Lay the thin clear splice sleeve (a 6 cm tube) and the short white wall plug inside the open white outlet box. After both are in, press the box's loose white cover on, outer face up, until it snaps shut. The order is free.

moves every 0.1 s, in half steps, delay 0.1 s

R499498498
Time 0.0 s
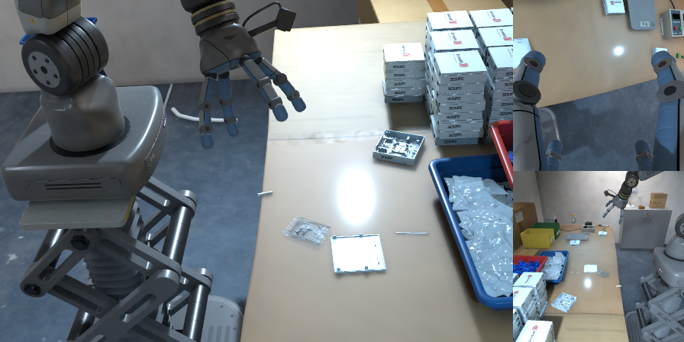C537 R484610426527583451418494444126t500427623i572500623m500572623r428500623e411539484

Ri502500499r498500499
Ri509500496r491500496
Ri512500494r488500494
Ri520500488r480500488
hold
Ri512500491r488500491
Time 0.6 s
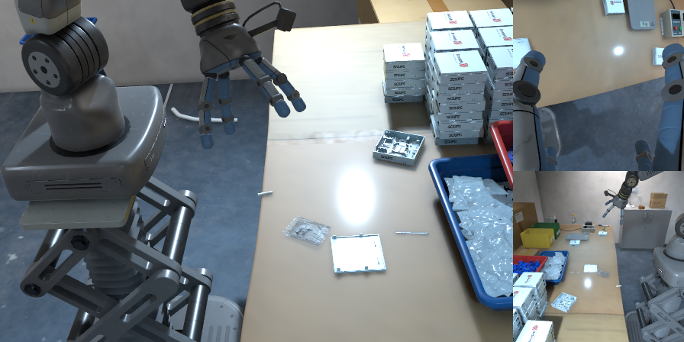C537 R484610426527583451418494444126t500427623i584500618m500572623r416500618e412539484

hold
hold
R500500503500498500500t500501500m500499500
R511510522498488504500t500512500m500488500
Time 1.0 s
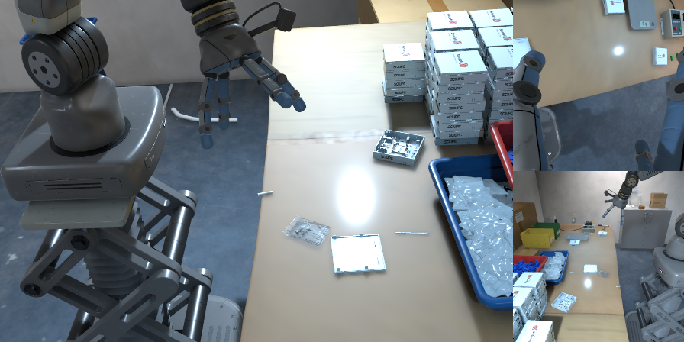C537 R484610426527583451418494444126t500427623i595500610m500572623r405500610e412539484

R525520544497476510500
R540530567496464515500t500511499m500489499
R547538582494456519500t500507499m500490499
R552540589494452519500t500506500m500489500
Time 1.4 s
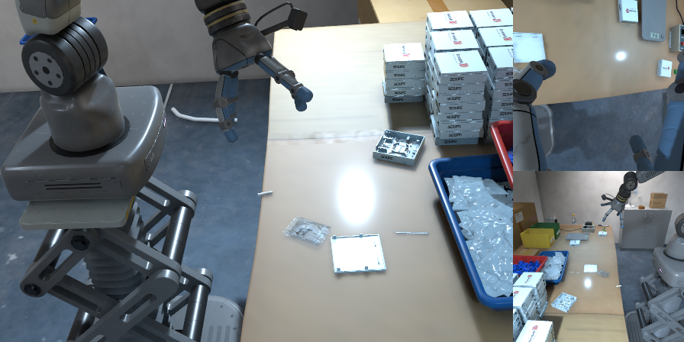C537 R489614435529584454428488431108t500439623i595500610m500560624r405500610e414540484

R552540589493452518500t500505500m500488500
R552542589493452518500t500506500m500488500
R553542590493450518500t500507500m500488497
R552540589495450516500t500508500m500488493
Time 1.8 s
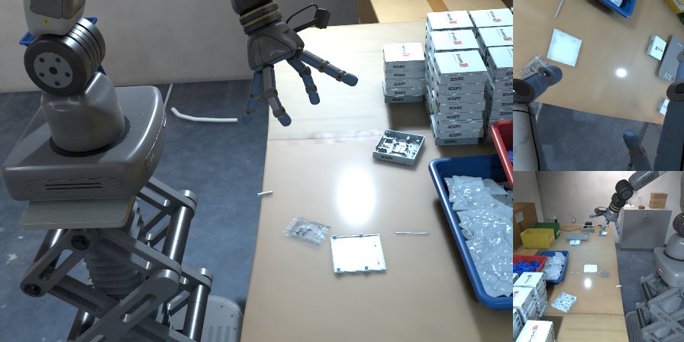C537 R501623455532586460460474412088t500446623i595500610m500548623r405500610e423541485

R552540589494450515500t500508500m500487489
R552540589492450516500t500508499m500488491
R550540587492450516500t500507496m500489494
R552540589491450514500t500510493m500489498
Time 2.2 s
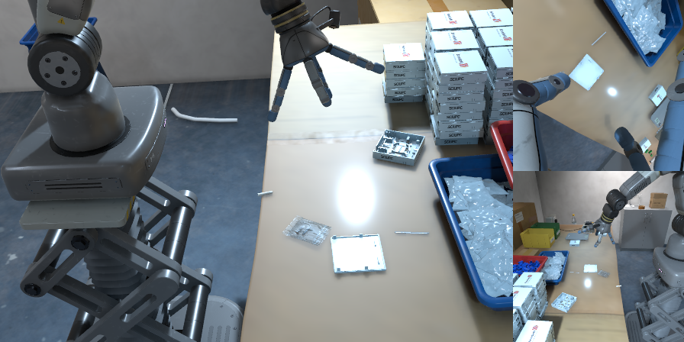C537 R511632473534588467494467406066t500455623i595500610m500533615r405500610e435546489

R550540587491450514500t500512490m500489499
R552540589491450514500t500512492m500488500
R550540587492450513500t500509495m500494500
R550540587491448512500t500507498m500495500
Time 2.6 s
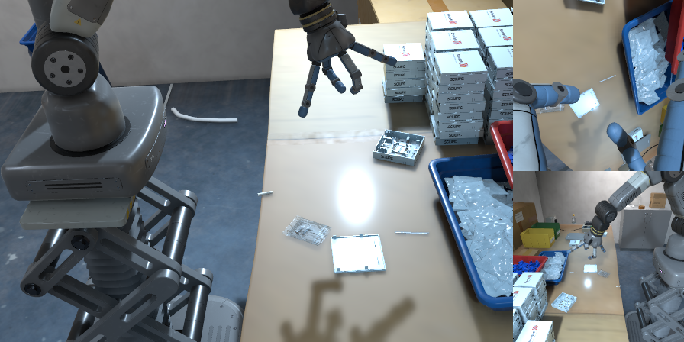C537 R524642495534590474538461416037t500469613i595500610m500520612r405500610e448555497

R552540589490448513500t500505499
R550538587490450513500t500505500
R547536582490452510500t500507500
R539528566493460508500
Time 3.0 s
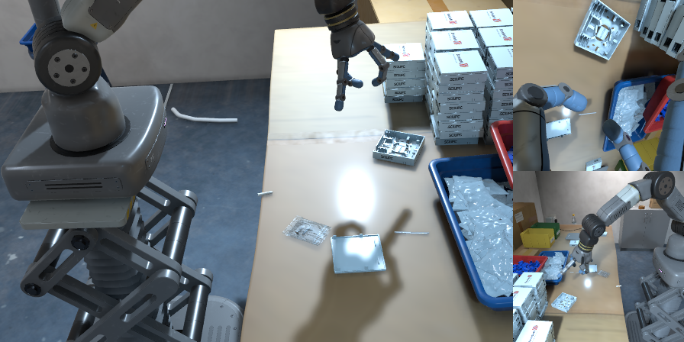C537 R536652515533592480570461440025t500477611i595500610m500515612r405500610e459568506

R528520547496470505500t500505500
R514508525498484501500m500499500
Rt500504497i500500499m500492495r500500499
Rt500503500i501500499m500499500r499500499
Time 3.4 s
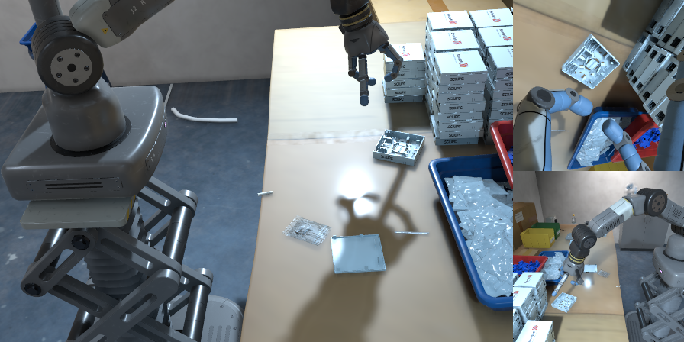C537 R542657526533593483583463459019t500483611i595500610m500515612r405500610e464580511

Rt500502500i502500498m500501500r498500498
Ri502500498r498500498
Ri503500497r497500497
R498496497i503500497r497500497
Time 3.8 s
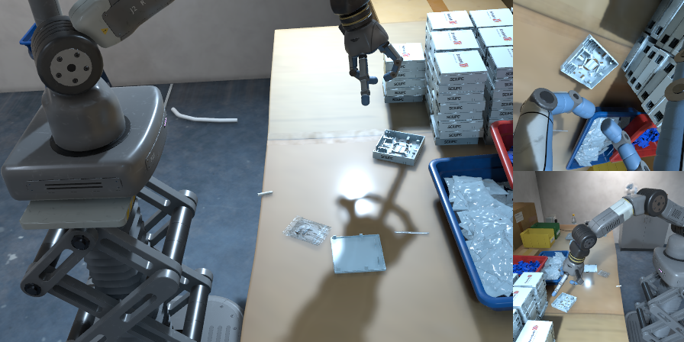C537 R542657526534593484583463459014t500486611i594500611m500513611r406500611e464580511

R496496495
hold
R498496497
hold
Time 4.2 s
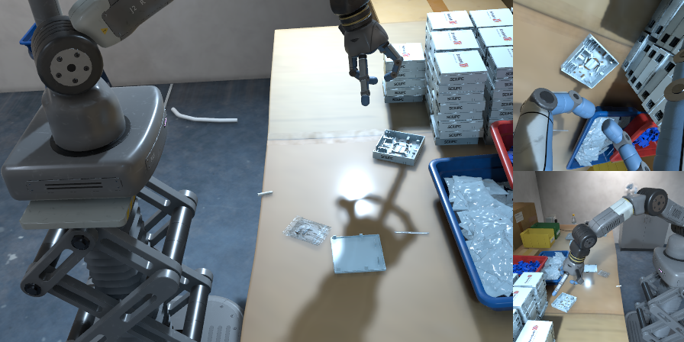C537 R542657526534593484583462459015t500486611i594500611m500514611r406500611e463579511

hold
R499500498
R499514498e501520502
R497530500e500536500
R496544498e500548500
R499548498e501550502
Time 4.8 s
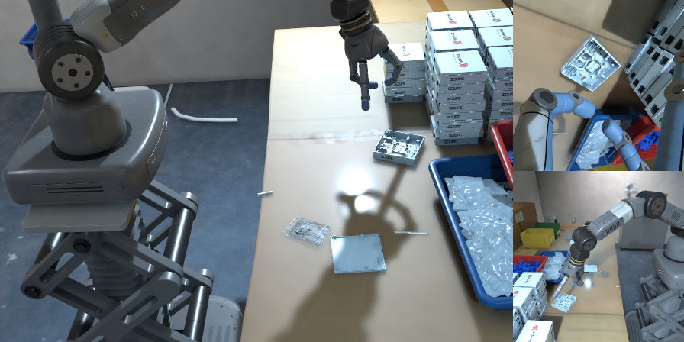C537 R542659526534593484583462459015t500486611i594500611m500514611r406500611e464583511

R499548498e503550500
R499542498e501546502
R496538498e500542500
R496532498e500540500
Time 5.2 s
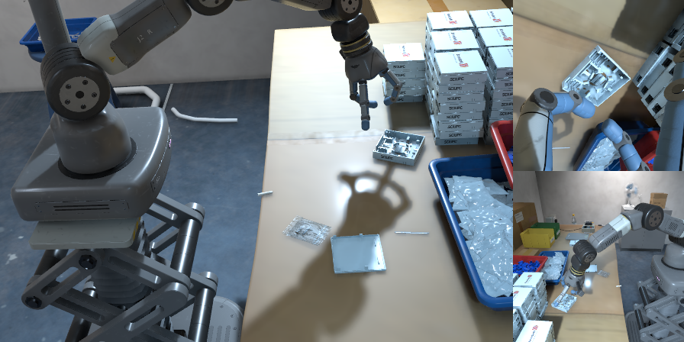C537 R542672526534593484583463459015t500486611i594500611m500514611r406500611e464593511

R499518498e499530498
R499502498
hold
hold
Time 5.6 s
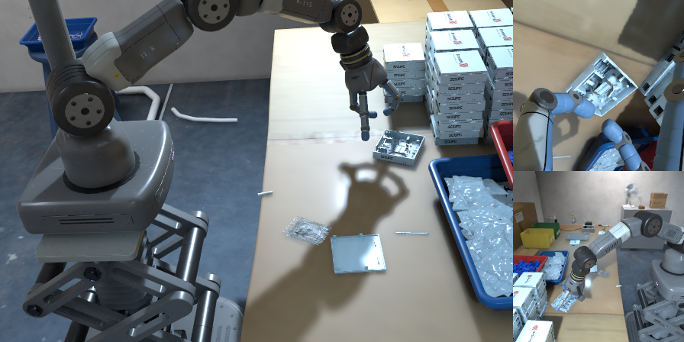C537 R542677526534593484583463459015t500486611i594500611m500514611r406500611e463599511

hold
hold
R495526496
R494552495
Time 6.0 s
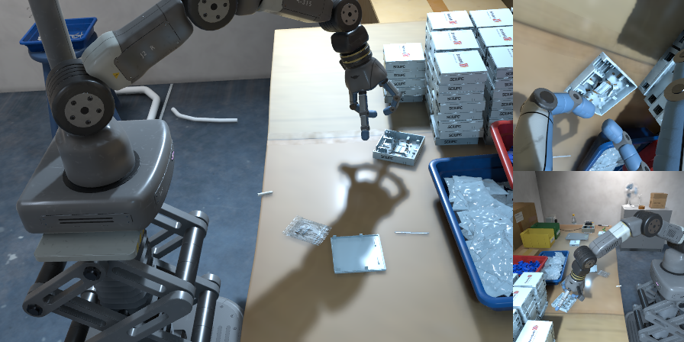C537 R542677526534593484583462459015t500486611i594500611m500514611r406500611e463599511

R495556494
R496548495
R495542496
R496532498500500500500
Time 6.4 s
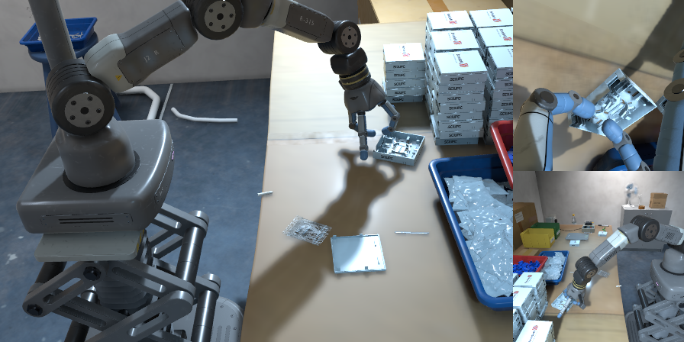C537 R541689525534593484583463459015t500486611i594500611m500514611r406500611e465604511

R499516498
hold
hold
hold
Rt500505500i503500497m500495500r497500497
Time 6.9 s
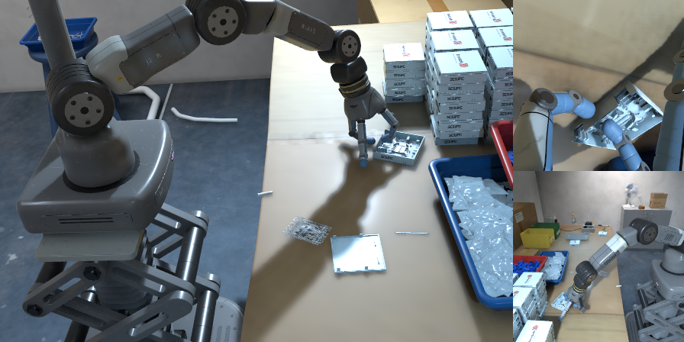C537 R541693525533593483583463459015t500486611i594500611m500514611r406500611e466607512

hold
Rt500505500m500495500
Rt500505500m500495500
Rt500505500m500495500
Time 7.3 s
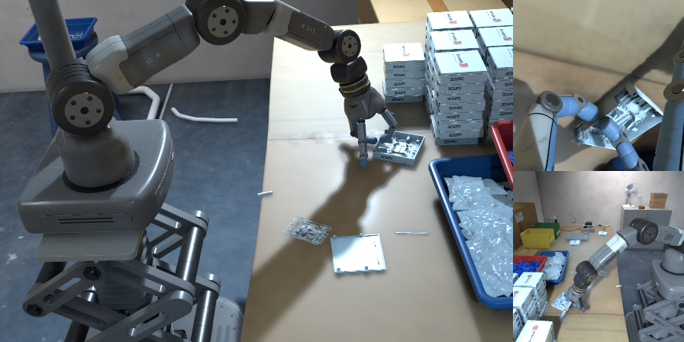C537 R541693525534593483583463459005t500491611i593500611m500510611r407500611e466607512

Rt500505500m500495500r497500497
R485498496t500500499m500499499
R464498492t500500499i502500498m500499498r498500498
R444498489i501500499r499500499
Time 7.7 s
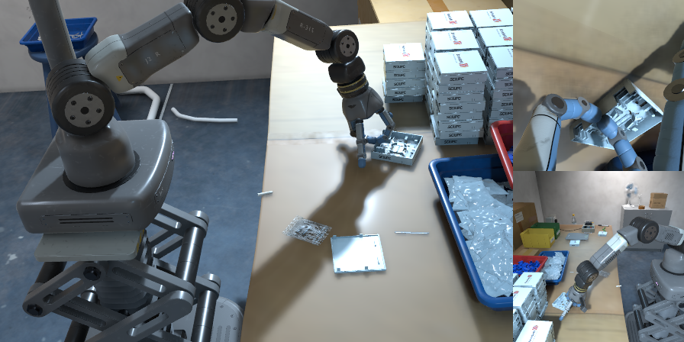C537 R539693525534593483583463459000t500494611i593500611m500507612r407500611e466605512

R436498488m500498499
R439498488i501500499
R444498489
R458498491
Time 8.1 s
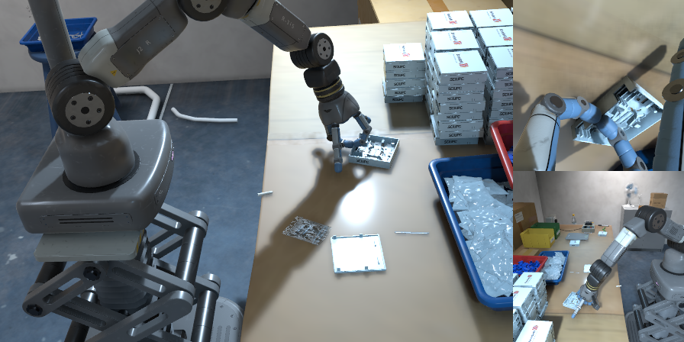C537 R527692522534593484583462459000t500494611i592500612m500507611r408500612e461595511

hold
Rr498500498
hold
hold
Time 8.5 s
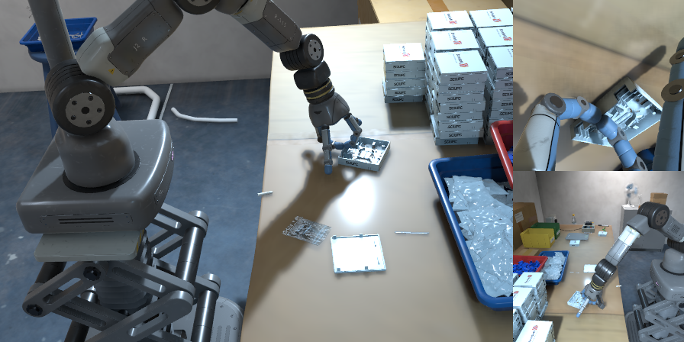C537 R523692522534593483583463459000t500494611i591500613m500507611r409500613e459591511

Ri501500499m500499500r498500499
R499496498i501500500m500499500r499500499
R499494498t500498500m500502500
R499490498t500495500i501500499m500505500
R499478498t500492500i502500498m500507500r499500499
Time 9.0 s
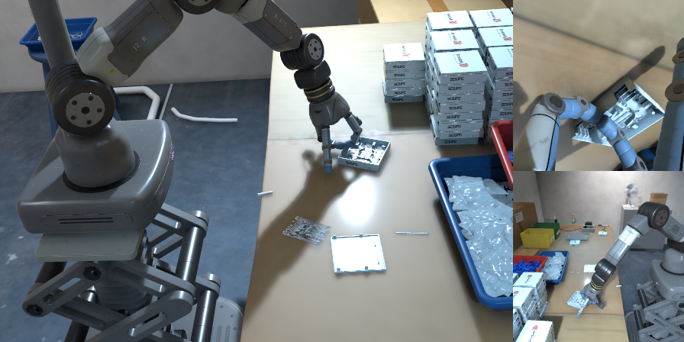C537 R523692522533593483583463459001t500493611i591500613m500507611r409500613e459591511

R497464500i503500497m500506500r497500497
R497454500i504500497r496500497
R499454498i504500497r496500497
R499470498r497500498
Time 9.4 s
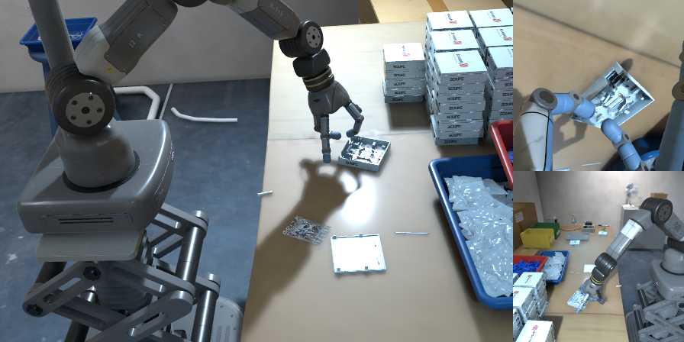C537 R523684522534593484583463459014t500486611i594500610m500513611r406500610e456587510

Ri501500499
R499496498
hold
R498494494500502500500t500498500m500503500
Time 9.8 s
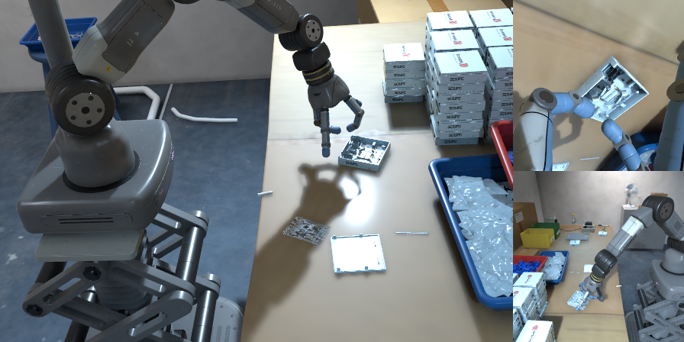C537 R523682522533593483583463459015t500486611i595500609m500514611r404500609e455586509

R502478476507516500500i502500498
R506462455518530497500
R509460438528540484500
R509466426533546470500
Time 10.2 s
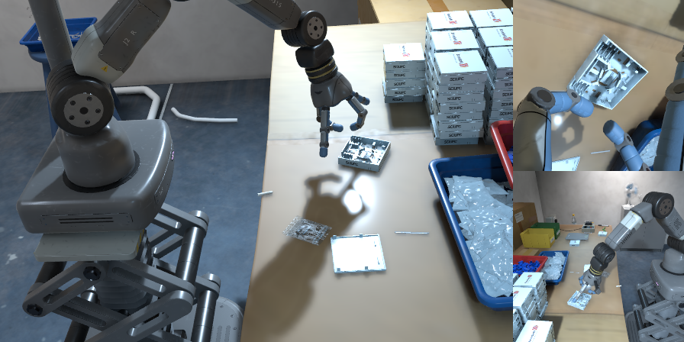C537 R524678517533593485578465448019t500484611i594500610m500516611r404500609e454583506

R510474417535554474500
R513480410538560484500
R515488406538562491500
R515494406538562494500
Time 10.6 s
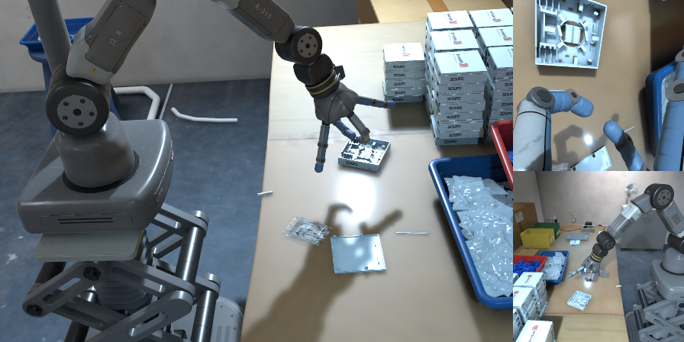C537 R528672497545589495538476411019t500484611i594500610m500517611r404500609e451576495

R516502405538562497500
R516510405536562501500
R516516411532562513500
R515520416532558526500
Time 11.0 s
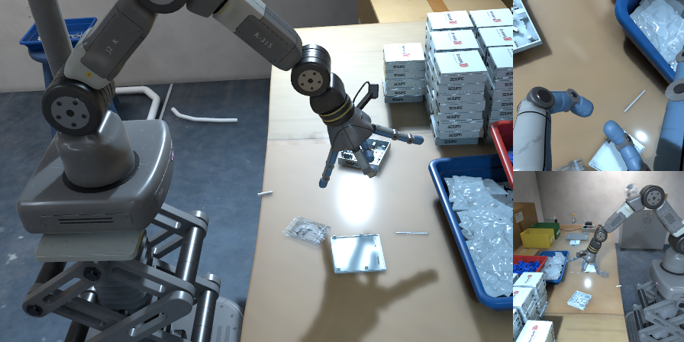C537 R532674477543590499492502400019t500484611i594500610m500517611r404500609e453578484

R514524429526550538500
R513526440521540544500
R508530451516534538500
R506532458512530526500
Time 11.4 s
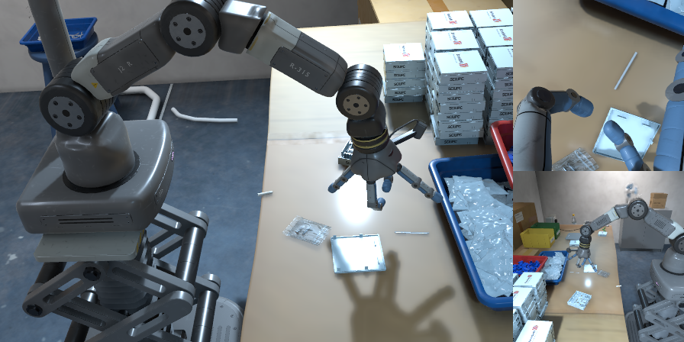C537 R534680463516599505455512411019t500484611i594500610m500517611r404500609e463592475

R502522473508520514500
R502508489
hold
hold
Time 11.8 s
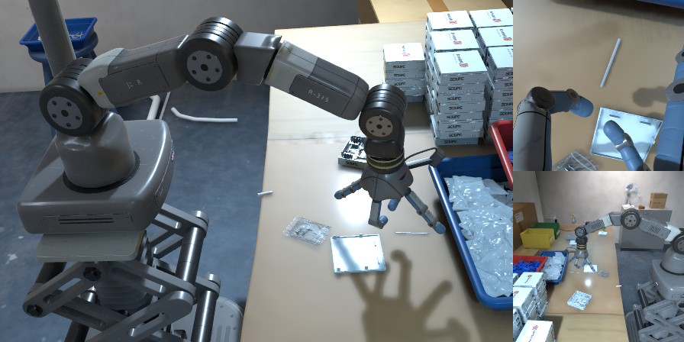C537 R535684458507599509443511418019t500484611i594500610m500517611r404500609e468605470

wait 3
R498498501
hold
hold
R504518502497498502500
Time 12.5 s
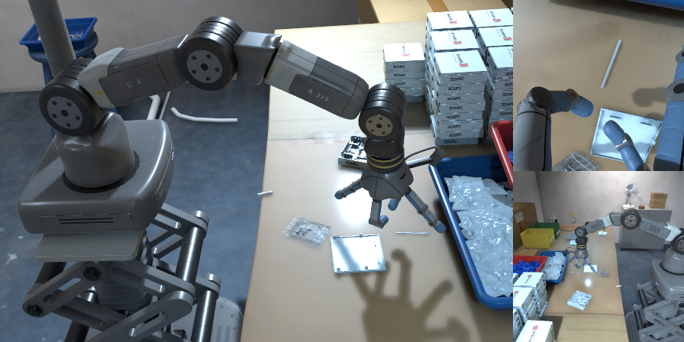C537 R535684458507599509444511418019t500484611i594500610m500517611r404500609e468605470

R512538503495498504500
R523542500497498502500
R525536496
R516528495
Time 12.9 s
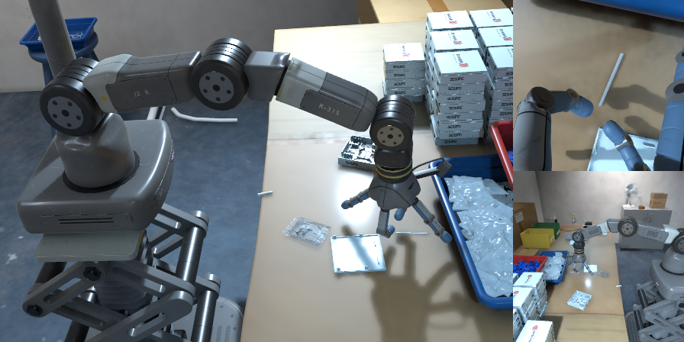C537 R539692459505600507445508417019t500484611i594500610m500517611r404500609e471615471

R508520497
R502510499
hold
hold
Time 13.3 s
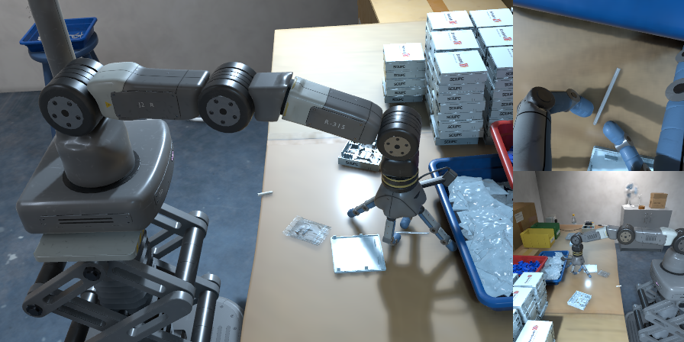C537 R541696458505600506445508417019t500484611i594500610m500516610r404500609e472625471

Rt500505500i502500498m500497501
hold
hold
Rt500504500m500497501
Rt500504500m500497501
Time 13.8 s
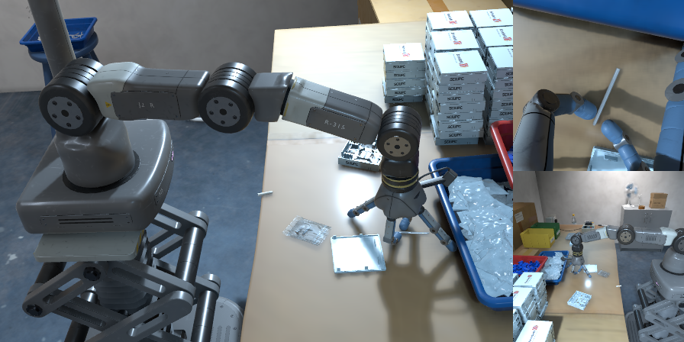C537 R541696458505600506445508417012t500488611i594500610m500513610r404500609e472625471

Rt500504500m500497501
Rt500505500m500497501
Rt500505500m500497501
Rm500497501
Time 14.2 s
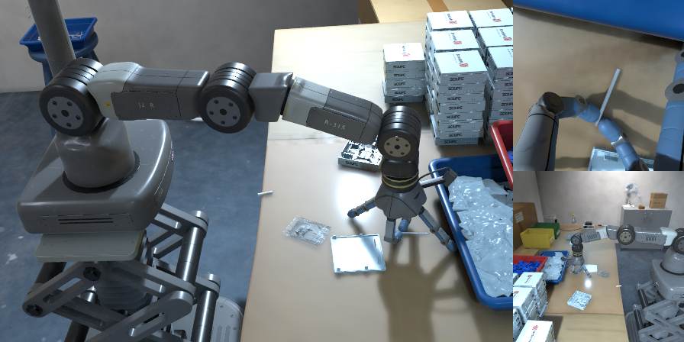C537 R541696458505600506445508417004t500492611i594500610m500510610r404500609e472625471

Rt500500499m500499500
Rt500502497i500500499m500496497r501500501
Ri497500502r504500504
Ri496500503m500496498r506500505
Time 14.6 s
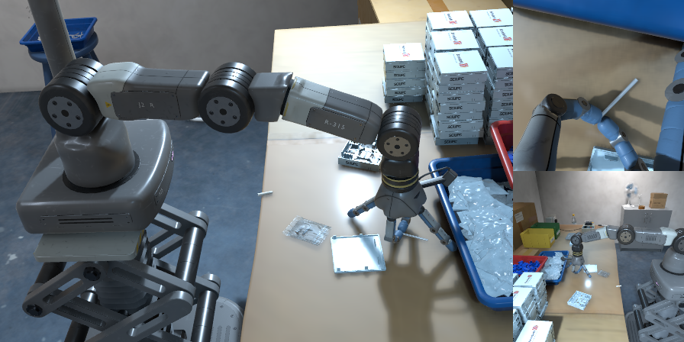C537 R541696458505600506445508417000t500495610i594500611m500508610r404500609e472625471

Rt500502499i496500503r506500505
hold
Ri497500502r506500504
Rr506500505
hold
R496498501
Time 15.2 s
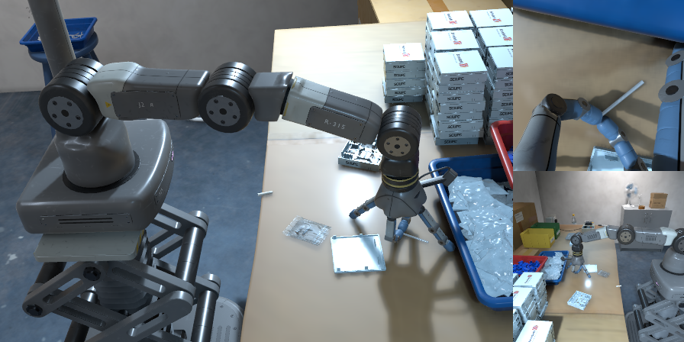C537 R541696458506600506445509417000t500495610i589500615m500508610r407500611e472625471

R493492500
R488484501
R484478502
R480472503
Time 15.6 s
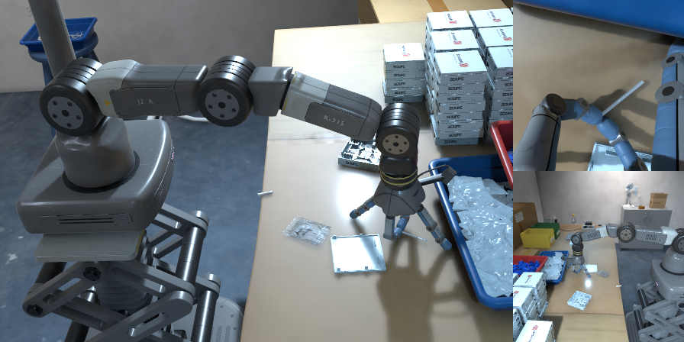C537 R540695458505600506445508417000t500495610i586500617m500508610r410500614e472621471

R474470502
R477474502
R487486502
hold
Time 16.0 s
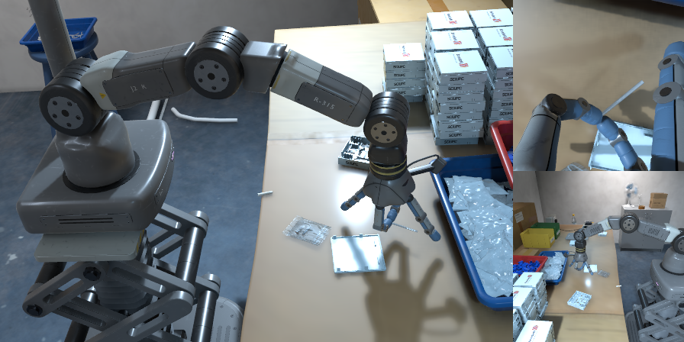C537 R535689459506600507445508417000t500495610i583500618m500508610r412500616e470609471

Rt500502499i503500498m500496497r501500501
hold
R496488508498492497500
R495468524497478492500
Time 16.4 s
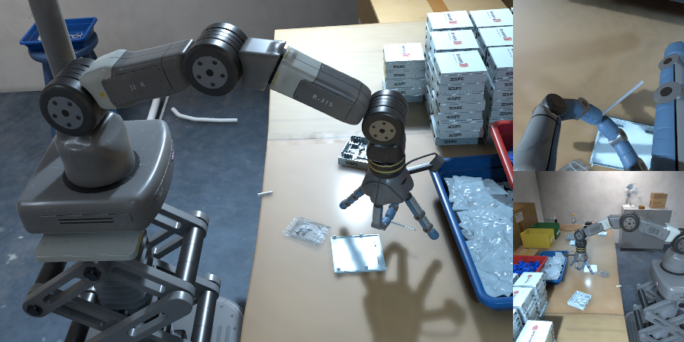C537 R535689459505600507445508417000t500495610i583500619m500508610r413500616e470608471

R493454540491462482500
R491456554486452468500
R487462562482444463500
R486468568482440466500
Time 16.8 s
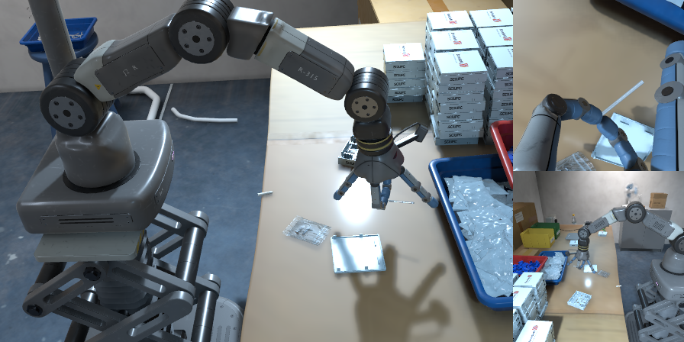C537 R534681467518598503469509405000t500495610i584500618m500508610r413500616e464593476

R487476572480436473500
R488482574477434480500
R488488577476434485500
R488494577477434492500
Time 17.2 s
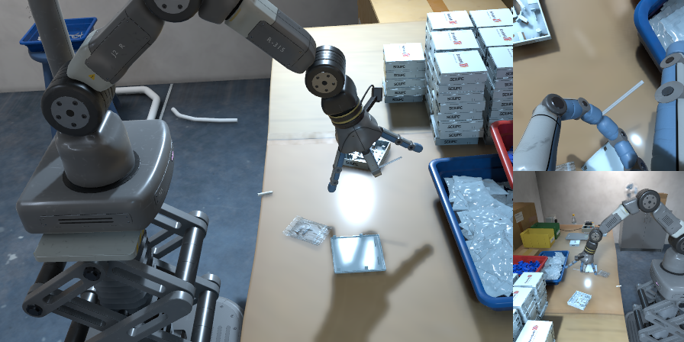C537 R532676483538592502517495402000t500495610i584500618m500508610r413500616e456581485

R489502576478434504500
R491510572478434517500
R493516568480438530500
R496520558484446542500
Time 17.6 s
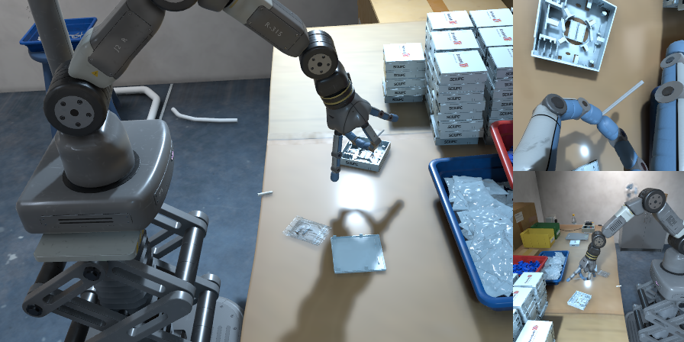C537 R530676499534594505562481424000t500495610i584500618m500508610r413500616e456581492

R496524548485456544500
R496528538489464536500
R495522524494476522500
R497510510
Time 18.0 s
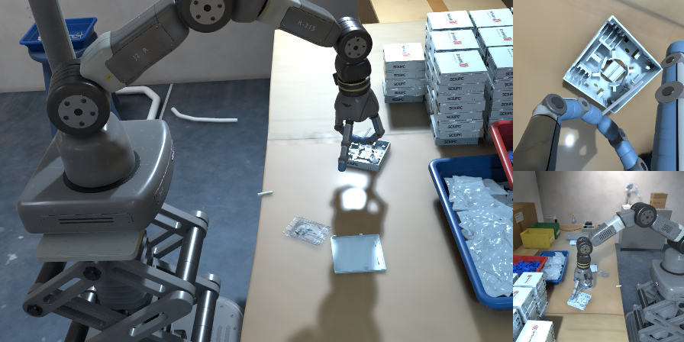C537 R529682511504600501588496452000t500495610i585500618m500508610r413500616e465596499

R497500500501498502500
hold
hold
R504514505500502500500
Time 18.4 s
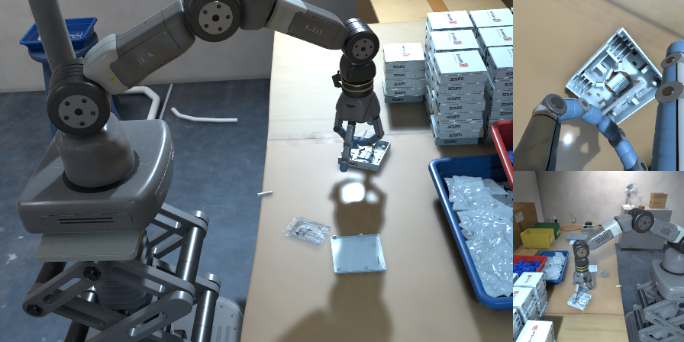C537 R529684512500600500590500457000t500495610i585500618m500508610r413500616e467599500

R504528509t500502499m500495496
R503530508
R501524504
R498522501
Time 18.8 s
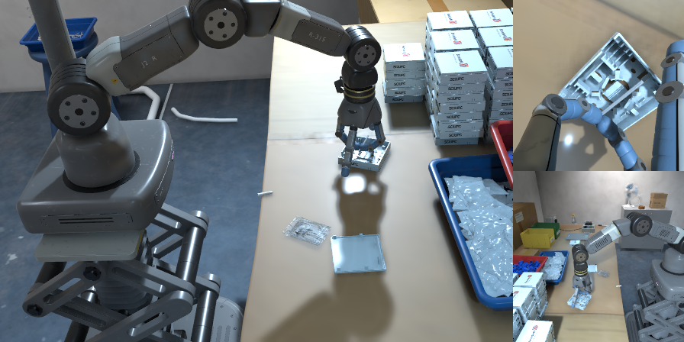C537 R530689513500600500590500456000t500495611i585500618m500507609r413500616e468603501

R500518500t500503498m500498500
R499510498
Rt500503498
Rt500503498
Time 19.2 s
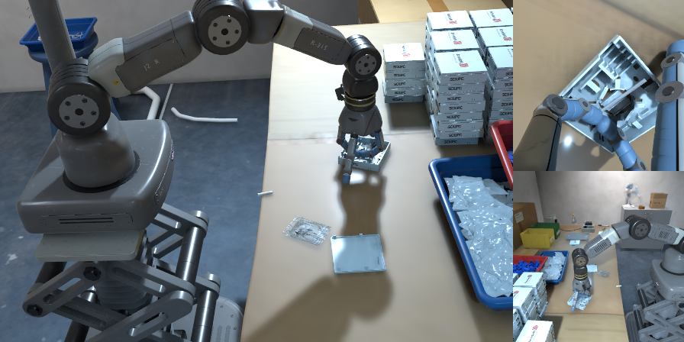C537 R530693514500600500590500456000t500496610i585500618m500506609r413500616e469606501

Rm500497498
Ri503500498
R499496498t500500499i504500497m500500499r498500498
R499494498t500494500i506500495m500504501r496500497
R499490498t500491501i510500492m500507502r494500496
R499486498t500491501i510500492r493500494
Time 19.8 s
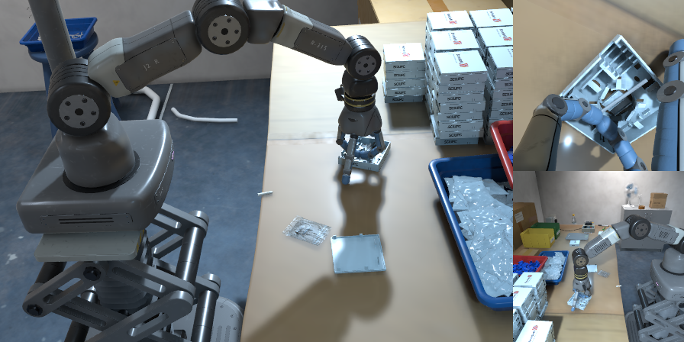C537 R530693514500600500590500456000t500495610i587500616m500507609r412500615e469606501

R499476498i508500493
R499466498i503500497r495500495
R497460500i502500498m500501500r494500495
R497460500
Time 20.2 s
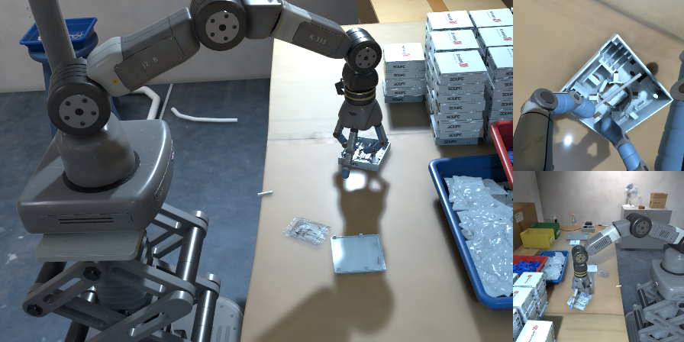C537 R530688514500600500590500456013t500486611i595500610m500513611r409500613e468603501

R499472498r497500497
Rr499500498
R499496498
Rr499500499
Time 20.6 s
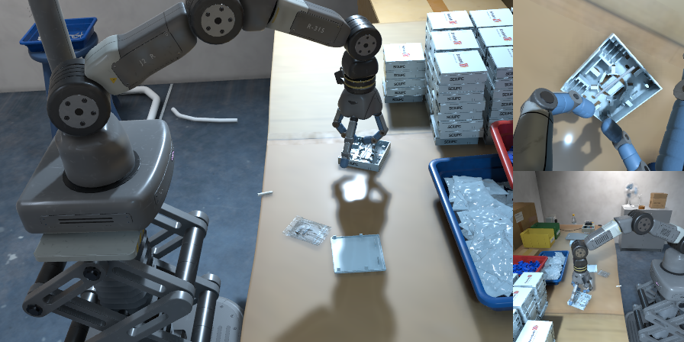C537 R530683514500600500590500456014t500486611i596500609m500513611r405500609e467601500

R496494498500502497500t500499500m500502500r499500500
R482482493504508485500r500500501
R466468485507514472500r500500501
R453466480510520463500
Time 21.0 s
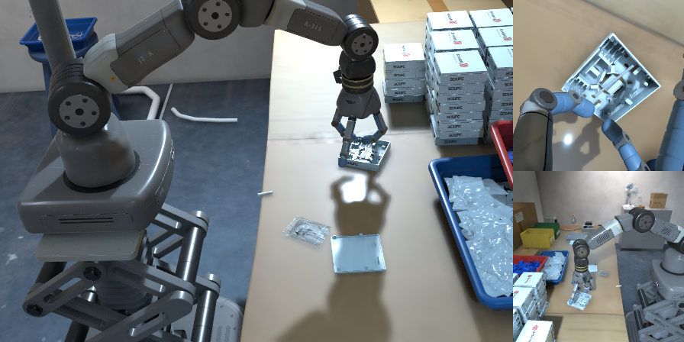C537 R529682513505600501589496454016t500485611i596500608m500514611r403500608e465595500

R446472478513522458500
R434476472515528466500r499500499
R416478465515538484500
R404484459514546499500
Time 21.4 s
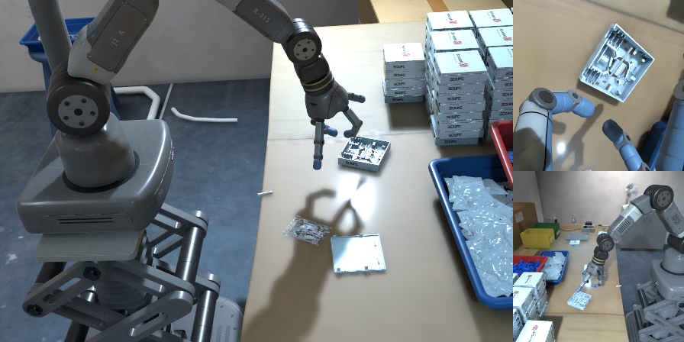C537 R518675509533594506575478438017t500485611i596500608m500515611r405500610e449576496

R402494459513548510500
R406506458512550519500
R413518458510550520500
R417528460506546525500
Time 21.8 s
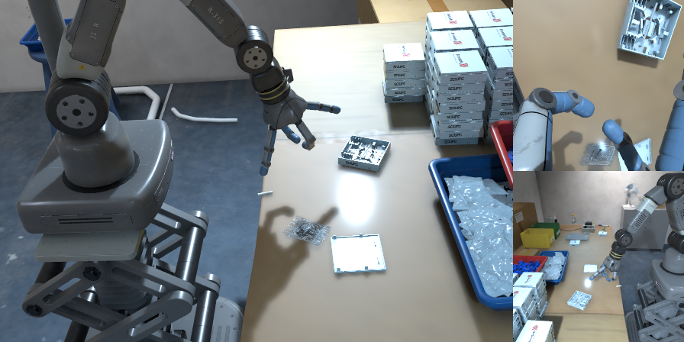C537 R498674500530595504549488414017t500485611i596500608m500515611r405500610e437567492

R418534464504540535500
R427536472500532537500
R447532482498520531500
R469522488500512520500
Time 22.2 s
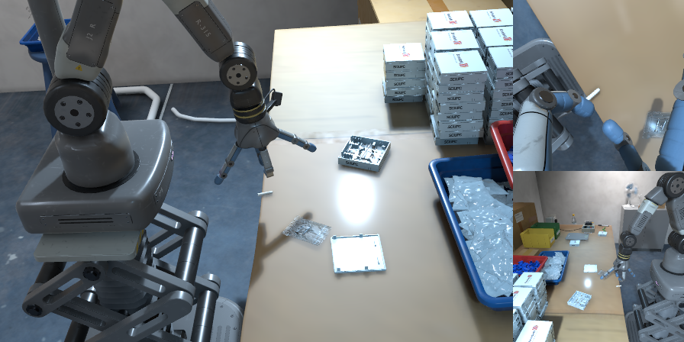C537 R480681493509600501522499402017t500485611i596500608m500515611r405500610e437567490

R488510494
R496500498500500503500
hold
hold
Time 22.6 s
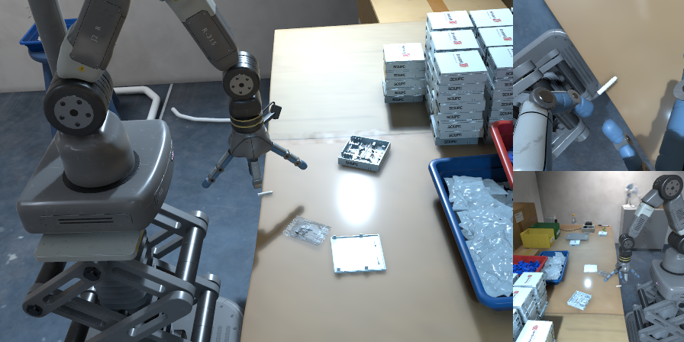C537 R476684491500600500517500401017t500485611i596500608m500515611r405500610e440569489

R514522502500498500500
R526542505500496500500
R524542505
R513532500500498497500
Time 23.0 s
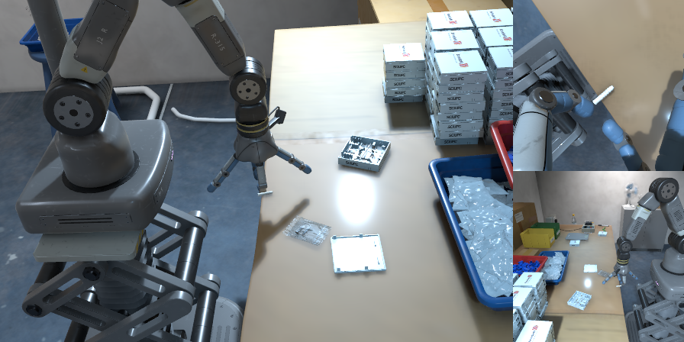C537 R479689492499600500518500402017t500485611i596500608m500515611r405500610e446572490

R504524499
R500520500
R499512498
hold
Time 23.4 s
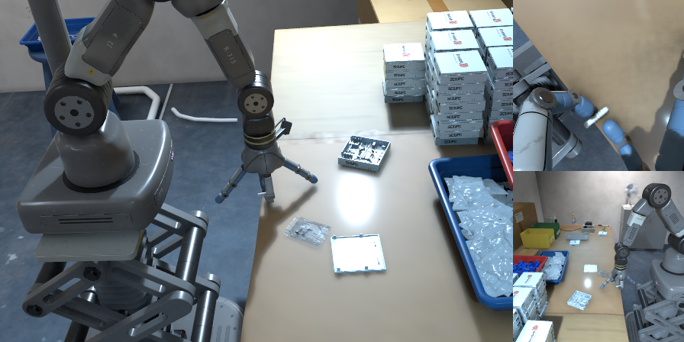C537 R481695492500600500519500402017t500485611i596500608m500515611r405500610e451577490

Rm500500501
hold
Rt500504501m500496501
hold
Rt500504501m500496501
R497502500t500504501m500496501
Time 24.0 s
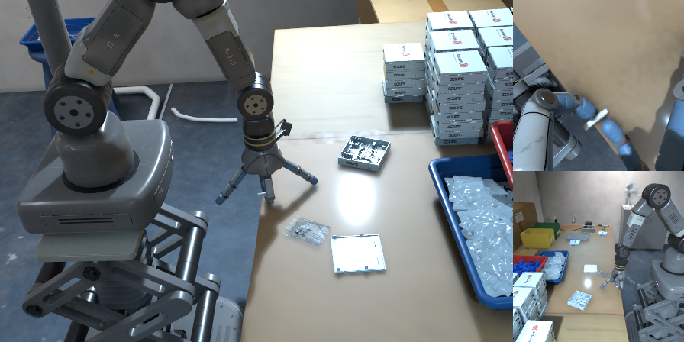C537 R481696492500600500519500402013t500487611i596500608m500513611r405500610e451577490

Rt500504501m500496501
Rt500504501m500496501
Rt500504501m500496501
Rt500500499m500498499r499500499
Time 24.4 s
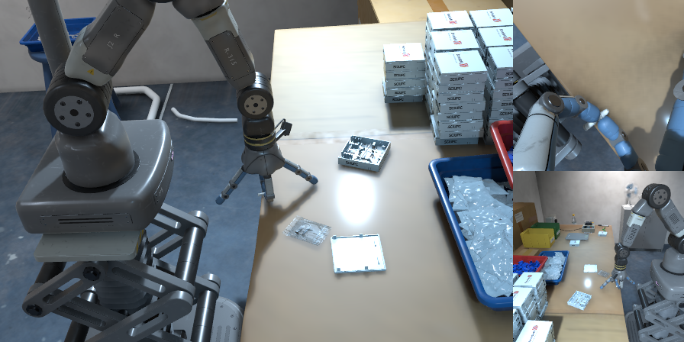C537 R481695492501600500519500402002t500493611i596500608m500508611r405500610e451577490

Rt500502497i496500503m500495496r501500501
Ri495500504r504500503
Rt500503498i495500504r505500504
Rt500503499i495500504m500496498r505500504
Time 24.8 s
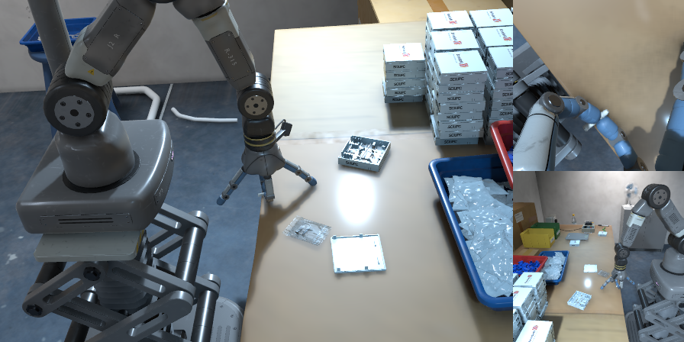C537 R481696492500600500519500402001t500493610i593500611m500507610r408500612e451577490

Ri495500504r505500504
R497492500
R497482500i495500504
R499468498i494500504m500495497
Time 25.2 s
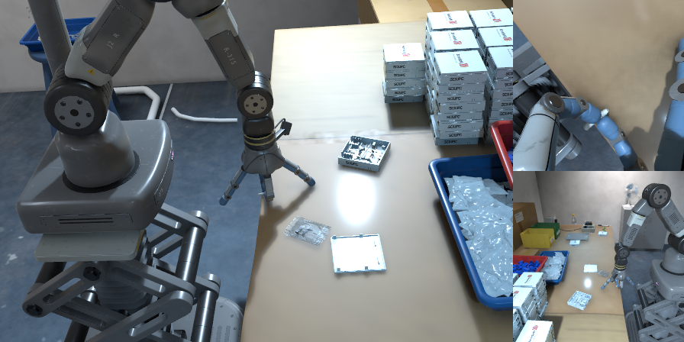C537 R481695492500600500519500402001t500494610i590500614m500508610r413500616e451576490

R498460497i494500504
R498472497
Ri495500503
hold
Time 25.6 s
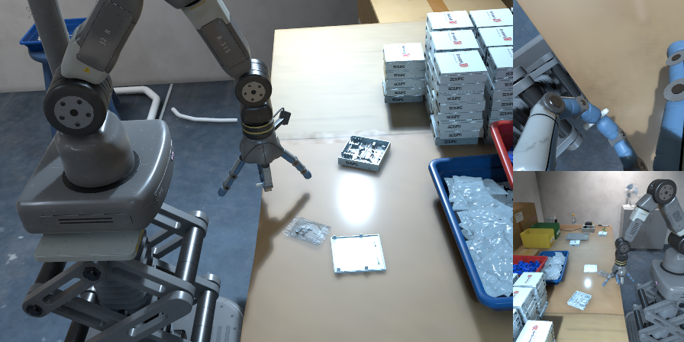C537 R481689492500600500519500402000t500494610i584500618m500507611r414500617e446573490

hold
R515480506500494497500i497500501
R535460514500486490500
R556450521501478472500
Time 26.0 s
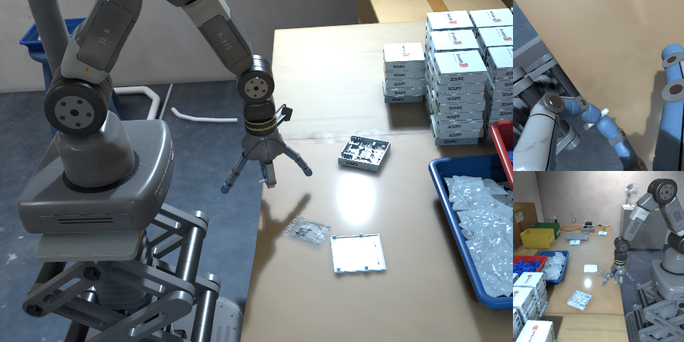C537 R484686493502600500522500402000t500494610i580500620m500507611r414500617e446572490

R570448530502468456500
R576450538499458458500
R578456541493450468500
R585472544489450476500
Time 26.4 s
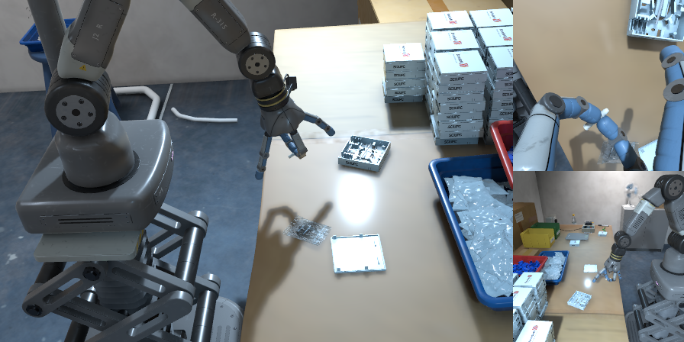C537 R497677499526597503542492410000t500494610i579500620m500507610r414500617e440569492

R591488544488452481500
R595502544488454494500
R590512540486456508500
R571518532487466522500
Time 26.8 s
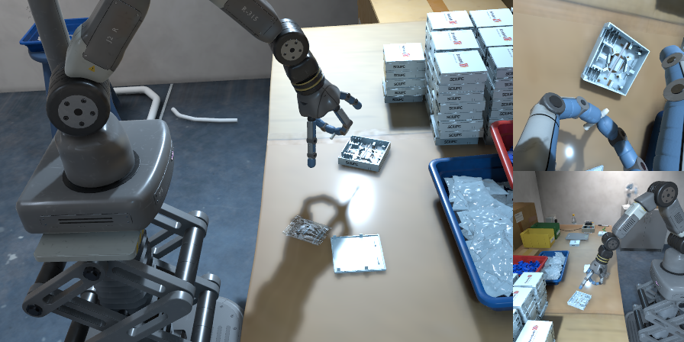C537 R518674509536593507570478432000t500494610i579500620m500507610r414500617e448574496

R551520522488476534500
R540518517488480537500
R536522515491484532500
R528526511494486525500
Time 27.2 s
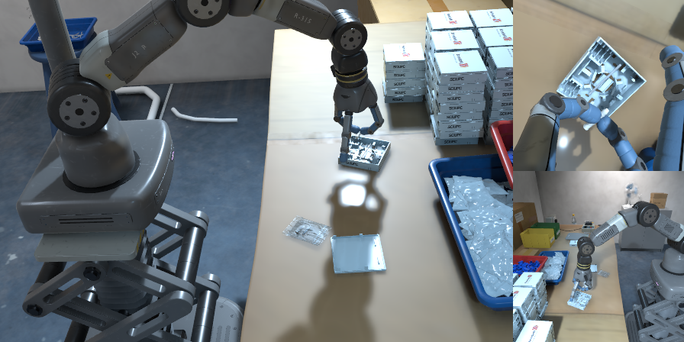C537 R531680516509600502588493453000t500494610i579500620m500507610r414500617e463592500

R515516506498492514500
R504504502500498503500
R500496497
hold
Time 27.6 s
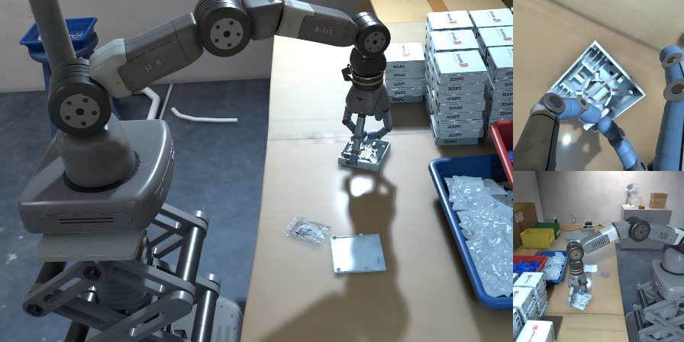C537 R534683517500600500590500457000t500494610i579500620m500507610r414500617e470607502

R499496498500500500500
hold
R500506500
R502522503
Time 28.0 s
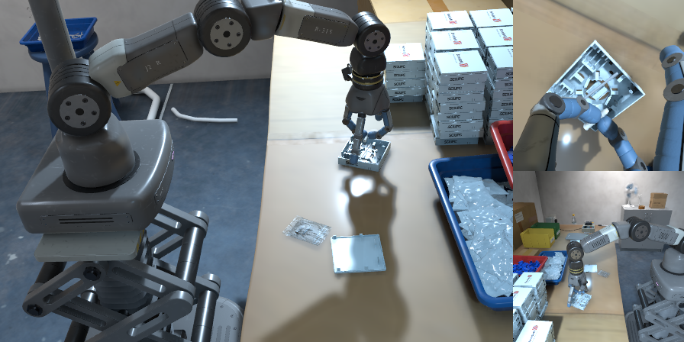C537 R534683517500600500590500457000t500494610i579500620m500507610r414500617e470607502

R502528506
R501526504
R500522500
R497520500
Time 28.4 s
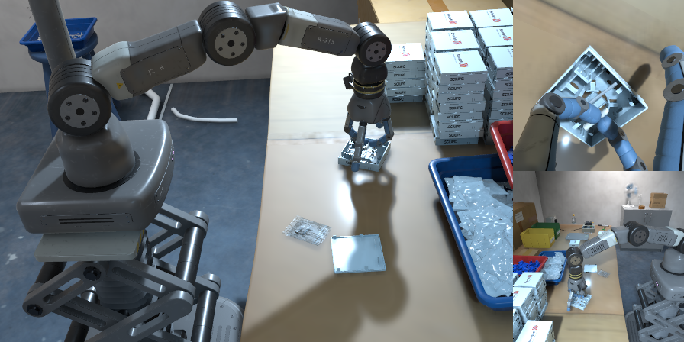C537 R535690518500600500590500457000t500494610i579500620m500507610r414500617e471612503

R497514500
hold
R499500498
hold
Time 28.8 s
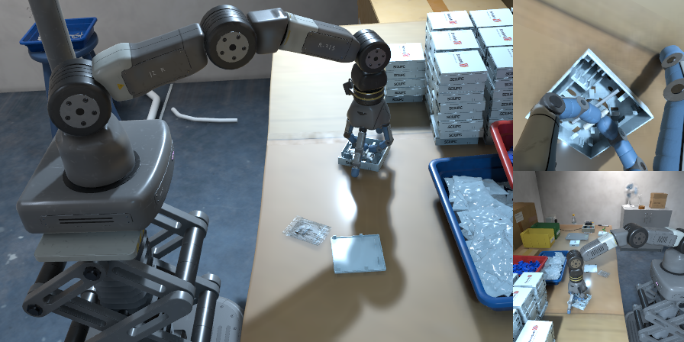C537 R535693518500600500590500457000t500494610i579500620m500507610r414500617e471614503

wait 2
R499494498t500502499m500497498
Rt500501499m500499499
R498490497t500499500m500501500
R496486498t500497500m500503500
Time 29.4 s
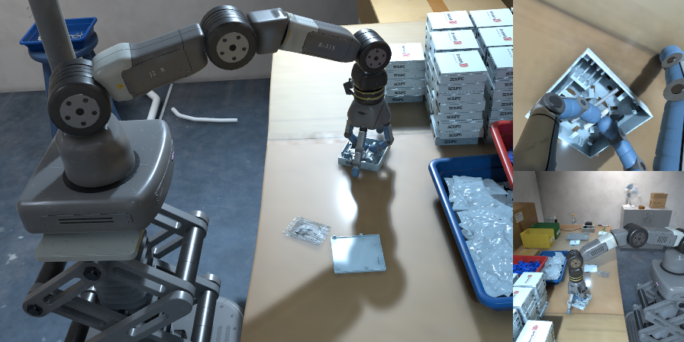C537 R535692518500600500590500457000t500494611i579500620m500507611r414500617e471614503

R497476500t500494500m500505500
R499466498t500494500i508500496m500505500r495500496
R499460498i513500492
R496460498i513500492m500502501r496500497
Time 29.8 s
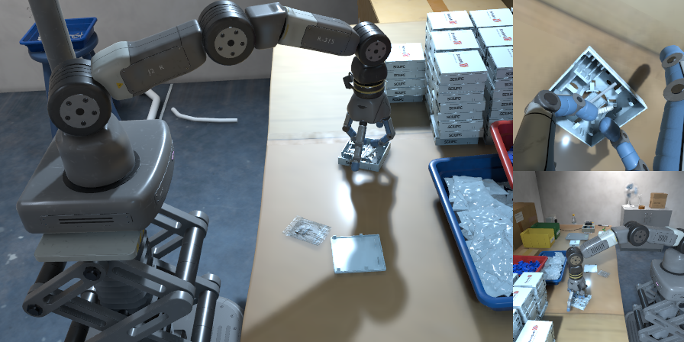C537 R535689518500600500590500457008t500490610i579500620m500511610r413500616e471611503

R497472500t500499501i510500493
Ri506500495r492500493
Ri503500497r494500495
Rr494500495
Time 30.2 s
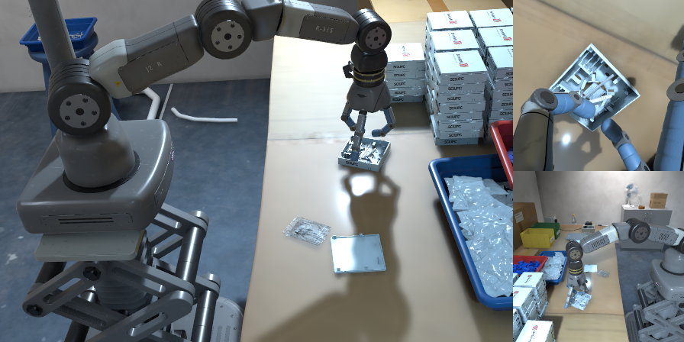C537 R535682518500600500590500457014t500486611i594500610m500513611r409500613e470609503

Ri503500497r497500497
Ri503500497r498500498
R498498497
hold
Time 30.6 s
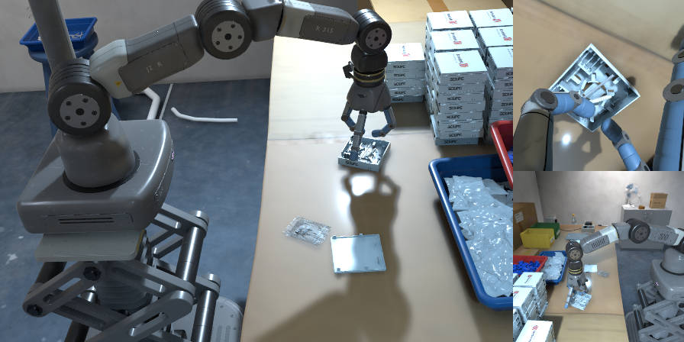C537 R535683518500600500590500457014t500486611i593500612m500513611r405500610e470609503

R498496497r499500499
hold
hold
hold
R495484484504508485500t500489500m500512500
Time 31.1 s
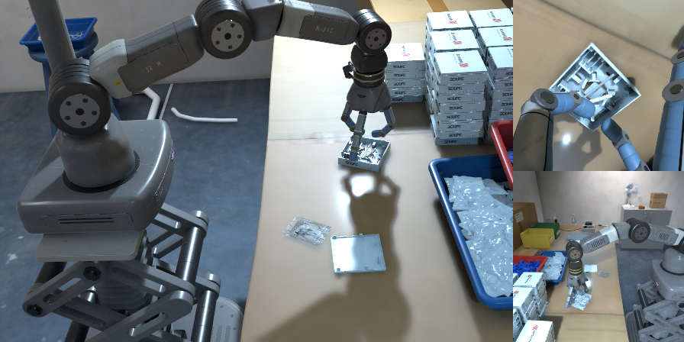C537 R535683518500600500590500457014t500486611i592500612m500513611r404500608e470609503

R492470469507514472500t500481503m500524506
R485464456508518464500t500475510m500534512
R483468450511520454500t500469511m500533511
R481472442513524450500
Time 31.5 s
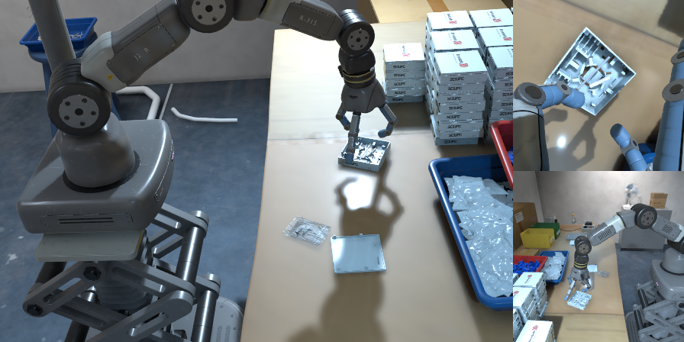C537 R534678512518598503585487449050t500469615i592500612m500532618r404500608e463592499

R478470421513534460500
R477470402512542476500t500495500
R478476391512546489500t500497499
R479484388510548497500
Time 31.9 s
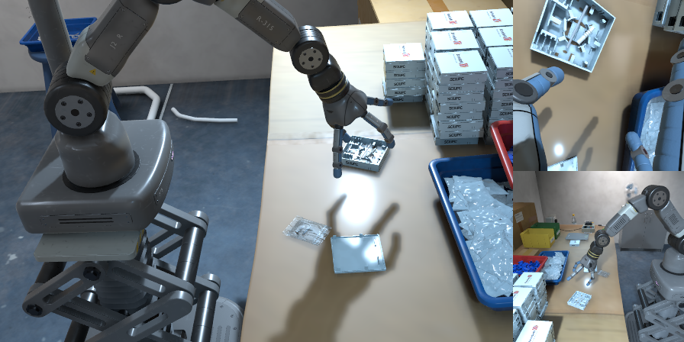C537 R531671496546589504563470428094t500447624i592500612m500554624r404500608e451577490

R478490387511550502500
R476498385512548503500
R479506388512548509500
R482514393513546520500
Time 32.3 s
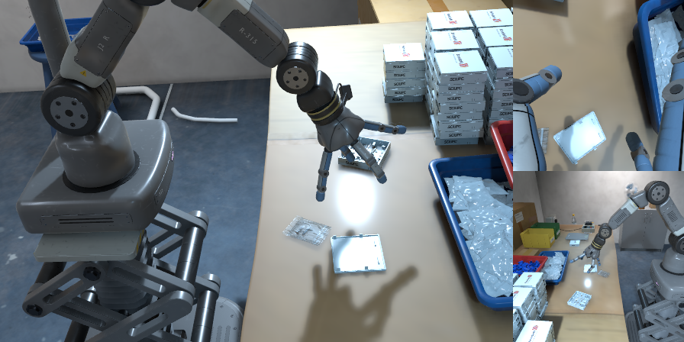C537 R526669472546589495532478408096t500445623i592500612m500555624r404500608e448574481

R486520408514540539500
R490524427518532554500
R492526443517524550500
R492526456513518538500
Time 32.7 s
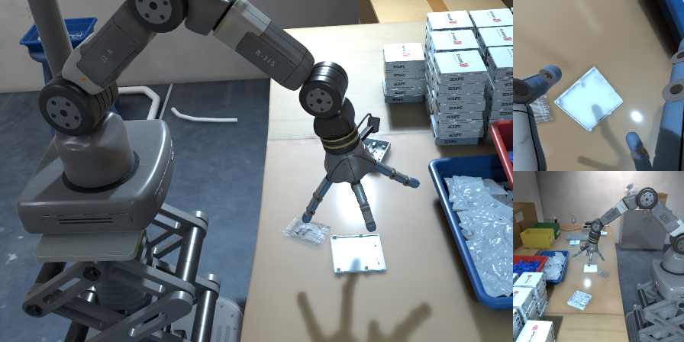C537 R523674452519598495507493400096t500445623i592500612m500555624r404500608e456583472

R493516478506510521500
R495504494
R498498501500500500500
hold
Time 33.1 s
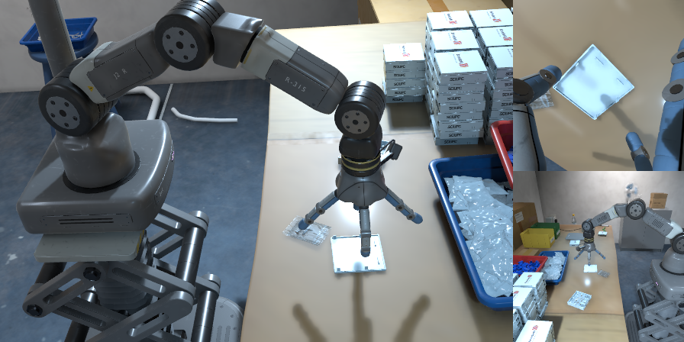C537 R522678446500600500499500400096t500445623i592500612m500555624r404500608e462594467

hold
hold
R497496500
R499508498
R500528500
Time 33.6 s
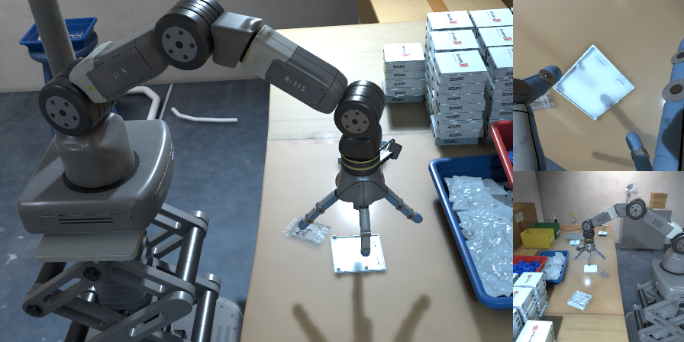C537 R522678446501600500499500400096t500445623i592500612m500555624r404500608e462594467

R503542500
R504544502
R501538502
R500532500
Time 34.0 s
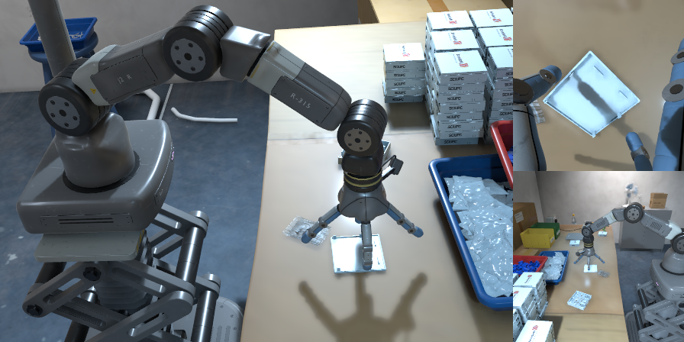C537 R522687446500600500499500400096t500445623i592500612m500555624r404500608e464598466

R497522500
hold
hold
hold
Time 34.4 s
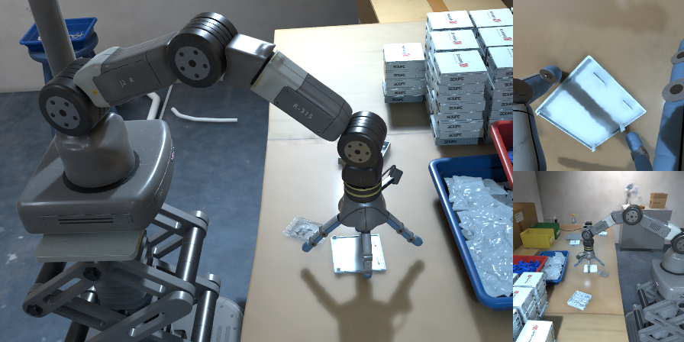C537 R522691446500600500499500400096t500445623i592500612m500555624r404500608e465601466

Rt500514499m500490499
hold
Rm500489499
Rt500505499m500495500
Rt500494501r501500501
Rt500495501i502500499m500494500r504500503
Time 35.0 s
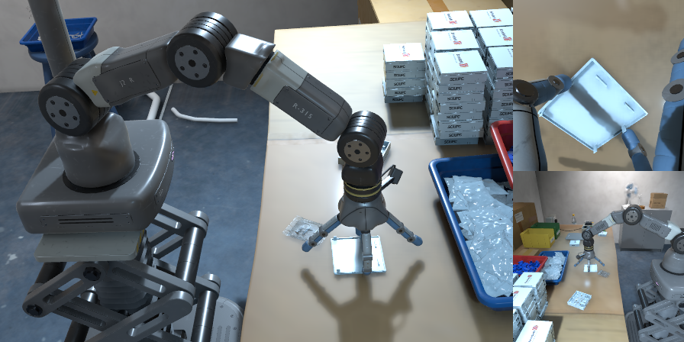C537 R522691446500600500499500400077t500456622i592500612m500547623r404500608e465601466

Rt500502501i501500500m500489499r505500504
Ri499500500m500491498r505500504
Rr504500503
Ri499500501r504500503
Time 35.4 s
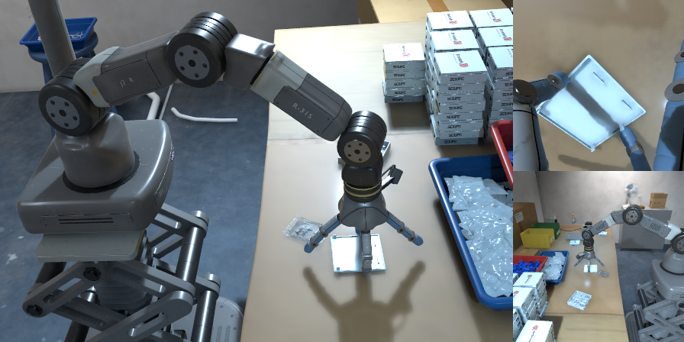C537 R522691446500600500499500400077t500452623i592500612m500543623r408500612e465601466

Rm500494499r504500503
hold
R499490498
R499476498
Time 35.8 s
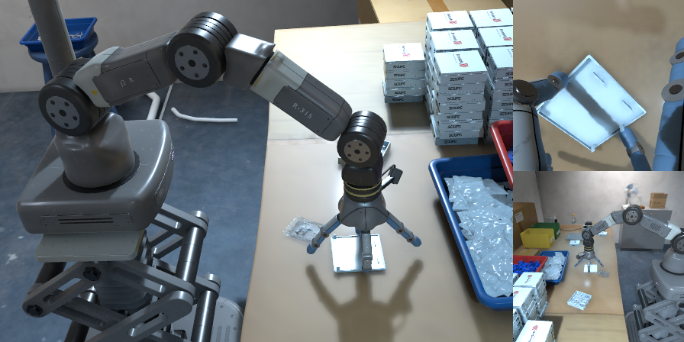C537 R522691446500600500499500400077t500452623i591500614m500543622r412500615e465601466

R498464501
R498456501
R497466500
R499482498
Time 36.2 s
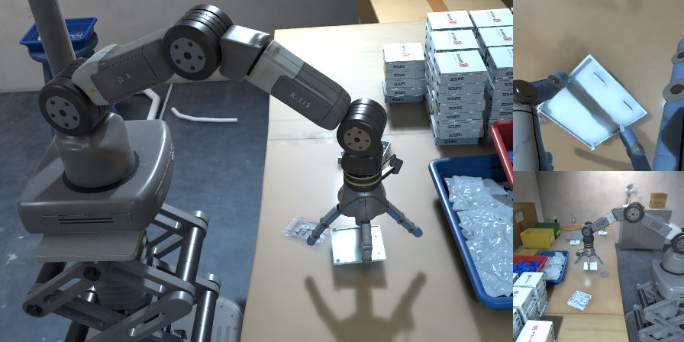C537 R522685446501600500499500400077t500453623i591500613m500543622r413500615e464598467

hold
hold
hold
hold
R499480518495490486500
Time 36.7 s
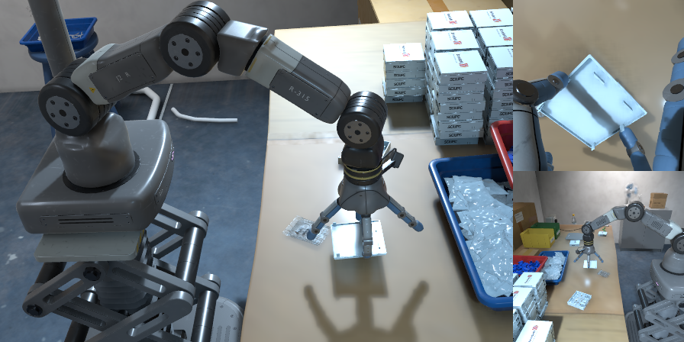C537 R523683446500600500499500400077t500453623i591500613m500543622r413500615e463597467

R500460537488478471500
R501454552482470456500
R501460562479466448500
R503462578480456457500
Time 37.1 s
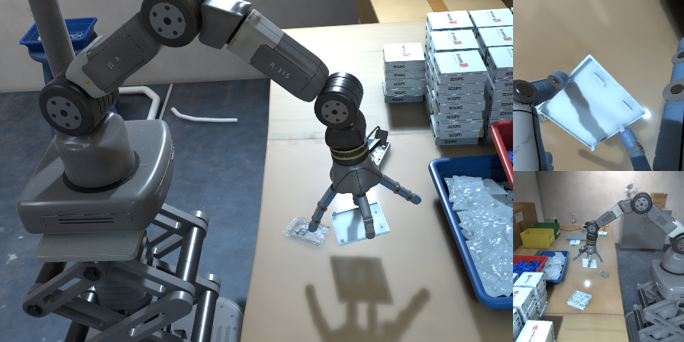C537 R524677453520598494512491401077t500453623i591500613m500543622r413500615e456584472

R507466590482448473500
R511472602484442485500
R513478608482440493500
R513484610483438498500
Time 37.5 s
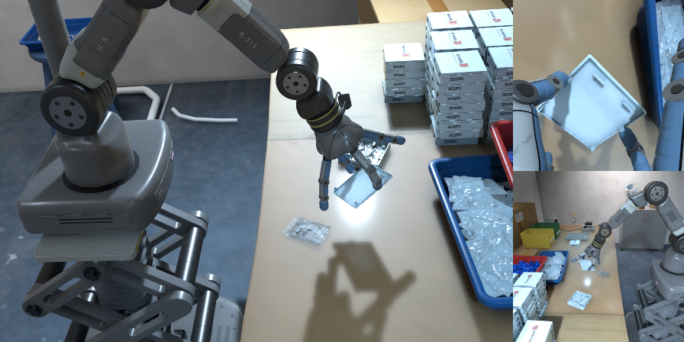C537 R526669472545589494543472414077t500453623i591500613m500543622r413500615e448574482

R513492610482438499500
R513502610482438499500
R513510608483438500500
R513516600482442513500
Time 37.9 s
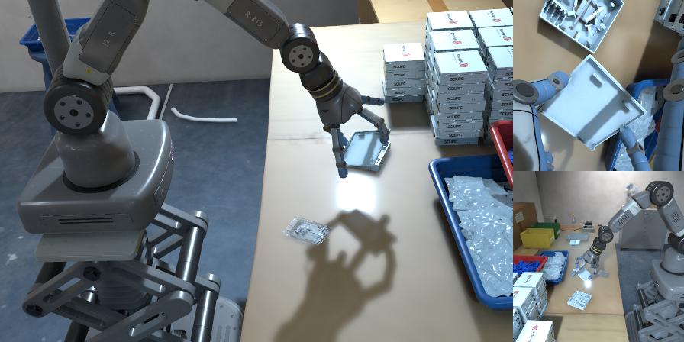C537 R529668497547588503576461448077t500453623i591500613m500543622r413500615e449575491

R513522590483448528500
R512524573484458539500
R511524554485468546500
R508526544486474545500
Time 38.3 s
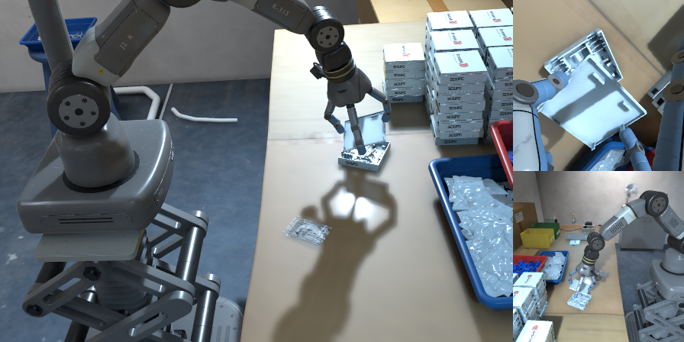C537 R532673516528596507595473486077t500453623i591500613m500543622r413500615e458585499

R506530538489476536500
R502524526494484522500
R500508510497492510500
hold
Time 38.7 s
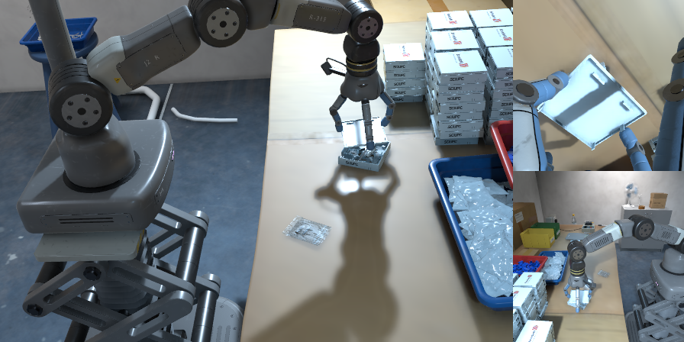C537 R533680525501600501600499504077t500453623i591500613m500543622r413500615e468606506

hold
R499498498
R499506498
R499522498
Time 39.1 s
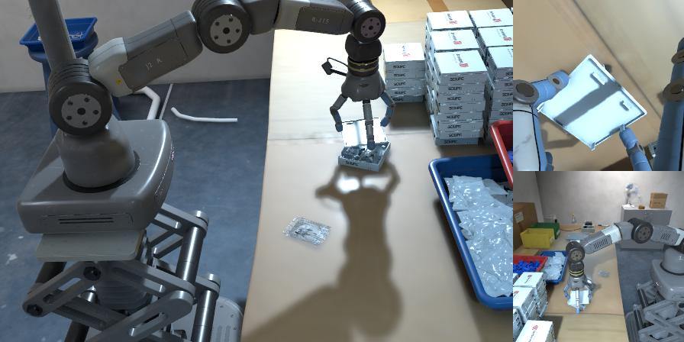C537 R533680525500600500600500505077t500453623i591500613m500543622r413500615e469608506

R499528498502502499500
R499526498
R498518497
hold
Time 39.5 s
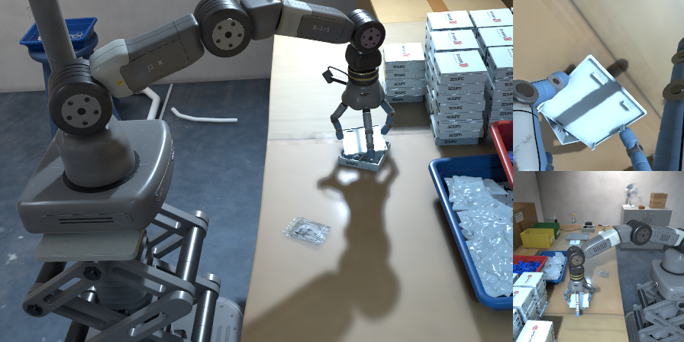C537 R533686525500600501600500504077t500453623i591500613m500543622r413500615e469610506

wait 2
Rt500502500m500497500
Rt500499500m500499500
Rt500498500m500502501
Rt500496500m500504501
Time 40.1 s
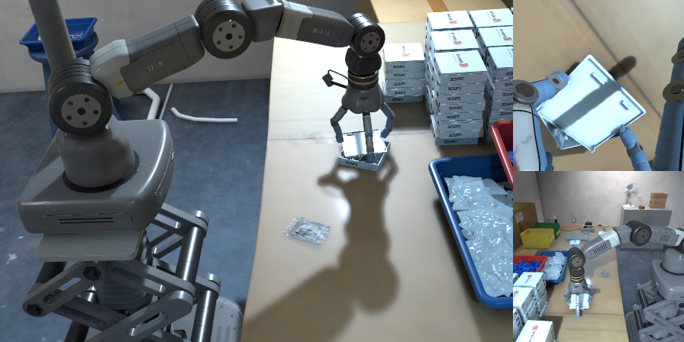C537 R533687525500600501600500504078t500452623i591500613m500543622r413500615e470610506

Rt500490500i501500499m500514501r497500498
Rt500492500i503500497m500512500r494500496
Rt500497500i504500497m500508500r493500495
Ri503500497r494500495
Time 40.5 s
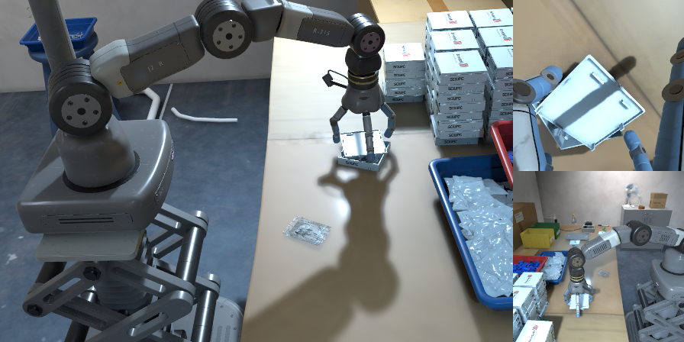C537 R533687525500600501600500504096t500444623i591500613m500553624r410500614e470610506

hold
Ri503500497
R498498507i502500498r497500497
R498500524r498500498
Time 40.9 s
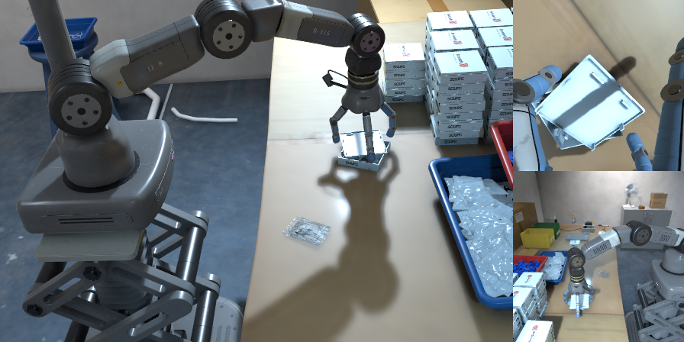C537 R533687525500600501600500504098t500445623i591500613m500555623r407500611e470610506

R497504530499502498500
R498508524i504500497
R498508514r498500498
hold
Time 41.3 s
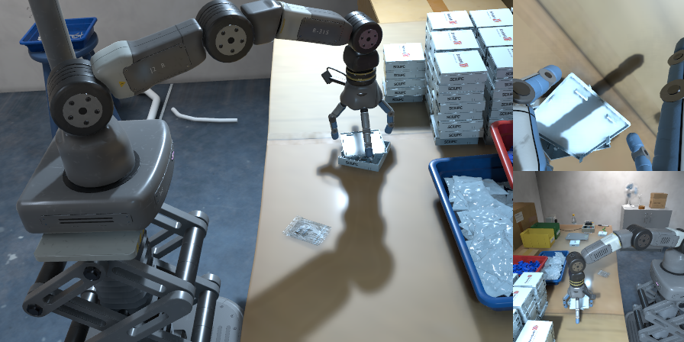C537 R533689531501600500600499503098t500445623i591500613m500555623r407500612e469614509

Ri503500497r498500498
Rt500506500i503500497m500494500r496500496
Rt500512500m500488500
hold
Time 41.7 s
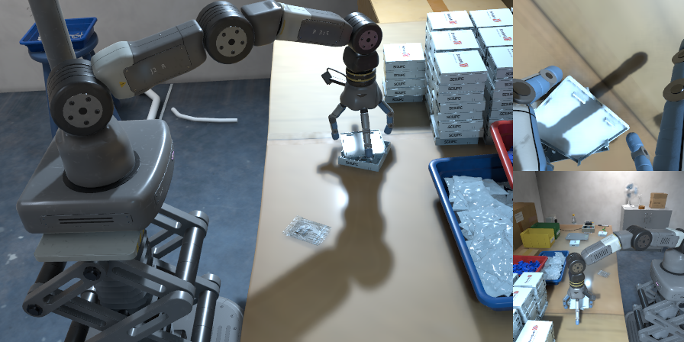C537 R533689531501600500600499503092t500447623i593500612m500553623r408500612e470615509

Rt500508500m500495500
Rt500495500m500499500
Rt500494500i503500498r497500497
hold
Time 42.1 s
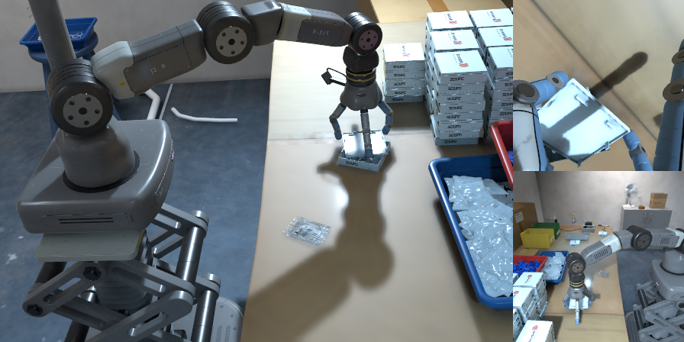C537 R533689531501600500600499503085t500451624i593500612m500549623r408500612e470615509

Rt500500499i502500498m500497500r497500498
Rt500502500
Rt500507500i502500498m500495500r496500496
hold
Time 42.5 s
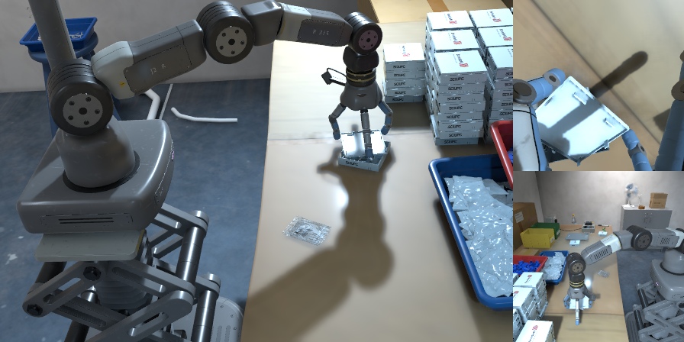C537 R533689531501600500600499503085t500449623i595500610m500547623r406500611e470615509

R498492497t500501500i501500500m500498500r499500499
R497472492i499500501
R498450484503500500500i498500502r501500501
R498436471508500501500
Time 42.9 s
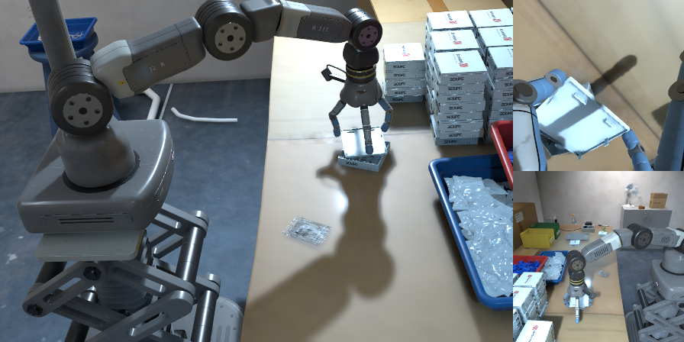C537 R533685530501600500600499503084t500450623i595500610m500547623r405500609e469613509

R499430458516500501500r502500502
R500428453528500501500
R502430449538504501500
R506450438542516496500
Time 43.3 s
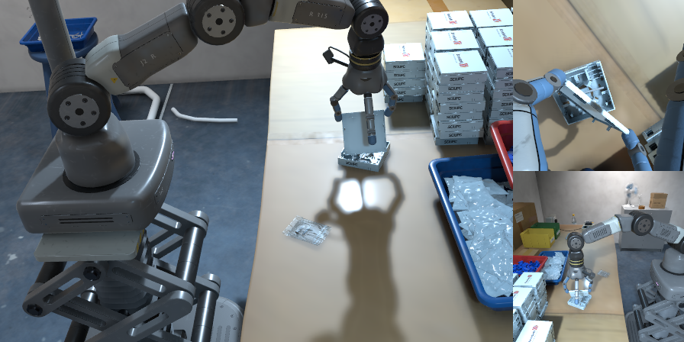C537 R533671522500599517600500503084t500449623i594500611m500547623r406500611e468601501

R509476426542528493500r499500499
R513496420538536491500
R514506419536540491500
R514510419536542491500r501500500
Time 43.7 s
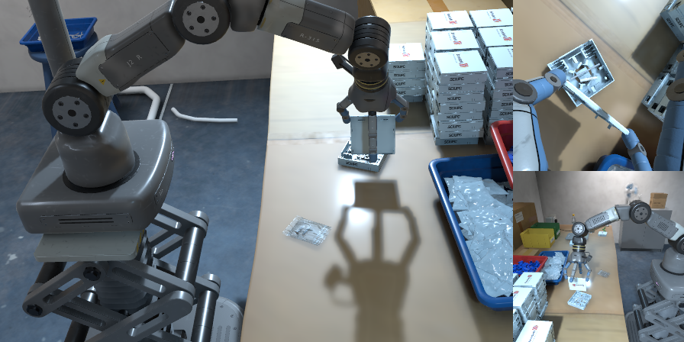C537 R536666509510590542599497484084t500449623i594500610m500547623r406500611e465593486

R516512421534542492500r501500501
R510518433527534492500
R504522449518522494500
R498526467510512497500
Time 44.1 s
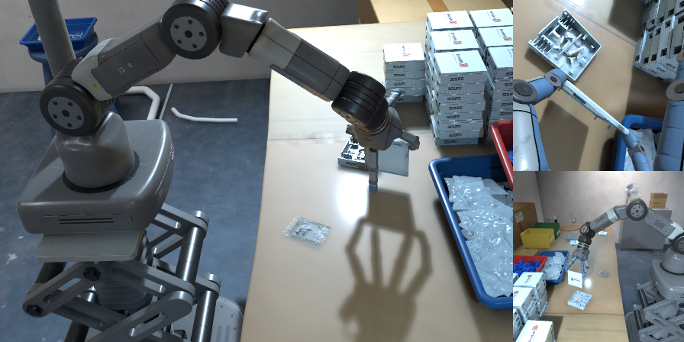C537 R540670492531576557589499454084t500449623i594500610m500547623r406500611e463593474

R489528476r499500499
R482520473
R479512466497500502500
R474510459486500508500r501500500
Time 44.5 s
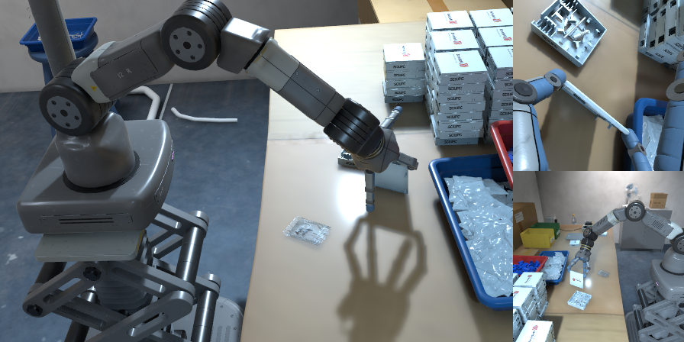C537 R537675485533574558587500450084t500449623i594500610m500547623r406500610e464595470

R472514456477500512500r501500501
R474520459469500518500
R478526464462500523500
R483532470460500523500
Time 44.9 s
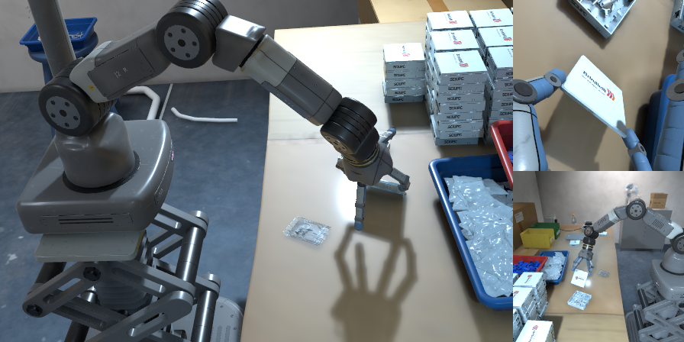C537 R532680476524587543587500451084t500449623i594500610m500547623r406500611e462594469

R486534478460500523500r499500499
R489530486460500523500r499500499
R493526490461500522500
R497524492468500517500
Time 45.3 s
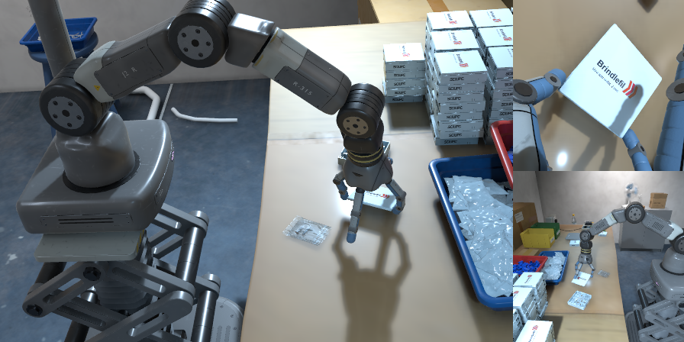C537 R529688471508599515587500451084t500449623i594500610m500547623r407500611e465597474

R496522495477500512500
R498514497488500507500
hold
hold
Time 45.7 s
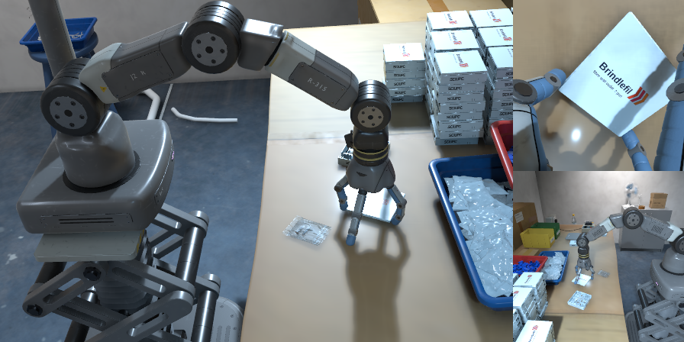C537 R529692470500600500587500451084t500449623i594500610m500547623r407500612e469602478

hold
Rm500499500r499500499
Rt500499500m500500501r499500500
Rt500498500m500502500
Rt500495500m500504500
Rt500494500m500507500
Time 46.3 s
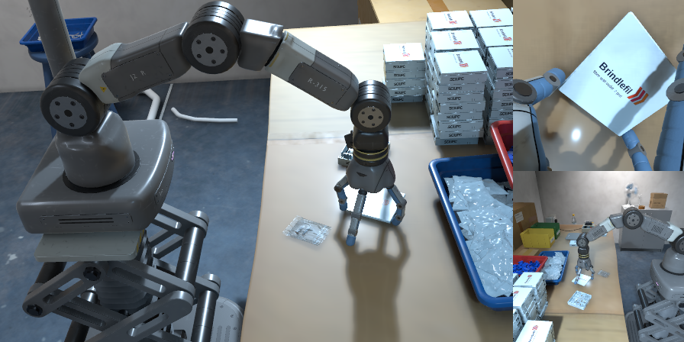C537 R529692470500600500587500451086t500448623i594500610m500548624r408500612e469602478

Rt500497500i501500499m500507500r498500498
Ri502500498r497500498
Rt500501500m500502499
R502498509
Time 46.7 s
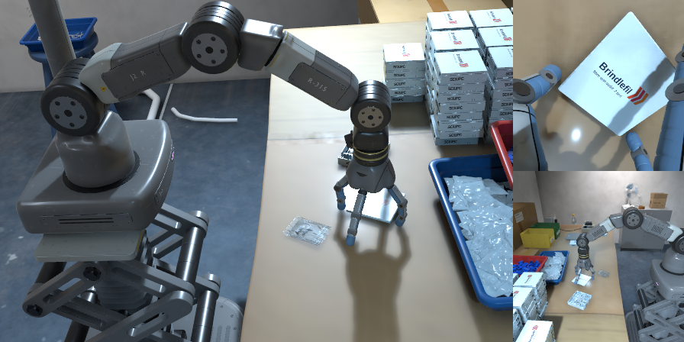C537 R529692470500600500587500451097t500444623i594500611m500555624r405500610e469602478

R511498524i503500497r499500499
R517498532
R517498532
R512498523
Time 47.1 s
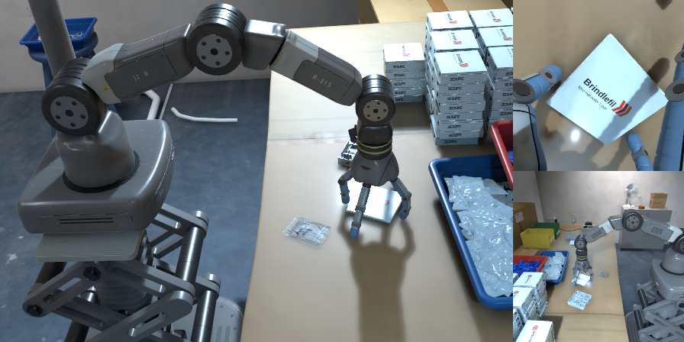C537 R532692475500600500587500451097t500445623i594500610m500555623r404500609e470604480

R506496511500498500500i503500497
hold
hold
Rt500512500i502500498m500488500
hold
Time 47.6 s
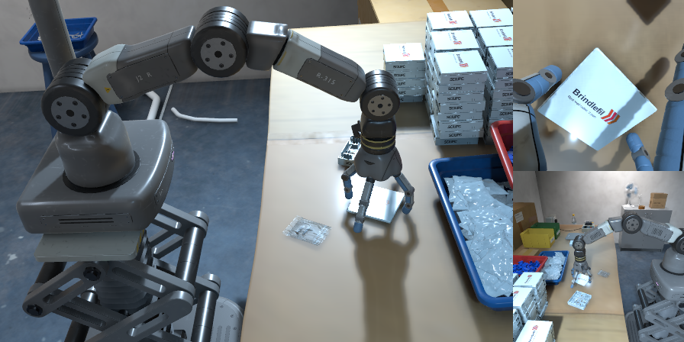C537 R533692477500600500587500451097t500445623i594500610m500555623r404500608e471606482

Rm500488498
R497498500t500495500m500498500
Rt500499500i501500499m500493500r502500502
Rt500504499i498500501m500489500r505500504
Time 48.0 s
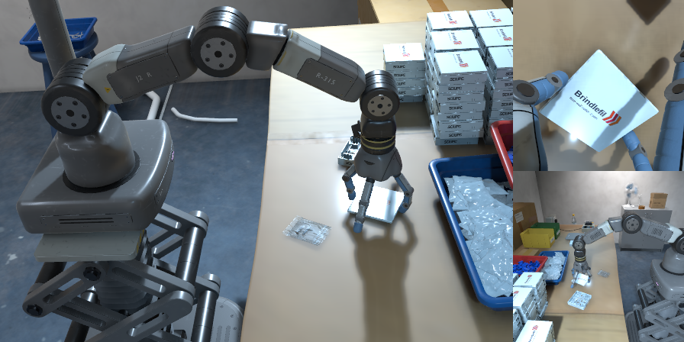C537 R533692477500600500587500451083t500451624i594500611m500548622r404500608e471606482

Ri495500504m500491500
Rt500510499i495500504m500490499r505500504
Ri496500503m500489499r505500504
Rr505500504
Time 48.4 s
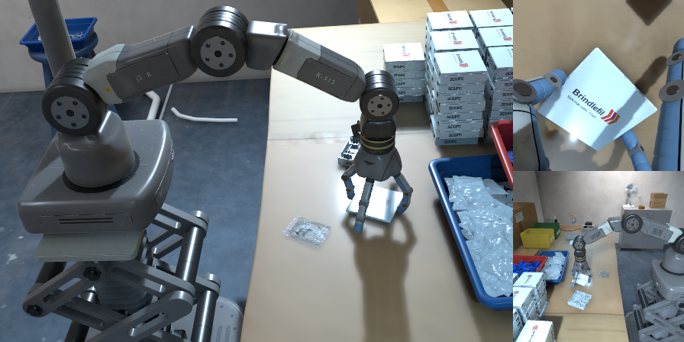C537 R533692477500600500587500451082t500450623i588500615m500546623r408500612e471606482

Ri498500501r506500504
R499490498t500508500i498500501r506500504
R499476498r506500504
R499464498i497500502r506500503
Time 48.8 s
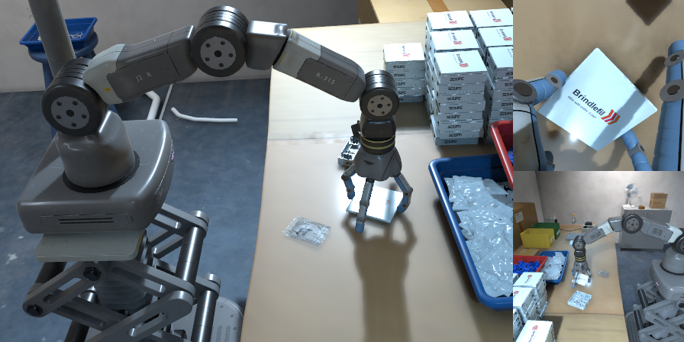C537 R533692477500600500587500451082t500451623i585500617m500546623r414500616e471606482

R497458500i496500502
R497464500
R497480500r504500502
Ri497500501r504500502
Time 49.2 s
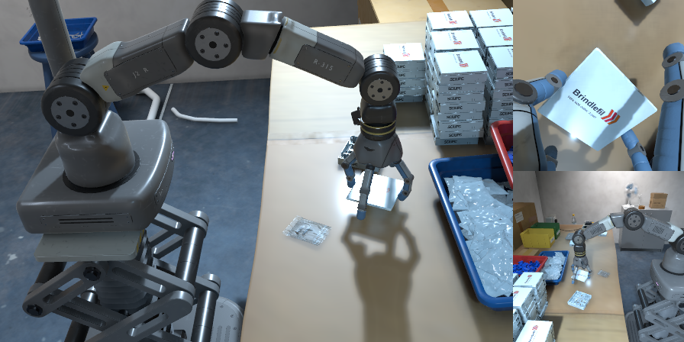C537 R533684477500600500587500451082t500451623i581500619m500546623r421500620e469602482

Ri496500502
hold
R498492507500508493500
R496484521500524480500i498500501
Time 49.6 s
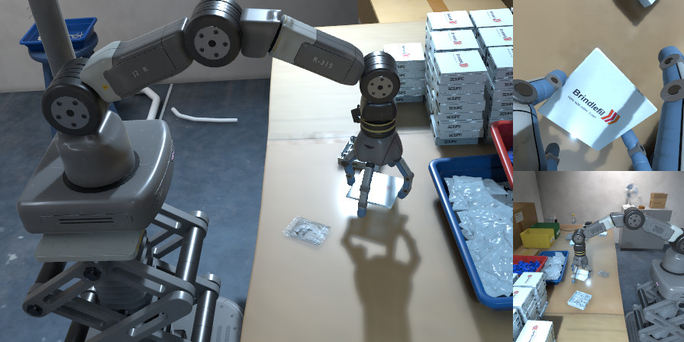C537 R533683477500600500587500451082t500451623i578500621m500546623r424500622e469601482

R495478536504540472500
R494478549508552471500
R496484555512560476500
R496488561518566484500
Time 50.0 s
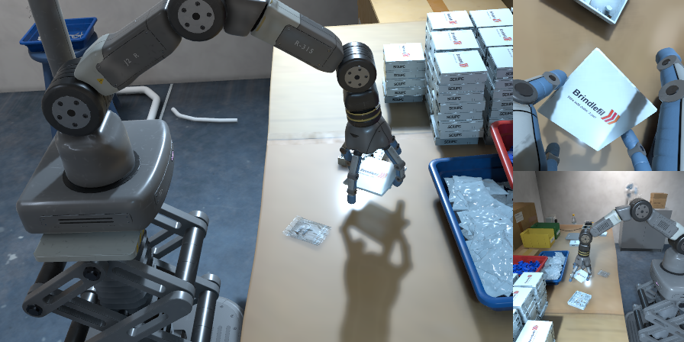C537 R533680485518598500570488430082t500451623i576500622m500546623r424500622e463590486

R496490561521568492500
R497494562520568497500
R497498562520566503500
R498502561520566507500
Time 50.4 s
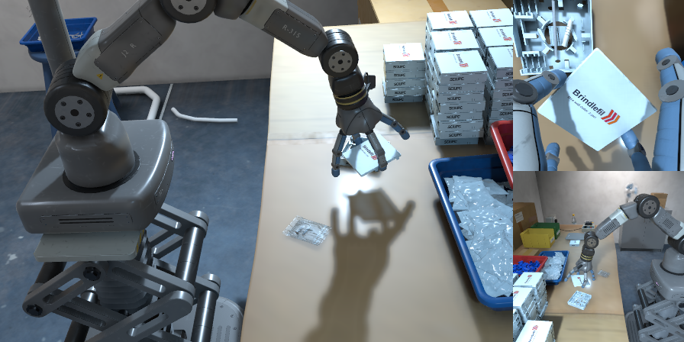C537 R532678498526597502526495404082t500451623i576500622m500546623r424500622e460586492

R499506558516566515500
R499510556512562526500
R499512548506554531500
R500514537499542528500
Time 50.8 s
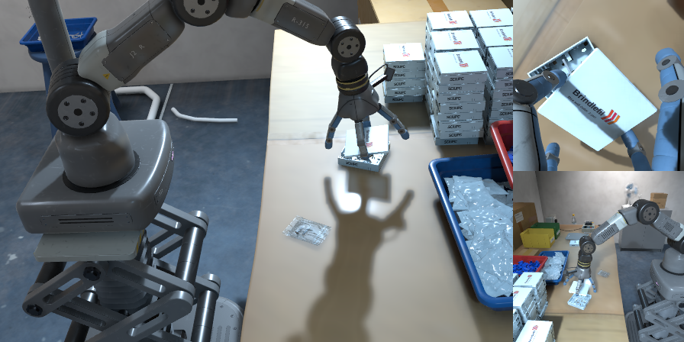C537 R532680511515599502478506403082t500451623i576500622m500546623r424500622e464593498

R500510523497526520500
R499504508500510510500
R499498498501502502500
hold
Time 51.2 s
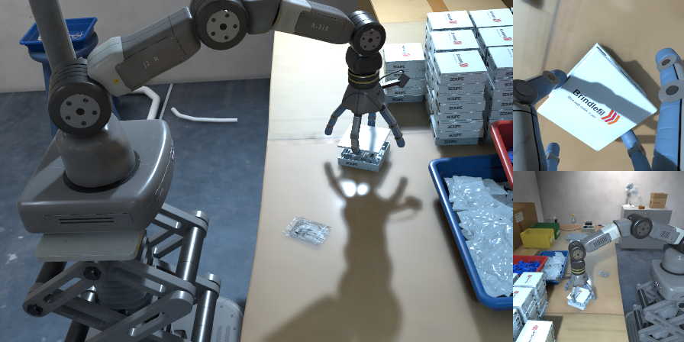C537 R532683517499600499457499410082t500451623i576500622m500546623r424500622e469605502

hold
R499512498
R499524498
R499522498
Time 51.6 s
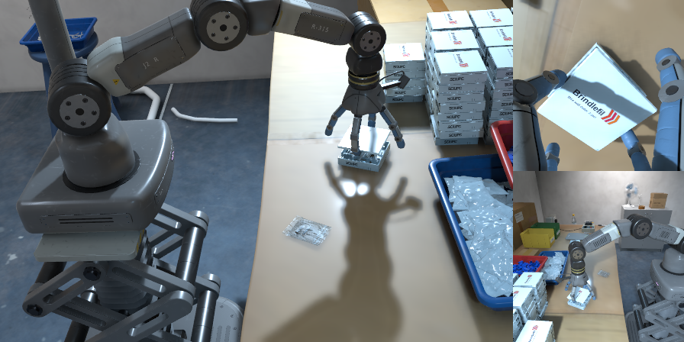C537 R532684517500600500457500410082t500451623i576500622m500546623r424500622e469605502

R499514498
R499510498
R497508500
hold
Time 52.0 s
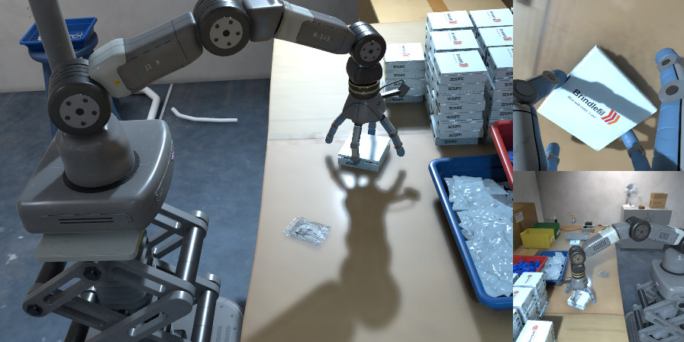C537 R532688517500600500457500410082t500451623i576500622m500546623r424500622e470607502

hold
R498498497
hold
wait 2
Rt500504500m500494500
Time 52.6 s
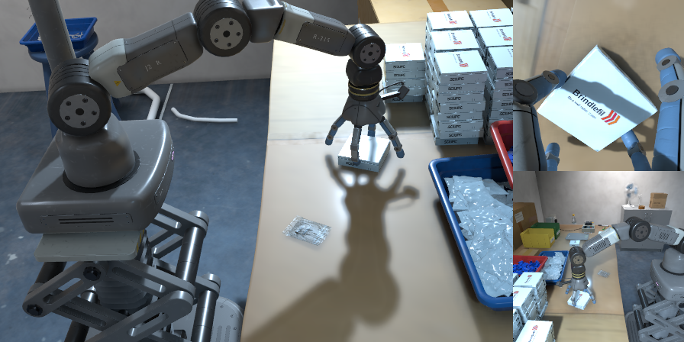C537 R532689517500600500457500410082t500450623i576500622m500546623r424500622e470607502

Rt500499500m500499500
Rt500498500m500502500
Rt500497500m500503500
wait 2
R499488498t500499500i509500495m500507500r491500495
R499472498i512500493m500507500r488500494
R497470500t500504500i519500487m500488495r481500487
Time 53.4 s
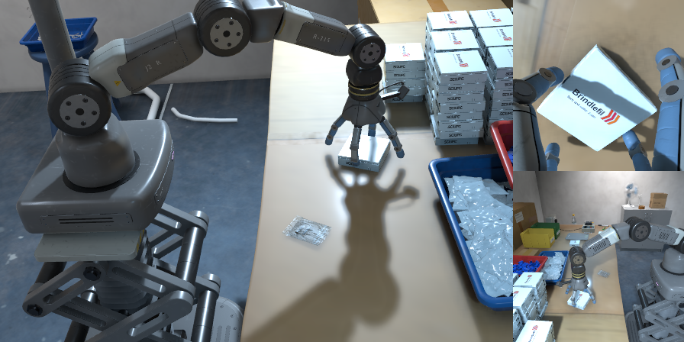C537 R532688517500600500457500410089t500447623i577500621m500549623r423500621e470607502

Rm500488498
Rm500487496
R499498498m500492496
Rt500504500
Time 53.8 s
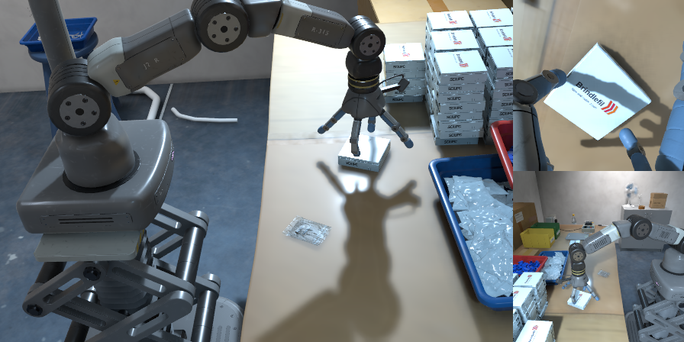C537 R532685517500600500457500410077t500450623i594500610m500541620r408500612e469605502

Rt500508499m500497497
Rt500510496
Rt500510493
Rt500510499i499500501m500488496r497500497
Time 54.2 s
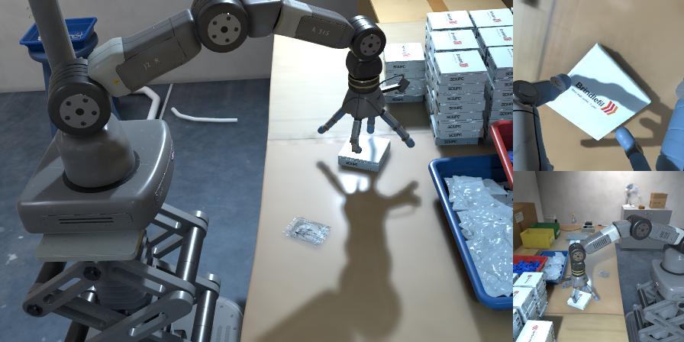C537 R532685517500600500457500410064t500458622i596500609m500535616r408500612e469605502

Rt500500501i501500500m500501500r496500496
Rt500504498m500496499
Rt500499497m500506502
Rt500500496m500504501
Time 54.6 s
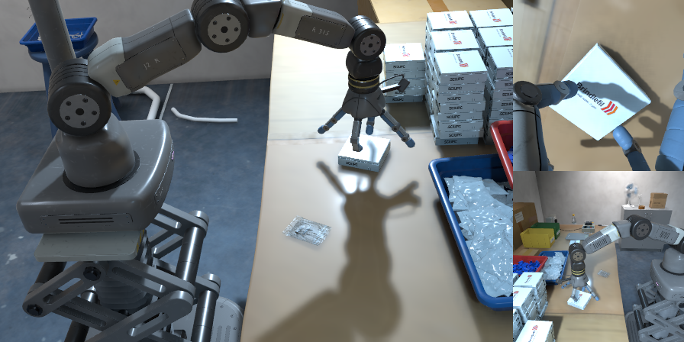C537 R532685517500600500457500410054t500464620i596500608m500532615r408500612e469605502

hold
hold
R500508500
R501518502
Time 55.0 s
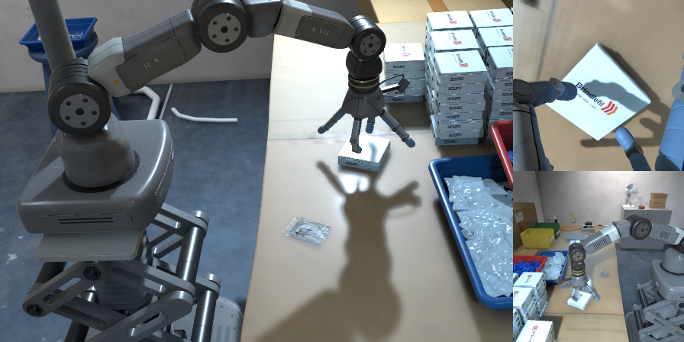C537 R532685517500600500457500410058t500464616i597500608m500535616r408500612e469605502

R500518500
R499514498
R499512498
R499516498
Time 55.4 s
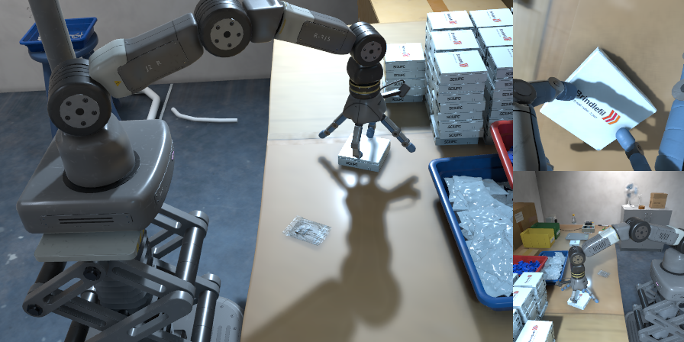C537 R533688517500600500457500410058t500464616i597500608m500536616r408500612e470608503

R499518498t500500501
R496516498
Rt500500502m500499502
hold
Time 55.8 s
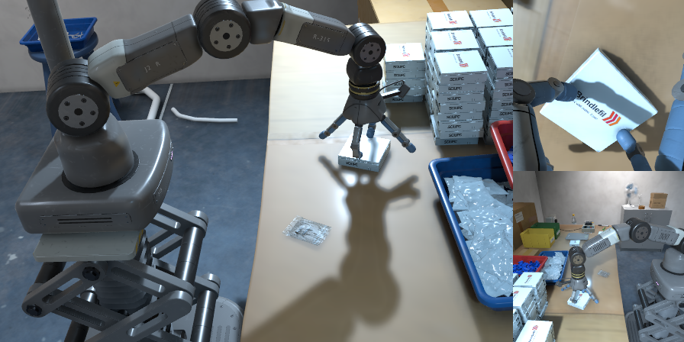C537 R533689518501600500457500410058t500465615i597500608m500536614r408500612e470608503

R496514498m500499503
R496504498t500499502
R495492496m500499503
R495482496t500499502
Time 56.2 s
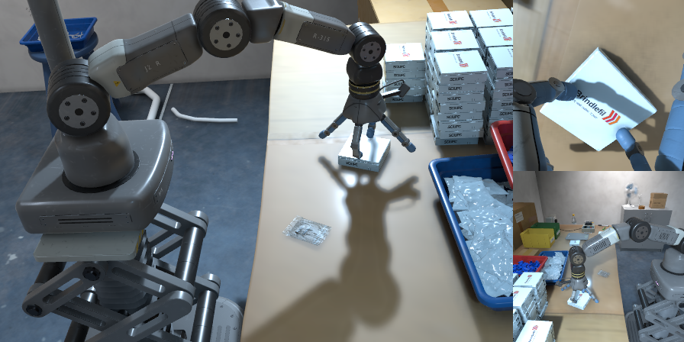C537 R533688517500600500457500410058t500464616i597500608m500535616r408500612e470608503

R495474496t500500501
R496480495t500501499m500500499
R498490497
hold
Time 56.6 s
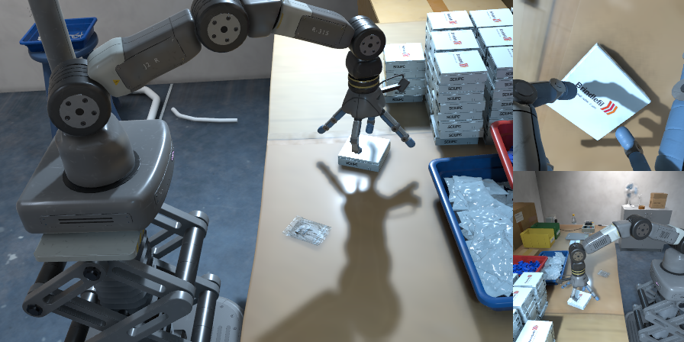C537 R532685517500600500457500410058t500464617i597500608m500535617r408500612e469605502

hold
R500512500
R501524502
R501524502
R498518501
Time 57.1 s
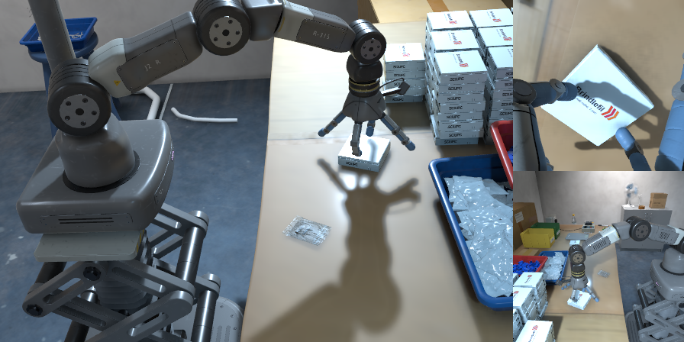C537 R532688517500600500457500410057t500465616i597500608m500535616r408500612e470607502

R497520500
R497526500t500499501
R496526498
R498526497t500498503
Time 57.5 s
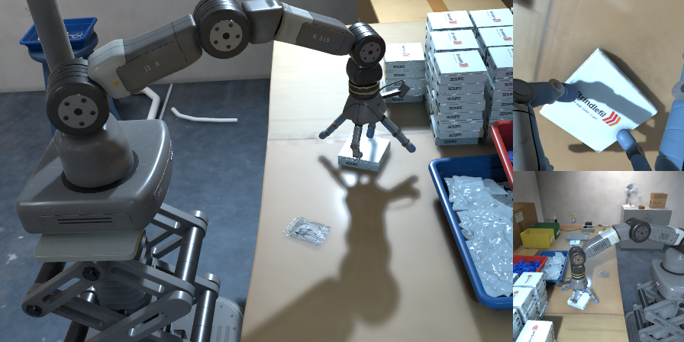C537 R533689518501600500457500410058t500465614i597500608m500537614r408500612e470609503

Rm500499503
hold
R496524498t500498504m500498504
R496514498
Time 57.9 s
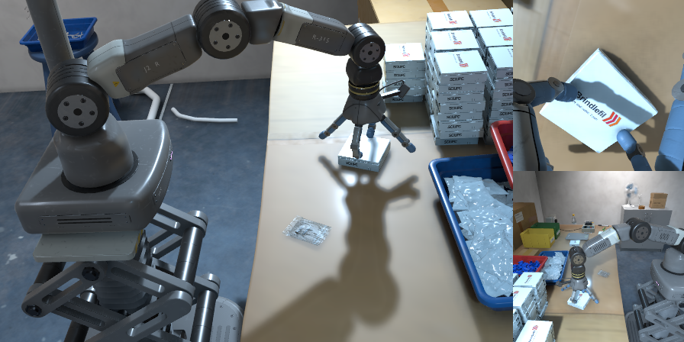C537 R533689518501600500457501410058t500465614i597500608m500537614r408500612e470609503

R496502498t500498504m500498504
R497492500
R497486500t500495504m500505507
R497486500t500482506m500519507
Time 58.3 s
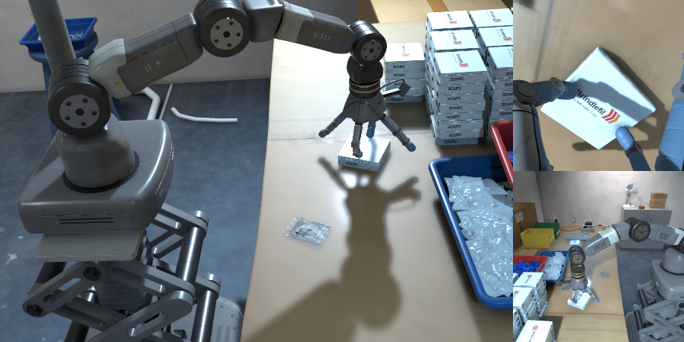C537 R533688518500600500457500410058t500464618i597500608m500535618r408500612e470608502

Rt500481505m500519505
Rt500486502m500515501r498500498
Rm500507499
Rr496500496
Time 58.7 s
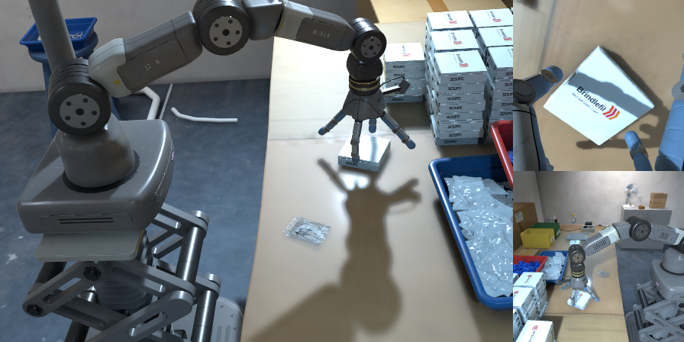C537 R533686518500600500457500410096t500445624i597500608m500554624r408500612e469607503

R498496497499502498500m500501499
R498498497493502488500
R496500498490500477500
R494506499492498479500
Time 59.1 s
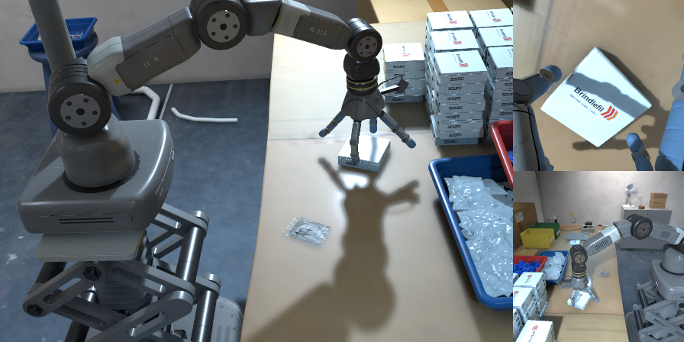C537 R533687517506600496456499410098t500445623i597500608m500556623r408500612e468604503

R496510498493500488500
hold
R497500500499500498500
hold
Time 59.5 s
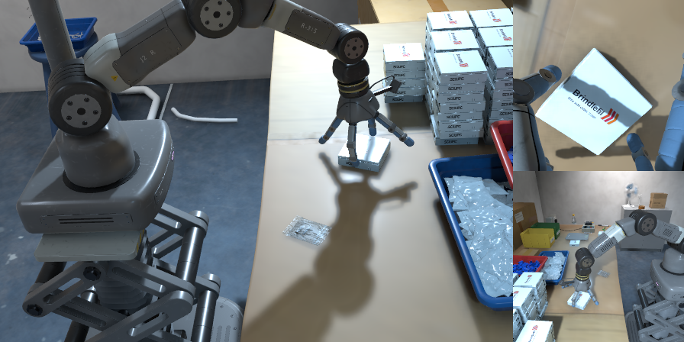C537 R532688517514599492456499410098t500445623i597500608m500556623r408500612e466600505

hold
Rt500506500m500493500
Rt500512500m500487500
hold
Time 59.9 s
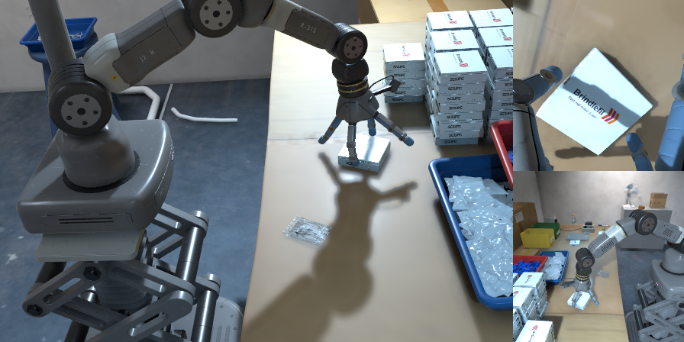C537 R532688517514599492457499410092t500447623i597500608m500553623r408500612e466599505

Rt500508500m500489497
Rt500496500i499500501m500496500r496500497
Rt500501500i497500503m500491500r498500499
Ri495500504r502500501
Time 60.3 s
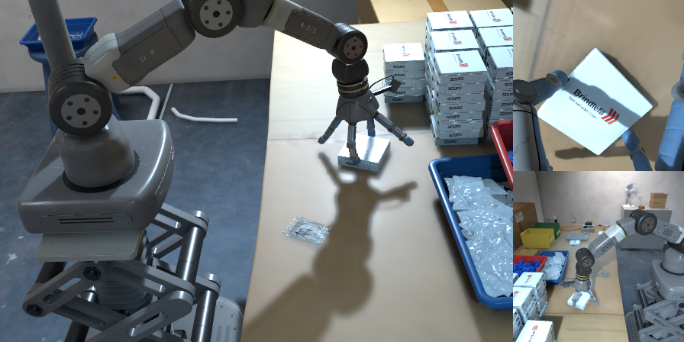C537 R532688517514599492457499410083t500451623i596500608m500547622r407500612e466599505

R499490498t500508500i494500505m500491500r505500504
R499484498i495500504m500491500r505500504
R499488498t500508500i495500504
Rt500506499i495500504m500490498r501500501
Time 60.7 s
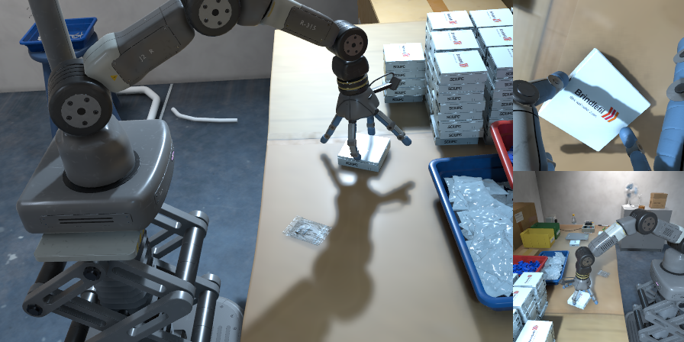C537 R532687517514599492457499410074t500454623i590500614m500542623r412500616e466599505

R499496498t500505499m500491496
Ri498500501
Rt500505500
Rt500504500
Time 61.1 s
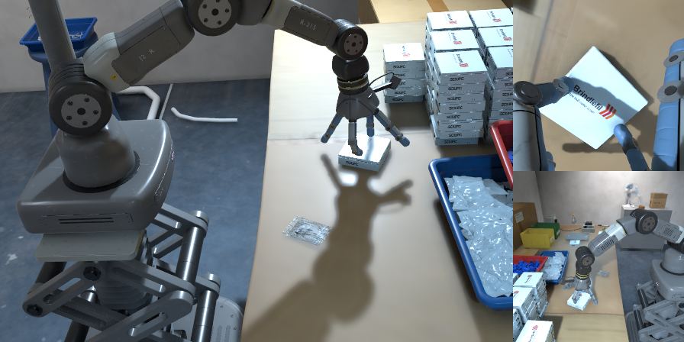C537 R532686517514599492457499410058t500460623i586500617m500532619r413500616e465599505

Rt500487501i509500493m500521504r495500496
Rt500483500m500524504
hold
Rr496500497
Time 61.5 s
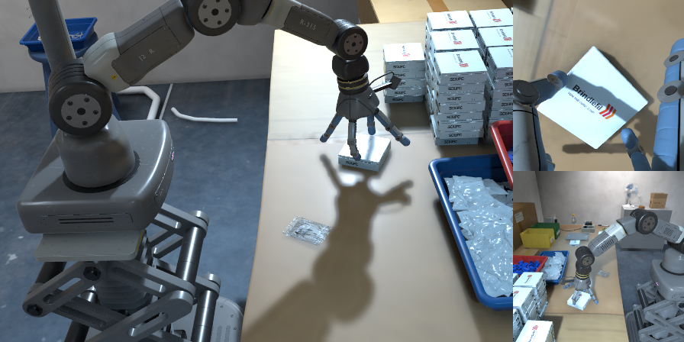C537 R532686517514599492457499410087t500449623i589500615m500549623r410500614e465599505

hold
Rr497500497
Rr497500497
Rr497500497
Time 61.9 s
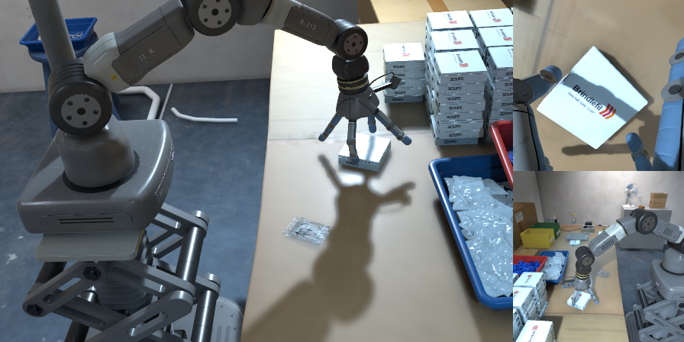C537 R532686517514599492457499410096t500445623i591500613m500555623r408500612e465599505

R499502498i503500497r494500495
R498512501
R498514501502502499500t500512500i505500495m500488500r496500496
Rr498500498
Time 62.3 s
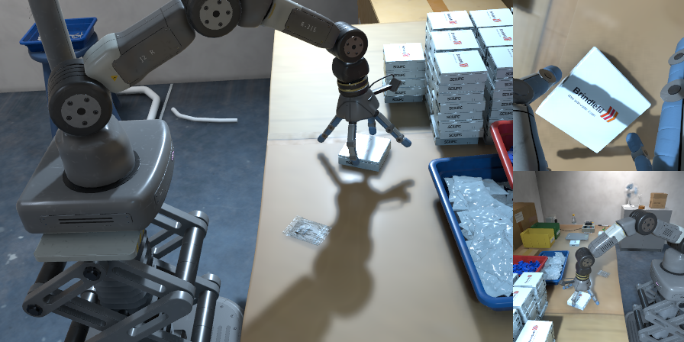C537 R532688517514599492456499410097t500445623i591500613m500555623r406500610e466599505

R499500498500500500500m500488498
Rt500495500m500499500
Rt500499500i503500497m500493500r502500502
Rt500502500i500500499m500491500r505500504
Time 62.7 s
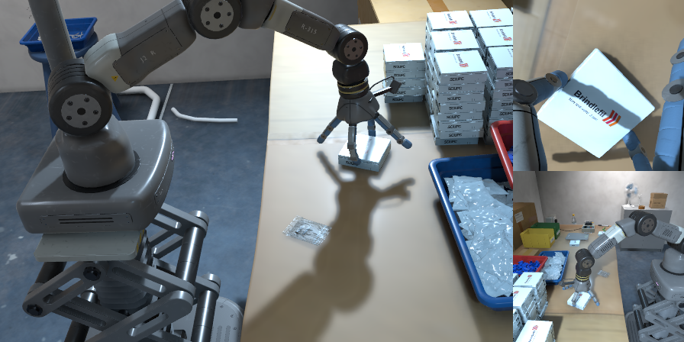C537 R532689518514599493456500410085t500450623i592500612m500548623r404500609e466600505

Rt500506500i498500502m500489500
Rt500508500i497500502r505500504
Rr505500504
Ri498500501m500491499r505500504
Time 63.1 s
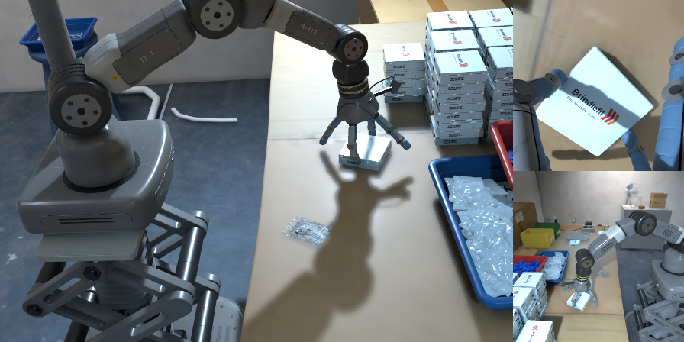C537 R532689518514599493456500410082t500450623i589500615m500545623r409500612e466600505

Ri496500503m500490499r506500504
R498494497i495500503r505500503
R498486497
R499484498i499500501r504500502
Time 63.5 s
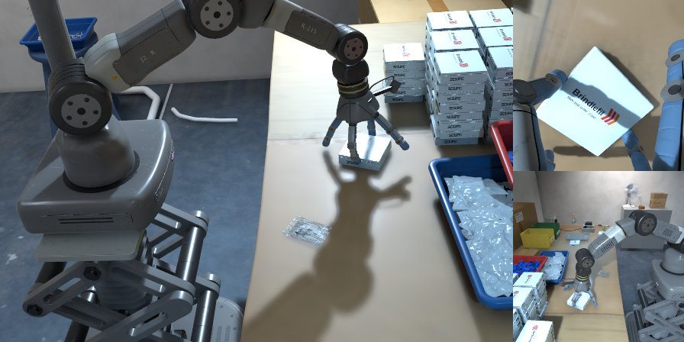C537 R532688517514599493456500410082t500450623i584500618m500545623r416500617e466600505

R497490500i498500501r504500502
hold
Ri500500499r503500502
R499496498i499500500r502500501
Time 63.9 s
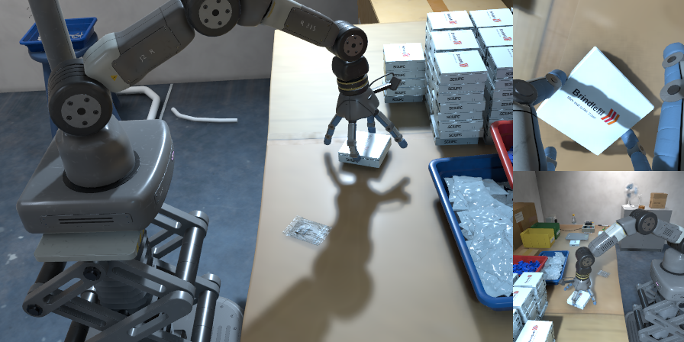C537 R532687517514599493456500410082t500450623i582500619m500545623r419500619e466599505

R499498498i498500501
R499502498
R499506498
R499506498
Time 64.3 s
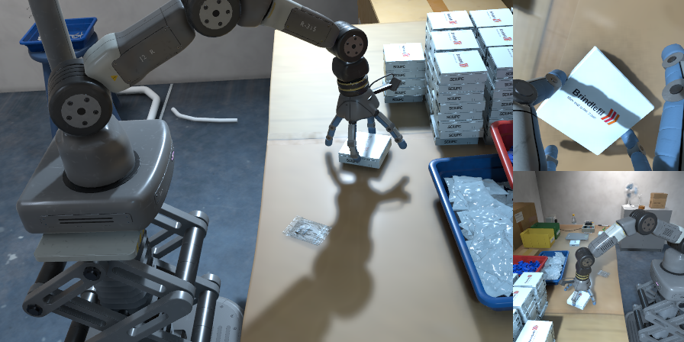C537 R532688517514599493456500410082t500450623i580500620m500545623r421500620e466599505

R499506498t500504500m500495500
Rt500499500i501500500m500500501
Rt500498500m500502500
Rt500496500m500504500
Rt500493500i504500497m500509499r495500497
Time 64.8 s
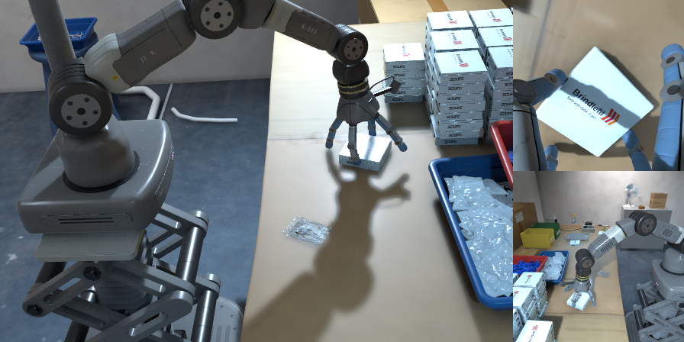C537 R533689517514599493456500410085t500449623i581500620m500547624r421500620e466600505

Rt500495500i507500495r490500494
Rt500499500i509500494m500506500r487500492
Rt500501500i511500492m500502500r488500492
Ri509500493r492500494
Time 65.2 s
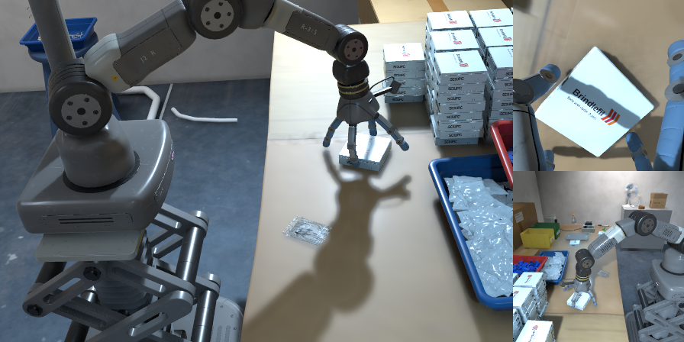C537 R533689517514599493456500410097t500443623i585500617m500554623r415500617e466600505

Rr495500496
R499496498502500503500i504500497
R499494498507500512500
R502494499509500518500
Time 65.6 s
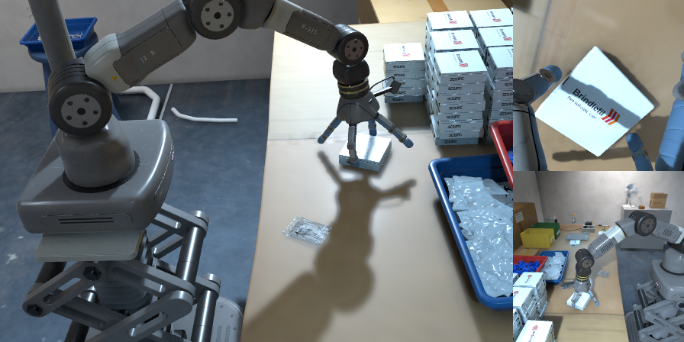C537 R533689518513599493456500410097t500445623i595500609m500555623r404500609e466601505

R502496499509500518500
R499496498508500514500
hold
hold
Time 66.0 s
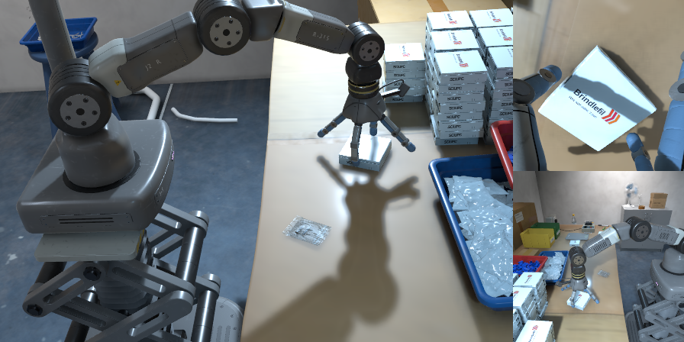C537 R533688518501600499456500410097t500445623i596500609m500555623r404500609e470608503

hold
R499498498
Rt500512500m500488500
hold
Rm500488499
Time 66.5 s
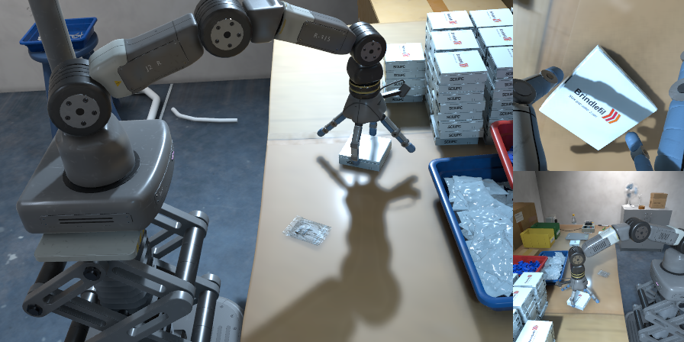C537 R533688518500600500456500410087t500450623i596500609m500550623r404500609e470608503

Rt500495500m500499500
Ri499500501m500499500
Rr501500501
Rt500501500i498500501m500497500
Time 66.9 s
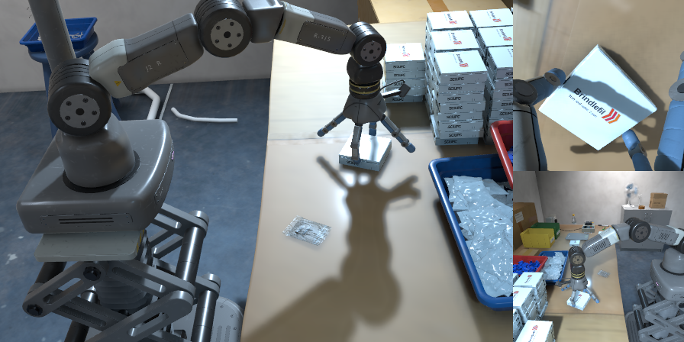C537 R533688518500600500456500410087t500448623i595500609m500548623r404500609e470608503

hold
R499496498m500497500r501500501
R499492498t500502500i499500501m500497500
R499486498
R499482498
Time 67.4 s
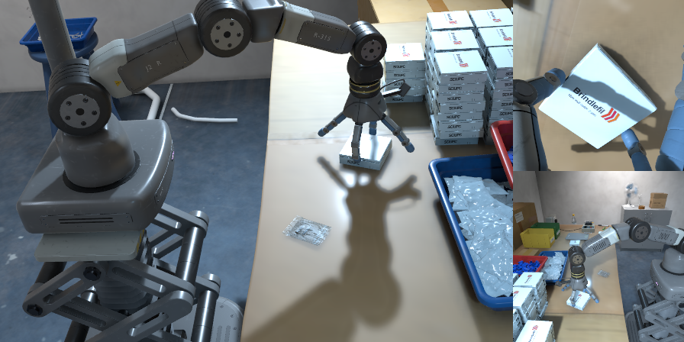C537 R533688518500600500456500410084t500449624i594500610m500546623r405500610e470608503

R499486498
R497492500
hold
hold
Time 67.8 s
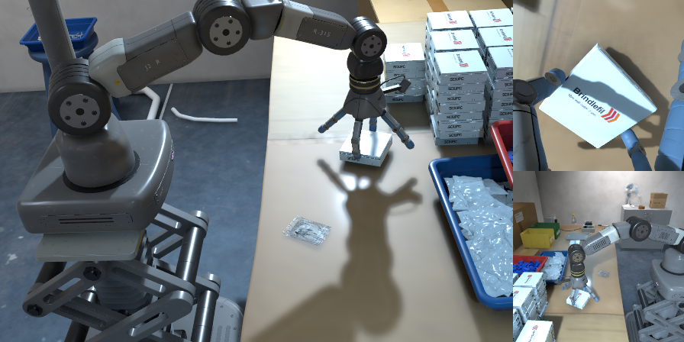C537 R533686518500600500456500410084t500449623i593500611m500546623r406500610e469607503

hold
R498502497
R498506497
R499510498
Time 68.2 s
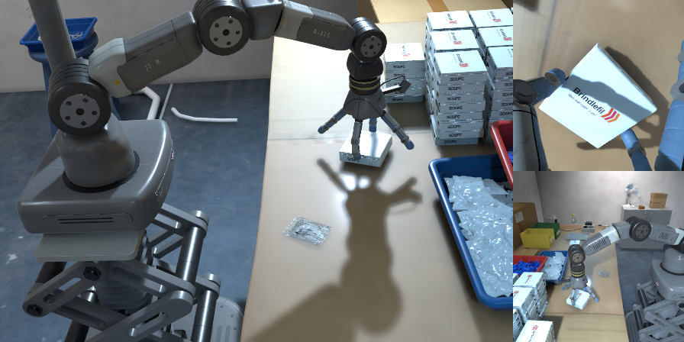C537 R533686518500600500456500410084t500449623i593500611m500546623r406500610e469607503

R499510498m500498500
Rt500501500m500499500
R499500498t500499500m500501500
Rt500496500m500504500
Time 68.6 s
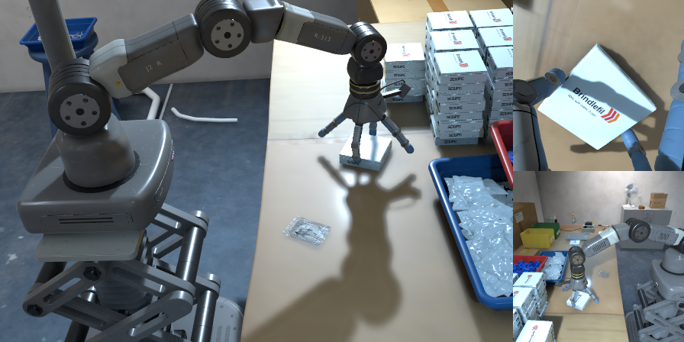C537 R533688518500600500456500410084t500449623i593500611m500546623r406500610e470608503

Rt500494500m500506500
Ri502500499m500508500r499500499
Rt500499500i502500498
Ri502500498
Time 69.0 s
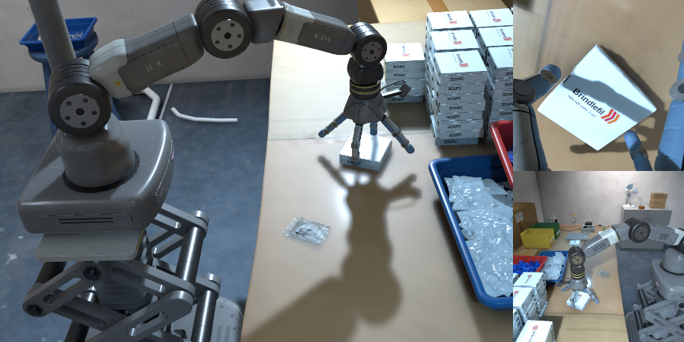C537 R533689518500600500456500410096t500443624i594500610m500553623r406500610e470608503

Ri502500498r498500498
Ri502500498
Ri502500498
R499496498i502500498r497500497
R498494497502500499500i502500498
Ri504500496
Rr497500497
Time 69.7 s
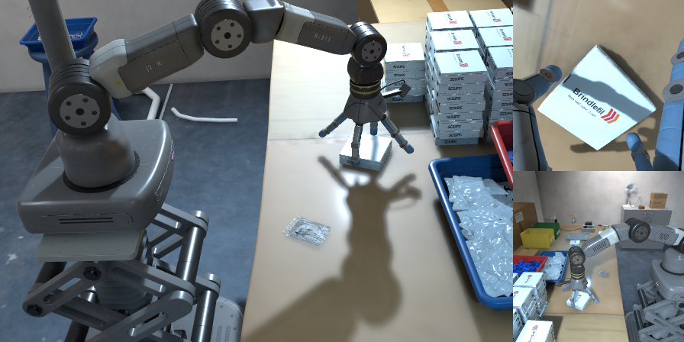C537 R533688518500600500456500410097t500445624i592500612m500555623r406500610e470608503

R499498498
hold
hold
hold
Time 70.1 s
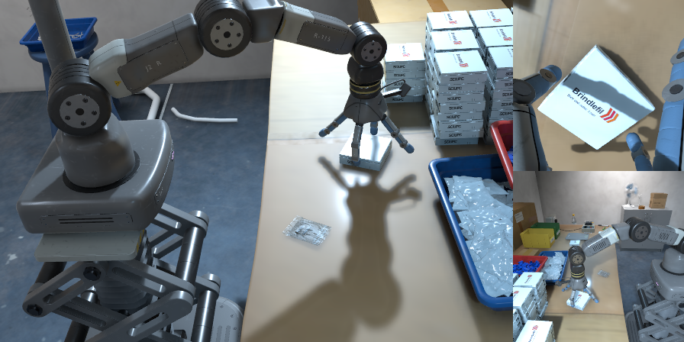C537 R533688518501600500456501410097t500445624i592500612m500555623r406500610e470608502

R500496500502500499500t500506500m500494500r498500498
Rt500512500m500488500
hold
Rt500504500m500495500
Rt500495500i504500497m500499500r498500498
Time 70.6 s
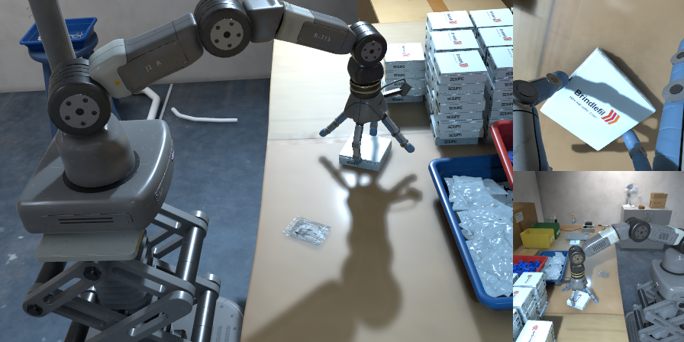C537 R533688518501600501456501410083t500452624i592500612m500548623r406500611e470608502

Ri503500497
Rr499500499
R497494500t500500499i501500499m500497500
R497492500i499500501
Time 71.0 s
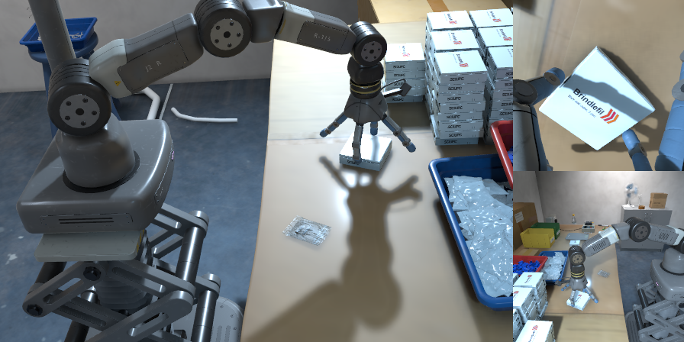C537 R533688518501600501456501410087t500448624i594500610m500548623r407500612e470608502

R499488498t500502500
R499486498m500498500
R499484498t500505500i502500498m500496499r496500497
R499486498m500496499
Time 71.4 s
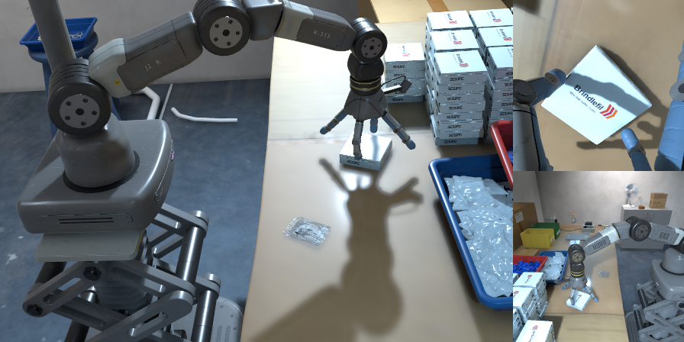C537 R533686518501600501456501410082t500450623i594500611m500545623r408500612e469607502

R499490498t500504500
Rt500505500
R496496498t500502500m500499500
Ri499500501m500498500r501500500
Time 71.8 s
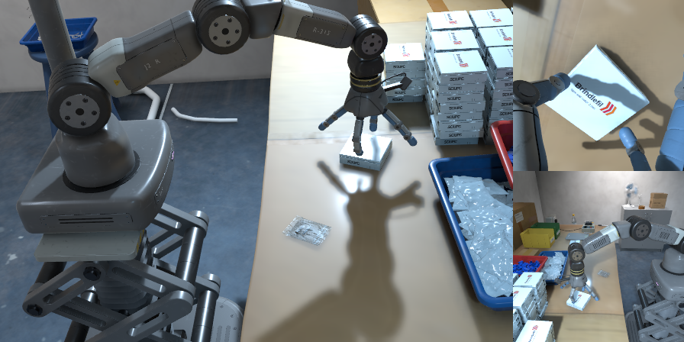C537 R533685518501600501456501410073t500456623i596500609m500542622r404500609e469606502

Rt500502499i501500500m500499500r500500499
R499498498t500501500i499500501m500498500r501500500
Rt500501500r500500501
Rt500501500i500500499m500501500r500500501
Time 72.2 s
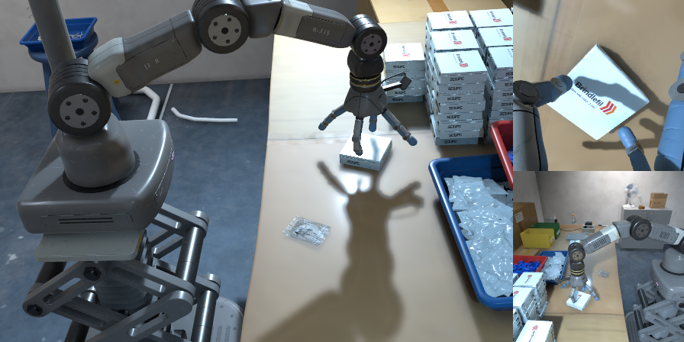C537 R533684518501600501456501410070t500457623i595500609m500541622r405500609e469606502

Rt500506495i502500498m500496495r499500499
hold
Rt500505495m500496495
Rt500504499m500495499r499500499
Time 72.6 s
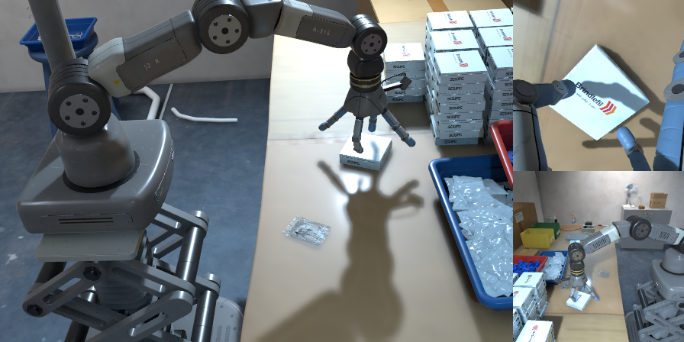C537 R533685518501600501456501410061t500463619i593500611m500537618r406500611e469606502

Rt500514496i501500499m500481494r499500499
Rt500502499i503500497m500498499r497500497
Rt500508497i501500499m500487494r498500499
Rt500493501i503500497m500508499r497500497
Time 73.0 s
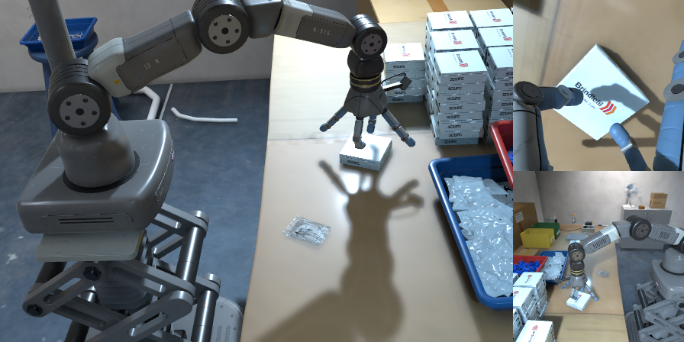C537 R533685518501600501456501410043t500470616i593500611m500527615r407500612e469606502

Rt500494500m500509501r497500497
hold
Rr498500498
Rt500500499
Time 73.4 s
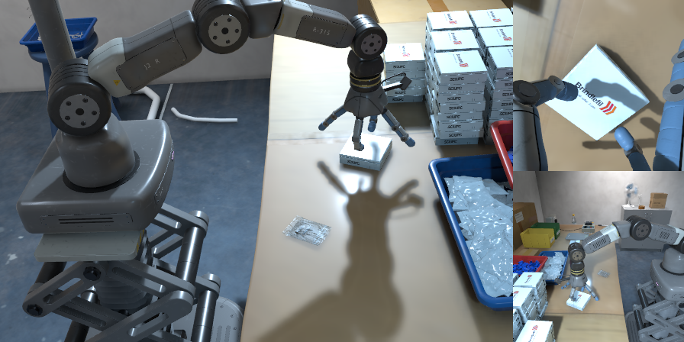C537 R533685518501600501456501410056t500465616i592500612m500534616r405500609e469606502

R505498496499500498500
R518500491498500497500
R526500488496500495500t500499501
R528502487495500494500
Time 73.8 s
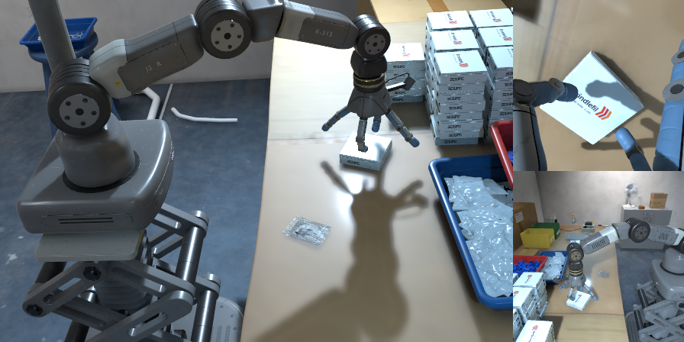C537 R536685517502600500456501410057t500465615i592500612m500536616r404500608e470608502

R522506489495500494500
R512512493
R505516496
R500514497
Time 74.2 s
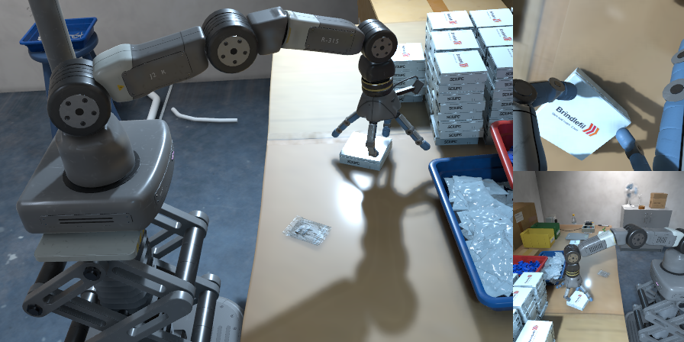C537 R541687515505600497456500410058t500464616i592500612m500536616r404500608e472615502

R499512498
R498516497
R498518497
hold
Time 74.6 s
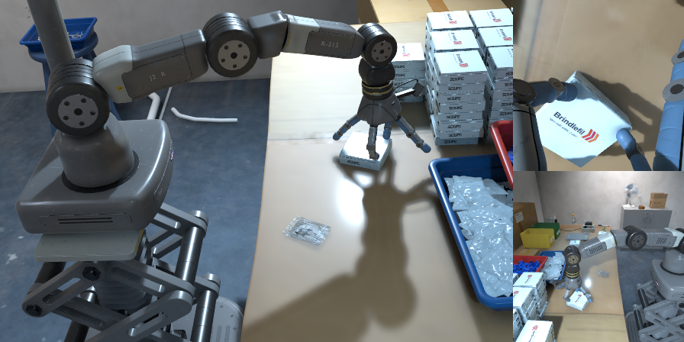C537 R541689515506600498456501410058t500465615i592500612m500536615r404500608e472617502

Rm500499502
hold
Rt500499502
R498518497m500499503
R498522497
R498526497t500499503
R498530497
R499532498m500499504
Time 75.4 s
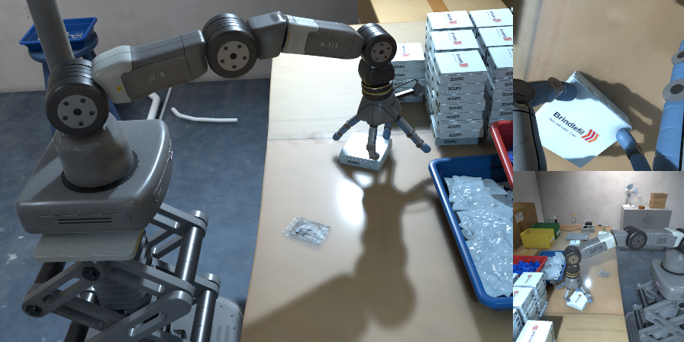C537 R541689515507600498456501410058t500464615i592500612m500536615r404500608e472618502

hold
Rm500499504
R498532497t500499503
hold
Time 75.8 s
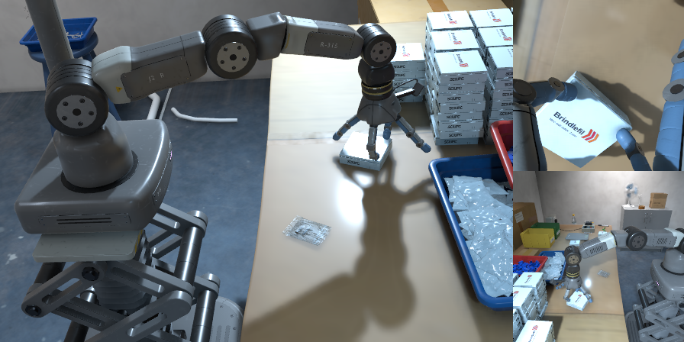C537 R541688515507600498456501410058t500465615i592500612m500536615r404500608e472618502

Rt500500502
hold
R500530497m500500504
R502528496
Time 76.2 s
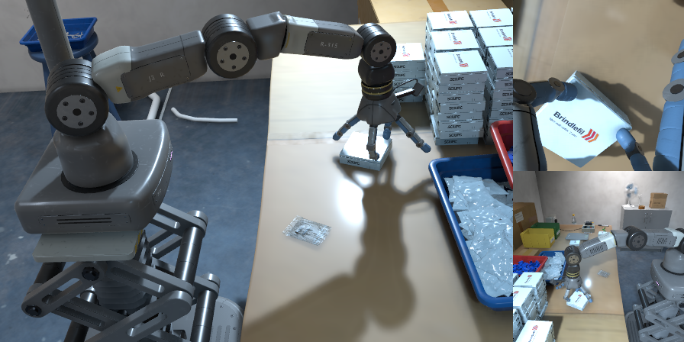C537 R541688515507600497456501410058t500465616i592500612m500536615r404500608e472618502

R502524496t500501502
hold
Rm500499504
Rt500500501
hold
Rm500500504
R500518497
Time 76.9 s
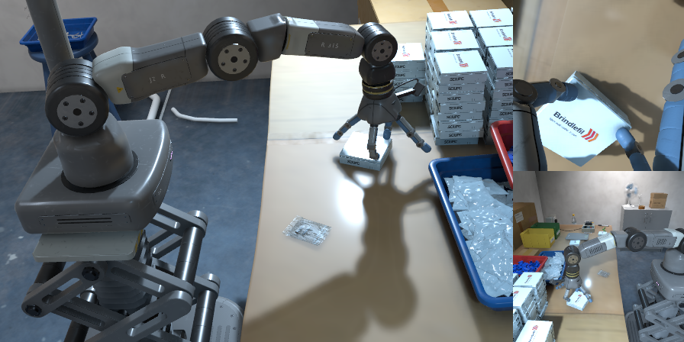C537 R541688515506600497456500410057t500465616i592500612m500535616r404500608e472619502

R498504497
R498486497502498499500
R497466500502494499500m500502502
R493460498500480500500t500488506m500515506
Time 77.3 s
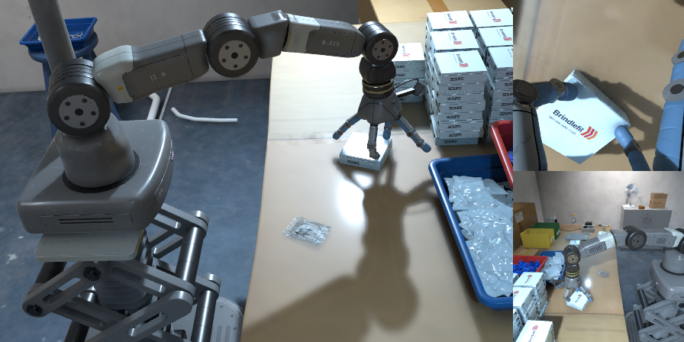C537 R541687515506600497456500410056t500465617i592500612m500534619r404500608e472616502

R488476497501458502500t500478506m500522504
R484492495500444503500t500480505
R485496494500440503500m500511499
R485496494500440503500m500504499
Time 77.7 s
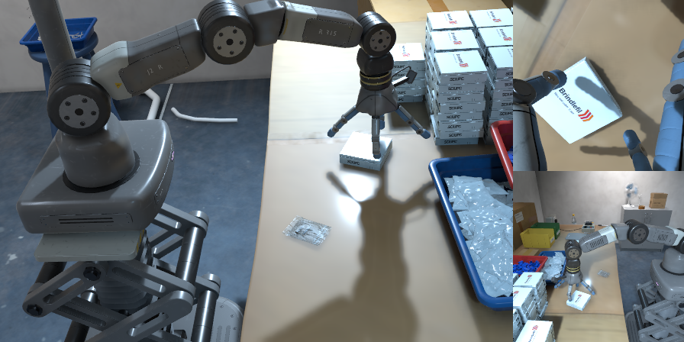C537 R539682514505600498482499402092t500447623i592500612m500553624r404500608e471610501

R485496494498440501500
R484498495498440501500
R485496494500440503500
R485498494500440503500
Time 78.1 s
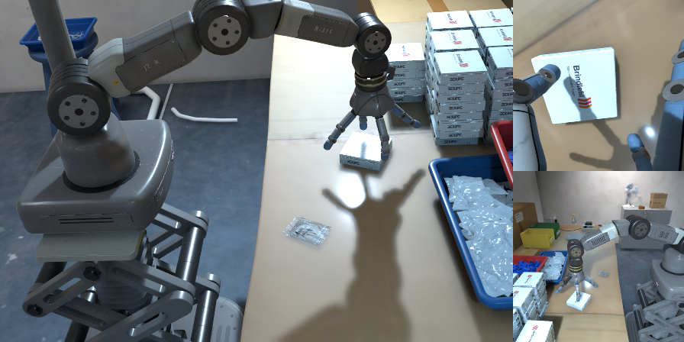C537 R536682513504600500528498404100t500443623i592500612m500557623r404500608e469605500

R485498494500440503500
R485496494500440503500
R485496494500440503500
R485496494498444501500
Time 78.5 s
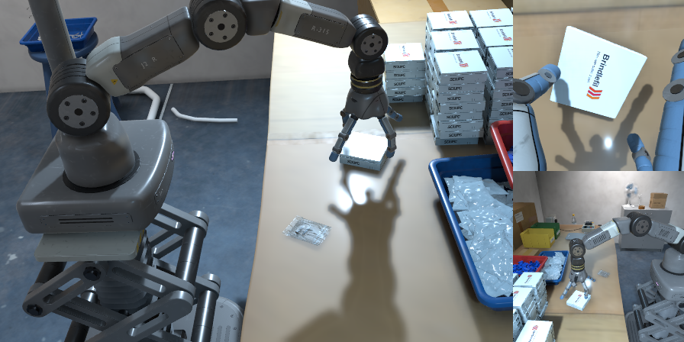C537 R533682512502600501568499426100t500443623i592500612m500557623r404500608e468603499

R486498495498452501500
R490498497500464503500
hold
hold
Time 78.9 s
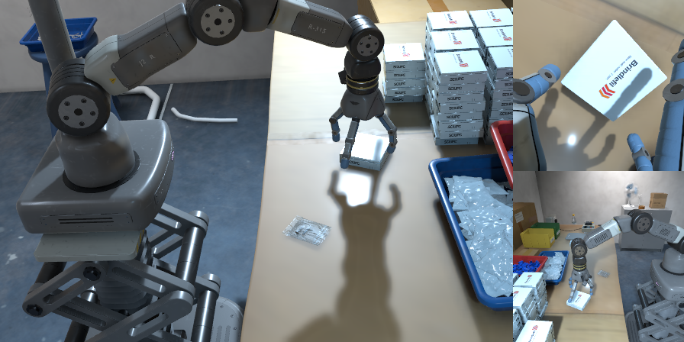C537 R531682512500600500589500455100t500443623i592500612m500557623r404500608e468601499

hold
R496516498499500498500
R496534498
R497536500
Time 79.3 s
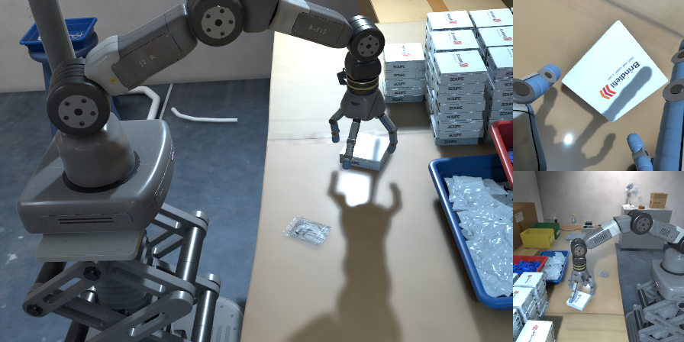C537 R531683511500600500590500456100t500443623i592500612m500557623r404500608e468601499

R499526498
R499514498
hold
hold
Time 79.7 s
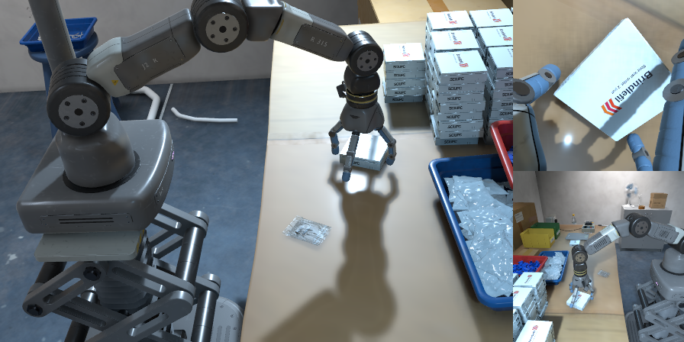C537 R531690511500600500590500456100t500443623i592500612m500557623r404500608e469604500

Rt500509500m500494500
Rt500515499m500488500
Rt500513499m500488500
Rt500507500m500488498
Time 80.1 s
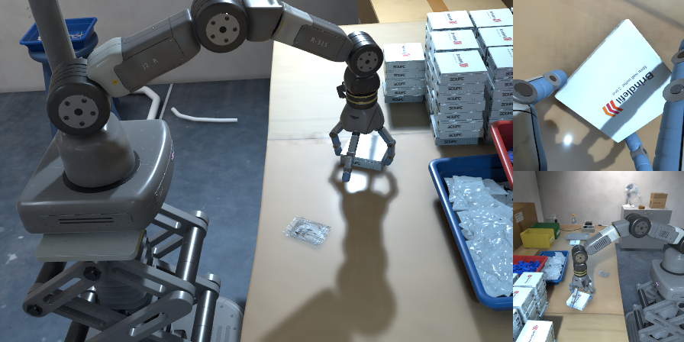C537 R531690512500600500590500456088t500451623i592500612m500552623r404500608e469604500

Rt500494501m500496500r501500501
Rt500495500i502500499r502500502
Rt500498500i501500499m500498501r503500503
Rt500503500i499500500m500494500r504500503
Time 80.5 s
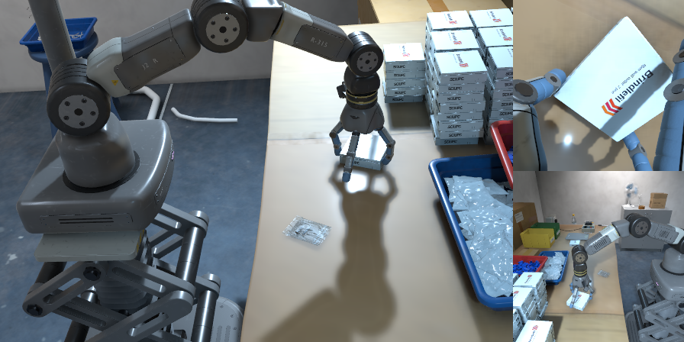C537 R531690512500600500590500456085t500449623i593500611m500547623r405500609e469604500

Rt500504500i499500501r505500504
Ri496500503r505500504
Rt500504500
Ri498500502
Ri498500501r502500501
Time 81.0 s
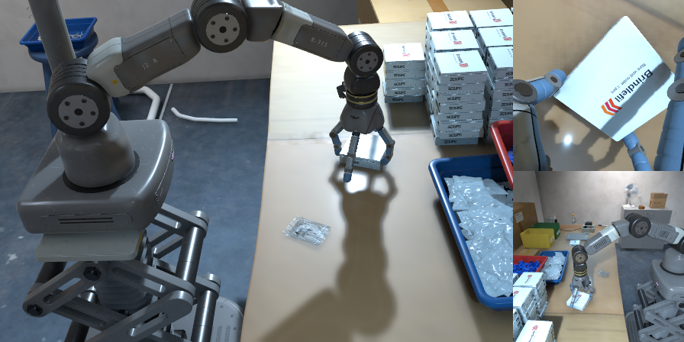C537 R531690512500600500590500456083t500450623i590500614m500546623r410500614e469604500

Rm500495500
R497492500i500500499
R497488500i499500500
R499488498
hold
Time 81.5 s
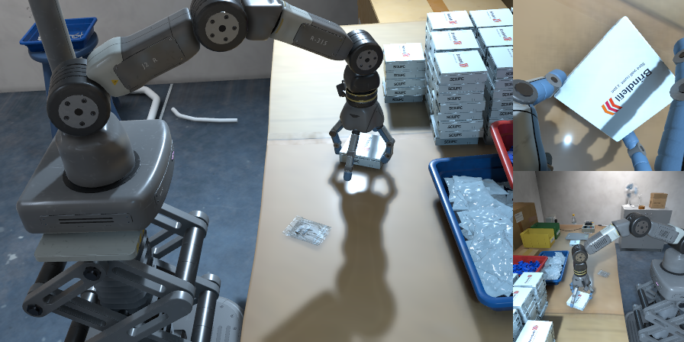C537 R531689512500600500590500456083t500450623i588500614m500546623r412500615e469603500

hold
hold
hold
hold
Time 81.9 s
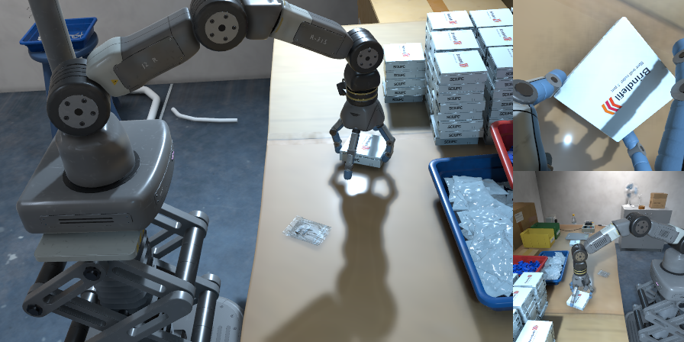C537 R531688512500600500590500456083t500450623i587500615m500546623r412500615e469603500

R496504498
R496512498
R499512498
R499510498
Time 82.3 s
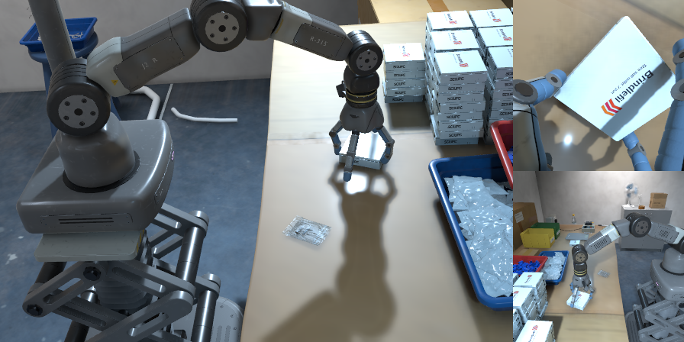C537 R530690511500600500590500456083t500450623i587500615m500546623r412500615e469604500

hold
Ri501500500
hold
hold
Rt500501500m500498500
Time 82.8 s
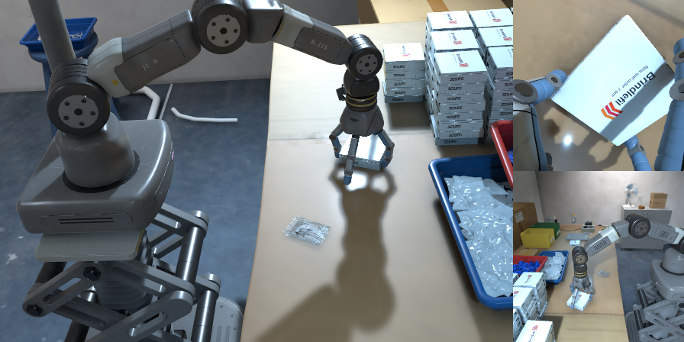C537 R530691511500600500590500456082t500451623i589500614m500546623r412500615e469605500

Rt500499500i499500500m500499500
Rt500498500m500502500
Rt500496500m500504500
Rt500493500i503500498m500510500r498500498
Rt500495500i505500497m500508500r495500496
Rt500498500i505500497r494500496
Rt500501500i505500496r494500496
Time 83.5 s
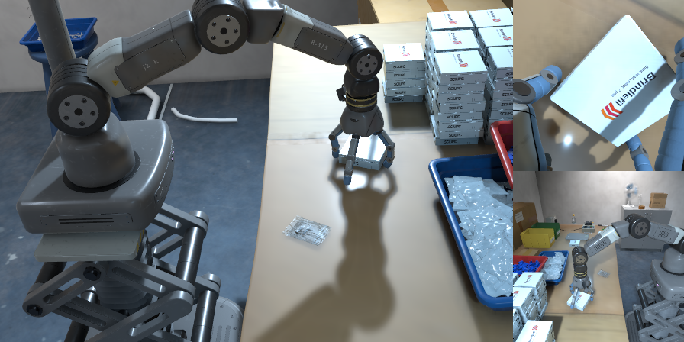C537 R530692511500600500590500456096t500444623i590500613m500553623r411500613e469605500

Ri504500497r496500497
hold
R500494503504498499500
R504488509509498496500r499500499
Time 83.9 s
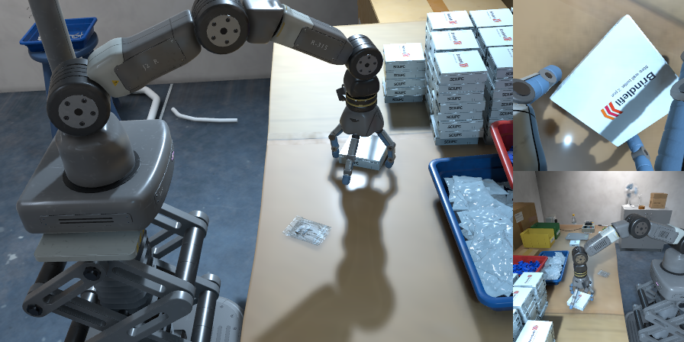C537 R530692512500600500590500456097t500445623i596500609m500555623r405500609e469605500

R505484514511498494500
R505482516512500493500
R502486513511500494500
hold
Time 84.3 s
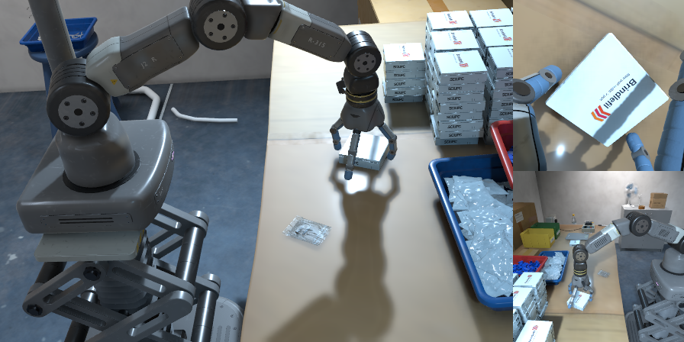C537 R532689515504600508590500457097t500445623i596500609m500555623r404500609e469603499

hold
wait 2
Rt500506500m500494500
Rt500512500m500488500
Rm500488500
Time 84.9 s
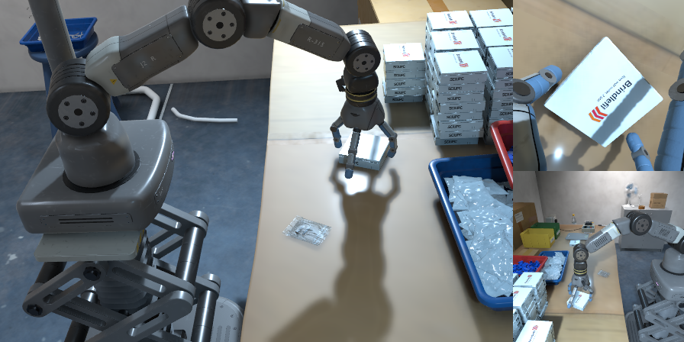C537 R532688516505599510590500457095t500446623i596500609m500554623r404500608e468602499

Rt500508500m500489497
R499498498t500496500m500498500r501500501
Ri499500501r502500502
Ri498500501r503500503
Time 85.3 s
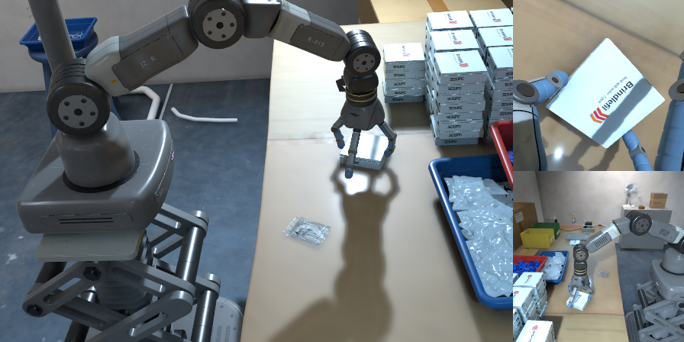C537 R532688516505599510590500457083t500451624i596500609m500548622r404500609e468602499

R497492500t500501499m500496500r503500503
R497488500t500502500i499500501
Ri498500502r501500500
Rt500502500m500497500
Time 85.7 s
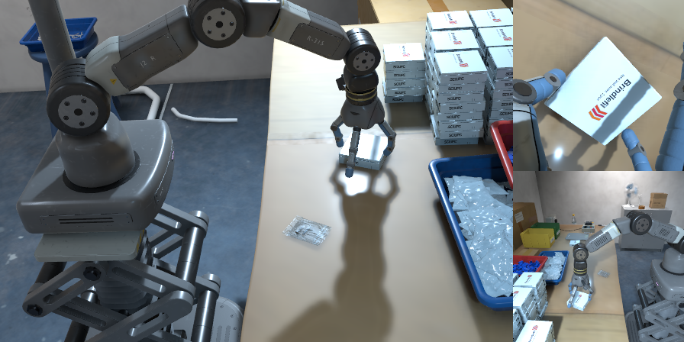C537 R532687516505599510590500457083t500450623i594500610m500546623r407500611e468601499

Rt500502500i498500502m500497500
hold
Rm500498500r497500498
Rt500501500m500499500r498500499
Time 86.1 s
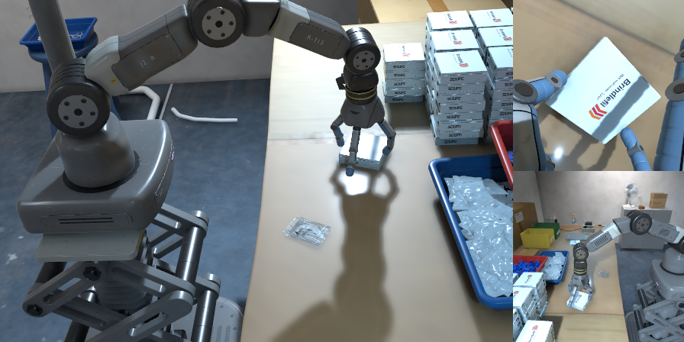C537 R532687516505599510590500457080t500451623i592500612m500544623r410500614e468601499

Rt500499500m500502500r499500499
Rt500496500m500504500
Rt500495500m500505500
Rt500497500
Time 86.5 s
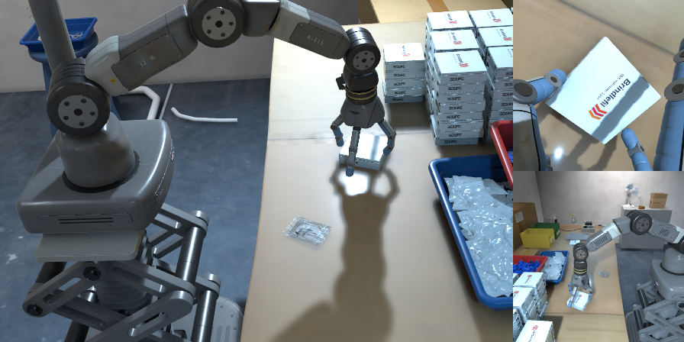C537 R532687516505599510590500457084t500449623i592500612m500547623r409500613e468601499

Rt500501500i502500498m500504500r497500498
Ri503500497m500503500r496500497
Rt500501500i503500497r496500497
Rr497500498
Ri502500498
R498502497i504500496
R498506497t500506500m500494500
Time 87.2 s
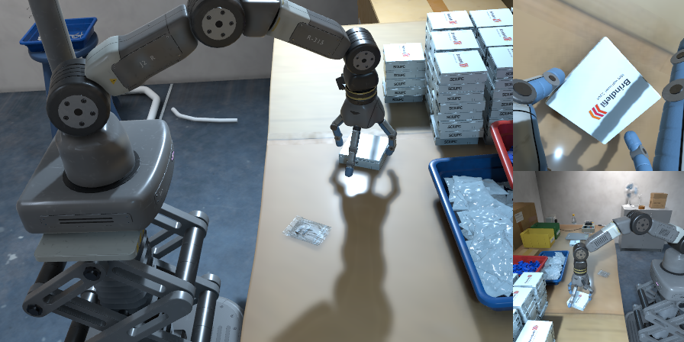C537 R532687516505599510590500457090t500448623i592500612m500551623r405500610e468601499

R499504498t500507499m500497500r498500498
Rt500502500i503500497m500497500r499500499
Rm500497500
Ri502500498r500500499
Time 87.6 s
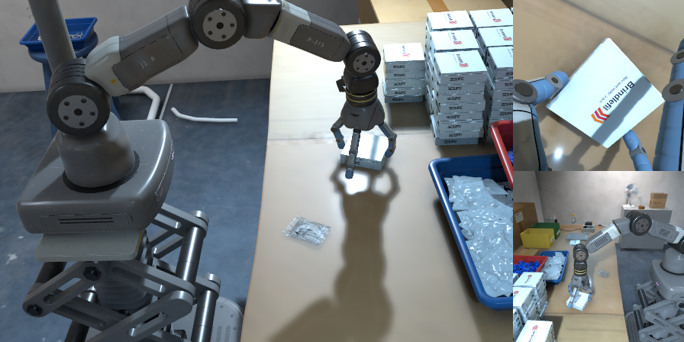C537 R532689516505599510590500457084t500452623i592500612m500549623r406500610e468602499

Rt500501500
Rt500502500r500500499
hold
hold
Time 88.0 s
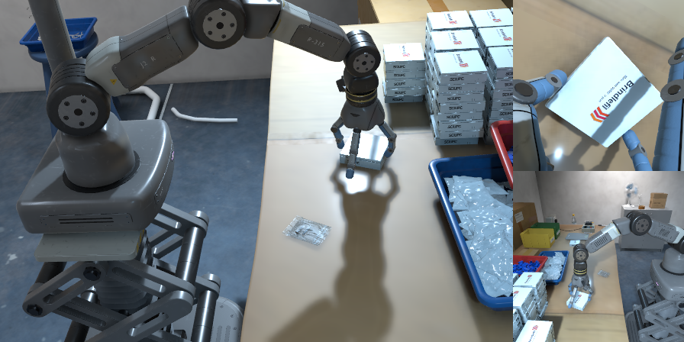C537 R532688516505599510590500457084t500451623i590500613m500548623r409500613e468602499

R499494498t500502500i503500497
R499492498
R499492498
R496492498
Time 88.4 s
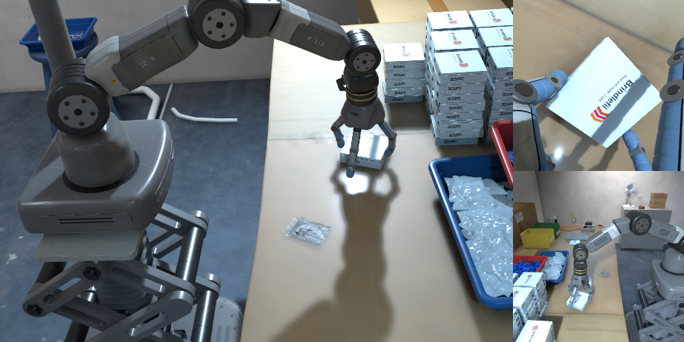C537 R532688516505599510590500457084t500451623i590500614m500548623r410500614e468602499

hold
R499496498
hold
R499496498
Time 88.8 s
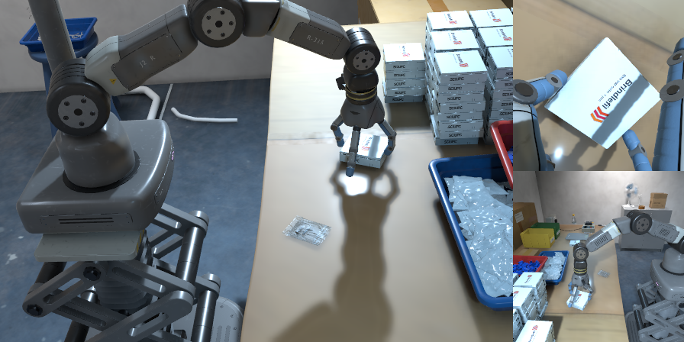C537 R532687515505599510590500457084t500451623i590500614m500548623r410500614e468601499

hold
R502500499
R508506501
R518506501
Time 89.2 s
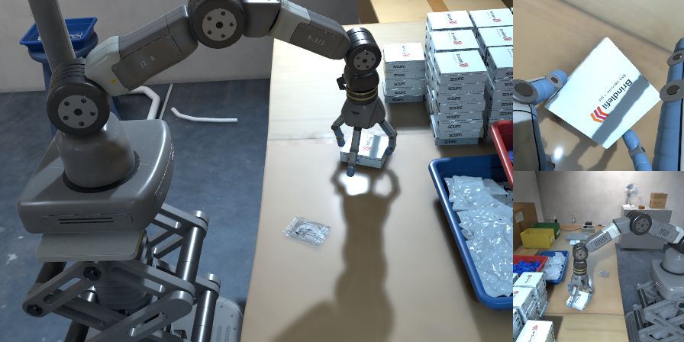C537 R533688516505599510590500457084t500451623i590500614m500548623r410500614e468602499

R528500501
R534498502
R534498502
R523498500
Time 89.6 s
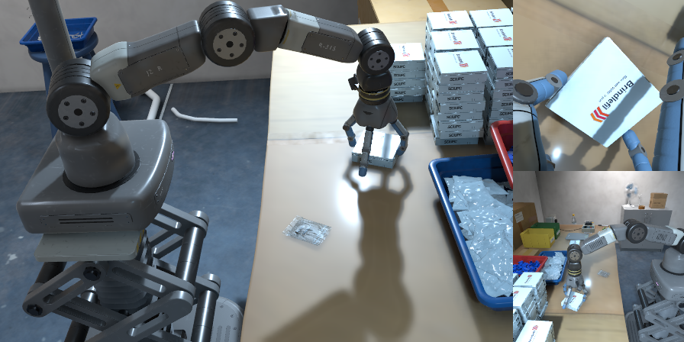C537 R539688516505599510590500457084t500451623i590500614m500548623r410500614e471611499

hold
hold
hold
Rt500501500i502500499m500499500r498500499
Rt500499500i501500500m500501500r499500500
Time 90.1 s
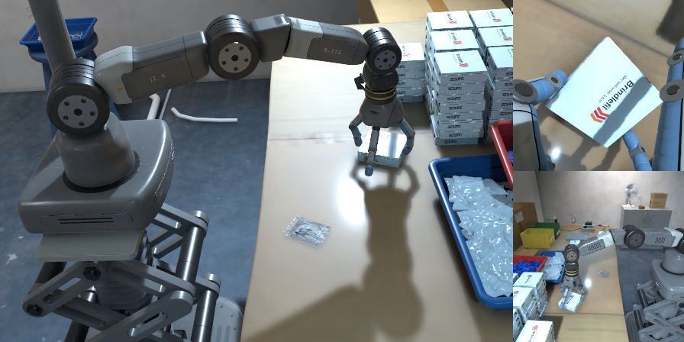C537 R541689516505599510590500457084t500451623i590500614m500548623r410500614e473617499

Rt500497500m500503500
Rt500495500m500505500
Rt500495500i502500498m500506500r498500498
Ri505500496r495500496
Ri504500497r496500497
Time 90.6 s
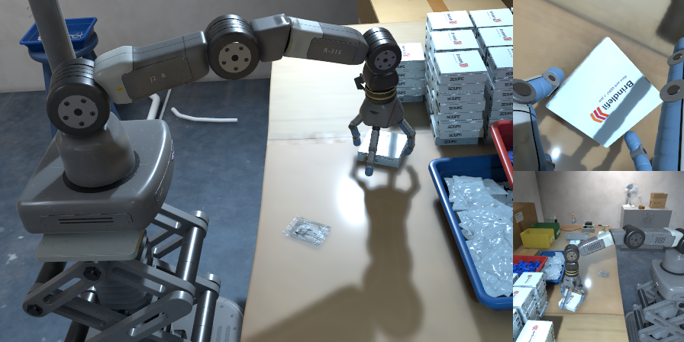C537 R541689516505599510590500457092t500447623i589500615m500552623r411500614e473617499

hold
Ri504500497r496500497
Rt500499500i504500497m500501500r496500497
R496478498t500493500m500507500
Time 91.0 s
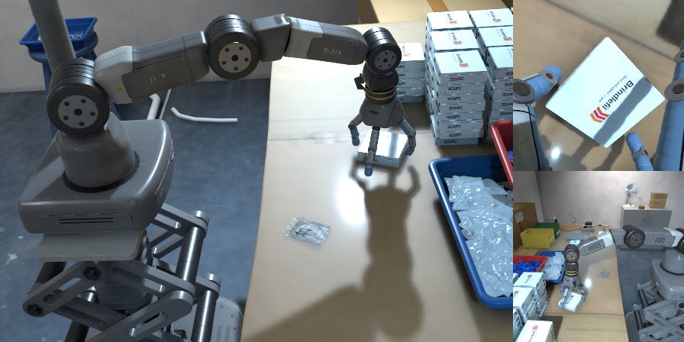C537 R541689516505599510590500457096t500445623i593500611m500555623r407500611e473617499

R496454498500500497500
R490442497502500489500
R482444496501500482500i501500499
R475448494502500476500
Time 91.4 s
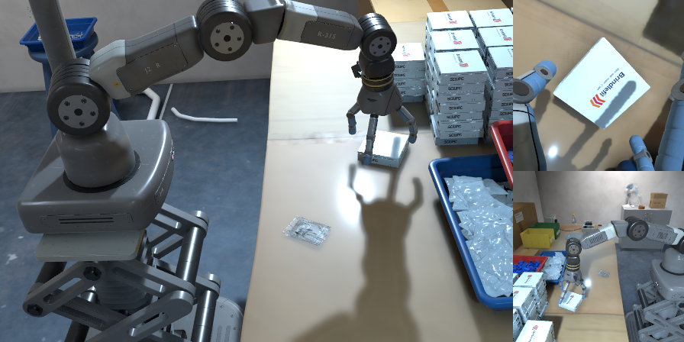C537 R541680516511599510590495457109t500438623i596500609m500561623r404500609e470608499

R474448492502502473500
R467436492501502464500
R458424491501502454500
R458430491502502459500
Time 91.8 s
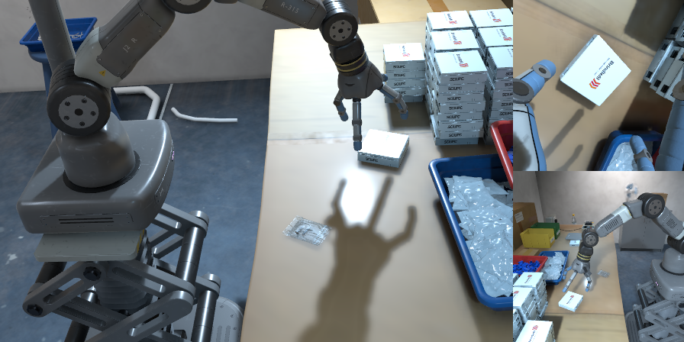C537 R535667515535593511586473456110t500438623i596500608m500561623r404500609e458585497

R468448491502502469500
R484472495501500482500
hold
hold
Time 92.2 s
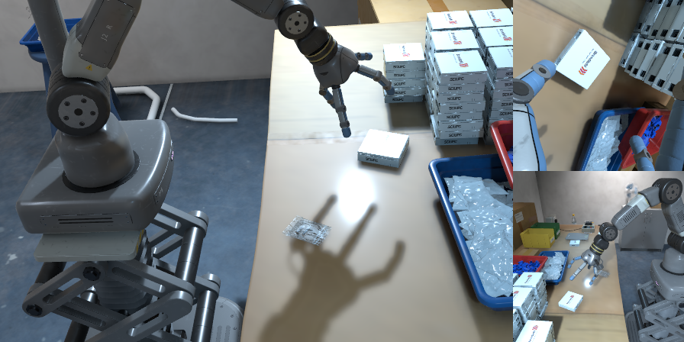C537 R530657514553584512578457455110t500438623i596500608m500561623r404500609e444572495

R499498498
hold
hold
hold
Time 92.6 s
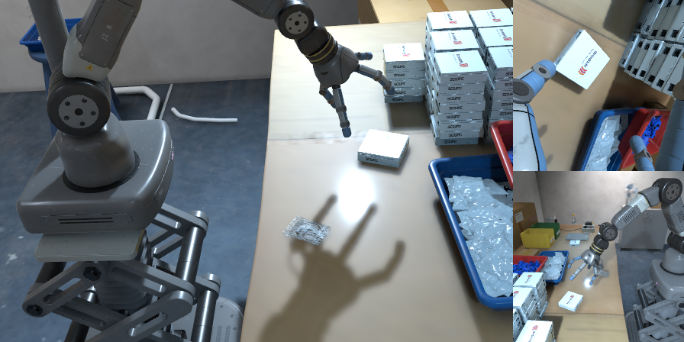C537 R530657514553584512578457455110t500438623i596500608m500561623r404500609e444572495

hold
hold
hold
hold
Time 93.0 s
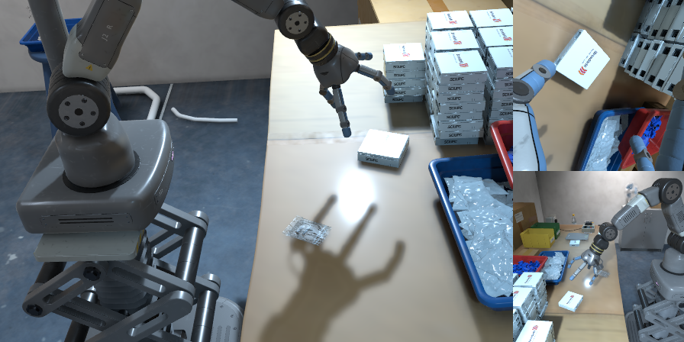C537 R530657514553584512578457455110t500438623i596500608m500561623r404500609e444572495

done
